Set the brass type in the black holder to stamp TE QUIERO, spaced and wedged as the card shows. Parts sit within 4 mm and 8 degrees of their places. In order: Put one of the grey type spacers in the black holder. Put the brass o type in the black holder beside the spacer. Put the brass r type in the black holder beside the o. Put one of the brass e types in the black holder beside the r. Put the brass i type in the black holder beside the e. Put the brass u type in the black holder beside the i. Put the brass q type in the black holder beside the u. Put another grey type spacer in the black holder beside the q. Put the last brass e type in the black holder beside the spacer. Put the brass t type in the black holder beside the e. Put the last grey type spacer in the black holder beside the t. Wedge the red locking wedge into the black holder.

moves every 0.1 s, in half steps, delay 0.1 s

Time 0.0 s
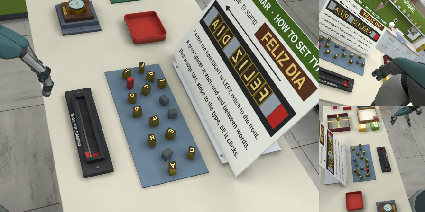C547 R448625374500600501600500492096t515488623i521606624m504606625e429484371

hold
R500506500
R500520500e501520499
R500536500e500534500
R500544500e500544500
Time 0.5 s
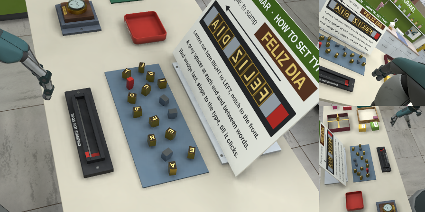C547 R448628374500600501600500492096t515488623i521606624m504606625e429486371

R500544500e501544499
R500536500e497536500
R500522500e492522500
hold
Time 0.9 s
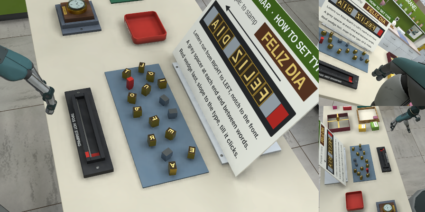C547 R448637374500600501600500492096t515488623i521606624m504606625e429497371

hold
hold
hold
hold
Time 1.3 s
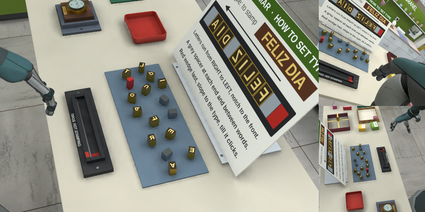C547 R448637374500600501600500492096t515488623i521606624m504606625e429497371

Rm500499500
Ri498500500m500488501
Ri496500500m500457488
Ri495500500m501442464
Rm502457455
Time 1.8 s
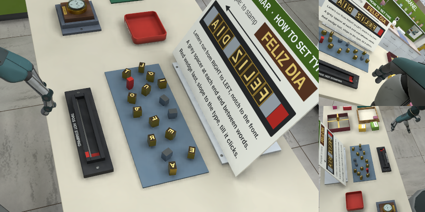C547 R448637374500600501600500492094t515488623i519605624m504588624e429497371

Ri498500500m502481466
hold
Rm500498493
Rm500500495
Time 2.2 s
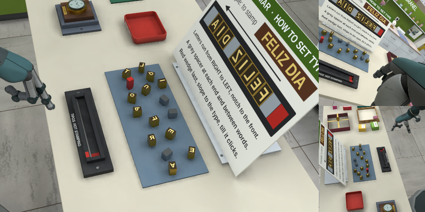C547 R448637374500600501600500492072t515488623i516605624m506544579e429497371

R511502503500498500500t500510501i500490501
R535504511500496500500t500512501i500489501
R564508522500492500500t500514501i500487501
R592512534500490500500t500512500i500487500
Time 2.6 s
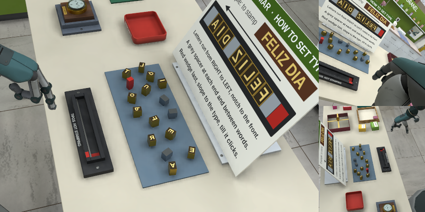C547 R453638375500600501600500494056t515498624i516595625m506544574e429497373

R609516546500488500500t500513500i500487500
R613518553500486500500t500513500i500488500
R609520557500486500500t500512500i500488500
R607520561499488499500t500510500i500488500
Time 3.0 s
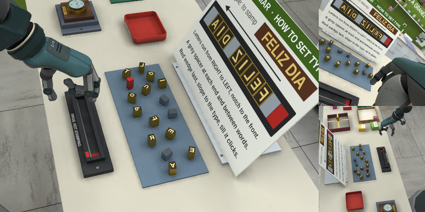C547 R476642385499600500600501504033t515513624i516579625m506544574e433503380

R605522566500488497500t500509500i500495500
R601524570500488497500t500507500i500495500
R597530574500488500500t501508498i501489498m500500499
R592534575500488500500t500502500i499497500m500500501
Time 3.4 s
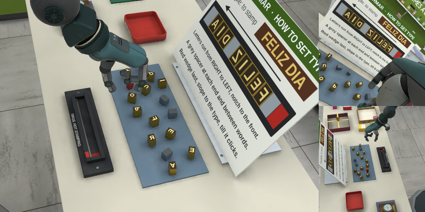C547 R497646397500600500599500513020t515523625i516571625m506544574e437511385

R580536568500488497500t501515496i501486496m500500499
R558536553500492497500t499499501i499503501m500500501
R533528532500496497500
R514514515i499508502
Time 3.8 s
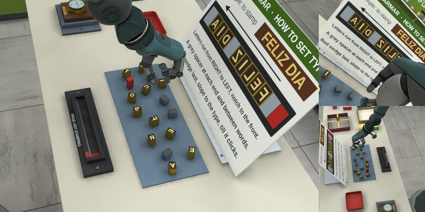C547 R514654411499600500598501520004t516533623i516560624m506544574e442526392

hold
hold
R510510496500502500500
R524524494501504501500
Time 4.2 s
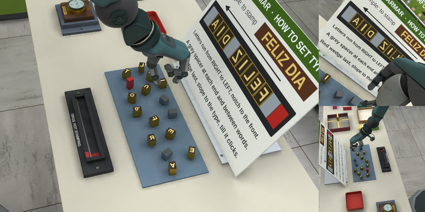C547 R516656413500600500598500521015t515526625i515568626m506544575e443528393

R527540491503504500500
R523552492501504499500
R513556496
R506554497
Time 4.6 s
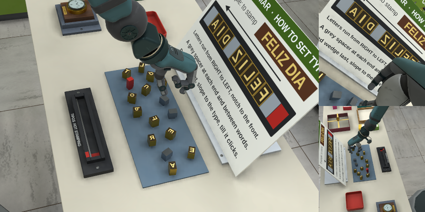C547 R521664411500600501598500518015t515526625i515568626m506544575e445538392

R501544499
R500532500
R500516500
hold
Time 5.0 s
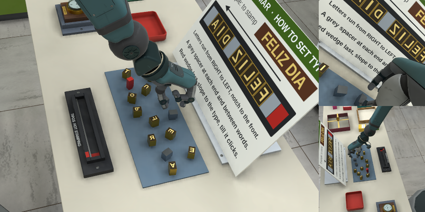C547 R522674411500600501598500518015t515526625i515568626m506544575e445548392

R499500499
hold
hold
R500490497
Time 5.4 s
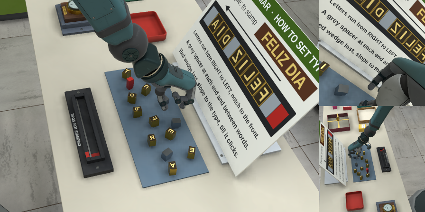C547 R522674411500600501598500518015t515526625i515568626m506544575e445549392

R502482493501502501500
R507488472500506500500
R513500452500508500500
R510510464
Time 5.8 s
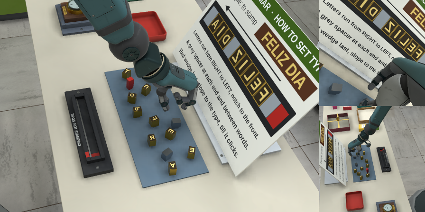C547 R523672407500600501599500515015t515526625i515568626m506544575e446547391

R503516486500502500500
hold
hold
hold
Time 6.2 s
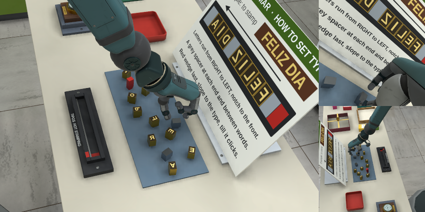C547 R524674404500600501599500514015t515526625i515568626m506544575e446549388

hold
hold
R500512500
R501522499
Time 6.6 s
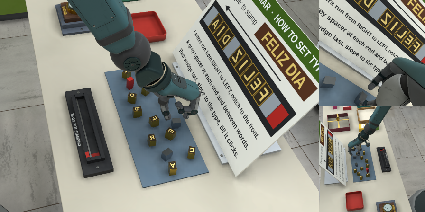C547 R524674404500600501599500513015t515526625i515568626m506544575e446549388

R501520499
R500514500
R500508500
hold
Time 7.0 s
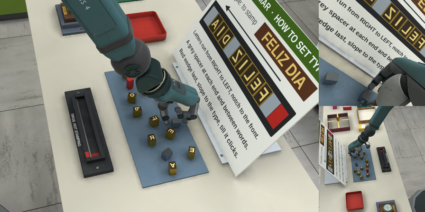C547 R524679404500600501599500513015t515526625i515568626m506544575e446553388

hold
Rt500507500i500495500
hold
Ri500494500
Rt500505500i500494500
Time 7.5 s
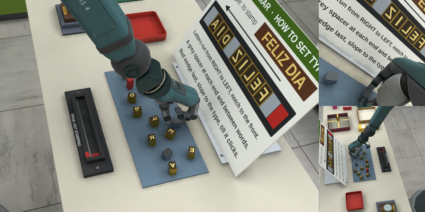C547 R524679403500600501599500513008t515531625i515564626m506544575e446554388

Rt501503499i501496499m500500499
Rm500500497
Ri500498499
R500502500507510502500t500503499m500500497
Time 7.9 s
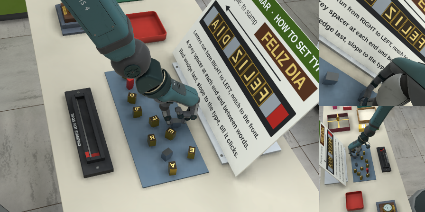C547 R524679403500600501599500513007t515531625i516563626m506544573e446554388

R500504497516522502500
R499502496518526502500
R499502496517524501500
R500502497510514499500
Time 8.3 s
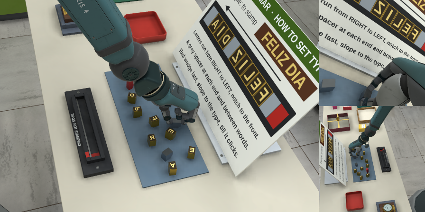C547 R524679403500599512600500498007t515531624i515563626m506544571e446554387

hold
hold
R500500500t500505499i501496499
R500498500t501511497i502490497m500500499
R500490500t502517494i503484494m500500497
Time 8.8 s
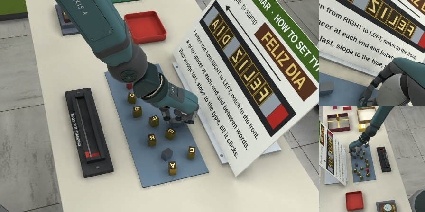C547 R524679403501599515600500494007t515532624i515563626m506544571e446554387

R499478501499498501500t502520493i503481493
R493460504491488505500m500500497
R484450507481476509500m500500497
R474458513470458515500m500500497
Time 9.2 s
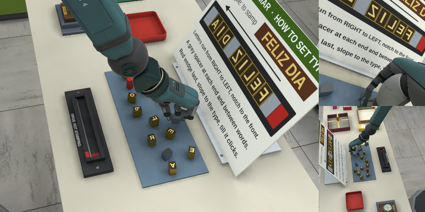C547 R523674404499599512600501498005t515533624i516562625m506544568e446549387

R464474517464440520500m500500497
R460488519461432523500
R458496520464430523500m500501498
R458500520467430523500
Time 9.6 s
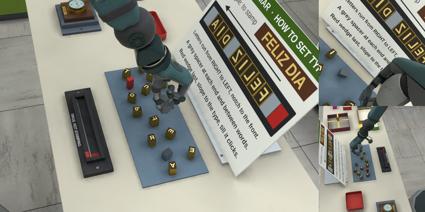C547 R515668406487598483591519536005t515533624i516562625m507544564e445540391

R457502518470428523500
R454502516472426523500
R453502517478426523500
R453502514479426525500
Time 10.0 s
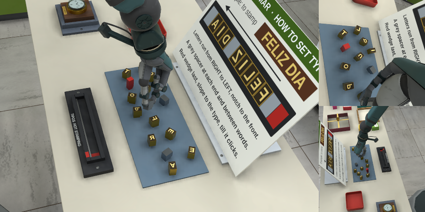C547 R506668408488588454555544571006t515533624i516562625m507545563e444541396

R454502513482424525500
R453502511486424526500
R452502510489424527500
R452500510493424528500
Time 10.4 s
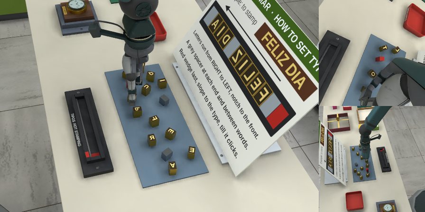C547 R496668411504580441500559580006t515533624i516562625m507545563e443542401

R453500508495424530500
R453500506499424531500
R453498506502426531500
R455496504505426534500
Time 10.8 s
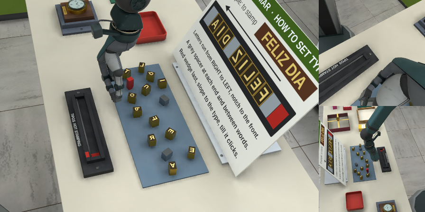C547 R485668413522582447438554558006t515533624i516562625m507545563e441542407

R456496503509428536500
R457498504512430539500
R457498504514430539500
R459502503519432540500
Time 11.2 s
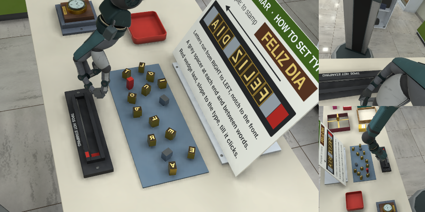C547 R476668415523590464408532522006t515533624i516562625m507545563e440544409

R459506503520436542500
R470512503517452533500
R481514504512470522500
R490510501507484513500
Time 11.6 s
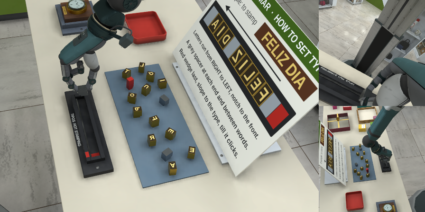C547 R467670417506599486403503478006t515533624i516562625m507545563e439550411

hold
hold
hold
R501510501501498501500
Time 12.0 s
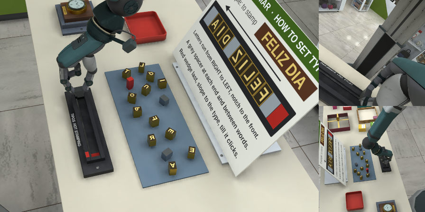C547 R466671417503599489404500473006t515533624i516562625m507545563e439551411

R503518503501496501500
R500522503501498501500
R500520503
R499518501
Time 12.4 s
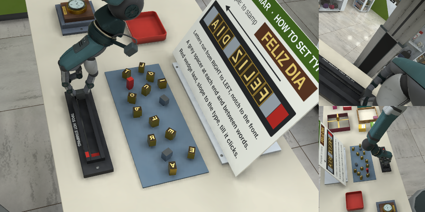C547 R466674418502599489404499472006t515533624i516562625m507545563e439556411

R500516500
R500516500
R500518500
hold
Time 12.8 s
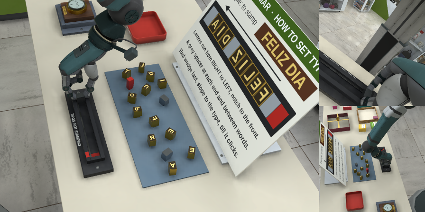C547 R466677418502599489404499472006t515533624i516562625m507545563e439558411

hold
R500510500t502514495i502486495
R500504500t500505499i500495499
R500500500t500499500i500501500
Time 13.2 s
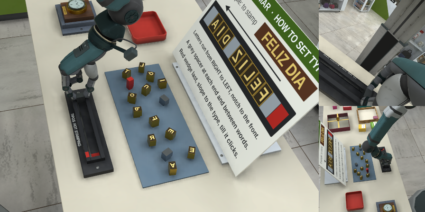C547 R466677418502599489404499472006t515533624i516562625m507545563e439558411

R500496500t500497500i500503500
R500484500499504496500t500495500i500504500
R503470500493514487500
R510470505484534474500t500497500m500499502
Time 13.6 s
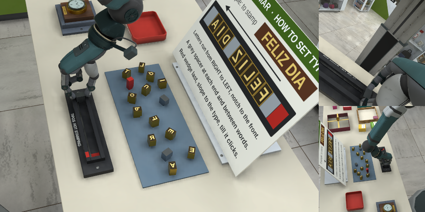C547 R467675418503599489404500473011t515530624i516566625m507545563e439556411

R515478508479554463500t500498500m500499506
R518490508479564457500
R520498509482568457500
R521500508486570459500m500500502
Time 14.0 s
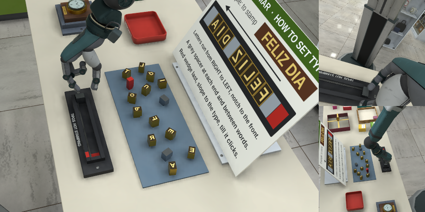C547 R470670419521593470403524507014t515527624i516568626m507544568e439545412

R522500506490572463500m500500502
R524502505494572464500m500500502
R525502504498574466500t500499500m500500502
R525502504501576469500m500500502
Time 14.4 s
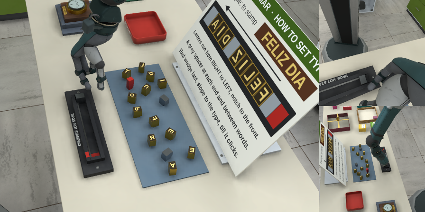C547 R476670420524581447436554555014t515527624i516568626m507544570e438540412

R525500504504576469500m500500502
R527500502507576472500m500500502
R525498501511576473500m500500502
R525498501513578476500
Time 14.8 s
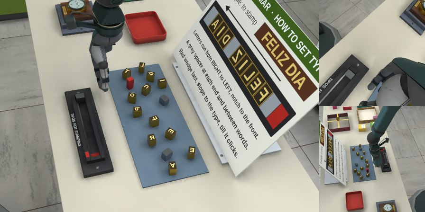C547 R481670420508580440489560579015t515526624i516568626m507544573e439537409

R527498499516576476500
R526498498521576478500
R523498498523576478500
R524496497528574480500
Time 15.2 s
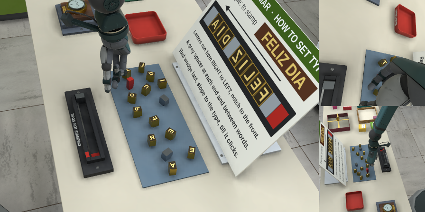C547 R485670421491586450539549578015t515526624i516568626m507544574e440534406

R523496495529574481500
R520498495533572483500
R521498494536572483500
R520500492539570483500
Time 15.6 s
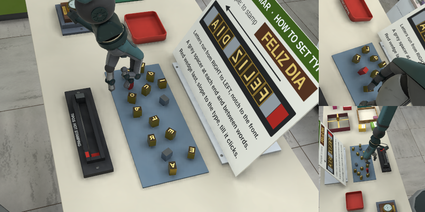C547 R490670421484596478583526550015t515526624i516568626m507544574e441532402

R517502492543568484500
R517506492546566484500
R516512493547562486500
R510518493537546490500
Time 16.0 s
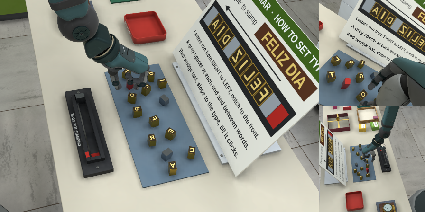C547 R495671421496598521600504500015t515526624i516568626m507544574e443536399

R509522495526528492500
R506514497511514495500
hold
R499500499500500500500
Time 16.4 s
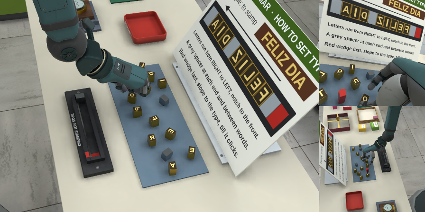C547 R497674421506593536598500482015t515526624i516568626m507544574e444541398

hold
hold
hold
R500510500501502499500
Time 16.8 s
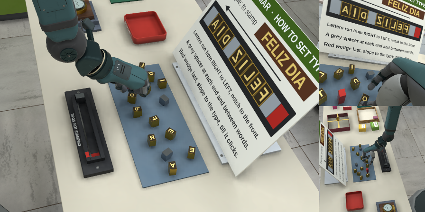C547 R497674421506593536598500482015t515526624i516568626m507544574e444541398

R500520500504504499500
R500520500
R501514501
R500508500
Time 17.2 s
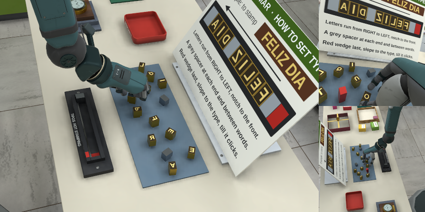C547 R497678421508592537598500480015t515526624i516568626m507544574e444545398

hold
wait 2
Rt501504500i500495500
hold
Ri500494500
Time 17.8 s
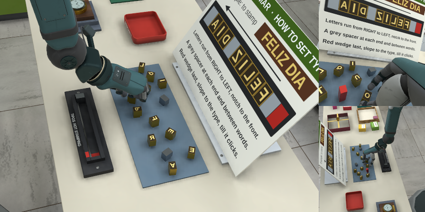C547 R497678421508592537598500480014t515526624i516567626m507544574e444545398

Rt500503501i500494500
Rt500503501i500494500
Rt500502500i500497499
R500502500499498501500t500502499m500500498
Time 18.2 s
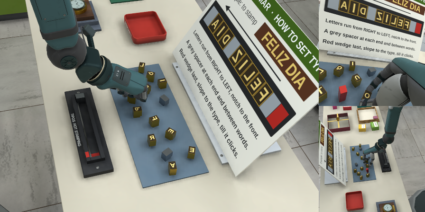C547 R497678421508592537598500480008t515529625i515561626m507544574e444545398

R500502503490488501500
R501502504479476501500m500500497
R501502504469464502500
R500500506462454500500
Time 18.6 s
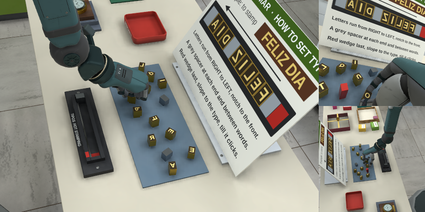C547 R497678421504595530599499489009t515529625i515561626m507544572e444544398

R501500507462450497500
R500500508463450493500
R498500507471456492500
R498500504478466494500
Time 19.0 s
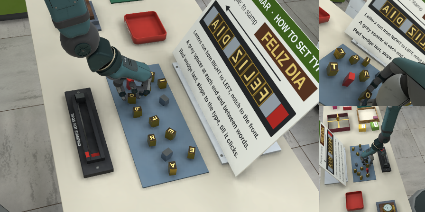C547 R497679421500600503597500526009t515529625i515561626m507544571e443543400

R499500501487480495500
hold
R500500500500500500500
hold
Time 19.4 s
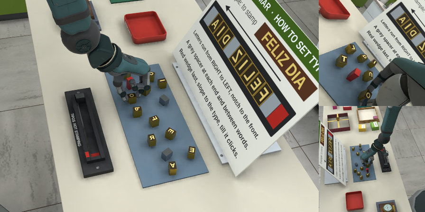C547 R497679421504600492591500541009t515529625i515561626m507544571e443543401

Rt500504499i500497499
Rt501510497i502491497m500500499
R500498500t502517494i503485494m500500497
R500490500t502519493i503482493
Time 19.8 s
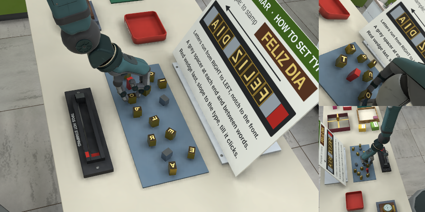C547 R497679421504600492591500541007t515530624i516560625m507544570e443543401

R500480500t501519494m500500497
R500466500m500500497
R494456497m500500497
R473456492501502501500t502519494m500500497
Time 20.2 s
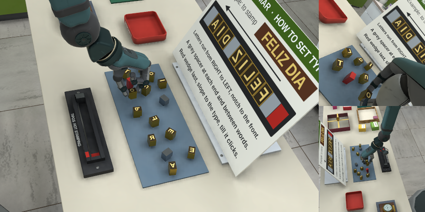C547 R497672421504600492591500541006t515531624i516560625m507544566e442536401

R447466484501504501500
R424482478504504502500m500501498
R415494473504506502500
R412500473504506502500
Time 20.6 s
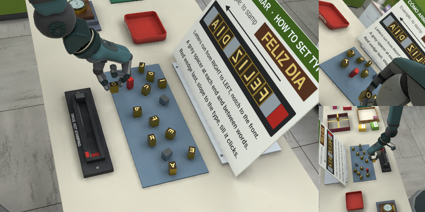C547 R484667418503600494592500539007t515531624i516560625m507545563e441529401

R415504473503506503500
R440512483503504503500
R468520492
R487516495
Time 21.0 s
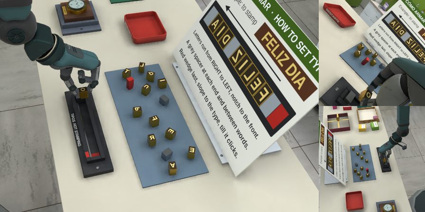C547 R469669413502600497594500535007t515531624i516560625m507545563e440527401

R496506498
hold
hold
R503508500501502499500
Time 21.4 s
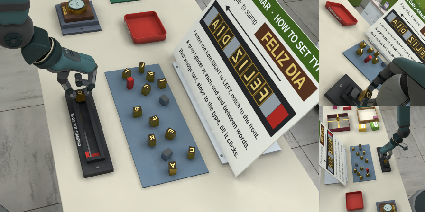C547 R468670413501600497594500535007t515531624i516560625m507545563e441529401

R503518500504504499500
R501522501504504499500
R498520504501500499500
R498518504
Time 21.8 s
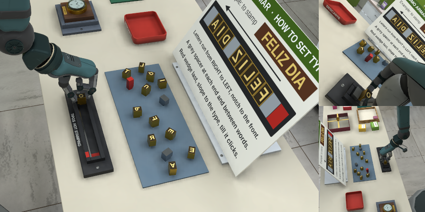C547 R468674414502600499594498533007t515531624i516560625m507545563e442534401

R499518501
R500518500
R500518500t504519494i503483494
R500518500t502518494i503481493
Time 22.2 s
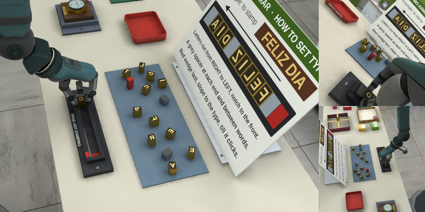C547 R468677414503600499594498534007t514531624i516560625m507545563e442536402

hold
hold
R500510500t501509498i501491497
R499502499t500501500i500501500
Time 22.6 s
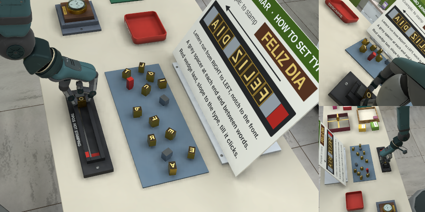C547 R468677414502600499594498534007t514530624i516560625m507545563e442536402

R499498499t500498500i500503500
R500494500t500497500i500504500
R501482499
R509472495500502500500
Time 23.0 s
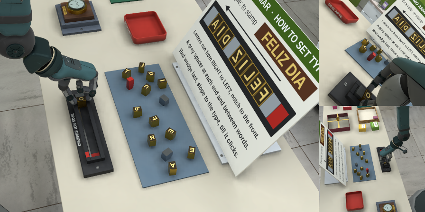C547 R468675414502600498594498534012t514527624i516564625m507545563e442534402

R540470479497504503500t501500500i500502500m500499504
R571476461491504505500i500502500m500499506
R588486453490504507500m499500506
R592496449490506507500t500499500m499500504
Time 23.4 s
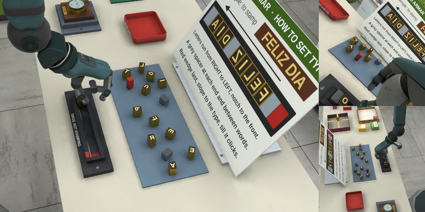C547 R478670408500600494595502531013t515527624i516566625m507544568e442529397

R594500448490504507500i499501500m499501503
R595500446490502507500m500500502
R594502448491502508500m500500502
R588506450493502507500m500500502
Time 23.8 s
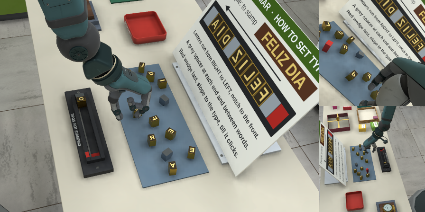C547 R501670395492599487595511528014t515526624i515567625m506544571e445533386

R561516465496500504500m500500502
R530522480m500500502
R510516490
R502506496500500500500
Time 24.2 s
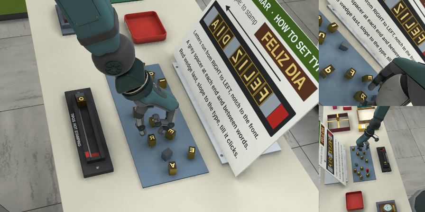C547 R510674390490598485595514528014t515526624i515567625m506544573e446540383

R500500500m500500501
hold
R500502500
R500512500t501512498i502488497m500500499
R499522501t500502500i500498500m500500501
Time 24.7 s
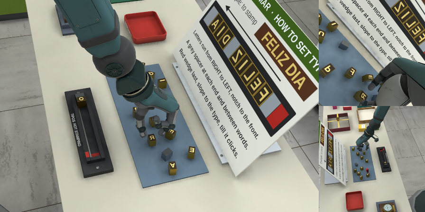C547 R510674390490598485595514528014t515527624i515567625m506544574e446541383

R499522501t502517495i503483495m500500499
R500516500t500499501i500502501m500500501
R500510500t500494502i499506502
Rt499492502i498508502
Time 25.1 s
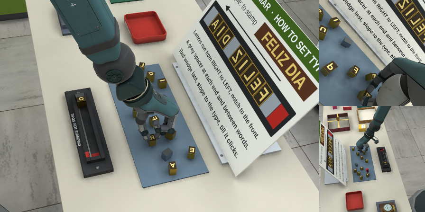C547 R510678390490598485595514528004t515533623i516560624m506544574e447544383

Rt500495501
Rt500499500i500501500
hold
hold
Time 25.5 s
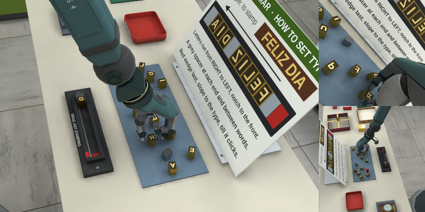C547 R510679390490598485595514528012t515528624i515566625m506544575e447545383

Rt500505500i500495500
hold
Rt500505500i500495500
Rt500504500i501494500
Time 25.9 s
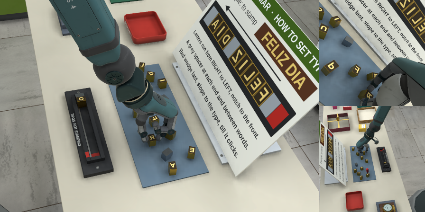C547 R510679390490598485595514528005t515532624i515561626m506544575e447545383

Rt500502500i501494500
Rt500502499i500497499m500500499
R500500500506508500500m500500498
R500502497513522502500m500500497
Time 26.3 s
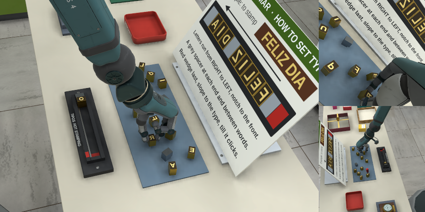C547 R510679390490598485595514527005t515532625i516559626m506544574e447545383

R500504494520538503500m500500497
R502502493527550502500
R500502492531558501500
R497502491533560497500
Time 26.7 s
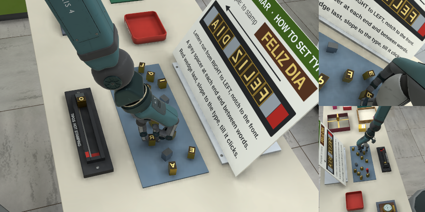C547 R510679390487599506599513498005t515532624i516559625m506544571e447546382

R496504493533558494500
R495504491534558490500
R493504493536556486500
R492504494537552481500
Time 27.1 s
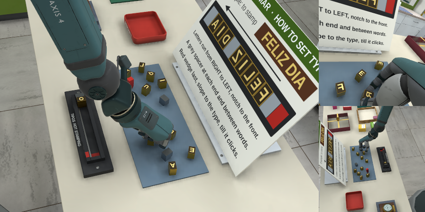C547 R510679390502594534590513459005t515532624i516559625m506544571e447546379

R493506496535546478500
R493506496530536480500
R494504497522522485500
hold
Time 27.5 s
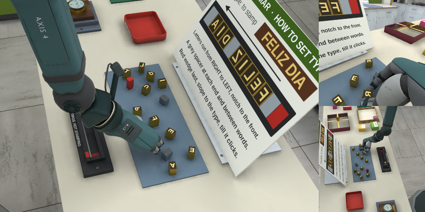C547 R509680390530580552575514435005t515532624i516559625m506544571e447550378

R500500500501502499500
hold
hold
Rt501501500i500499500
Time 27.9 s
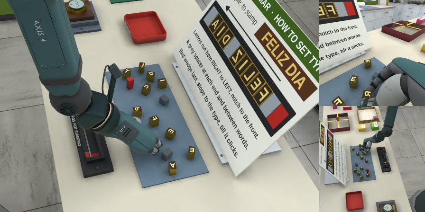C547 R509680390531579552574514435005t515532624i516559625m506544571e447551378

R500498500t499500500i500499500
R500496500t500498500i500502500
R500492500t500496500i500504500
R500482500t501492500i500510500m500500501
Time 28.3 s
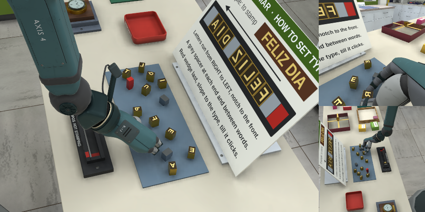C547 R509679390531580552574514435008t514530624i516561626m506544571e447550378

R500470500497496500500t500494500i499508500m500500502
R501462501482480498500t500497500
R503462503463462496500m500500502
R504474507452450496500
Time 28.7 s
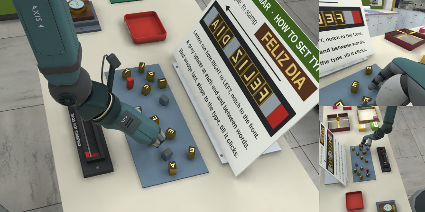C547 R509673389527584547581507442017t515524624i515569626m506544573e447544378

R504488507446444495500
R503496509445442494500
R501498510445442494500
R501498510445442494500
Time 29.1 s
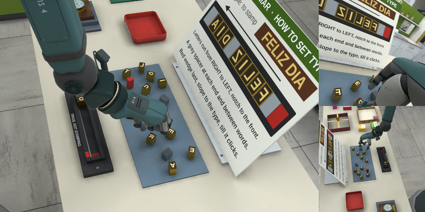C547 R510671390516597519598488482017t515524624i515569626m507544574e446540380

R500500508444442493500
R497502508444442493500
R495502510444442493500
R497504508445442491500
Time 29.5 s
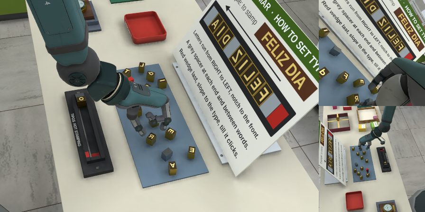C547 R509671390522596480592487538017t515524624i515569626m507544574e446539384

R496508507448446491500
R496516504461458493500
R497520503475474496500
R499514501487488498500
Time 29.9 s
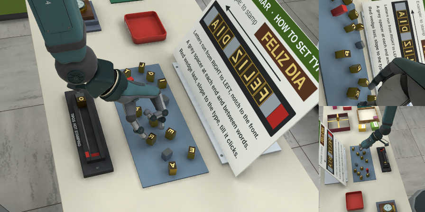C547 R509673390535586462576498565017t515524624i515569626m507544574e446541386

hold
R500500500
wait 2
R500502503501502501500
R497506506503502503500
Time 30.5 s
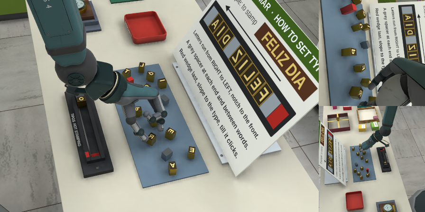C547 R509674390536584460573500568017t515524624i515569626m507544574e446543386

R498512504
R499516501
R500516500
R500512500
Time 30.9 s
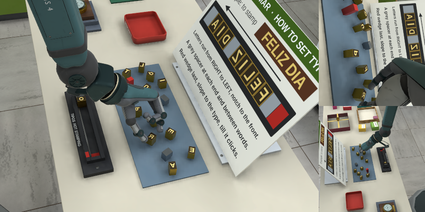C547 R509676391535585461574500567017t515524624i515569626m507544574e446545386

R500506500
hold
hold
Rt500505500i500494500
hold
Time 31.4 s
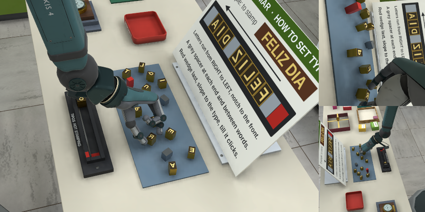C547 R509678391535585461574500567017t515524624i515569626m507544574e446547386

Rt500505500i500494500
Rt500504500i501493500
Rt500499500i501493500
Rt501502499i501496498
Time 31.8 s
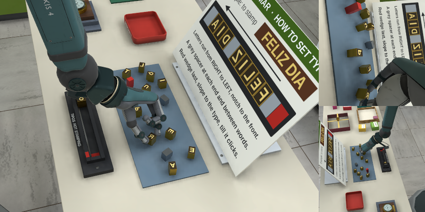C547 R509678391535585461574500567009t515529625i515563626m507544574e446547386

R500502500506506503500i500498498m500500498
R501502499514516512500
R506500497525530518500m500500497
R507500496533542521500
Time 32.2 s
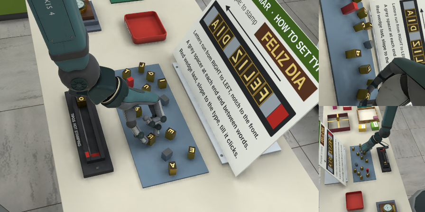C547 R509678391530588464578500563009t515528624i515561625m507544572e446546386

R506498495536548521500
R506498495536550518500
R504500493538552514500
R502500493538554508500
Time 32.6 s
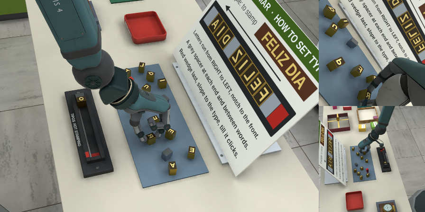C547 R509678391506598483595500533009t515529624i515561625m507544571e447545384

R502500493534550504500
R500502494528540501500
R499502496520526501500
R500500497508512500500
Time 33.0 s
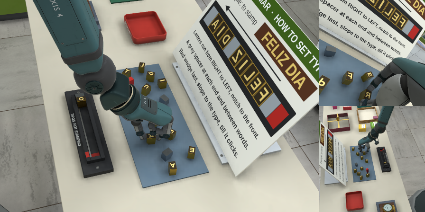C547 R509679391501600508600500497009t515529624i515561625m507544571e447545382

hold
hold
Rt500505499i501497499
R500496500t500511498i501491498m500500499
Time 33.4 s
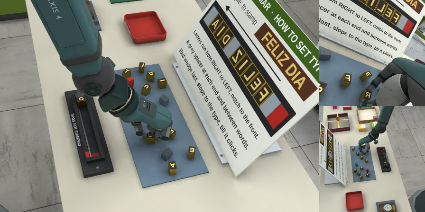C547 R509679391501599512600500491009t515529624i515561625m507544571e447545381

R500490500t501517495i503485495m500500497
R500480500t501519494i503482494
R497466500i503481493m500500497
R491452503m500500497
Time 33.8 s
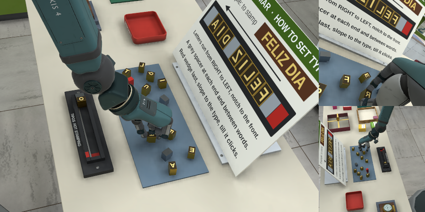C547 R509676391501599512600500491006t515531624i516561625m507544568e446541381

R468456516500494500500t502518494m500500497
R440468529497490500500m500500497
R422484537497486500500
R415494541496484501500m500501498
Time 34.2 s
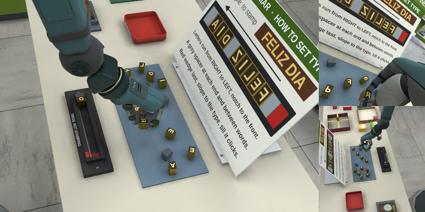C547 R502668394501599511600500495006t515531624i516560625m507544565e445532383

R411500542496482501500
R411500542497482500500
R411502545497482500500
R415506544499482501500
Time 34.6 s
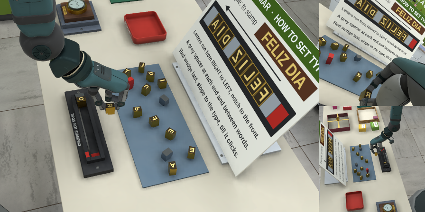C547 R481667404500600507600499510007t515531624i516560625m507545563e442527392

R437512532499486501500
R464518520499492501500
R484514509
hold
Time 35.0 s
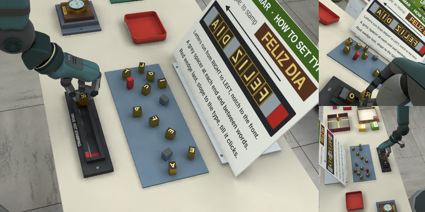C547 R470669409499600506598500518007t515531624i516560625m507545563e442529397

hold
R500500500500500500500
hold
R500508500503502497500
R500516500506506497500
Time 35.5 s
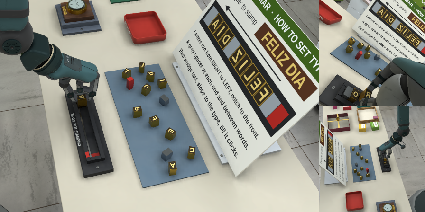C547 R469670410499600506598500519007t515531624i516560625m507545563e442530397

R499522501504504499500
R500520503501500499500
R499518501
R499518501
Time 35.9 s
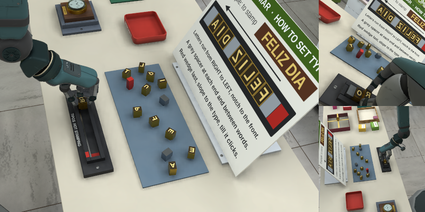C547 R469674410501600508599498516007t515531624i516560625m507545563e443535398

R500518500
R500520500
R500518500
hold
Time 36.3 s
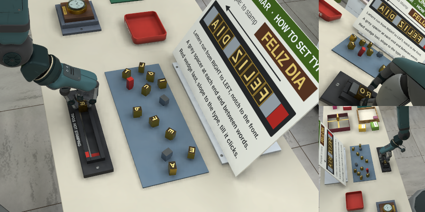C547 R469677410501600509599498516007t515531624i516560625m507545563e443537398

hold
R500508500t501509498i502490497
R500502500t500501500i500500501
R500498500t500498500i500502500
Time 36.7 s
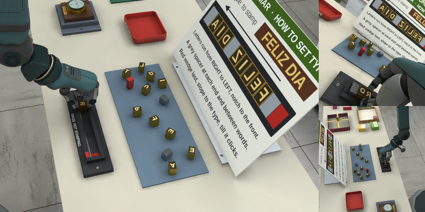C547 R469677410501600509599498516007t515531624i516560625m507545563e443537398

R501494499t500496500i499504500
R503480497501502499500
R513468493503506500500i500503500
R550470483510520499500i500503500m500500502
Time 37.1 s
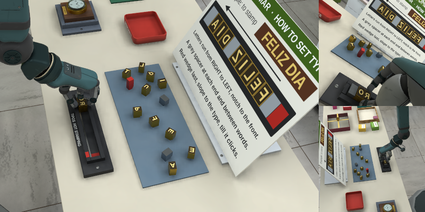C547 R469675410501600509599498516013t515527624i515564626m507545563e443535398

R586480472518536499500m500499506
R606490464523542498500i500502500m500499504
R609498461524542497500m499499506
R606500461524540497500t501499501m499501504
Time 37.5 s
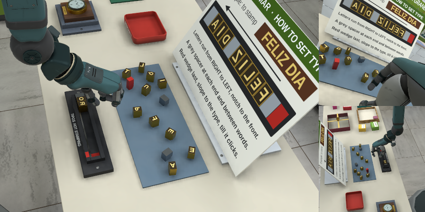C547 R486670405505598520600496493014t515527624i515567626m507544567e444533391

R606502461524538497500
R606504461526536495500m500500502
R600508461524534494500m500500502
R570518473517524495500
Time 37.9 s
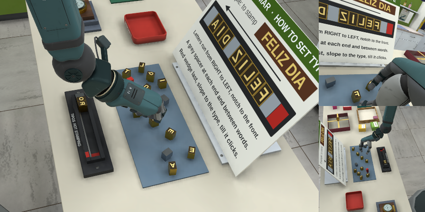C547 R510670398516592536593498464016t515525625i515568626m506545571e446540384

R539524483509512497500m500500502
R514516492504506499500
R502506496501502499500
Rm500499501
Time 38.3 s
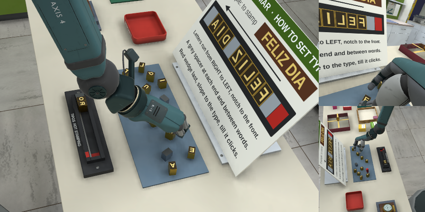C547 R520674394522588542588501452016t515525625i515568626m506544573e447548381

hold
hold
R501502501494494503500
R501504501490490504500
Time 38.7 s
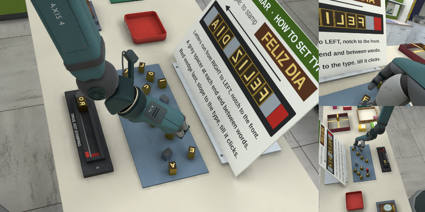C547 R520674394522588541588500452015t515525625i515568626m506543574e447548381

R500510500493492504500
R500516500
R500516500
R499514501
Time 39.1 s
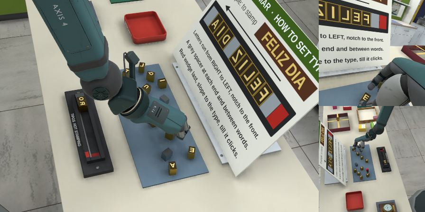C547 R520677394518591538590500457015t515525625i515568626m506543574e447551381

R500508500
hold
hold
hold
Rt500507500i500495500
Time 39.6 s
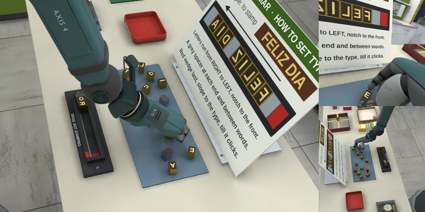C547 R520678394518591538590500457015t515525625i515568626m506543574e447552381

hold
Rt500506500i500494500
Rt499506500i500494500
Rt500504499i500496499m500500499
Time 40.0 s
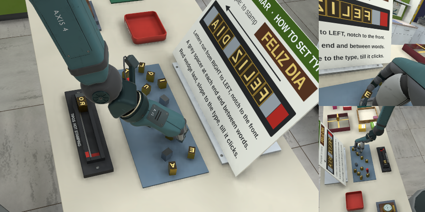C547 R520678394518591538590500457008t515531625i515564626m506543574e447552381

Ri500497499m500500498
R500500500494494503500m500500497
R501500501486484505500
R504502504476472509500
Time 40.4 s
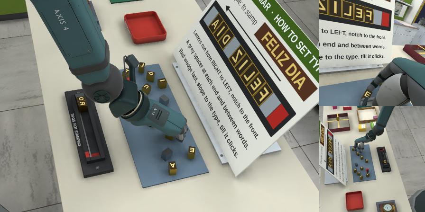C547 R520678394514593534593500462007t515531625i515563626m506543572e447551381

R505500506469462510500
R504500507466456507500
R501500507465454503500
R500500506465452500500
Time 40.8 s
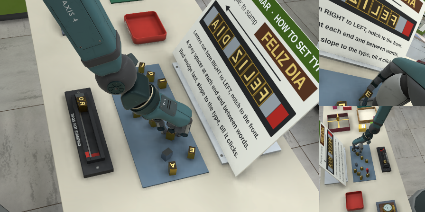C547 R520678395502599512600499493007t516532625i515563626m506543572e447550383

R500500506466452499500
R500502506470456498500
R500502506475464496500
R498500504483476497500
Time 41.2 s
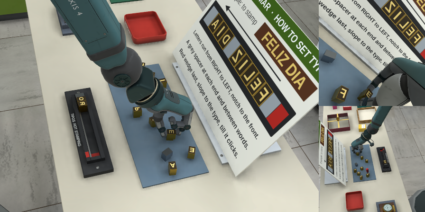C547 R520679395503599489597500526007t515531625i515563626m506543572e447550385

R499500501493490498500
hold
hold
Rt500507498i501493498m500500499
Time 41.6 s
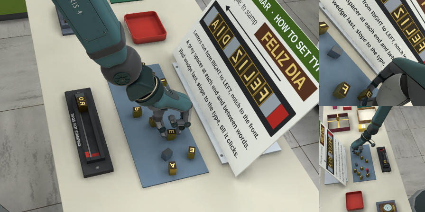C547 R520679395504599486595500530007t515532625i515563626m506543572e447550385

R500498500t500514495i502486495m500500497
R500488500t501520493i503480493
R499476501501502501500m500500497
R493460501510514507500t502520493m500500497
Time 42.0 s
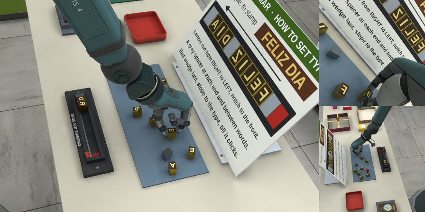C547 R520676395504599486596500529005t515533624i515562625m506543569e447548385

R486448500518528516500m500500497
R476456498527548526500t503520493m500500497
R466476499534564534500
R462490500533572535500m500501498
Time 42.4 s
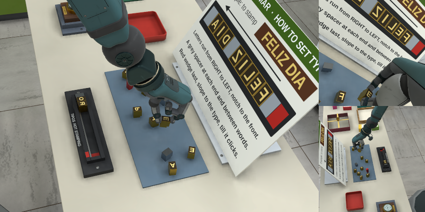C547 R515668396488599504599512503005t515533624i515562625m506544565e446539384

R460498502529574536500
R460502502526576536500
R459504500520578536500
R455502501514578536500
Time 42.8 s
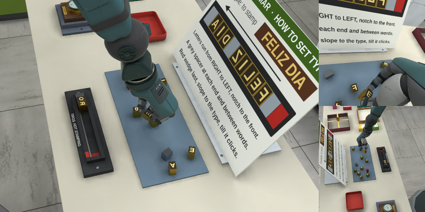C547 R506667398474589537580541456006t515533624i515562625m506545564e446536383

R453502503510580534500
R453502506505580534500
R452500507500580535500
R450498508493580534500
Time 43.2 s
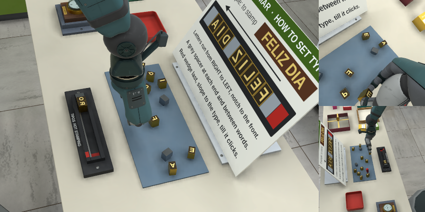C547 R494668400483580558520560423006t515533624i515562625m506545564e445535385

R452498510488580534500
R449498513481580535500
R449498515473578533500
R450498517468574530500
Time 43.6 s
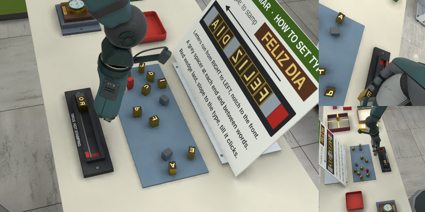C547 R484667402497585553458547422006t515533624i515562625m506545564e445535390

R450498517461572528500
R450500520454570527500
R454504518451564524500
R464510514458546517500
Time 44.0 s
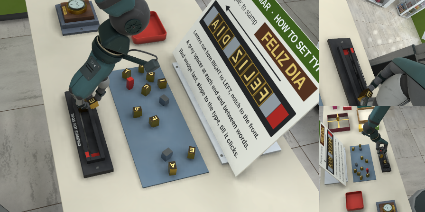C547 R474667405500596527419516443006t515533624i515562625m506545564e444539396

R478516509470530512500
R489512502484516507500
hold
hold
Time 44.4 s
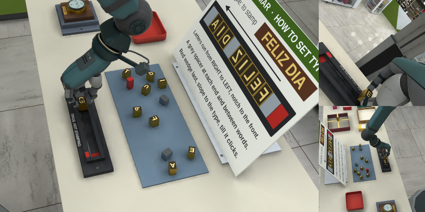C547 R470670406496600508409500459006t515533624i515562625m506545564e443548401

hold
R504510502500500503500
R507518502497502506500
R503522503
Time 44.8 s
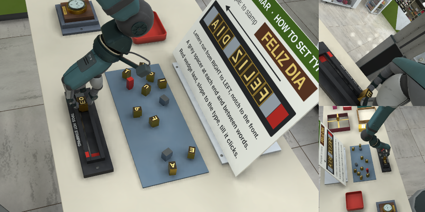C547 R470671406494600508409498459006t515533624i515562625m506545564e443550400

R500520503
R499518501500498500500
R499518501
R500518500
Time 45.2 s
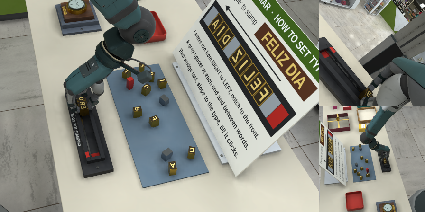C547 R470676407493599507409497459005t515533624i515562625m506545564e443557401

R500520500
R499518499t504518494m500501499
R499518499500500500500t502519494
hold
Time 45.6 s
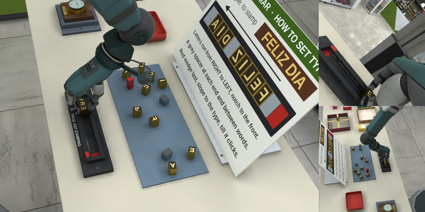C547 R470676407494600507409497459005t514534624i515563626m506545563e443558401

hold
R499510499t502509497i502490497
R499504499t501500500i500499500
R500500500t500498500i500502500
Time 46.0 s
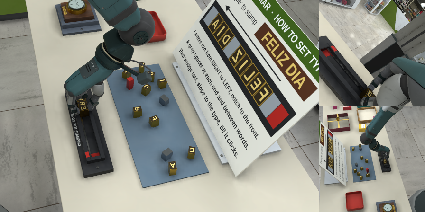C547 R470676407494600507409497459007t514533624i515564626m506546563e443557401

R500496500t500496500i500504500
R503482500504494499500t500494500i500505500m500499503
R508470503513486496500t501494500m500500504
R522472509529468490500t501496500i500501499m500498507
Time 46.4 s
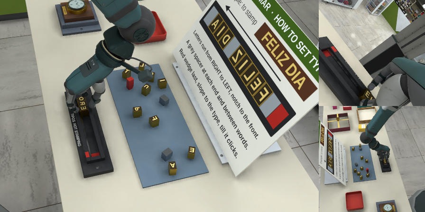C547 R471673407494599512411500455015t514527624i515569626m507545565e443552400

R532480514544448483500m500499507
R539490518547438480500i500499500
R542498518543434479500m500499503
R543502520539432474500m500500502
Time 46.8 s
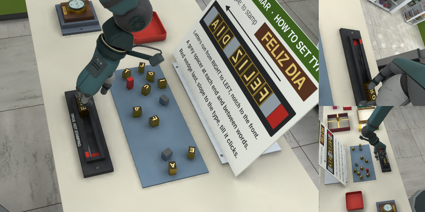C547 R480670412496591542440531426015t515526624i515569626m507543572e444543399

R543502520535430473500m500500502
R542500521529428473500
R542500524524428472500
R542500524519426471500
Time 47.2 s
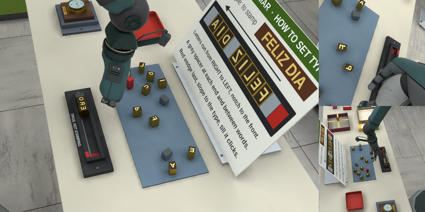C547 R488670416488582556486555417015t515526624i515569626m507543574e444540397

R543500525515424469500
R542500527511426468500
R540500528507426466500
R540498528501424466500
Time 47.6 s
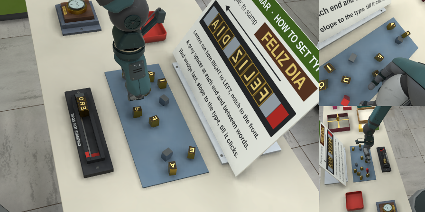C547 R496670422474581553544559432015t515526624i515569626m507543574e444540398

R539498530498426466500
R537498531494428464500
R536498529490428463500
R534498531486428461500
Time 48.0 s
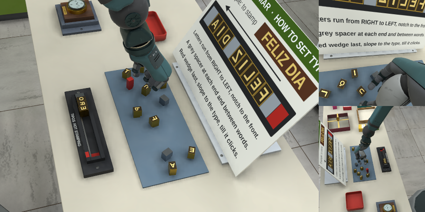C547 R506670428472591531590536475015t515526624i515569626m507543574e443542400

R532500531483430461500
R532502531480432458500
R529508531479436460500
R519516523483454470500
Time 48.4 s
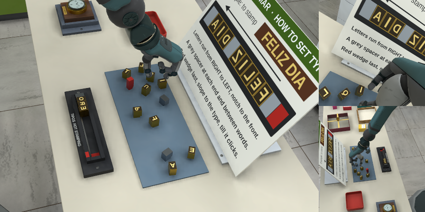C547 R514671434491599506597507522015t515526624i515569626m507543574e442546404

R512520513489472480500
R505514506493486490500
hold
hold
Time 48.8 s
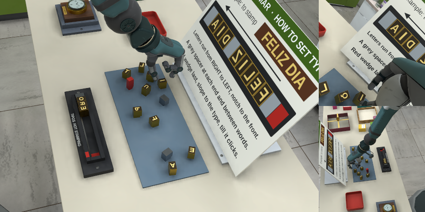C547 R516674435500600499594500535015t515526624i515569626m507543574e442549405

hold
hold
R499510501503502500500
R497520503
R499522501
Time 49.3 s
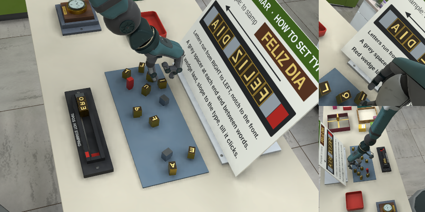C547 R516675436500600500594500534015t515526624i515569626m507543574e442550405

R501514501
R500508500
hold
hold
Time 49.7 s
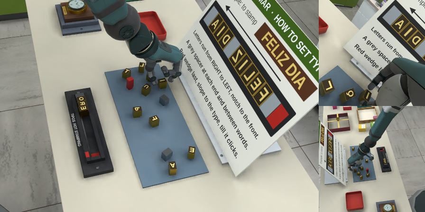C547 R516678436500600501594500534015t515526624i515569626m507543574e442554405

Rt500504501i500494500
hold
Rt500504500i500494500
Rt500505500i501494500
Rt500506500i501494500
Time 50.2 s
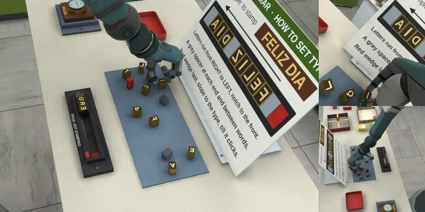C547 R516678436500600501594500534009t515529625i515563626m507543574e442554405

Rt500503499i500496499
Rm500500498
R499502501494492497500m500500497
R499504501487482495500
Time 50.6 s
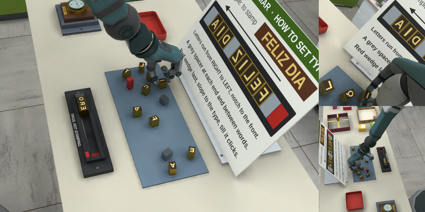C547 R516678436500600500594500534008t515529625i515561626m507543573e442554405

R499504501486478494500
R497502503486480494500
R499502501492488497500
hold
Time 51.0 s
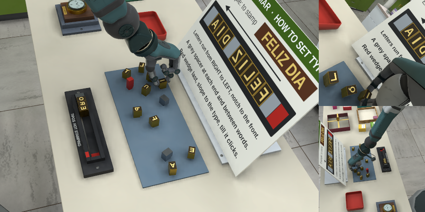C547 R516678436505599490588500548008t515529624i515561626m507543571e441554406

hold
Rt501505499i501496499m500500499
R500498500t501511497i502490497m500500498
R500490500t502518495i503484494m500500497
R499478499t502520493i503481492m500500497
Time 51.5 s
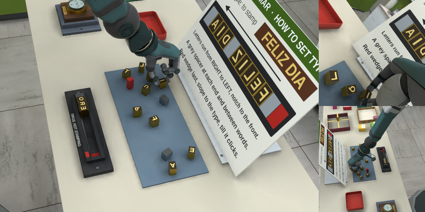C547 R516678436505599490588500548006t515531624i516560626m507544569e441553406

R494458497t502520493i503480492m500500497
R483446488i503481493m500500497
R456456465500504500500m500500497
R427474442501508501500m500500497
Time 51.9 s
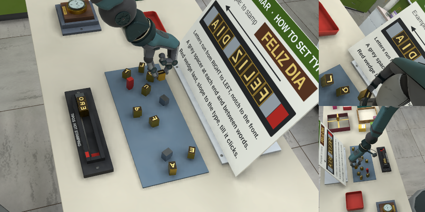C547 R511668432505599490588500547006t516532624i515561626m507544566e441540405

R413488434501508501500
R410498431501510501500m500501498
R409502429501510501500
R410502428501510501500
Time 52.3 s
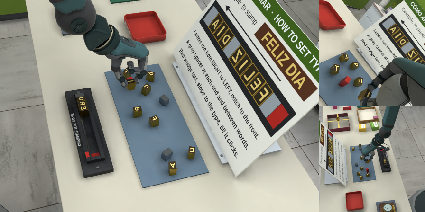C547 R491667418505600492591499541006t516532624i515561626m507545563e441529400

R410502428501512501500
R414504432500512503500
R438512449500510503500
R463518469
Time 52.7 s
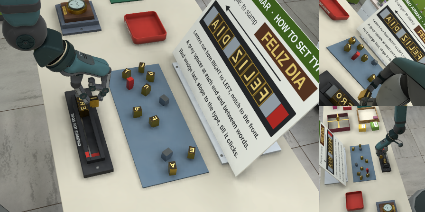C547 R474668405503600492594500534006t516532624i515561626m507545563e442527396

R483514485
R495506494
hold
hold
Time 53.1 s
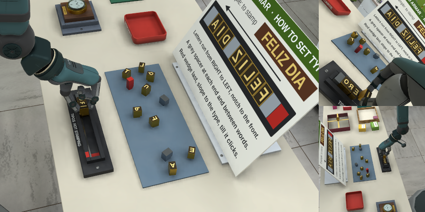C547 R471670403503600492595500533006t516532624i515561626m507545563e443529394

R501500499501502499500
R504502499503504494500
R503508500
R500516500
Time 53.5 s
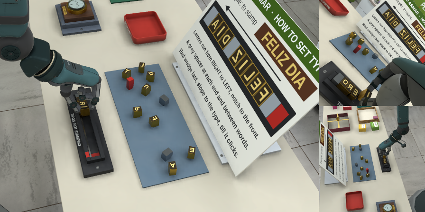C547 R471671403505600493595497531006t516532624i515561626m507545563e443530394

R499520501
R498520504500498500500
R498518504
R499518501
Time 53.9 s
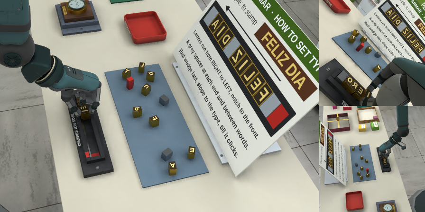C547 R471675403505600493595498532006t515532624i515561626m507545563e444535394

R500518500
R500518500
R500516500
hold
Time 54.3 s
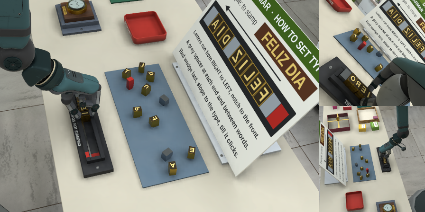C547 R471676403505600493595497532006t515532624i515561626m507545563e444536394

hold
R500508500t501510498i502490497
R500500500t500501500i500501500
R500498500t500498500i500502500
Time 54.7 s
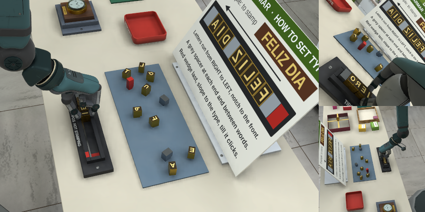C547 R471676403505600493595498532008t515530624i516561626m507545563e444536394

R500494500t500497500i499504500
R500482500t500495500i499507500m500500502
R507472504499496499500t500495500m500497504
R532472525492484494500t500498500i500503500m500499507
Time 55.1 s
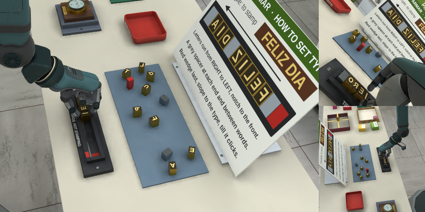C547 R472673404505600493594497533015t515526624i515568626m507544565e443533394

R554478546485470492500m500500504
R569488559482464490500m499500505
R570498563481464488500
R572500562479464487500m500499503
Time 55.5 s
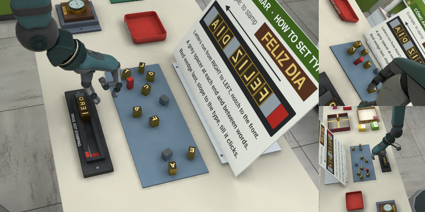C547 R484670413514598484585497553016t515525624i515569626m506543571e442531399

R572500562481464485500m500500502
R570504563481466485500
R566510559482468487500
R544518541488478490500m500501501
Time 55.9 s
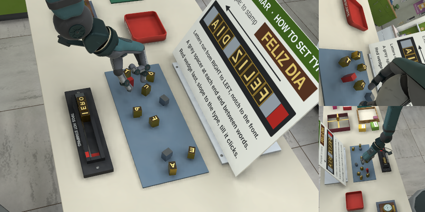C547 R501671426529592474568499574015t515525624i515569626m506542573e441537404

R521522522495490494500
R507514507m500501501
hold
hold
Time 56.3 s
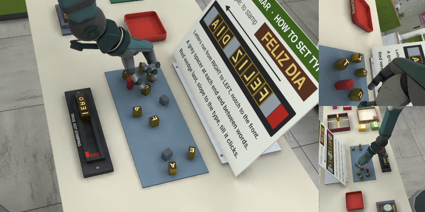C547 R506674430534590473562500578016t515525624i515569626m506543574e441544407

hold
R496510501500498500500
R496520501
R497520500
R500514500
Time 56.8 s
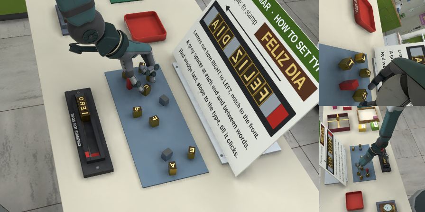C547 R505677430535590473562500579016t515525624i515569626m506543574e441546407

R500508500
hold
hold
Rt500504500i500493499
hold
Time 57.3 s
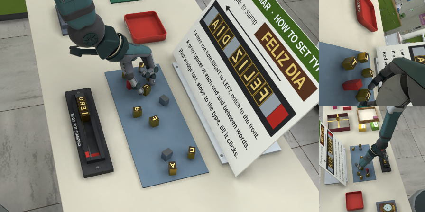C547 R505678430535590473562500579014t515526624i515567626m506543574e441548407

Rt500504500i500494500
Rt500504500i500496500
Rt500501500i500496500
Rt500501499i500497499
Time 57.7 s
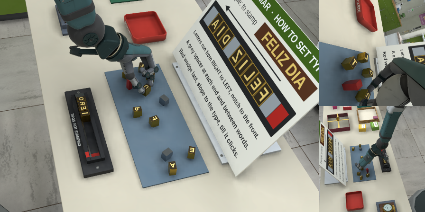C547 R505678430535590473562500579008t515529624i515562626m506543574e441548407

R500500500501502501500m500500498
R501500499508512509500t501504499i501497499m500500497
R504500499518526519500
R507500496526542525500
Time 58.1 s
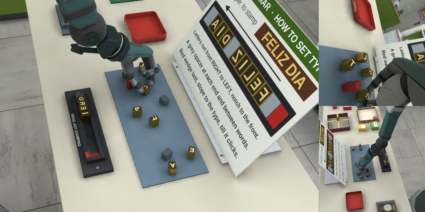C547 R505678430526594476569500572008t515529624i516561625m506544572e441547407

R509500495532552528500
R506502495535556525500
R503502494536556521500
R502502493532550514500
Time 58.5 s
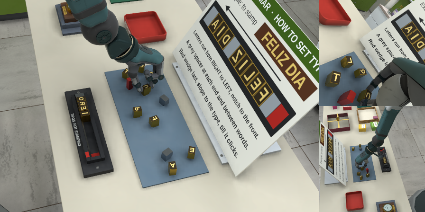C547 R505679430502600496592500538008t515529624i516561625m506544571e442547404

R502502493524536508500
R500502497507510502500
R499500501492486497500
R498500504480470494500
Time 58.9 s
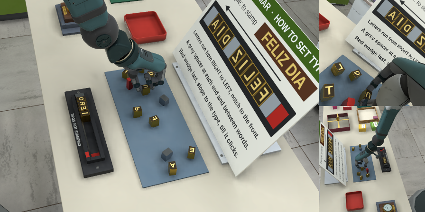C547 R505679430499600503596500529008t515529624i516561625m506544571e442547403

R498502504475464491500
R498502504479468489500
R499500501483474491500
R499500501490486495500
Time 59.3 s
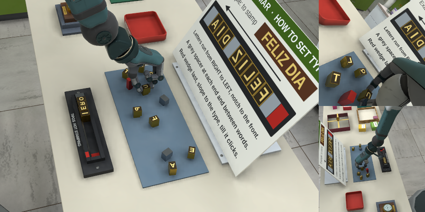C547 R505679430507599488586500551008t516529624i516561625m506544571e442547405

hold
hold
R500500500500500500500
Rt500505499i500496499m500500499
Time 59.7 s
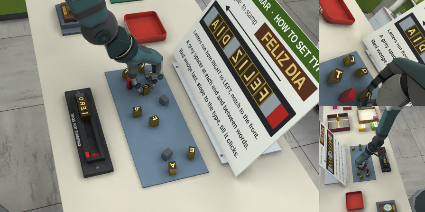C547 R505679430508599487585500552008t516529624i516561625m506544571e442547405

Rt501511498i501490497m500500498
R500498500t501518495i502483494m500500497
R500490500t502520494i503481493m500500497
R500478500501502501500m500500497
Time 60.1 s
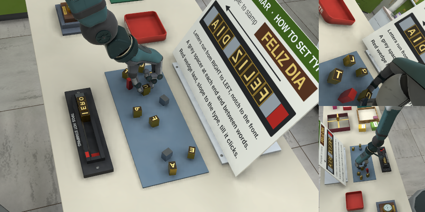C547 R505678430508599487585500552006t516531624i516560625m507544568e442546405

R496460493505514509500m500500497
R493446487514528517500m500500497
R488456478519548529500m500500497
R485476470524564538500
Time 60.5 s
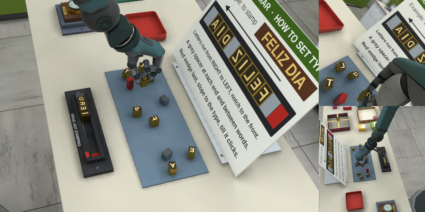C547 R504670428497600494592505539006t516531624i516560625m507544565e442539404

R483490467524570540500
R480498467520572539500m500501499
R478500465519576537500
R476502465514578536500
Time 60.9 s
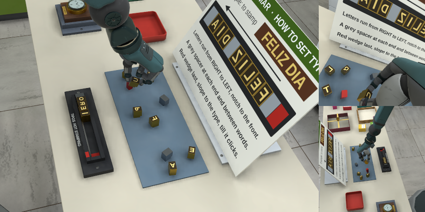C547 R498668422470592524592534483007t516531624i516560625m507545563e442534398

R476502465512578536500
R474502467507578534500
R473502468503578533500
R471502469499578531500
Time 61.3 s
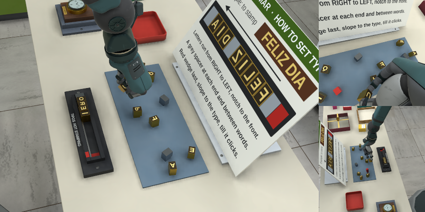C547 R492668416470582549556556439007t516531624i516560625m507545563e443533395

R470500471496580531500
R468500472491580531500
R468500472486578529500
R468500475481578529500
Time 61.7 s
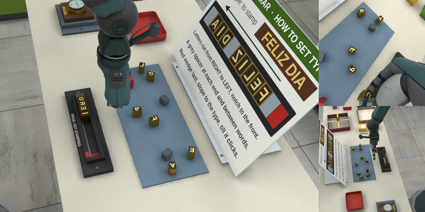C547 R486668410483580558506559420007t516531624i516560625m507545563e444533393

R467498476478578529500
R467498479471576527500
R468496481467574526500
R469496482462572524500
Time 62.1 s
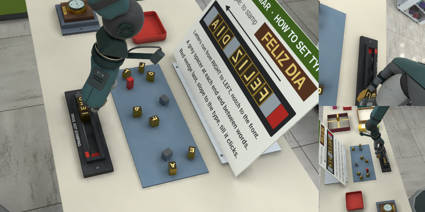C547 R479668405497588548447539425007t516531624i516560625m507545563e444535393

R469502482457570524500
R474504484455566523500
R479510487463550519500
R486516491473532512500
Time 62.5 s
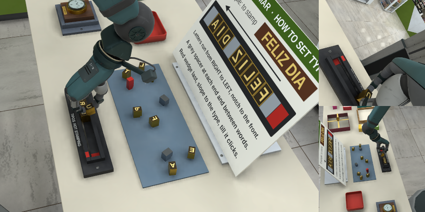C547 R473668400498598519411507455007t516531624i516560625m507545563e445543394

R493512496486516505500
hold
hold
R501500499
R504502499500500503500
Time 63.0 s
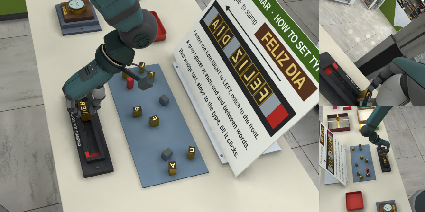C547 R472670399496599510407500464007t516531624i516560625m507545563e445549395

R501508499
R500516500
R500520503
R497520506
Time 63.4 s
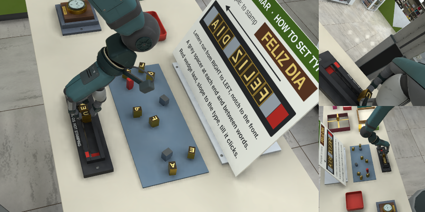C547 R472672399495599510407499464007t516531624i516560625m507545563e445552395

R498518504
R500518500
R500518500
R500520500
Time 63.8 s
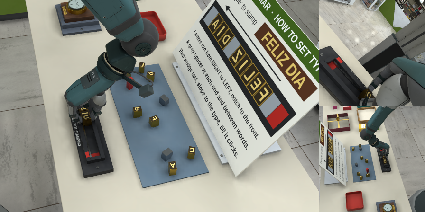C547 R472676399495599509407498464007t516531624i516560625m507545563e445556395

R500520500500500500500
hold
hold
R500512500t501509497i502490497
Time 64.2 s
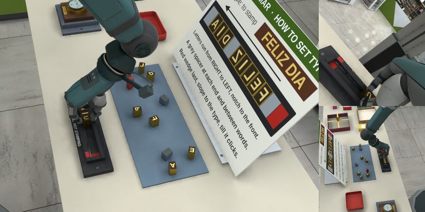C547 R472676399495599509407499464006t515531624i516560625m507545563e444557395

R500504500t500499500i500499500
R500502500t500498500i500502500
R500496500t500496500i500504500
R501482501506494497500t500495500i500506500m500500502
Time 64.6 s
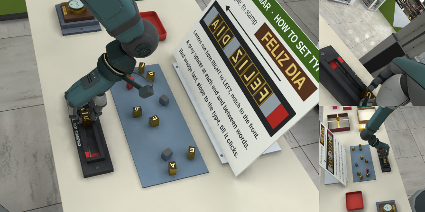C547 R472676399495599509407498464009t515529624i515562625m507545563e445556395

R507470507512486492500i500506500m500500504
R518472519526468481500t500499500i500503500m500499504
R529480531538448470500m500500506
R534490536541438465500m499500506
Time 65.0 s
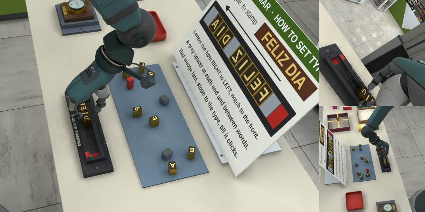C547 R474672402500598520412510453016t515525624i516568625m507544567e445547396

R536498538537434463500m500500502
R538500538531432463500m500500502
R540502539527430461500m500500502
R540502539521430458500
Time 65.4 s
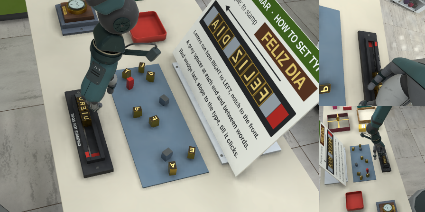C547 R484670412508585551458550424015t515526624i516568625m507544571e443535397

R538502541516430455500m500500502
R540502542510428455500
R540500542504428455500
R540500542500430453500
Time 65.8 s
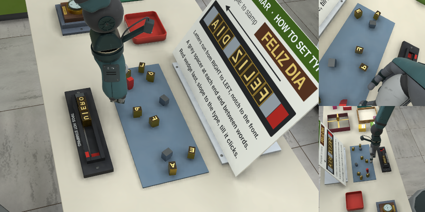C547 R493670422503578563521561424015t515526624i516568625m507544574e442534399

R540500545495432450500
R538500546490434449500
R537500548486436447500
R537504548482438446500
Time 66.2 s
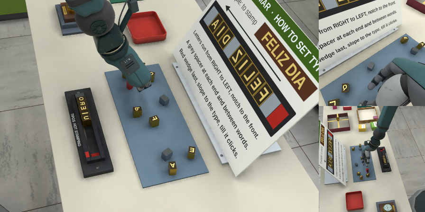C547 R500670430500580560570543443015t515526624i516568625m507544574e442537402

R532508546479442446500
R524516535483458458500
R515522522490476474500
R505516511496490487500
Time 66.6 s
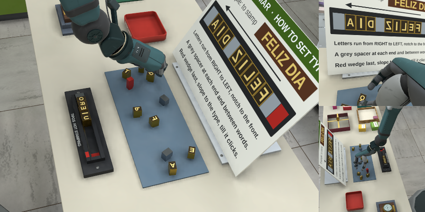C547 R507672439508587549597506475015t515526624i516568625m507544574e442545405

hold
hold
hold
R500512500
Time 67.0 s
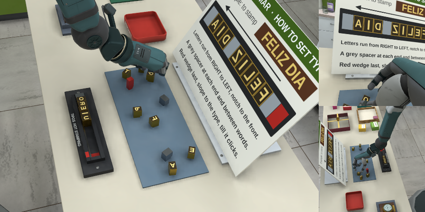C547 R508674440510587548598500479015t515526624i516568625m507544574e441549406

R499522501
R499520501
R500514500
R499508499
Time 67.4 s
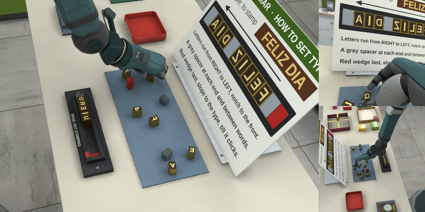C547 R508677441510587548598500479015t515526624i516568625m507544574e441552406

hold
hold
R500500500t500504500i500495500
hold
Ri500495500
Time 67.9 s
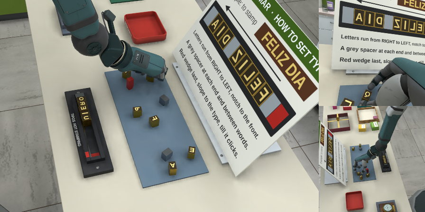C547 R508678441510587548598500479014t515527624i516567625m507544574e441553406

Rt500503500i500495500
Rt500503500i500495500
Rt500499500i500498499
Rt500501500i500498499m500500499
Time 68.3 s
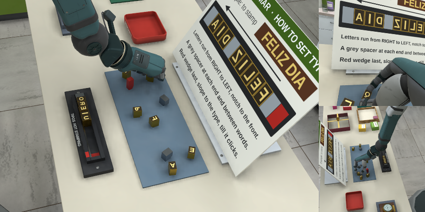C547 R508678441510587548598500479008t516529624i515562626m507544574e441553406

Rt500502499m500500498
R501500501493494501500t500504499i500497499m500499497
R503500503480482502500
R503500506467468503500
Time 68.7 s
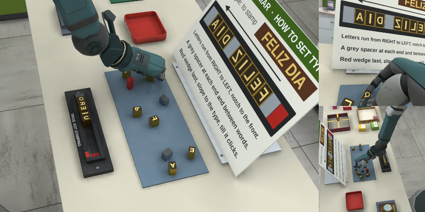C547 R508678441509588546598500481008t516529624i515561625m507544572e441553406

R501500507458456501500m500500499
R501500507456448497500
R501500507458446493500
R500500508459444489500
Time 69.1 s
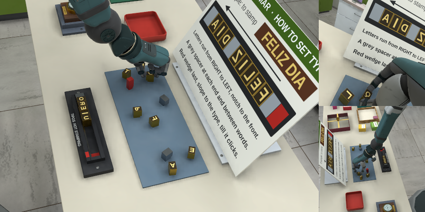C547 R508679441498599516598499517008t516529624i515561625m507544571e441551408

R497500508462442486500
R496502507467448485500
R497502506472456485500
R497502503483470488500
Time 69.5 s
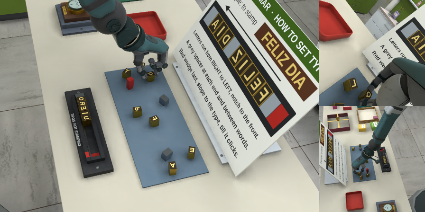C547 R508679441506599491586500552008t516529624i515561625m507544571e440551409

R499500501493488496500
R499500501499498499500
hold
hold
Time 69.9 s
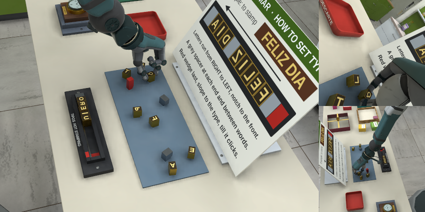C547 R508679442513598485578500563008t515529624i515561625m507544571e440551410

Rt500508498i501493498
R500498500t501515496i502487496m500500498
R500490500t502520494i504481494m500500497
R499480499t502520494m500500497
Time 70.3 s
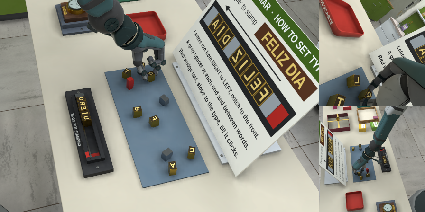C547 R508679442512598485578500563007t515530624i516561625m507544570e440551410

R499464496i503481493m500500497
R493452490m500500497
R477454467501506501500m500500497
R458468441501510501500
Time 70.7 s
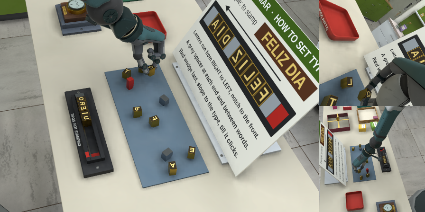C547 R507672441513598485578500562005t514532624i518560626m507544566e440543410

R446484425501512501500t505519493m500501498
R443496419501514501500
R442500417501514501500
R442500417501514504500
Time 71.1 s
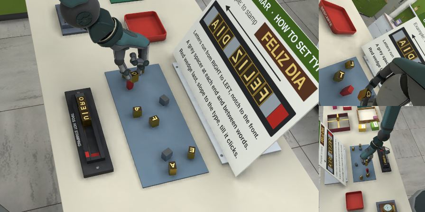C547 R494667424510598485584499554006t515532624i518560626m507545563e440531403

R443500416501516504500
R443500416501518501500
R442502417501518501500
R445506420501518501500
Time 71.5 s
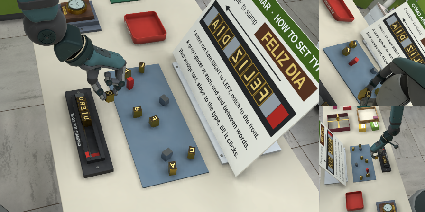C547 R481667406507599486590500543006t515532624i518560626m507545563e442527394

R459512439501514501500t505518494
R476518462499508501500
R491514481
hold
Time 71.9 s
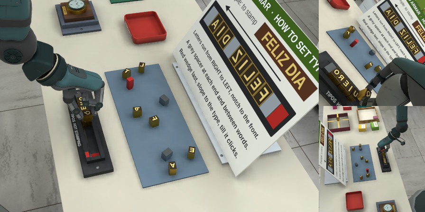C547 R473670396505599486594500535006t517531624i518560626m507545563e444529389

hold
hold
R503500497500500492500
R503502497501498483500
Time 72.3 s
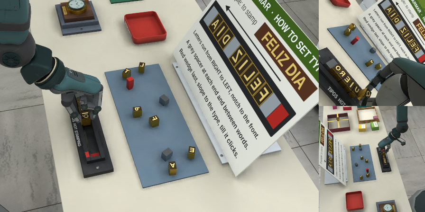C547 R473670395506599486594499535006t517531624i518560626m507545563e444530389

R501508499
R499516499
R499520501
R498520504
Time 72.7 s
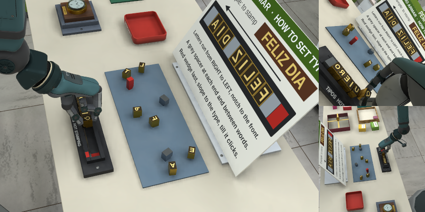C547 R474673395513598486593493536006t517531624i518560626m507545563e445535389

R500518503
R499516501500500497500
R500518500
R500520500
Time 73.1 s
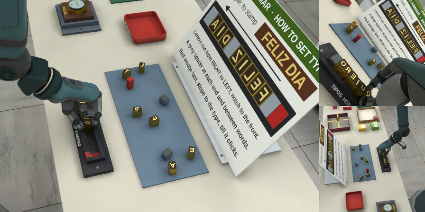C547 R474676395514598486593492536006t517531624i518560626m507545563e445538389

Rt500518494i501480492
hold
hold
R501520499
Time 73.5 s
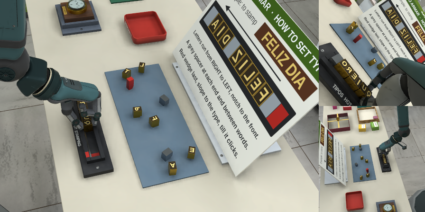C547 R473676396513598486593492536006t516532623i517561626m507545563e445538389

R501520499500500500500t502521493i503477490
R504520496t503527489i505471486
R503522494t503528489i506470486
R503524497
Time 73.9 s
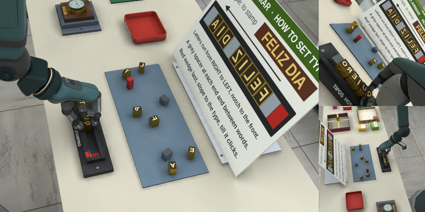C547 R473676395513598486593493536005t516533623i515561625m507545563e445538389

R501524501
R501526499
hold
R503526497
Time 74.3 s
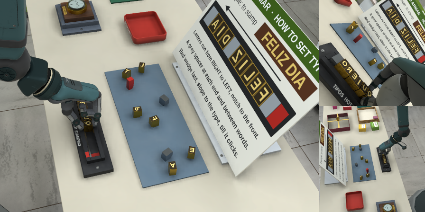C547 R473676395513598486593493536005t515533623i515561626m507545563e445538389

R501526499
hold
hold
R501514499t502521493i504476490
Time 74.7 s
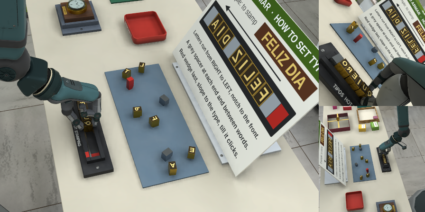C547 R473676396513598486593493536005t515533623i515561626m507545563e445538389

R501504499t501507498i502492498
R501500499t500499500i499501500
R501498501t499497500i496503500
R503484500t499495500i498505500
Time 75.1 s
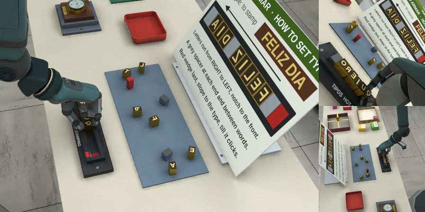C547 R474676395513598486593493536009t516530623i517564626m507545563e445538389

R511470498499498499500t499494500i498506499m500499505
R541470489492494497500i499504499m500500506
R571478480485488495500t500498501m500500506
R590490473480486494500m500500506
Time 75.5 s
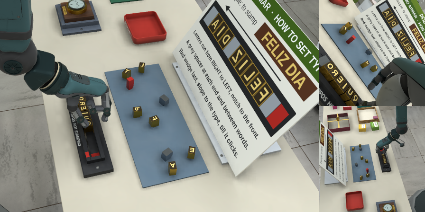C547 R480671394515597482592493540016t515525623i515569625m507544568e445533388

R599498471479486492500m500499504
R597500469479484492500m499499503
R596502471478484494500i500499500m499500502
R597506472479484495500
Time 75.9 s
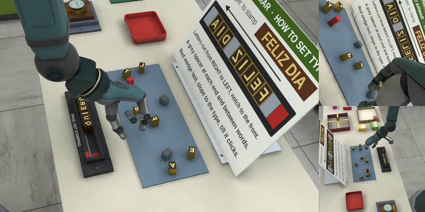C547 R501670387523593469586496551016t515525624i515569625m506543573e445535384

R590512473480486494500
R557520482487490495500
R526524492494496497500
R507516499
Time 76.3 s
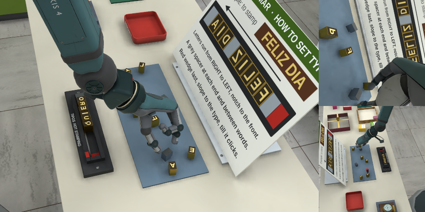C547 R518674381528588461581500559016t515525624i515568625m506543574e447545380

hold
R500500500
hold
R500502500
R499510501
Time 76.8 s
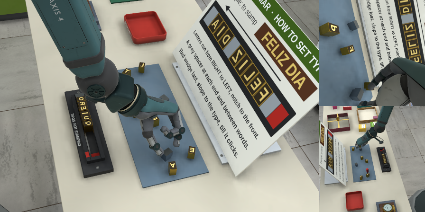C547 R518675381529587461581500559016t515525624i515568625m506543574e447546380

R499520501
R499520501
R500514500
R500508500
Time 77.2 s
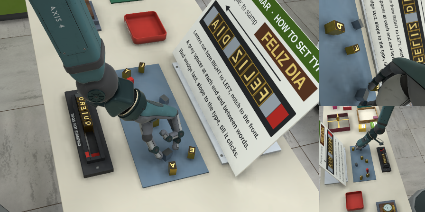C547 R518678382529587461581500559016t515525624i515568625m506543574e447549380

hold
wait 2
Rt500505500i500496500
hold
Rt500505500i500496500
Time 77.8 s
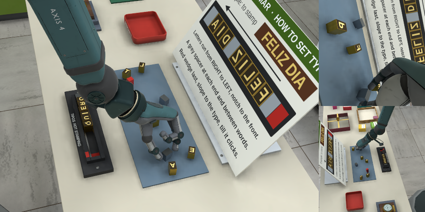C547 R518679382529587461581500559014t515526624i516568625m506543574e447550380

Rt500504500i500495500
Rt500504500
Rt500500499i500499500
Rt500502499i500498499m500500499
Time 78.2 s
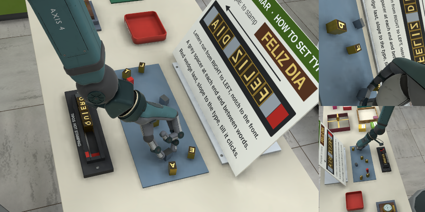C547 R518679382529587461581500559008t515531625i516563626m506543574e447550380

R500500500m500500498
R501500499504506504500t500504500i500496499m500500497
R503500497515518510500
R506500497526532516500
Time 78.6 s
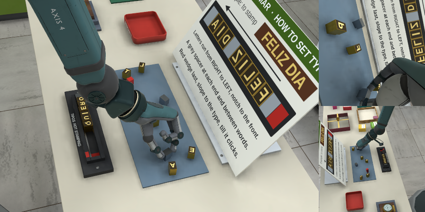C547 R518679381527588462582500557008t515531624i515563625m506544572e447550380

R506500495536544518500m500500499
R504500493540552517500
R503500494541554514500
R503500494537550507500
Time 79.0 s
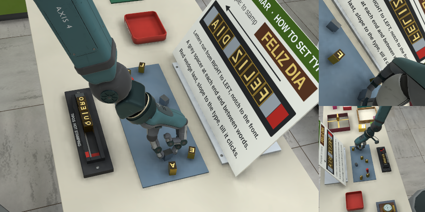C547 R518679381504599484597500524007t514531625i515563625m506544571e447549378

R500502494530542502500
R499502496517524501500
R500502500499498501500
R500502503484478501500
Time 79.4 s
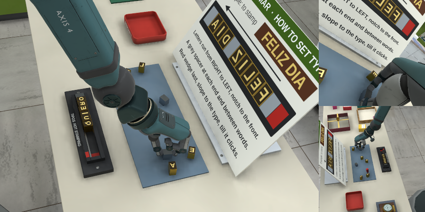C547 R518679381500600501600500500007t514531625i515563625m506544571e447549376

R498502504476468498500
R498502504476466495500
R498502504479472495500
R499502501486482497500
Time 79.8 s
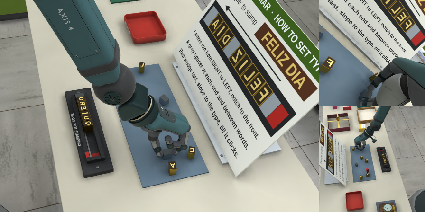C547 R518679381503599487598500520007t515531625i515563625m506544571e447549378

hold
R500500500
R500500500500500500500
hold
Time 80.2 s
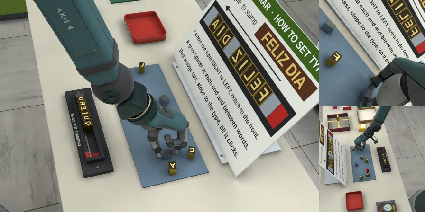C547 R518679381506598481596500528007t515531625i515563625m506544571e447549378

Rt501508497i501493498
R500498500t501515495i502487496m500500498
R500494500t502520493i503481493m500500497
R500486500
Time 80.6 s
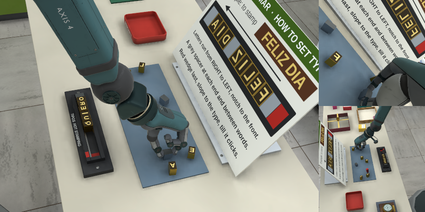C547 R518679381506598481596500528006t515532624i515562625m506544570e447549378

R497470500504506504500i503481493m500500497
R494452500511516509500m500500497
R486452500521532516500m500500497
R477464499532550525500
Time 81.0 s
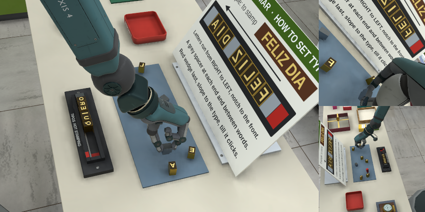C547 R517673381502599485597502523005t515533624i515562625m506544566e447543378

R473480498534562531500m500501497
R472494499533566532500
R472500499529568531500
R469502499526570531500
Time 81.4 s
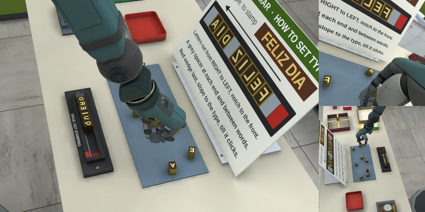C547 R510668383479596518594525477006t515533624i515562625m506545563e446536376

R466502499523572530500
R465502500519572532500
R463502502515572533500
R463502502510574531500
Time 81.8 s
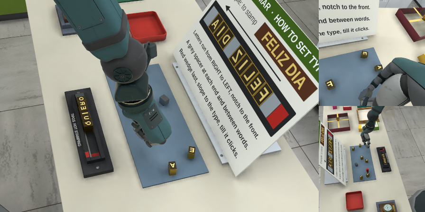C547 R502668384475585546561550439006t515533624i515562625m506545563e446535375

R462502503505574531500
R462502506500574533500
R460500507495574532500
R460500510490574534500
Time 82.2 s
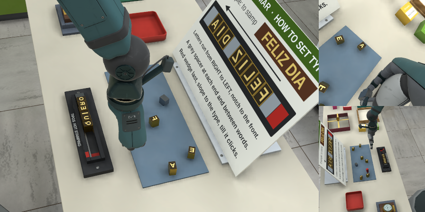C547 R494668386487579560506561421006t515533624i515562625m506545563e446536377

R460498510485572533500
R459498511481570532500
R460498513475570532500
R460498516468568533500
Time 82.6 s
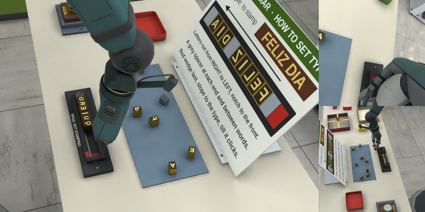C547 R487668388497583555456549425006t515533624i515562625m506545563e446537379

R463498516464566531500
R464502517457562530500
R468508513460552524500
R476514509470536517500
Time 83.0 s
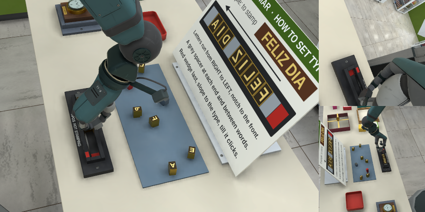C547 R478668390498595531415515449006t515533624i515562625m506545563e446544386

R487514504481520509500
R496508501493508504500
hold
hold
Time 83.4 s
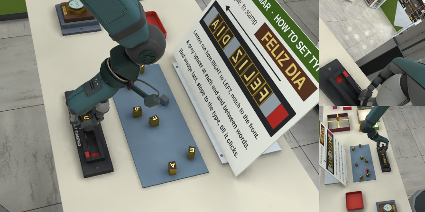C547 R475671391494599515407500464006t515533624i515562625m506545563e446551388

R503500500498502504500
R504502499494504508500
R504510499
R501516499
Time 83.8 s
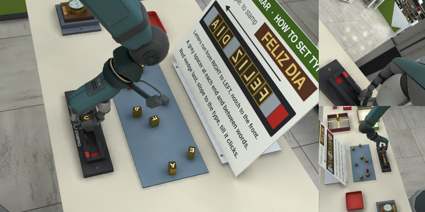C547 R475671391491599514406496466006t515533624i515562625m506545563e446554388

R499520501
R498520504
R498518504
R500512503
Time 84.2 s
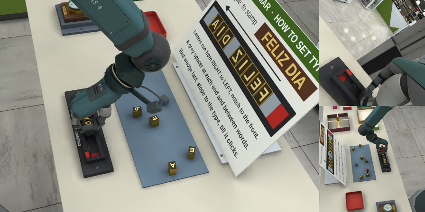C547 R475675391490599513406496466006t515533624i515562625m506545563e445559389

R500514500
R499518499
R499520499
hold
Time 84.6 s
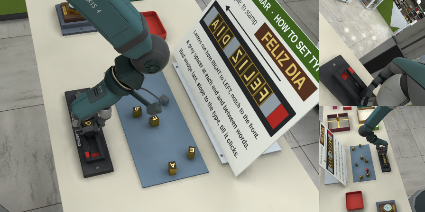C547 R475676392492599513406497466005t514534624i515563625m506545563e445561389

hold
R497512500t502513496i502485495
R496504501t501505499i501495499
R499500501t500499500i500501500
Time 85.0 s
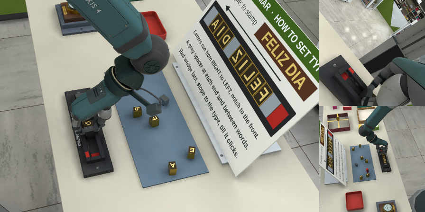C547 R475676391492599513406497466005t514534624i515563625m506545563e445561388

R499496501t500497500i500503500
R503482500506494500500t500496500i500503500
R511470498514488495500
R533470488530470483500t500498500i500501500m500500502
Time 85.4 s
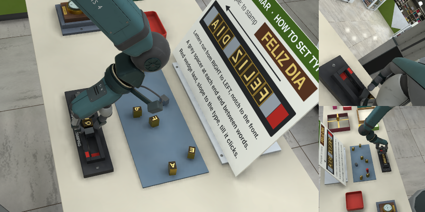C547 R476674392491598516407498463011t514530624i515567626m506545563e446558388

R552480482546450473500t501498500m500499506
R560490482548438469500t501498501m500499505
R563498482542432466500t501498501m500499507
R564502486537428463500m500500505
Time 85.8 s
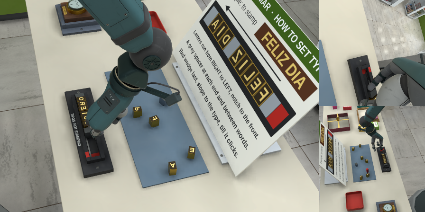C547 R489670389498588548436536432013t515527624i515567626m506544569e447546381

R564502486530426461500t500499500m500500505
R565500488522424463500m500500502
R564502489515422464500m500500502
R564502492508422462500
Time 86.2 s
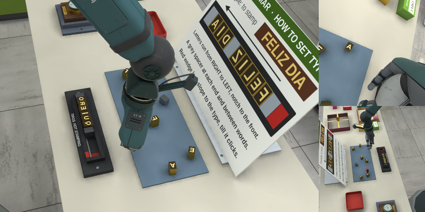C547 R501670386491580560486559420014t515527625i515567626m506543573e447545378

R564500492504422461500
R561498495497420462500
R561498495493420463500
R560498496487422463500
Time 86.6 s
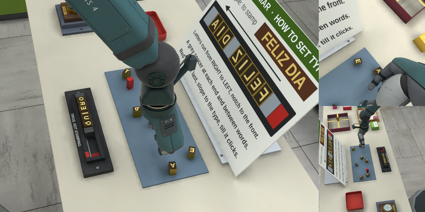C547 R516670384478585549556552435014t515527624i515567626m506543574e447547375

R558498498481424463500
R555502500476424462500
R552506500473428465500
R540516501478448474500
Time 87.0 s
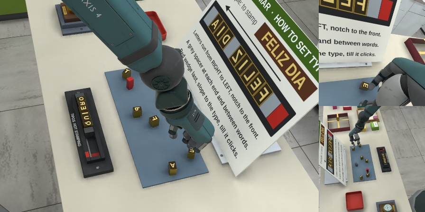C547 R528671382482596520594523473014t515527624i515567626m506543574e447552376

R524522502485468484500
R510516502492484491500
hold
R499500501
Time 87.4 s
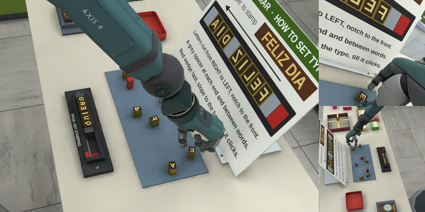C547 R532674382487599510598514487014t515527624i515567626m506543574e447556376

hold
R500502500t500501500i500499500
R500512503t501508498i501492498m500500499
R501522504501502499500t500501500i500498500m500500501
R500524503m500500501
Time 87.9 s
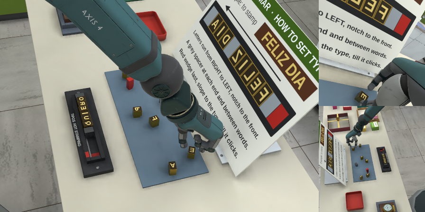C547 R532675382488599511598514486008t515530624i516563625m506543573e447559376

R500518500
Rt500499500
R500502500
hold
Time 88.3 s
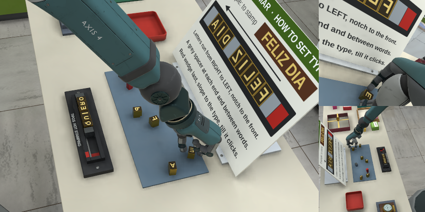C547 R532679383488599511598513486011t515528624i515565626m506543574e446562376

hold
Rt500505500i500495500
hold
Ri500494500
Rt500504500i501494500
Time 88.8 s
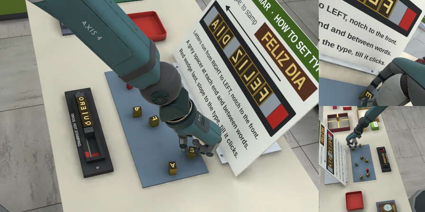C547 R532679383488599511598513486005t515532624i515561626m506543574e446562376

Rt500499500i500497500
Rt500502499i500497499m500500499
R499502499506508500500m500500497
R497504497513524499500t501506499i501496499
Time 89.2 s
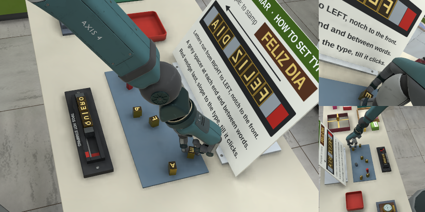C547 R532679383488599512598513485005t515531624i516559626m506543574e446562376

R497504494523540495500t500505499m500500497
R496504493531554490500
R493506493537560484500
R492506494539558477500
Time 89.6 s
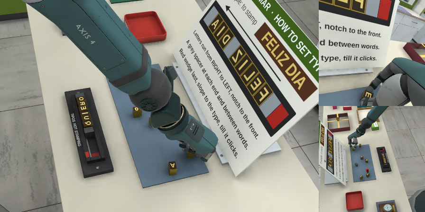C547 R532679382505593536586514452004t514532624i516559626m506544571e447559375

R492506494536550474500
R492506494532540476500
R493506496522526482500t502504500
R496504498510512490500
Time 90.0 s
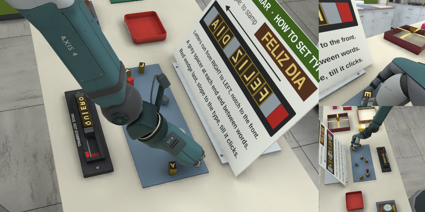C547 R531679382531581550572514432004t514532624i516559626m506544571e446559374

hold
R500502500500500500500
hold
Rt500502499i500498499
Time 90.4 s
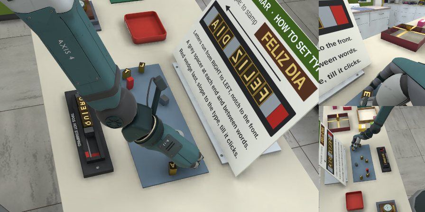C547 R532680382535579551571514430004t515532625i516559626m506544571e446560374

R500500500t499500500i500501500
R500498500t500498500i500502500
R500496500t500496500i500504500
R500486500t500490500i499511500m500500501
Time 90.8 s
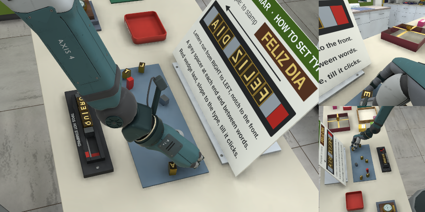C547 R531679382535579551571514430006t515531625i516560626m506544571e446560374

R500474500t500494500i499509500m500500502
R501464501489488500500m500500502
R503460503470470500500t500500499i499501499m500500502
R504468504455454499500t500501499i500500499m500500502
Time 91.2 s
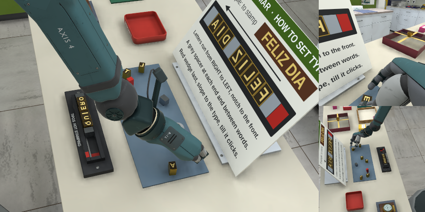C547 R531674382532582548575509435017t515524625i515569626m506544572e447555374

R504482507448446497500
R503494509445444497500
R503496509445442497500
R501498510443442498500
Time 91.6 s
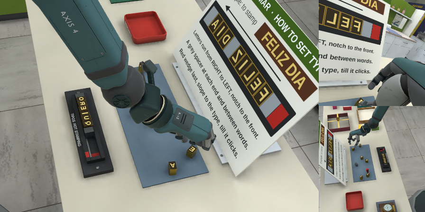C547 R532671382518596522595488471016t515525624i515569625m507543574e447550375

R498500510443442498500
R498500510444442495500
R498500510444442495500
R497504508444442495500
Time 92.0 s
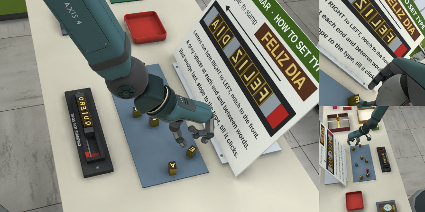C547 R532670383518597487597484521016t515525624i515569625m507544574e447549378

R496508507444444495500
R494512505452452496500
R497518503466466496500
R499518501482482498500
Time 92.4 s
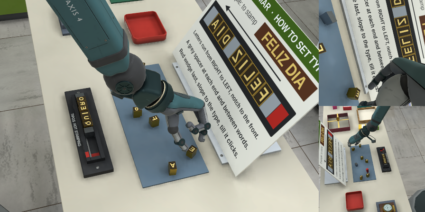C547 R531673383533585460579499561016t515525624i515569625m507544574e447551381

R500510500493494498500
hold
R499500501
hold
hold
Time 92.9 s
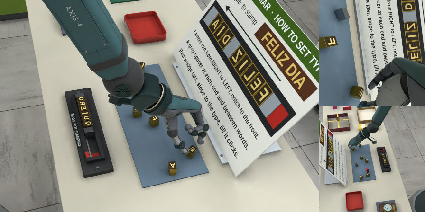C547 R531674383534584458577500564016t515525624i515569625m507544574e447553381

R500510503499498499500i500501500
R501520504497496497500t501508499i501493499m500500499
R501520504497496497500t501500500i500501500m499500500
R500514503t501512497i501488497m500500499
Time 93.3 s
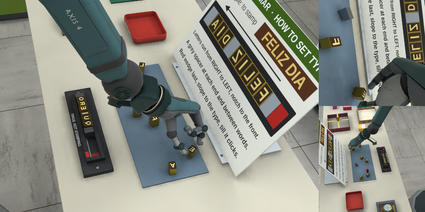C547 R531677384536583458576500565012t516528624i516566625m506543574e447556382

R500506500t499496501i499502501m500500501
hold
Rt499493501i499505501
Rt500497500
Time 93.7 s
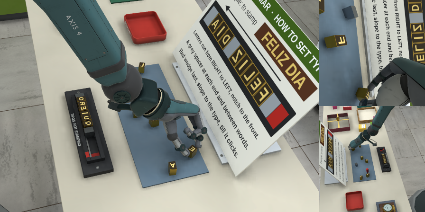C547 R531678384537583457576500565013t515527624i515567625m506543574e447557382

Rt500506500i500495500
Rt500506500i500495500
Rt500505500i500495500
Rt500505500i500495500
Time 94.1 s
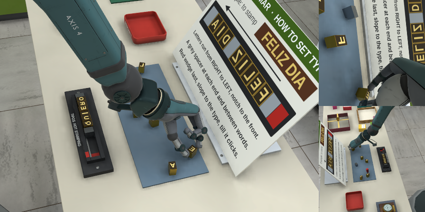C547 R531678384537583457576500565010t515529624i515565625m506543575e447557382

Rt500499500i500495500
Rt500502499i500497499m500500499
R500500500501502501500m500500498
R501500499511512509500t501506499i501497499m500500497
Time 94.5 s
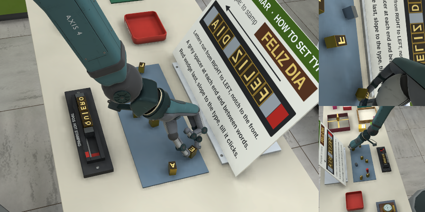C547 R531678384536583458576500565009t515529624i515562626m506544574e447557382

R506500497521522516500m500500497
R507500496530534521500
R506500495537546522500
R506500495540550520500
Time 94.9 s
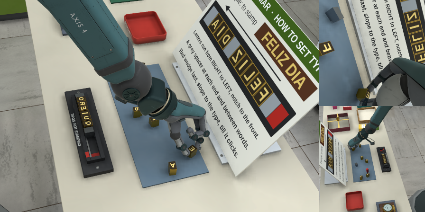C547 R532678384518593468588499548008t515531624i516562626m506544571e447557380

R504500493538552514500
R503500494534544510500
R502502496525534506500
R500502497514520503500
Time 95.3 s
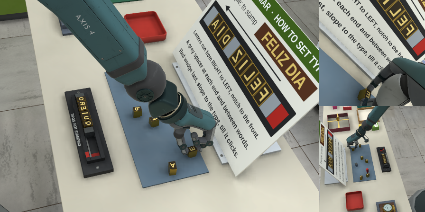C547 R532678383501600491599500514007t515531624i516562626m506544571e447558378

hold
hold
R500500500t501505499i500494499
R500496500t501511497i501488497m500500498
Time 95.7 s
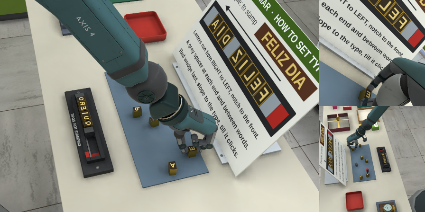C547 R532679383500600495600500509007t515531624i516563626m506544571e447558378

R500490500t502518495i502482494m500500497
R499478499t502521493i503480492m500500497
R494458500i504480492m500500497
R482444501t502521493m500500497
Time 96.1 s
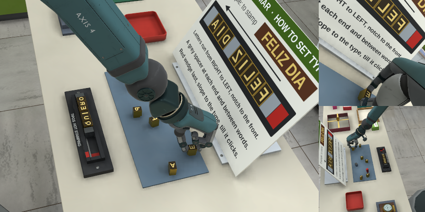C547 R531675383500600495600500509006t515532624i515561626m507544568e447552378

R443456504499498499500m500500497
R408476507497496500500m500500497
R389490508497494500500
R385498509497494500500
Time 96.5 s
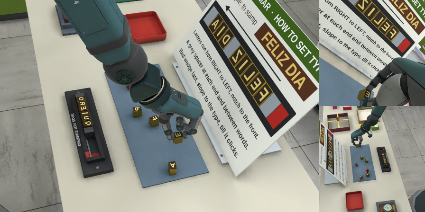C547 R520667384501600495599500511006t515532624i518561626m507544565e446539379

R385500509499494501500t503521493m500501499
R385502509497494503500
R385502509499494501500
R394504509499494501500
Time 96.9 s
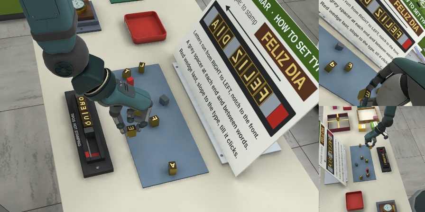C547 R495667386502600493599499515006t515532625i518561626m507545563e444529380

R419514507499494501500
R450520505499496501500
R477514502
hold
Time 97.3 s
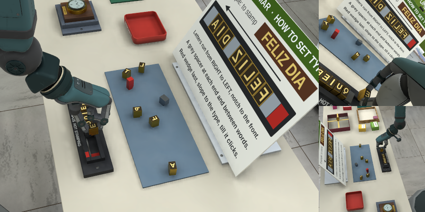C547 R476670388502600492598500519006t515532625i518561626m507545563e444529383

R500500500
hold
Rt504521492
R500500497501504499500
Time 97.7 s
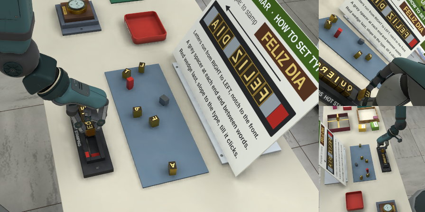C547 R476670388501600492598500519006t515532625i518561626m507545563e444529383

R500500494506508497500
R500508494
R500516500
R500520503
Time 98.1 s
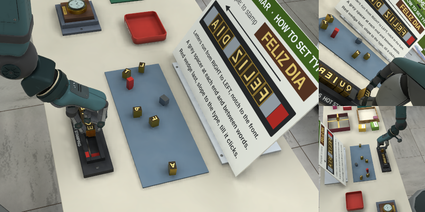C547 R476671387502600494599499516006t517532624i518561626m507545563e445530382

R498520504500498500500
R500518503
R499518501
R500518500
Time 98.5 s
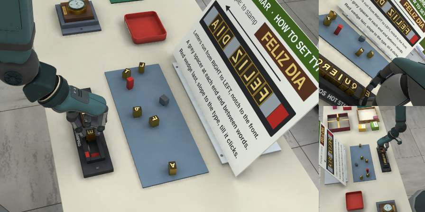C547 R476675388502600494599499516006t517532624i518561626m507545563e445534382

R500520500
R500518500500500500500
Rt501520493
hold
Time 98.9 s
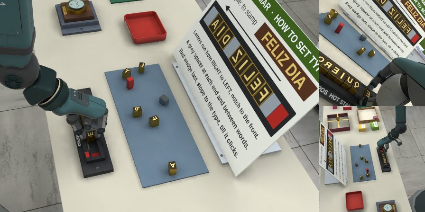C547 R476676388503600494599498516006t516532624i517561625m507545563e446536383

hold
R499508499t500511497i500490497
R499500499t501500500i500500501
R500498500t500498500i500502500
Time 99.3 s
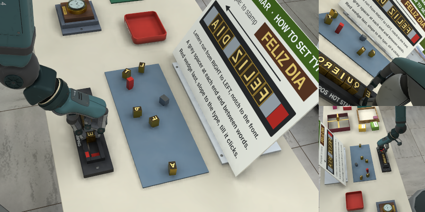C547 R476676388503600494599498516007t516531624i517562626m507545563e446536383

R500494500t501496500i501503500
R501482501499498499500t500495500i500505499m500499503
R502472511499494499500i499505499m500500506
R511472544492478497500t499498500m500500506
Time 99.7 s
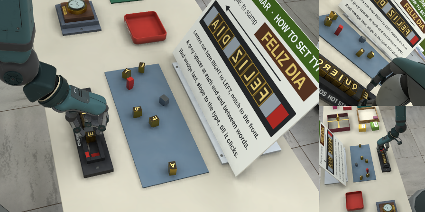C547 R476674388503600494598498518013t516527624i517566626m507544565e445534383

R520478577486462494500i498501500m500500506
R525488594483456491500m500499505
R524498598482454490500
R524500598483454488500
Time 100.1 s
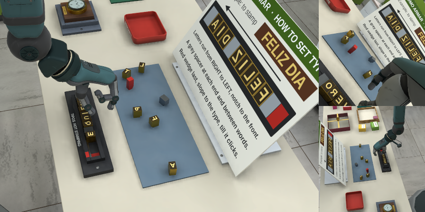C547 R481670404511598485590497544015t516526624i515568625m507544572e443530393

R522500600483456488500m500500502
R524502601483458488500
R524502601485460487500
R522504600485460487500
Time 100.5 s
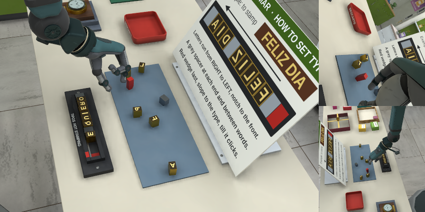C547 R488670425526594478570497572015t515525624i515568625m507543574e440533406

R521510593485464487500
R512518565490474490500
R506522536496486493500
R501514516
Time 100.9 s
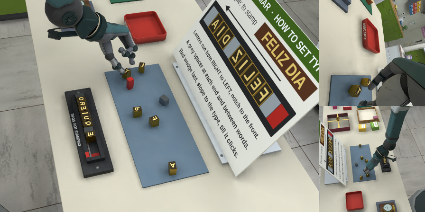C547 R493673442540589476551500586015t515525624i515568625m507543574e437541415

hold
hold
hold
R497512500
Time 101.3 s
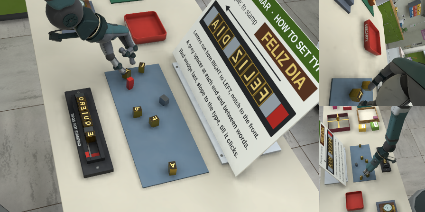C547 R493674443540589477550500586015t515525624i515568625m507543574e437541416

R496520498
R499520499500498500500
R500514500
R499508499500500500500
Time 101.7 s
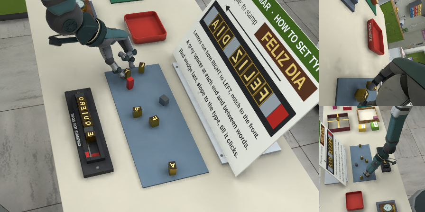C547 R492678443540589477550500587015t515525624i515568625m507543574e437545416

R500502500500500500500
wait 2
Rt499504500i500495500
hold
Rt500504500i500495500
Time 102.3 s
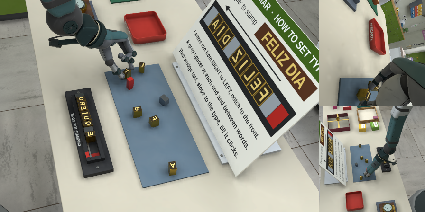C547 R492678443540589477550500587012t515527624i515566625m507543574e437546416

Rt500504500i500495500
Ri500495500
Rt501500500i500498500
Rt500501499i500498499m500500498
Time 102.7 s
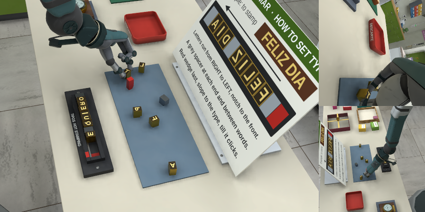C547 R492678443540589477550500587008t515530625i515562626m507543574e437545416

Rt501505499i501496499m500500497
R501500499503506506500t500505499
R504500499509520516500m500500498
R507500499519534526500
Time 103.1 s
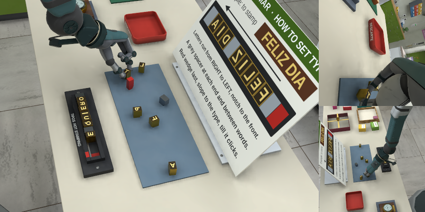C547 R492678443538589477551500586008t515530624i516561626m507543572e437545416

R506500497526546531500
R506500497527548529500
R504502496523542522500
R503502497517528515500
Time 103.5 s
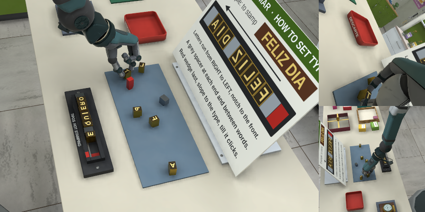C547 R492678443511599487578500563008t514530624i516562626m507544571e438544414

hold
R501500499501502501500
Rt502503500m500500499
hold
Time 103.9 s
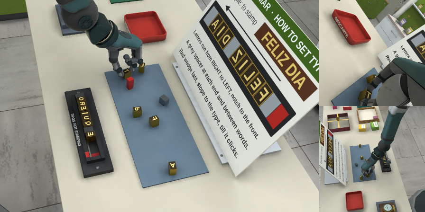C547 R493678443505600492583500556008t514530624i516562626m507544571e438544413

Rt502508498i501492497
R499500499t503515496i502486495m500500498
R499494499t503521493i503480493m500500497
R500486500
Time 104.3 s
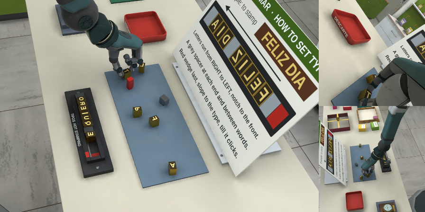C547 R493679443505600492583500556007t515530624i516561625m507544570e438544413

R500472497m500500497
R497454494m500500497
R494452473500504500500i504480492m500500497
R485462437500510500500
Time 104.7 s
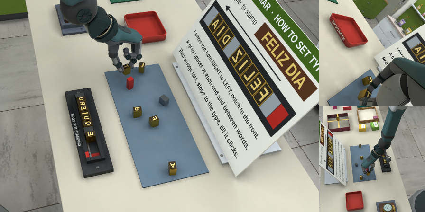C547 R492672442506599491583500556006t516531624i516560626m507544566e438538413

R477478412500512500500i503480492m500501498
R476492402499514499500
R475498400497514500500
R476500399497516500500
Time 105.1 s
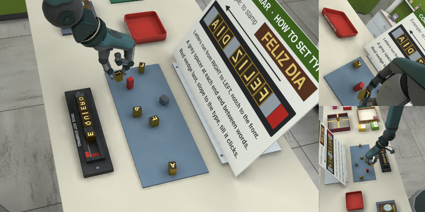C547 R488667425506599491588499548006t516531624i517560626m507545563e439529405

R476500396497518500500
R475500397497518500500
R475502397497518500500
R476504396497520500500
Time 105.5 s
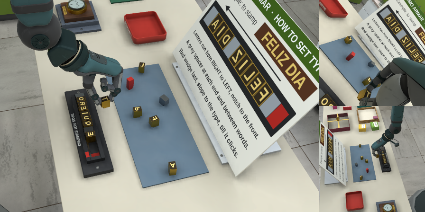C547 R482667404504599489593500536006t516531624i517560626m507545563e442527393

R480508412499518499500
R486516439499512499500
R493516466499506501500
R498508486
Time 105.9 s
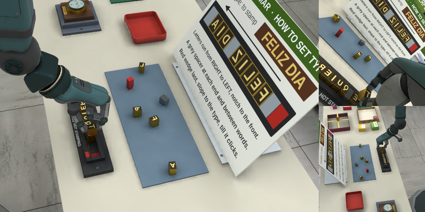C547 R477669386504599487597499524006t516531624i517560626m507545563e444528382

hold
hold
hold
hold
R501508499503504497500
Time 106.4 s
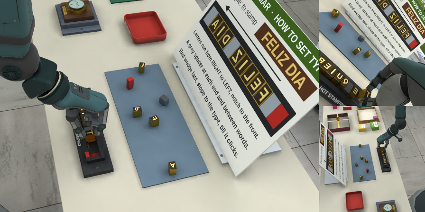C547 R477670384503599487597500524006t516531624i517560626m507545563e444529380

R504516499506508495500
R503520500
R500520503
R498518504
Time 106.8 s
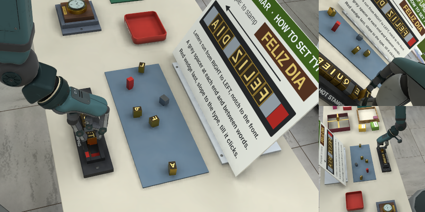C547 R477673384505599489598497520006t516531624i517560626m507545563e445533380

R499518501
R500518500
R500520500
R499516501
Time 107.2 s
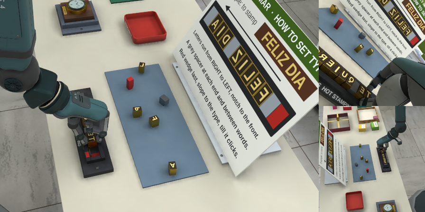C547 R477676385505599489598497520006t516531624i517560626m507545563e446536381

hold
R500516500
hold
Rt501515496i501485495
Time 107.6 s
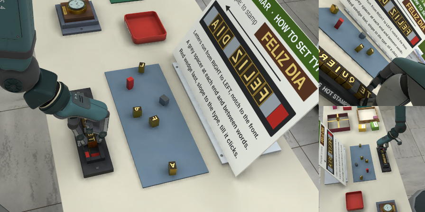C547 R477676385505599490598497520006t515531624i517560626m507545563e446536381

R500508500t500505499i500495499
R499502499t500499500i500501500
R499498499t501497500i501503500
R500494500t500495500i500505500
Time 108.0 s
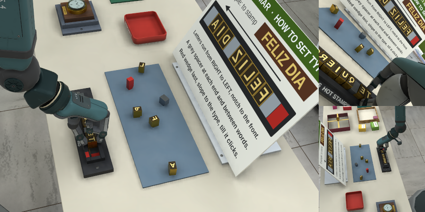C547 R477676385505599489598498520010t515529624i517562626m507545563e446536381

R503480503500498500500
R512468513497494500500t500499500i500504500m500499502
R541472541494482503500i499502500m500499506
R569482567489472505500m500498507
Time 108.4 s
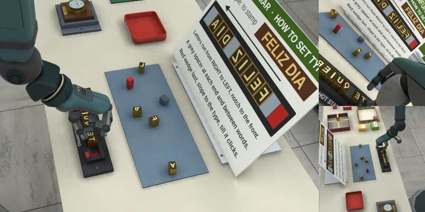C547 R480672387505599488597498524014t515526624i516567626m507544564e445532381

R582490579486468505500m499499507
R584496583487468504500m499500505
R582500585487468504500
R582500585487468504500
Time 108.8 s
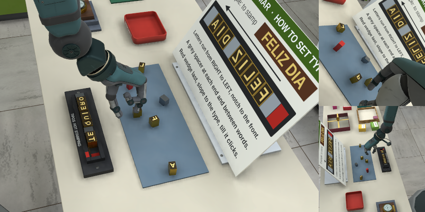C547 R498670403505598479588506546014t515527624i516567626m506543572e444532391

R582504585487470504500m500501501
R578508580489474502500
R552518555493482501500m500500501
R526524528497490500500
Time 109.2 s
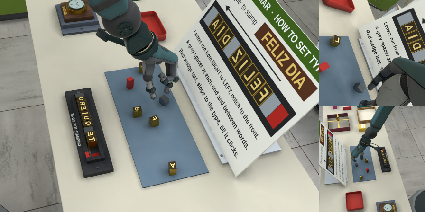C547 R516672421507595471576514564014t515527624i516567626m506544574e443545400

R508518512
hold
hold
hold
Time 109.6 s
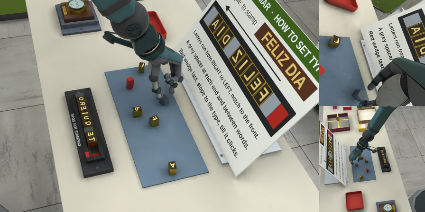C547 R517674422508595471575514565014t515527624i516567626m506543574e443549400

R499512499i500497499
R497524500t500502500i499498499
R497524500
R499516501t500501500
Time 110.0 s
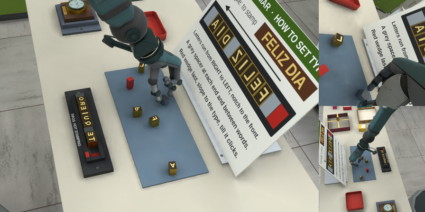C547 R517678422508595471575514565011t515528624i515565625m506543574e443552401

hold
R500502500
hold
hold
Rt500504500i500496500
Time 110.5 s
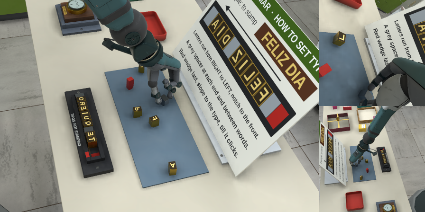C547 R517679422508595471575514565011t515528624i515565625m506543574e443553401

hold
Rt500504500i501496500
Rt500504500i501496500
Rt500504500i501496500
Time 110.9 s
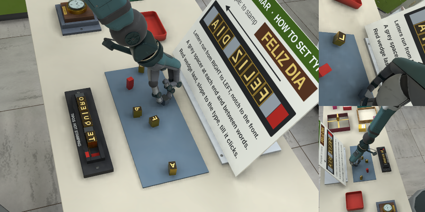C547 R517679422508595471575514565005t515532624i516561625m506543574e443553401

Rt500499500i500499500
R499500499500502500500t500502499i500498499m500500499
R501502499507514504500m500500498
R503504497515530510500t500504499i500497499m500500497
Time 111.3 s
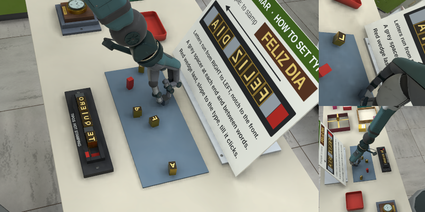C547 R517679422505596473577513562004t515533624i516560625m506543573e443554400

R504502496522546515500
R506502495526556516500i500498500m500500498
R504502493529562514500
R502502490531562509500
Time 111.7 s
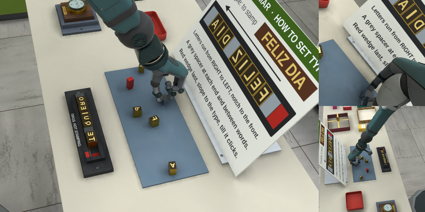C547 R517680422487599494595514530004t515533624i516560625m506544571e444555398

R500502492532562505500
R497502491535562503500
R497502491535560500500
R497504491537558496500
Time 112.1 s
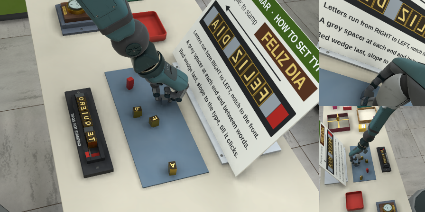C547 R517680422490596526598514487004t515533624i516560626m506544571e444554396

R495504491540556490500
R495504491541552486500
R495504494537542484500
R493506496530530485500
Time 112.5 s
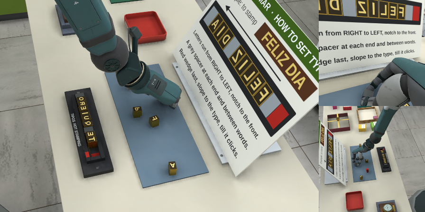C547 R517680421514584553588514455004t515533624i516560626m506544571e445555395

R496504498517516492500
R500502500506506497500
hold
R500500500
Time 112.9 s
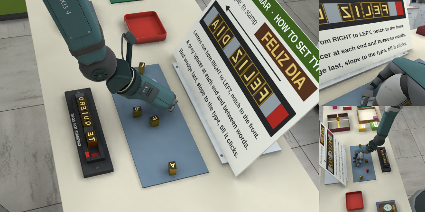C547 R517680421521579558585514450004t515533624i516560626m506544571e445556395

Rt501502500
Rt500501500i500499500
R500498500t500499500i500501500
R500496500t500497500i500503500
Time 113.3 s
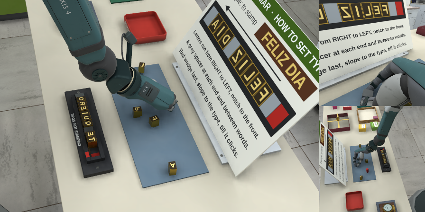C547 R516680421521579558585514450005t515533624i516561626m506544571e445556395

R500492500t500495500i500505500
R500480500t500493500i499508500m500500502
R500468500497496500500
R501460501483482494500m500500502
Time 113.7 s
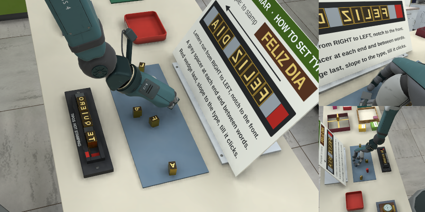C547 R517677421521579558585514450013t515527624i515567626m506543572e445554395

R501458504466464490500i500501500m500500502
R501472507455450487500
R503488509447444484500
R503496509445442483500
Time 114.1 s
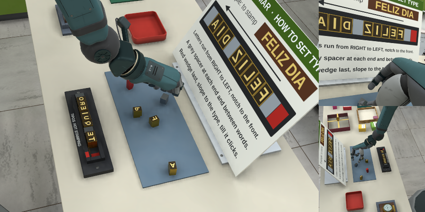C547 R517671421513593535598494482016t515525624i515569626m506543574e445545396

R501498510445440483500
R498498510445440483500
R497498508445440483500
R497500508445442483500
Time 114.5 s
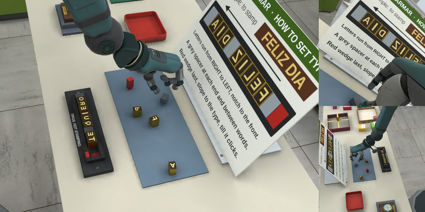C547 R517670421516599504595484526016t515525624i515569626m506543574e444545397

R494504508447442481500
R493508507445442480500
R494510505447444481500
R496518504462458486500
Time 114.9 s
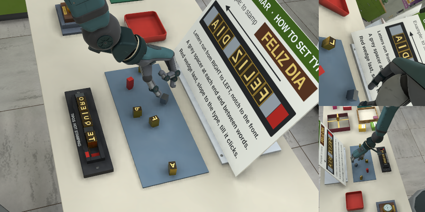C547 R516672422537589473568494573016t515525624i515569626m506543574e443545401

R499522501478476491500
R499516499490490495500
hold
hold
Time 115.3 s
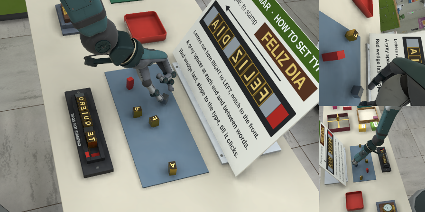C547 R516675422544584468559500580016t515525624i515569626m506543574e443549402

hold
R500502506501500501500
R500506508
R500510506501500501500
R500516503
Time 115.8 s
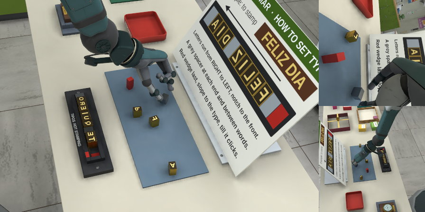C547 R516675423543584468560500580016t515525624i515569626m506543574e443549402

R500516500
R500512500
R500508500
hold
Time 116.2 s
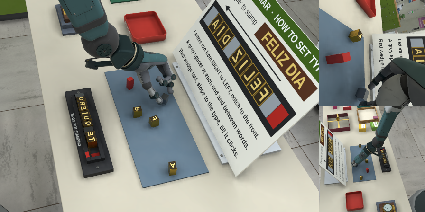C547 R516679423543585469560500580016t515525624i515569626m506543574e443553402

hold
hold
Rt500505500i500494500
hold
Rt500505500i500494500
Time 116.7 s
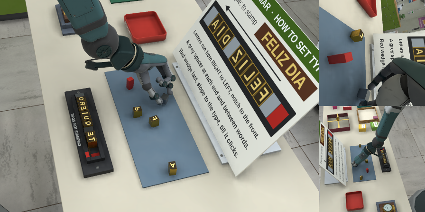C547 R516679423543585469560500580011t515528624i515565626m506543574e443553402

Rt500505500i500493500
Rt500502500i500493500
Rt500502499i500496498
R500500500503506506500i501497498m500500498
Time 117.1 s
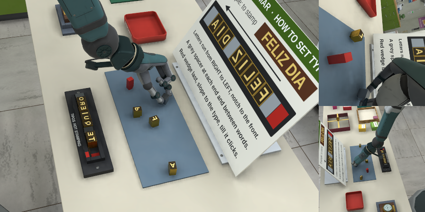C547 R516679423543585469560500580009t515529625i515561626m506543574e443553402

R501502499509514513500m500500497
R506500497518524519500
R507498499523534525500
R507500496527540526500
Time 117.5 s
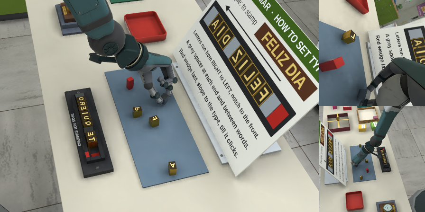C547 R517679423525593474573500569009t515529624i516561625m506544571e443552401

R506500495530544524500
R504500496526542519500
R503500497521534513500
R503500497515522508500
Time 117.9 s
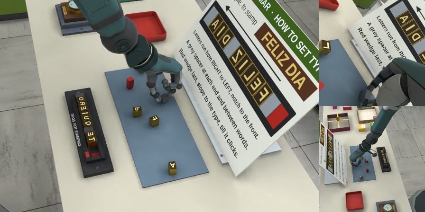C547 R517679423507599487589500546008t514529624i516561625m506544571e443552400

hold
hold
R500500500500500500500
hold
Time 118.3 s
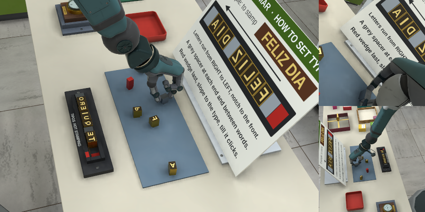C547 R517679423504600491592500540008t514529624i516561625m506544571e444553399

Rt502508498i500494498m500500499
R499498499t503514496i502488496m500500497
R499492499t503520494i503482494
R500484500m500500497
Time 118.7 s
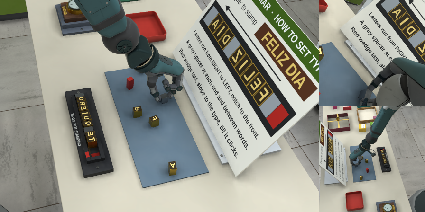C547 R517679423504600491592500540007t516531624i516561625m506544569e444552399

R497468497m500500497
R492450491m500500497
R475450471500504500500m500500497
R447466440500508500500
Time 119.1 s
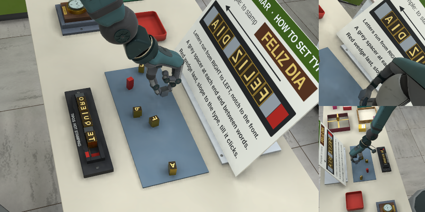C547 R515671421504599491592500539006t516532624i516561625m507544566e444545399

R428484420499508501500t501518494i503482493m500501498
R422496414497510500500
R424500413497512500500
R422502411497512500500
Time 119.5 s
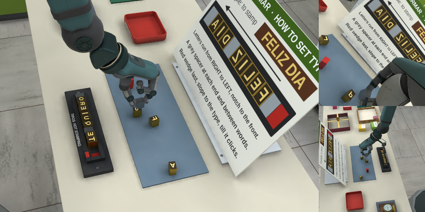C547 R500668405504599490595499533006t516531624i517561625m507545563e444532393

R422502411497514500500
R424502410499514501500
R436508426499514501500
R456518448499510501500
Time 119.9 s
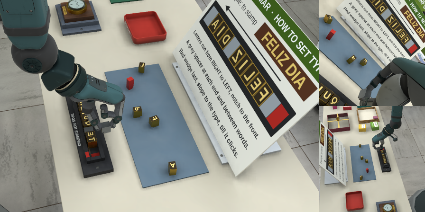C547 R483668386503599488597500523006t516531624i517561625m507545563e444528383

R477518470
R491510487
hold
R501500499500500500500
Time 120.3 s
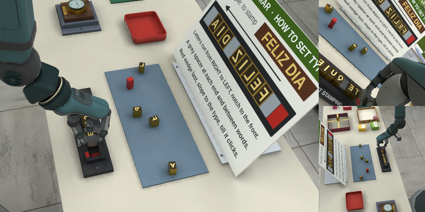C547 R478671381502599488598500519006t516531624i517561625m507545563e445530378

R501498499
hold
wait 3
R503498497500500494500
R503500497499500490500
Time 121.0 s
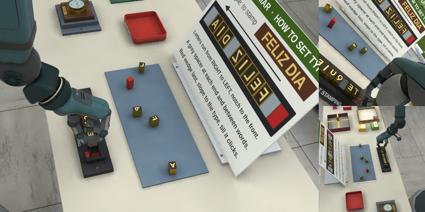C547 R478671381502599488598500519006t516531624i517561625m507545563e445530378

R500510497
R499518499
R500520503
R498520504500498500500
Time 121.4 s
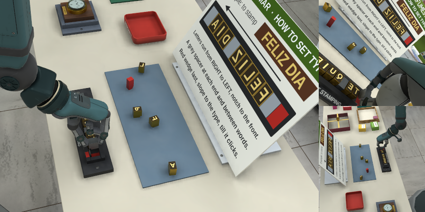C547 R479673380507599487598496520006t516531624i517561625m507545563e446534378

R498518504t503518494m500500499
R501516501
R500516500
R500518500t501518494i502481493
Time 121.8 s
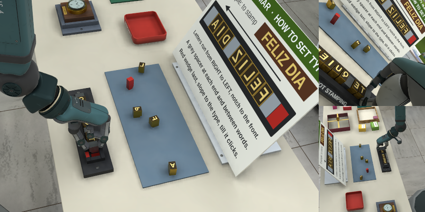C547 R478676381507599487598496520006t516532624i517561625m507545563e446537378

R500518500
hold
hold
R501510499t501509498i501490497
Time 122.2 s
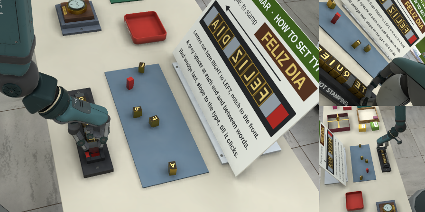C547 R478676381506599487598496520006t516532623i517561626m507545562e446537378

R501502499t500501500i501500500
R500500500t500498500i500502500
R500496500t500496500i500504500
R500482500
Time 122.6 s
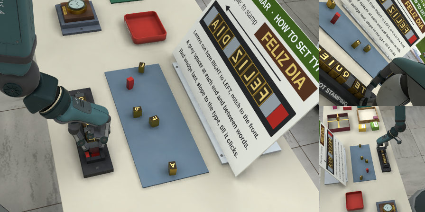C547 R478676381506599487598496520009t516530624i517563626m507545562e446536378

R504468510500498500500
R516466546498488504500i499502500m500499504
R526472583496478507500m500499506
R534484603495472510500m500500507
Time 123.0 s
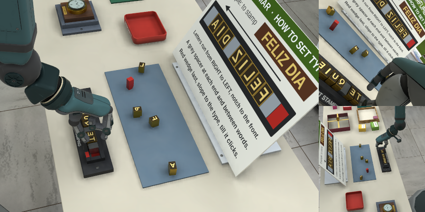C547 R480671385506599487597497524013t516528624i516566626m507544563e445531381

R536494612495472510500m500500504
R536500614495472510500t499499501
R536500614494474508500m500500502
R535500616494474508500
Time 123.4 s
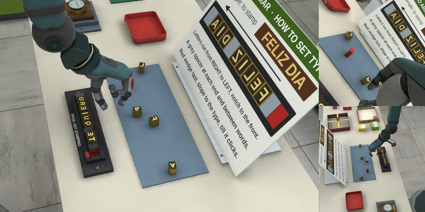C547 R488669408502599484590506544014t515527624i516567626m507544570e442529395

R533502611494476508500m500500502
R526510586497484506500m500500502
R515514557498490504500m500500502
R506512527m500500502
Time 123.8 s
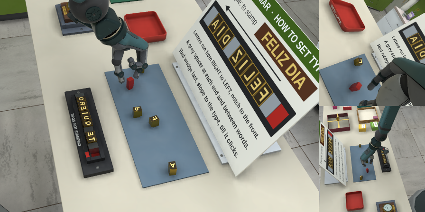C547 R495670430499598480580513558014t515526625i516567626m507544572e440534407

R500504508
hold
hold
R499518501499498499500t500503499i499498499
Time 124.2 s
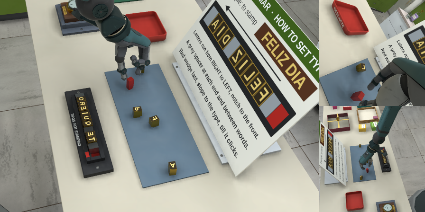C547 R496671433498598479579514560014t515526625i516567626m507544574e439537408

R496534501t500502500
R496534501
R500526500i500499500
R499514499
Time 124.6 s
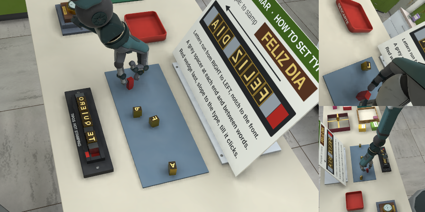C547 R496677434499598479578514560011t515528625i515565625m507544574e440543409

hold
R500500500
hold
R500500500500500500500
hold
Rt500506499i500496500
hold
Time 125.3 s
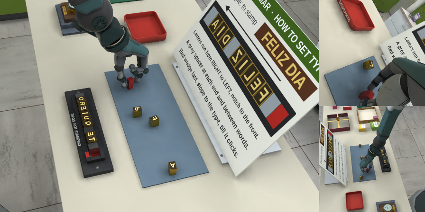C547 R495679434499598479578514560011t515528625i515565625m507544574e440543409

Rt500506500i500496500
Ri500496500
Rt500499500i500499500
Rt500501499i500498499m500500499
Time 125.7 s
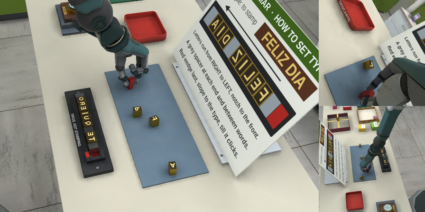C547 R495679434499598479578514560004t515534625i515561625m507544574e440543409

R500502500497492497500m500500498
R499504501492478491500t500504499i500497499m500500497
R494504503485462484500
R491504503478452477500i500498500
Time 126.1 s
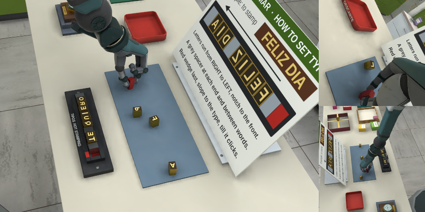C547 R496679434503597476574514566004t515533624i516560625m507544572e440544409

R490506501477448470500
R490506501477448464500
R492506500480454464500
R493506498484464466500
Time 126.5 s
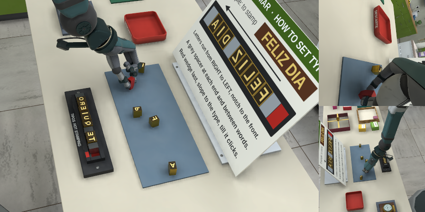C547 R495679434535588468547513587003t515534624i515561626m507544571e439545412

R494504500491478476500
R497502500496490490500
R499502499
R499502499500500500500
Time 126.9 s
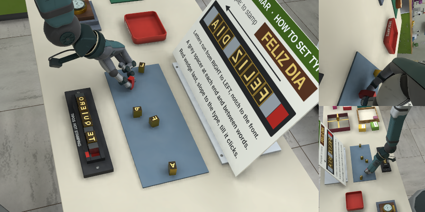C547 R495679434556577469533514593003t515534624i515561626m507544571e438547413

hold
R501500499t500501500i500498500
Rt501500500i500499500
R500498500t500498500i500502500
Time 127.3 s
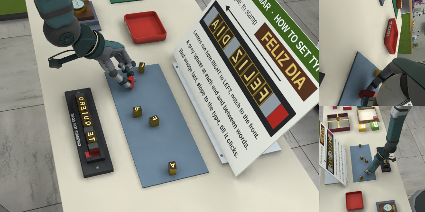C547 R495680434556577469533514593004t514534624i515561626m507544571e438547413

R500496500t500497500i500503500
R500486500
R500474500t500498500m500500501
R501462499508510503500m500500502
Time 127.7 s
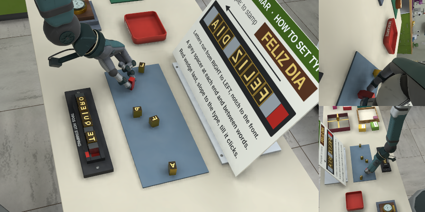C547 R495678434556577469533514593007t515531624i515563626m507544571e438546413

R503454497524528511500
R506460497538544517500t501499500m499500502
R507478496546554520500
R507492493552558523500
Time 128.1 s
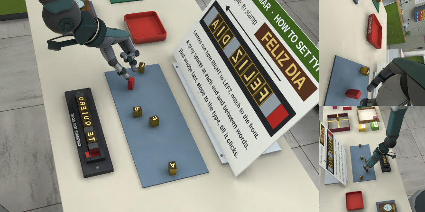C547 R495670434544585473550502587009t515530624i515564626m507544573e438538411

R507496493554560523500m500500501
R504496493556560522500
R505498490555560520500
R503500489555560520500
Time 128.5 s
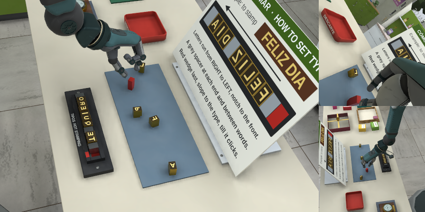C547 R495669433521598496584484552009t515530624i515564626m506543574e440537408

R502502490556560522500
R502504490556560522500
R500504489556558519500
R499510490550550516500
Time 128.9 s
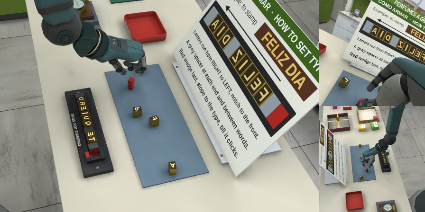C547 R495669433512595530599487502009t515530624i515564626m506543574e441539405

R499518493536536512500
R499516496521522508500
hold
R501500499
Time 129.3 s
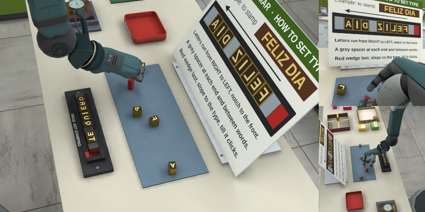C547 R495672432515584552596500472009t515530624i515564626m506543574e442543404

hold
R500500500500500500500
R501502499
R504504499496498501500
R506508497496496501500
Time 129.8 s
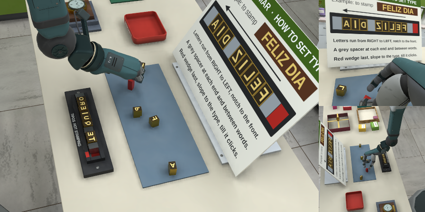C547 R495672432515584552596500472009t515530624i515564626m506543574e442544404

R501514499497498500500
R499518499
R500516500
R501512499
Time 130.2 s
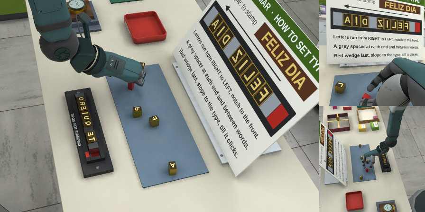C547 R496675432514585551596500473009t515530624i515564626m506543574e442546404

hold
hold
hold
Rt500504500i501493499
hold
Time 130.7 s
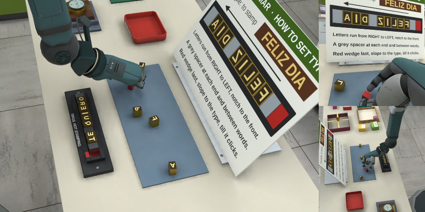C547 R496676432515585551596500473009t515530624i515564626m506543574e442548404

Rt499504500i500494500
Rt500504500i500496500
Rt500501499i500499499
Rt500501499i500499499m500500498
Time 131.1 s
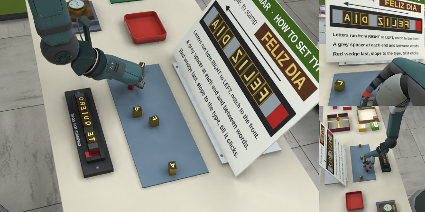C547 R496676432515585551596500473003t515533625i516558626m506544574e442547404

R501500501493494501500m500500497
R501500504481484504500t500504500i500497500
R503500506470472506500m500500498
R503500506460460504500
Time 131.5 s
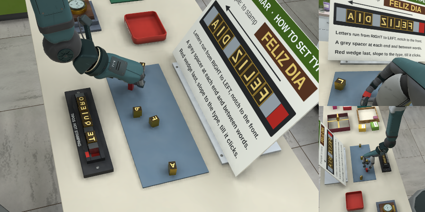C547 R496676432511588546598499478003t515533624i516558625m506544572e442546404

R503500506458452501500m500500499
R501500507458450499500t500502499
R500500508461448496500
R500500508464448490500
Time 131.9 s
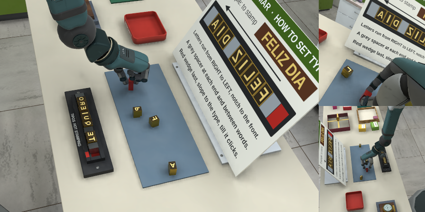C547 R496677432498599514598500517002t515534624i516558626m506544571e441542406

R498500507465446486500
R497500506465446483500
R494502505467448479500
R494502505470448476500
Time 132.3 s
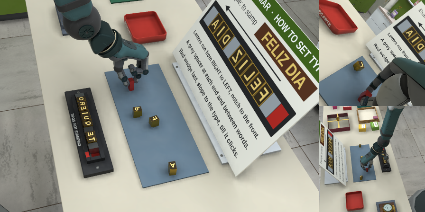C547 R496677433509599488583499555002t515533624i516557626m506544571e440542408

R493502504471454475500
R494504503478462477500
R496504501486476483500
R497502500
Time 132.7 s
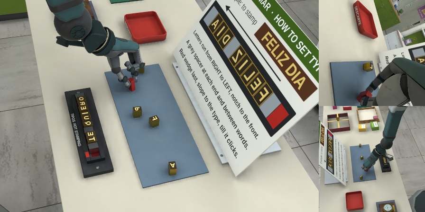C547 R496677433532592476562500579002t515533624i516557626m506544571e440544410

R500500500499498499500
R500500500
hold
hold
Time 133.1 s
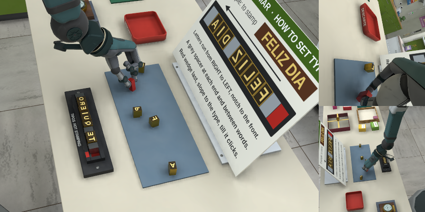C547 R496677433534591475560500580002t515533624i516557626m506544571e439544410

hold
R500502500
hold
hold
Rt501504499i501495498
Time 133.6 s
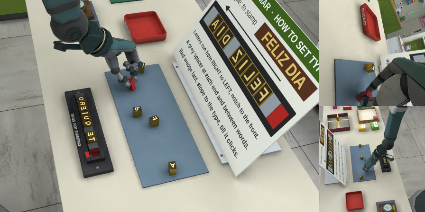C547 R496677433534591475560500580002t515533624i516557626m506544571e439544410

R500498500t501508498i502492497m500500498
R500492500t501512497i502489496m500500497
R500482500m500500497
R499464496i501489496m500500497
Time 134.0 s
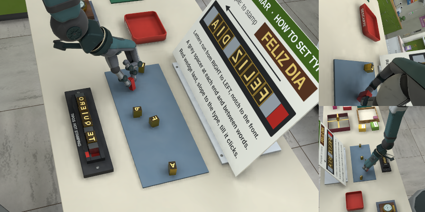C547 R495676433534591475560500580001t515534624i517556625m506544568e439543410

R496452487501504501500m500500497
R491456459504512504500m500500497
R482468429505520506500
R479482410507526507500m500501498
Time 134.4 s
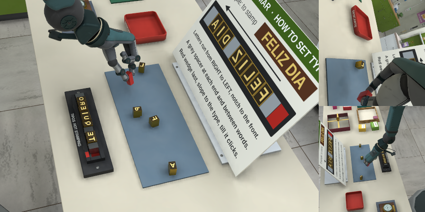C547 R493667425529592475567499575001t515534624i516556625m506544565e440532406

R478494403507530507500
R476500402507530507500
R478500400508532506500
R478500400508532506500
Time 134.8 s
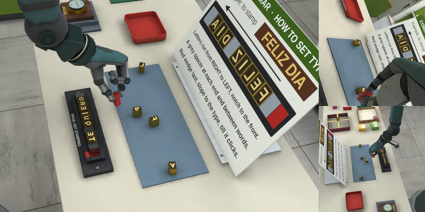C547 R487666404519595476582499557001t515534624i516556625m506545564e442528394

R476500399508532506500
R476502399508534506500
R478504403508532506500
R483512426506524503500
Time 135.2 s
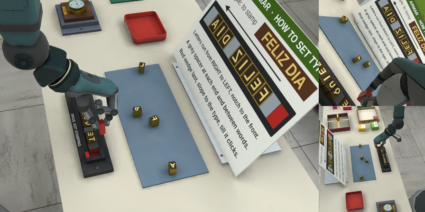C547 R481666383509597479594499535001t515534624i516556625m506545563e444527381

R490518454503514503500
R496512479501506501500
R500504492500502500500
hold
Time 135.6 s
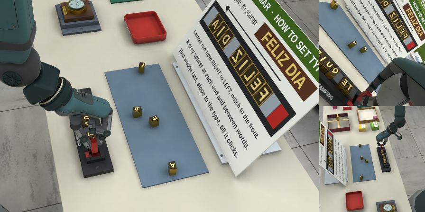C547 R480669378506598480596500528001t515534624i516556625m506545563e444529377

R499500499
R503498500
R517488506t502512496m500500499
R536478512501500501500
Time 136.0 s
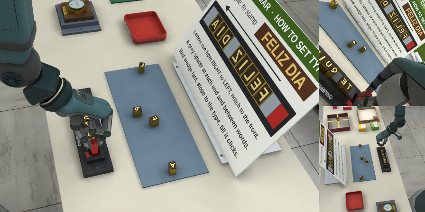C547 R481668378506598480596500529001t515534624i516556625m506545563e444528377

R569484521504502502500
R595496529504502502500
R601510532504502502500
R590520528504502502500
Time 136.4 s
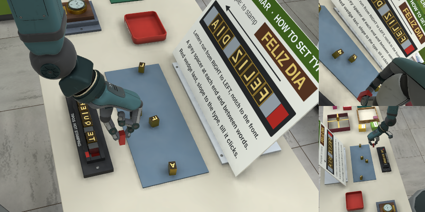C547 R497666382505598482596500528001t515535624i516556625m506545563e444528379

R553538519
R517552506501500499500
R501544501
R499524501
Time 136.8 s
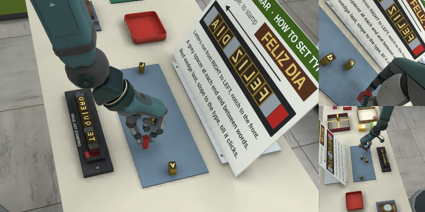C547 R506676385504599484596500527001t515535624i516556625m506545563e446541381

R499510501
hold
R499500499
hold
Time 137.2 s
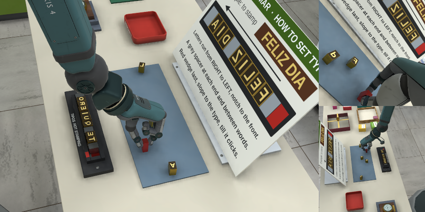C547 R506677386505599484596500527001t515535624i516556625m506545563e447542381

Rt502510497i502490496
Rt502507498i501492497
R500502500t502506499i501494498
Rt501505499i501495499m500500501
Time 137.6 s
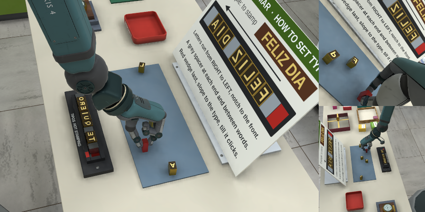C547 R506677386505599484596500527002t515534624i516557625m506545563e447542381

R500502500t501504499i501496499m500499502
Rm500499503
R500504500t501503499i500496499m500499503
Ri500497499m500500503
Rm500500503
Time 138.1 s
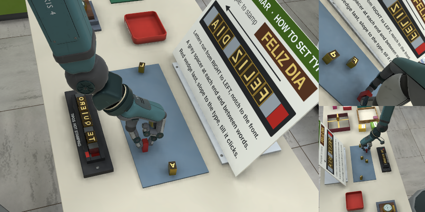C547 R506677386505599484596500527002t515533624i516557625m506544566e447542381

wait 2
Rt500502500i500499500
R500500500t500501500i500500501m500500499
R500498500t500498500i500502500
R500494500t500496500i499504500
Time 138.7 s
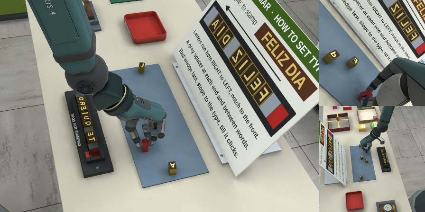C547 R506677386505599484596500527003t515533625i516558626m506544568e447542381

R499486499t500495500i499504499
R499476499t500498500i499505500m500500501
R500476500499498499500m500499503
R499480501i500502500m500500505
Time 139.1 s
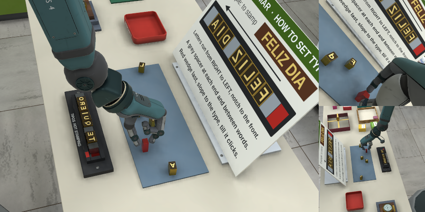C547 R506674385505599484596500527009t515529625i515562625m506544568e446539381

R499488501m500499504
Rm500500502
Rm500500502
hold
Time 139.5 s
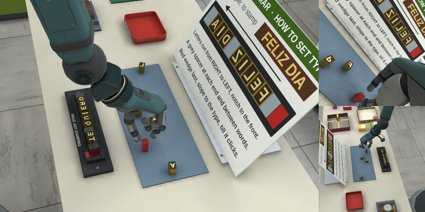C547 R506672386505599484596499528009t515529625i515564626m507543573e446537381

R499502499
R500512500
R501522499501502501500
R501522499
R500516500
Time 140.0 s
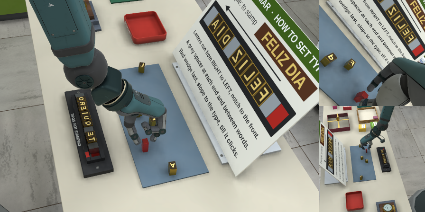C547 R506675385504599484596500527009t515529625i515564625m507543574e446540381

R500508500
hold
hold
Rt500506500i500495500
hold
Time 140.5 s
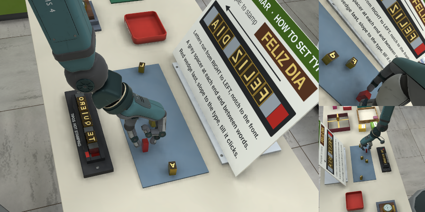C547 R506676385505599484596500527009t515529625i515564626m507543574e447541381

Rt500506500i500494500
Rt500505500i501494500
Rt500502499i500498499
Rt500503499i500497499m500500499
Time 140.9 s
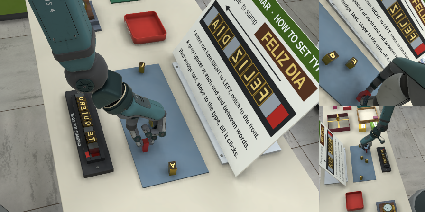C547 R506676386505599484596500527001t515535625i516558626m507543574e447541381

Rm500500498
R499502501493490498500m500500497
R499504501486480494500
R497504503480472491500
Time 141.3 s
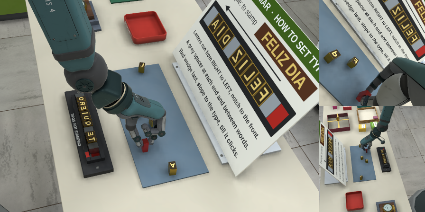C547 R506677386507598481595500532002t515534625i516558626m507543572e447541381

R496504504476468489500
R496504504476470489500
R497502503482476490500
R499500501490488493500
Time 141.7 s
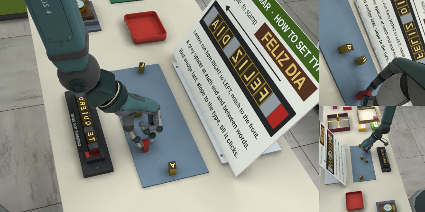C547 R506677386520593468585500552002t515534625i516558626m507543571e446542382

R500500500497496497500
hold
hold
Rt501507498i501494498m500500499
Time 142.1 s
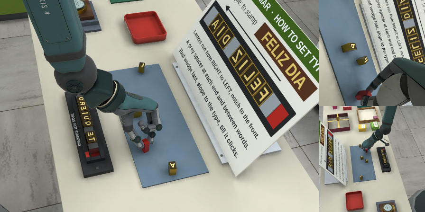C547 R506677386523591466583500555002t515534625i516558626m507543571e447543383

R500498500t502511496i502490496m500500497
R500490500t502512496i502489496
R500478500t502512496i502488496m500500497
R497460500m500500497
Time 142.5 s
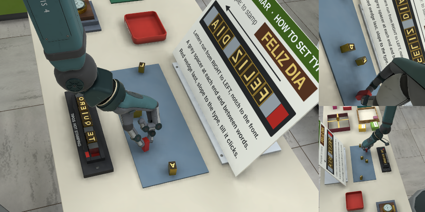C547 R506674386523591466584500555000t515536624i516558625m507544568e446541383

R490448495501504501500m500500497
R457456483511514506500m500500497
R423474471518526510500
R405488463521532511500m500501498
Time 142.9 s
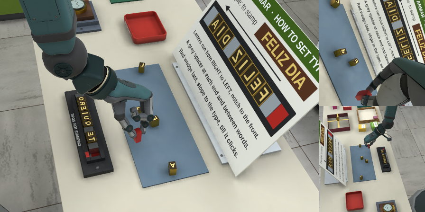C547 R499666384518593469587499548000t515536624i516558626m507544565e445532382

R404498462521534511500
R429512471515526508500
R461520485508514506500
R485516492503506503500
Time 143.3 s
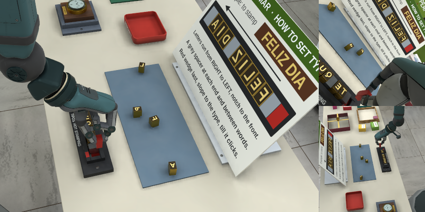C547 R481667378507598479596500529000t515536624i516558626m507545563e444527377

hold
R499500499
hold
hold
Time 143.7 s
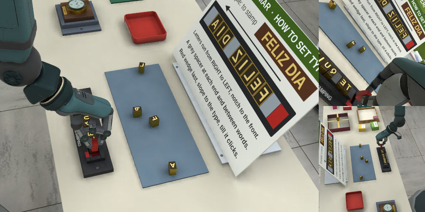C547 R480668377506598480596500527000t515536624i516558626m507545563e444528376

R500502500499498496500
R500504500497498491500
R497512500
R499520501
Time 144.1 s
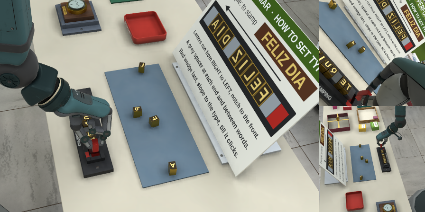C547 R480669377509597479596497529000t515536624i516558626m507545563e445529376

R501520501
R500516500500500500500
R499514501
R497514503
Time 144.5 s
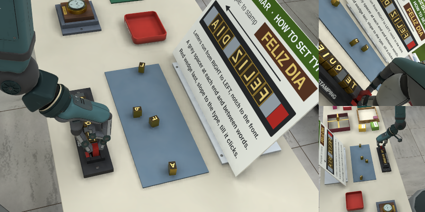C547 R480673378510597479596497529000t515536624i516558626m507545563e446534377

R498512504500498500500
R498508504
R497506503
hold
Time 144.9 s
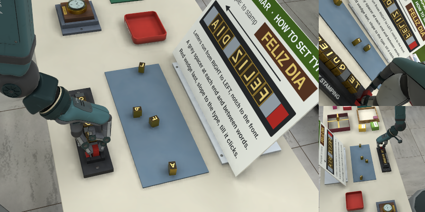C547 R480675378510597479596496529000t514536624i516558626m507545563e446535377

hold
R497508500t504519493i504480492
R496512498t505530487i506470485
R494518500t505531485i504468482
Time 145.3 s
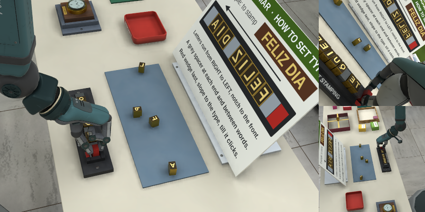C547 R480675378510597479596496529000t515537624i520557626m507545563e446536377

R493522501t505530486i502468482
R493524498t505530485
R494526497i506468483
R494526497500500503500
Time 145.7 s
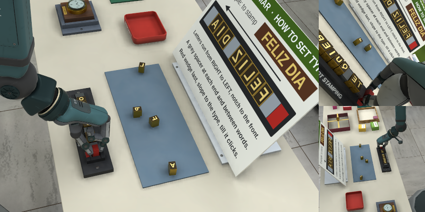C547 R479676378511597479595495529000t513539623i516558626m507545563e446537377

hold
hold
R497516497
R500510497
R500504497
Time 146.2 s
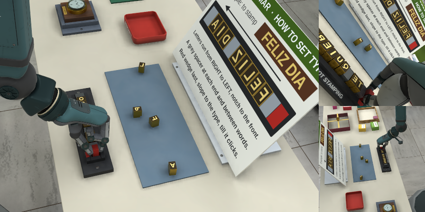C547 R479676378511597479595495529000t513539623i516558626m507545563e446537377

R503500497
R503498497
R503496497
hold
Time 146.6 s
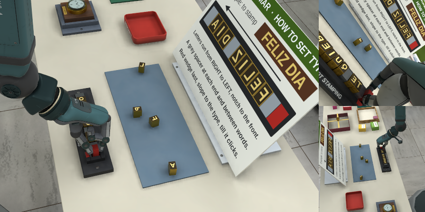C547 R479675378510597479596496529000t514538623i516558626m507545563e446536377

hold
R501500499t503516494i503483493
Rt500501500i500499500
Rt500498500i499502500
Rt500496500i499504500
R501500499t500492499i499508499m500500502
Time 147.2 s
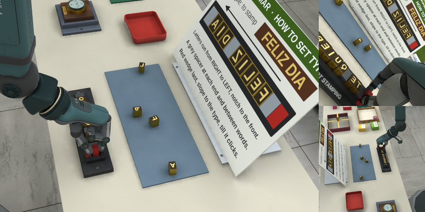C547 R479675378510597479596496529002t514535624i516560626m507545563e446536377

R501494499t501491500m500499505
R499474499t501494501m500499504
R497454500i500501500m500498505
R500436500m500498504
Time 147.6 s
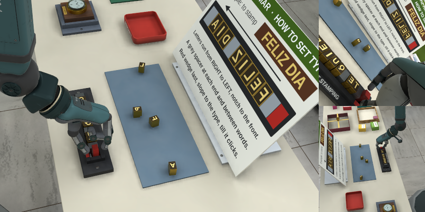C547 R480671378510597479596496529014t514527624i515567625m507544568e445531377

R500422497m500499504
R496416490500502500500
R489418477500506500500m499501502
R476432451500512500500
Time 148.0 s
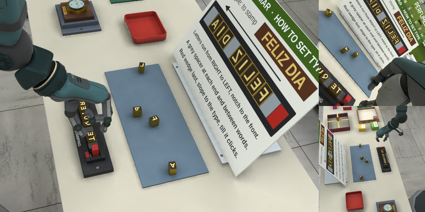C547 R479657377510597479596496529013t514526624i515567625m507542572e441518376

R467454432500518500500m500501502
R470484435500516500500
R477504453499512501500m500501501
R488508476
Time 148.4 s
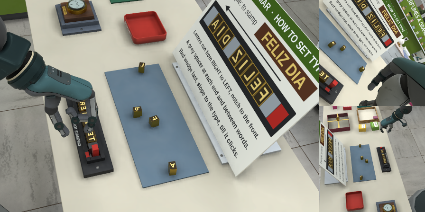C547 R472646365508597479598496517014t514527624i515567625m507543574e436508367

hold
R500502497
hold
hold
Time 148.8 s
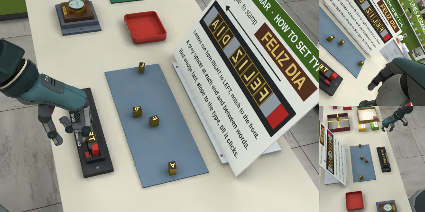C547 R471647363507597478599496516014t514527624i515567625m506544574e436508366

hold
hold
hold
hold
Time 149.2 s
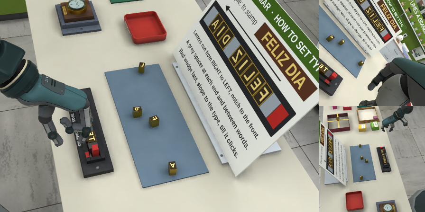C547 R471647363507597478599497516014t514527624i515567625m506544574e436508366

hold
hold
hold
hold
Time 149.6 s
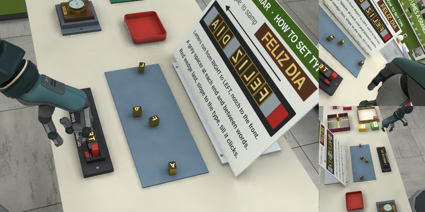C547 R471647363507597478599497516014t514527624i515567625m506544574e436508366

done
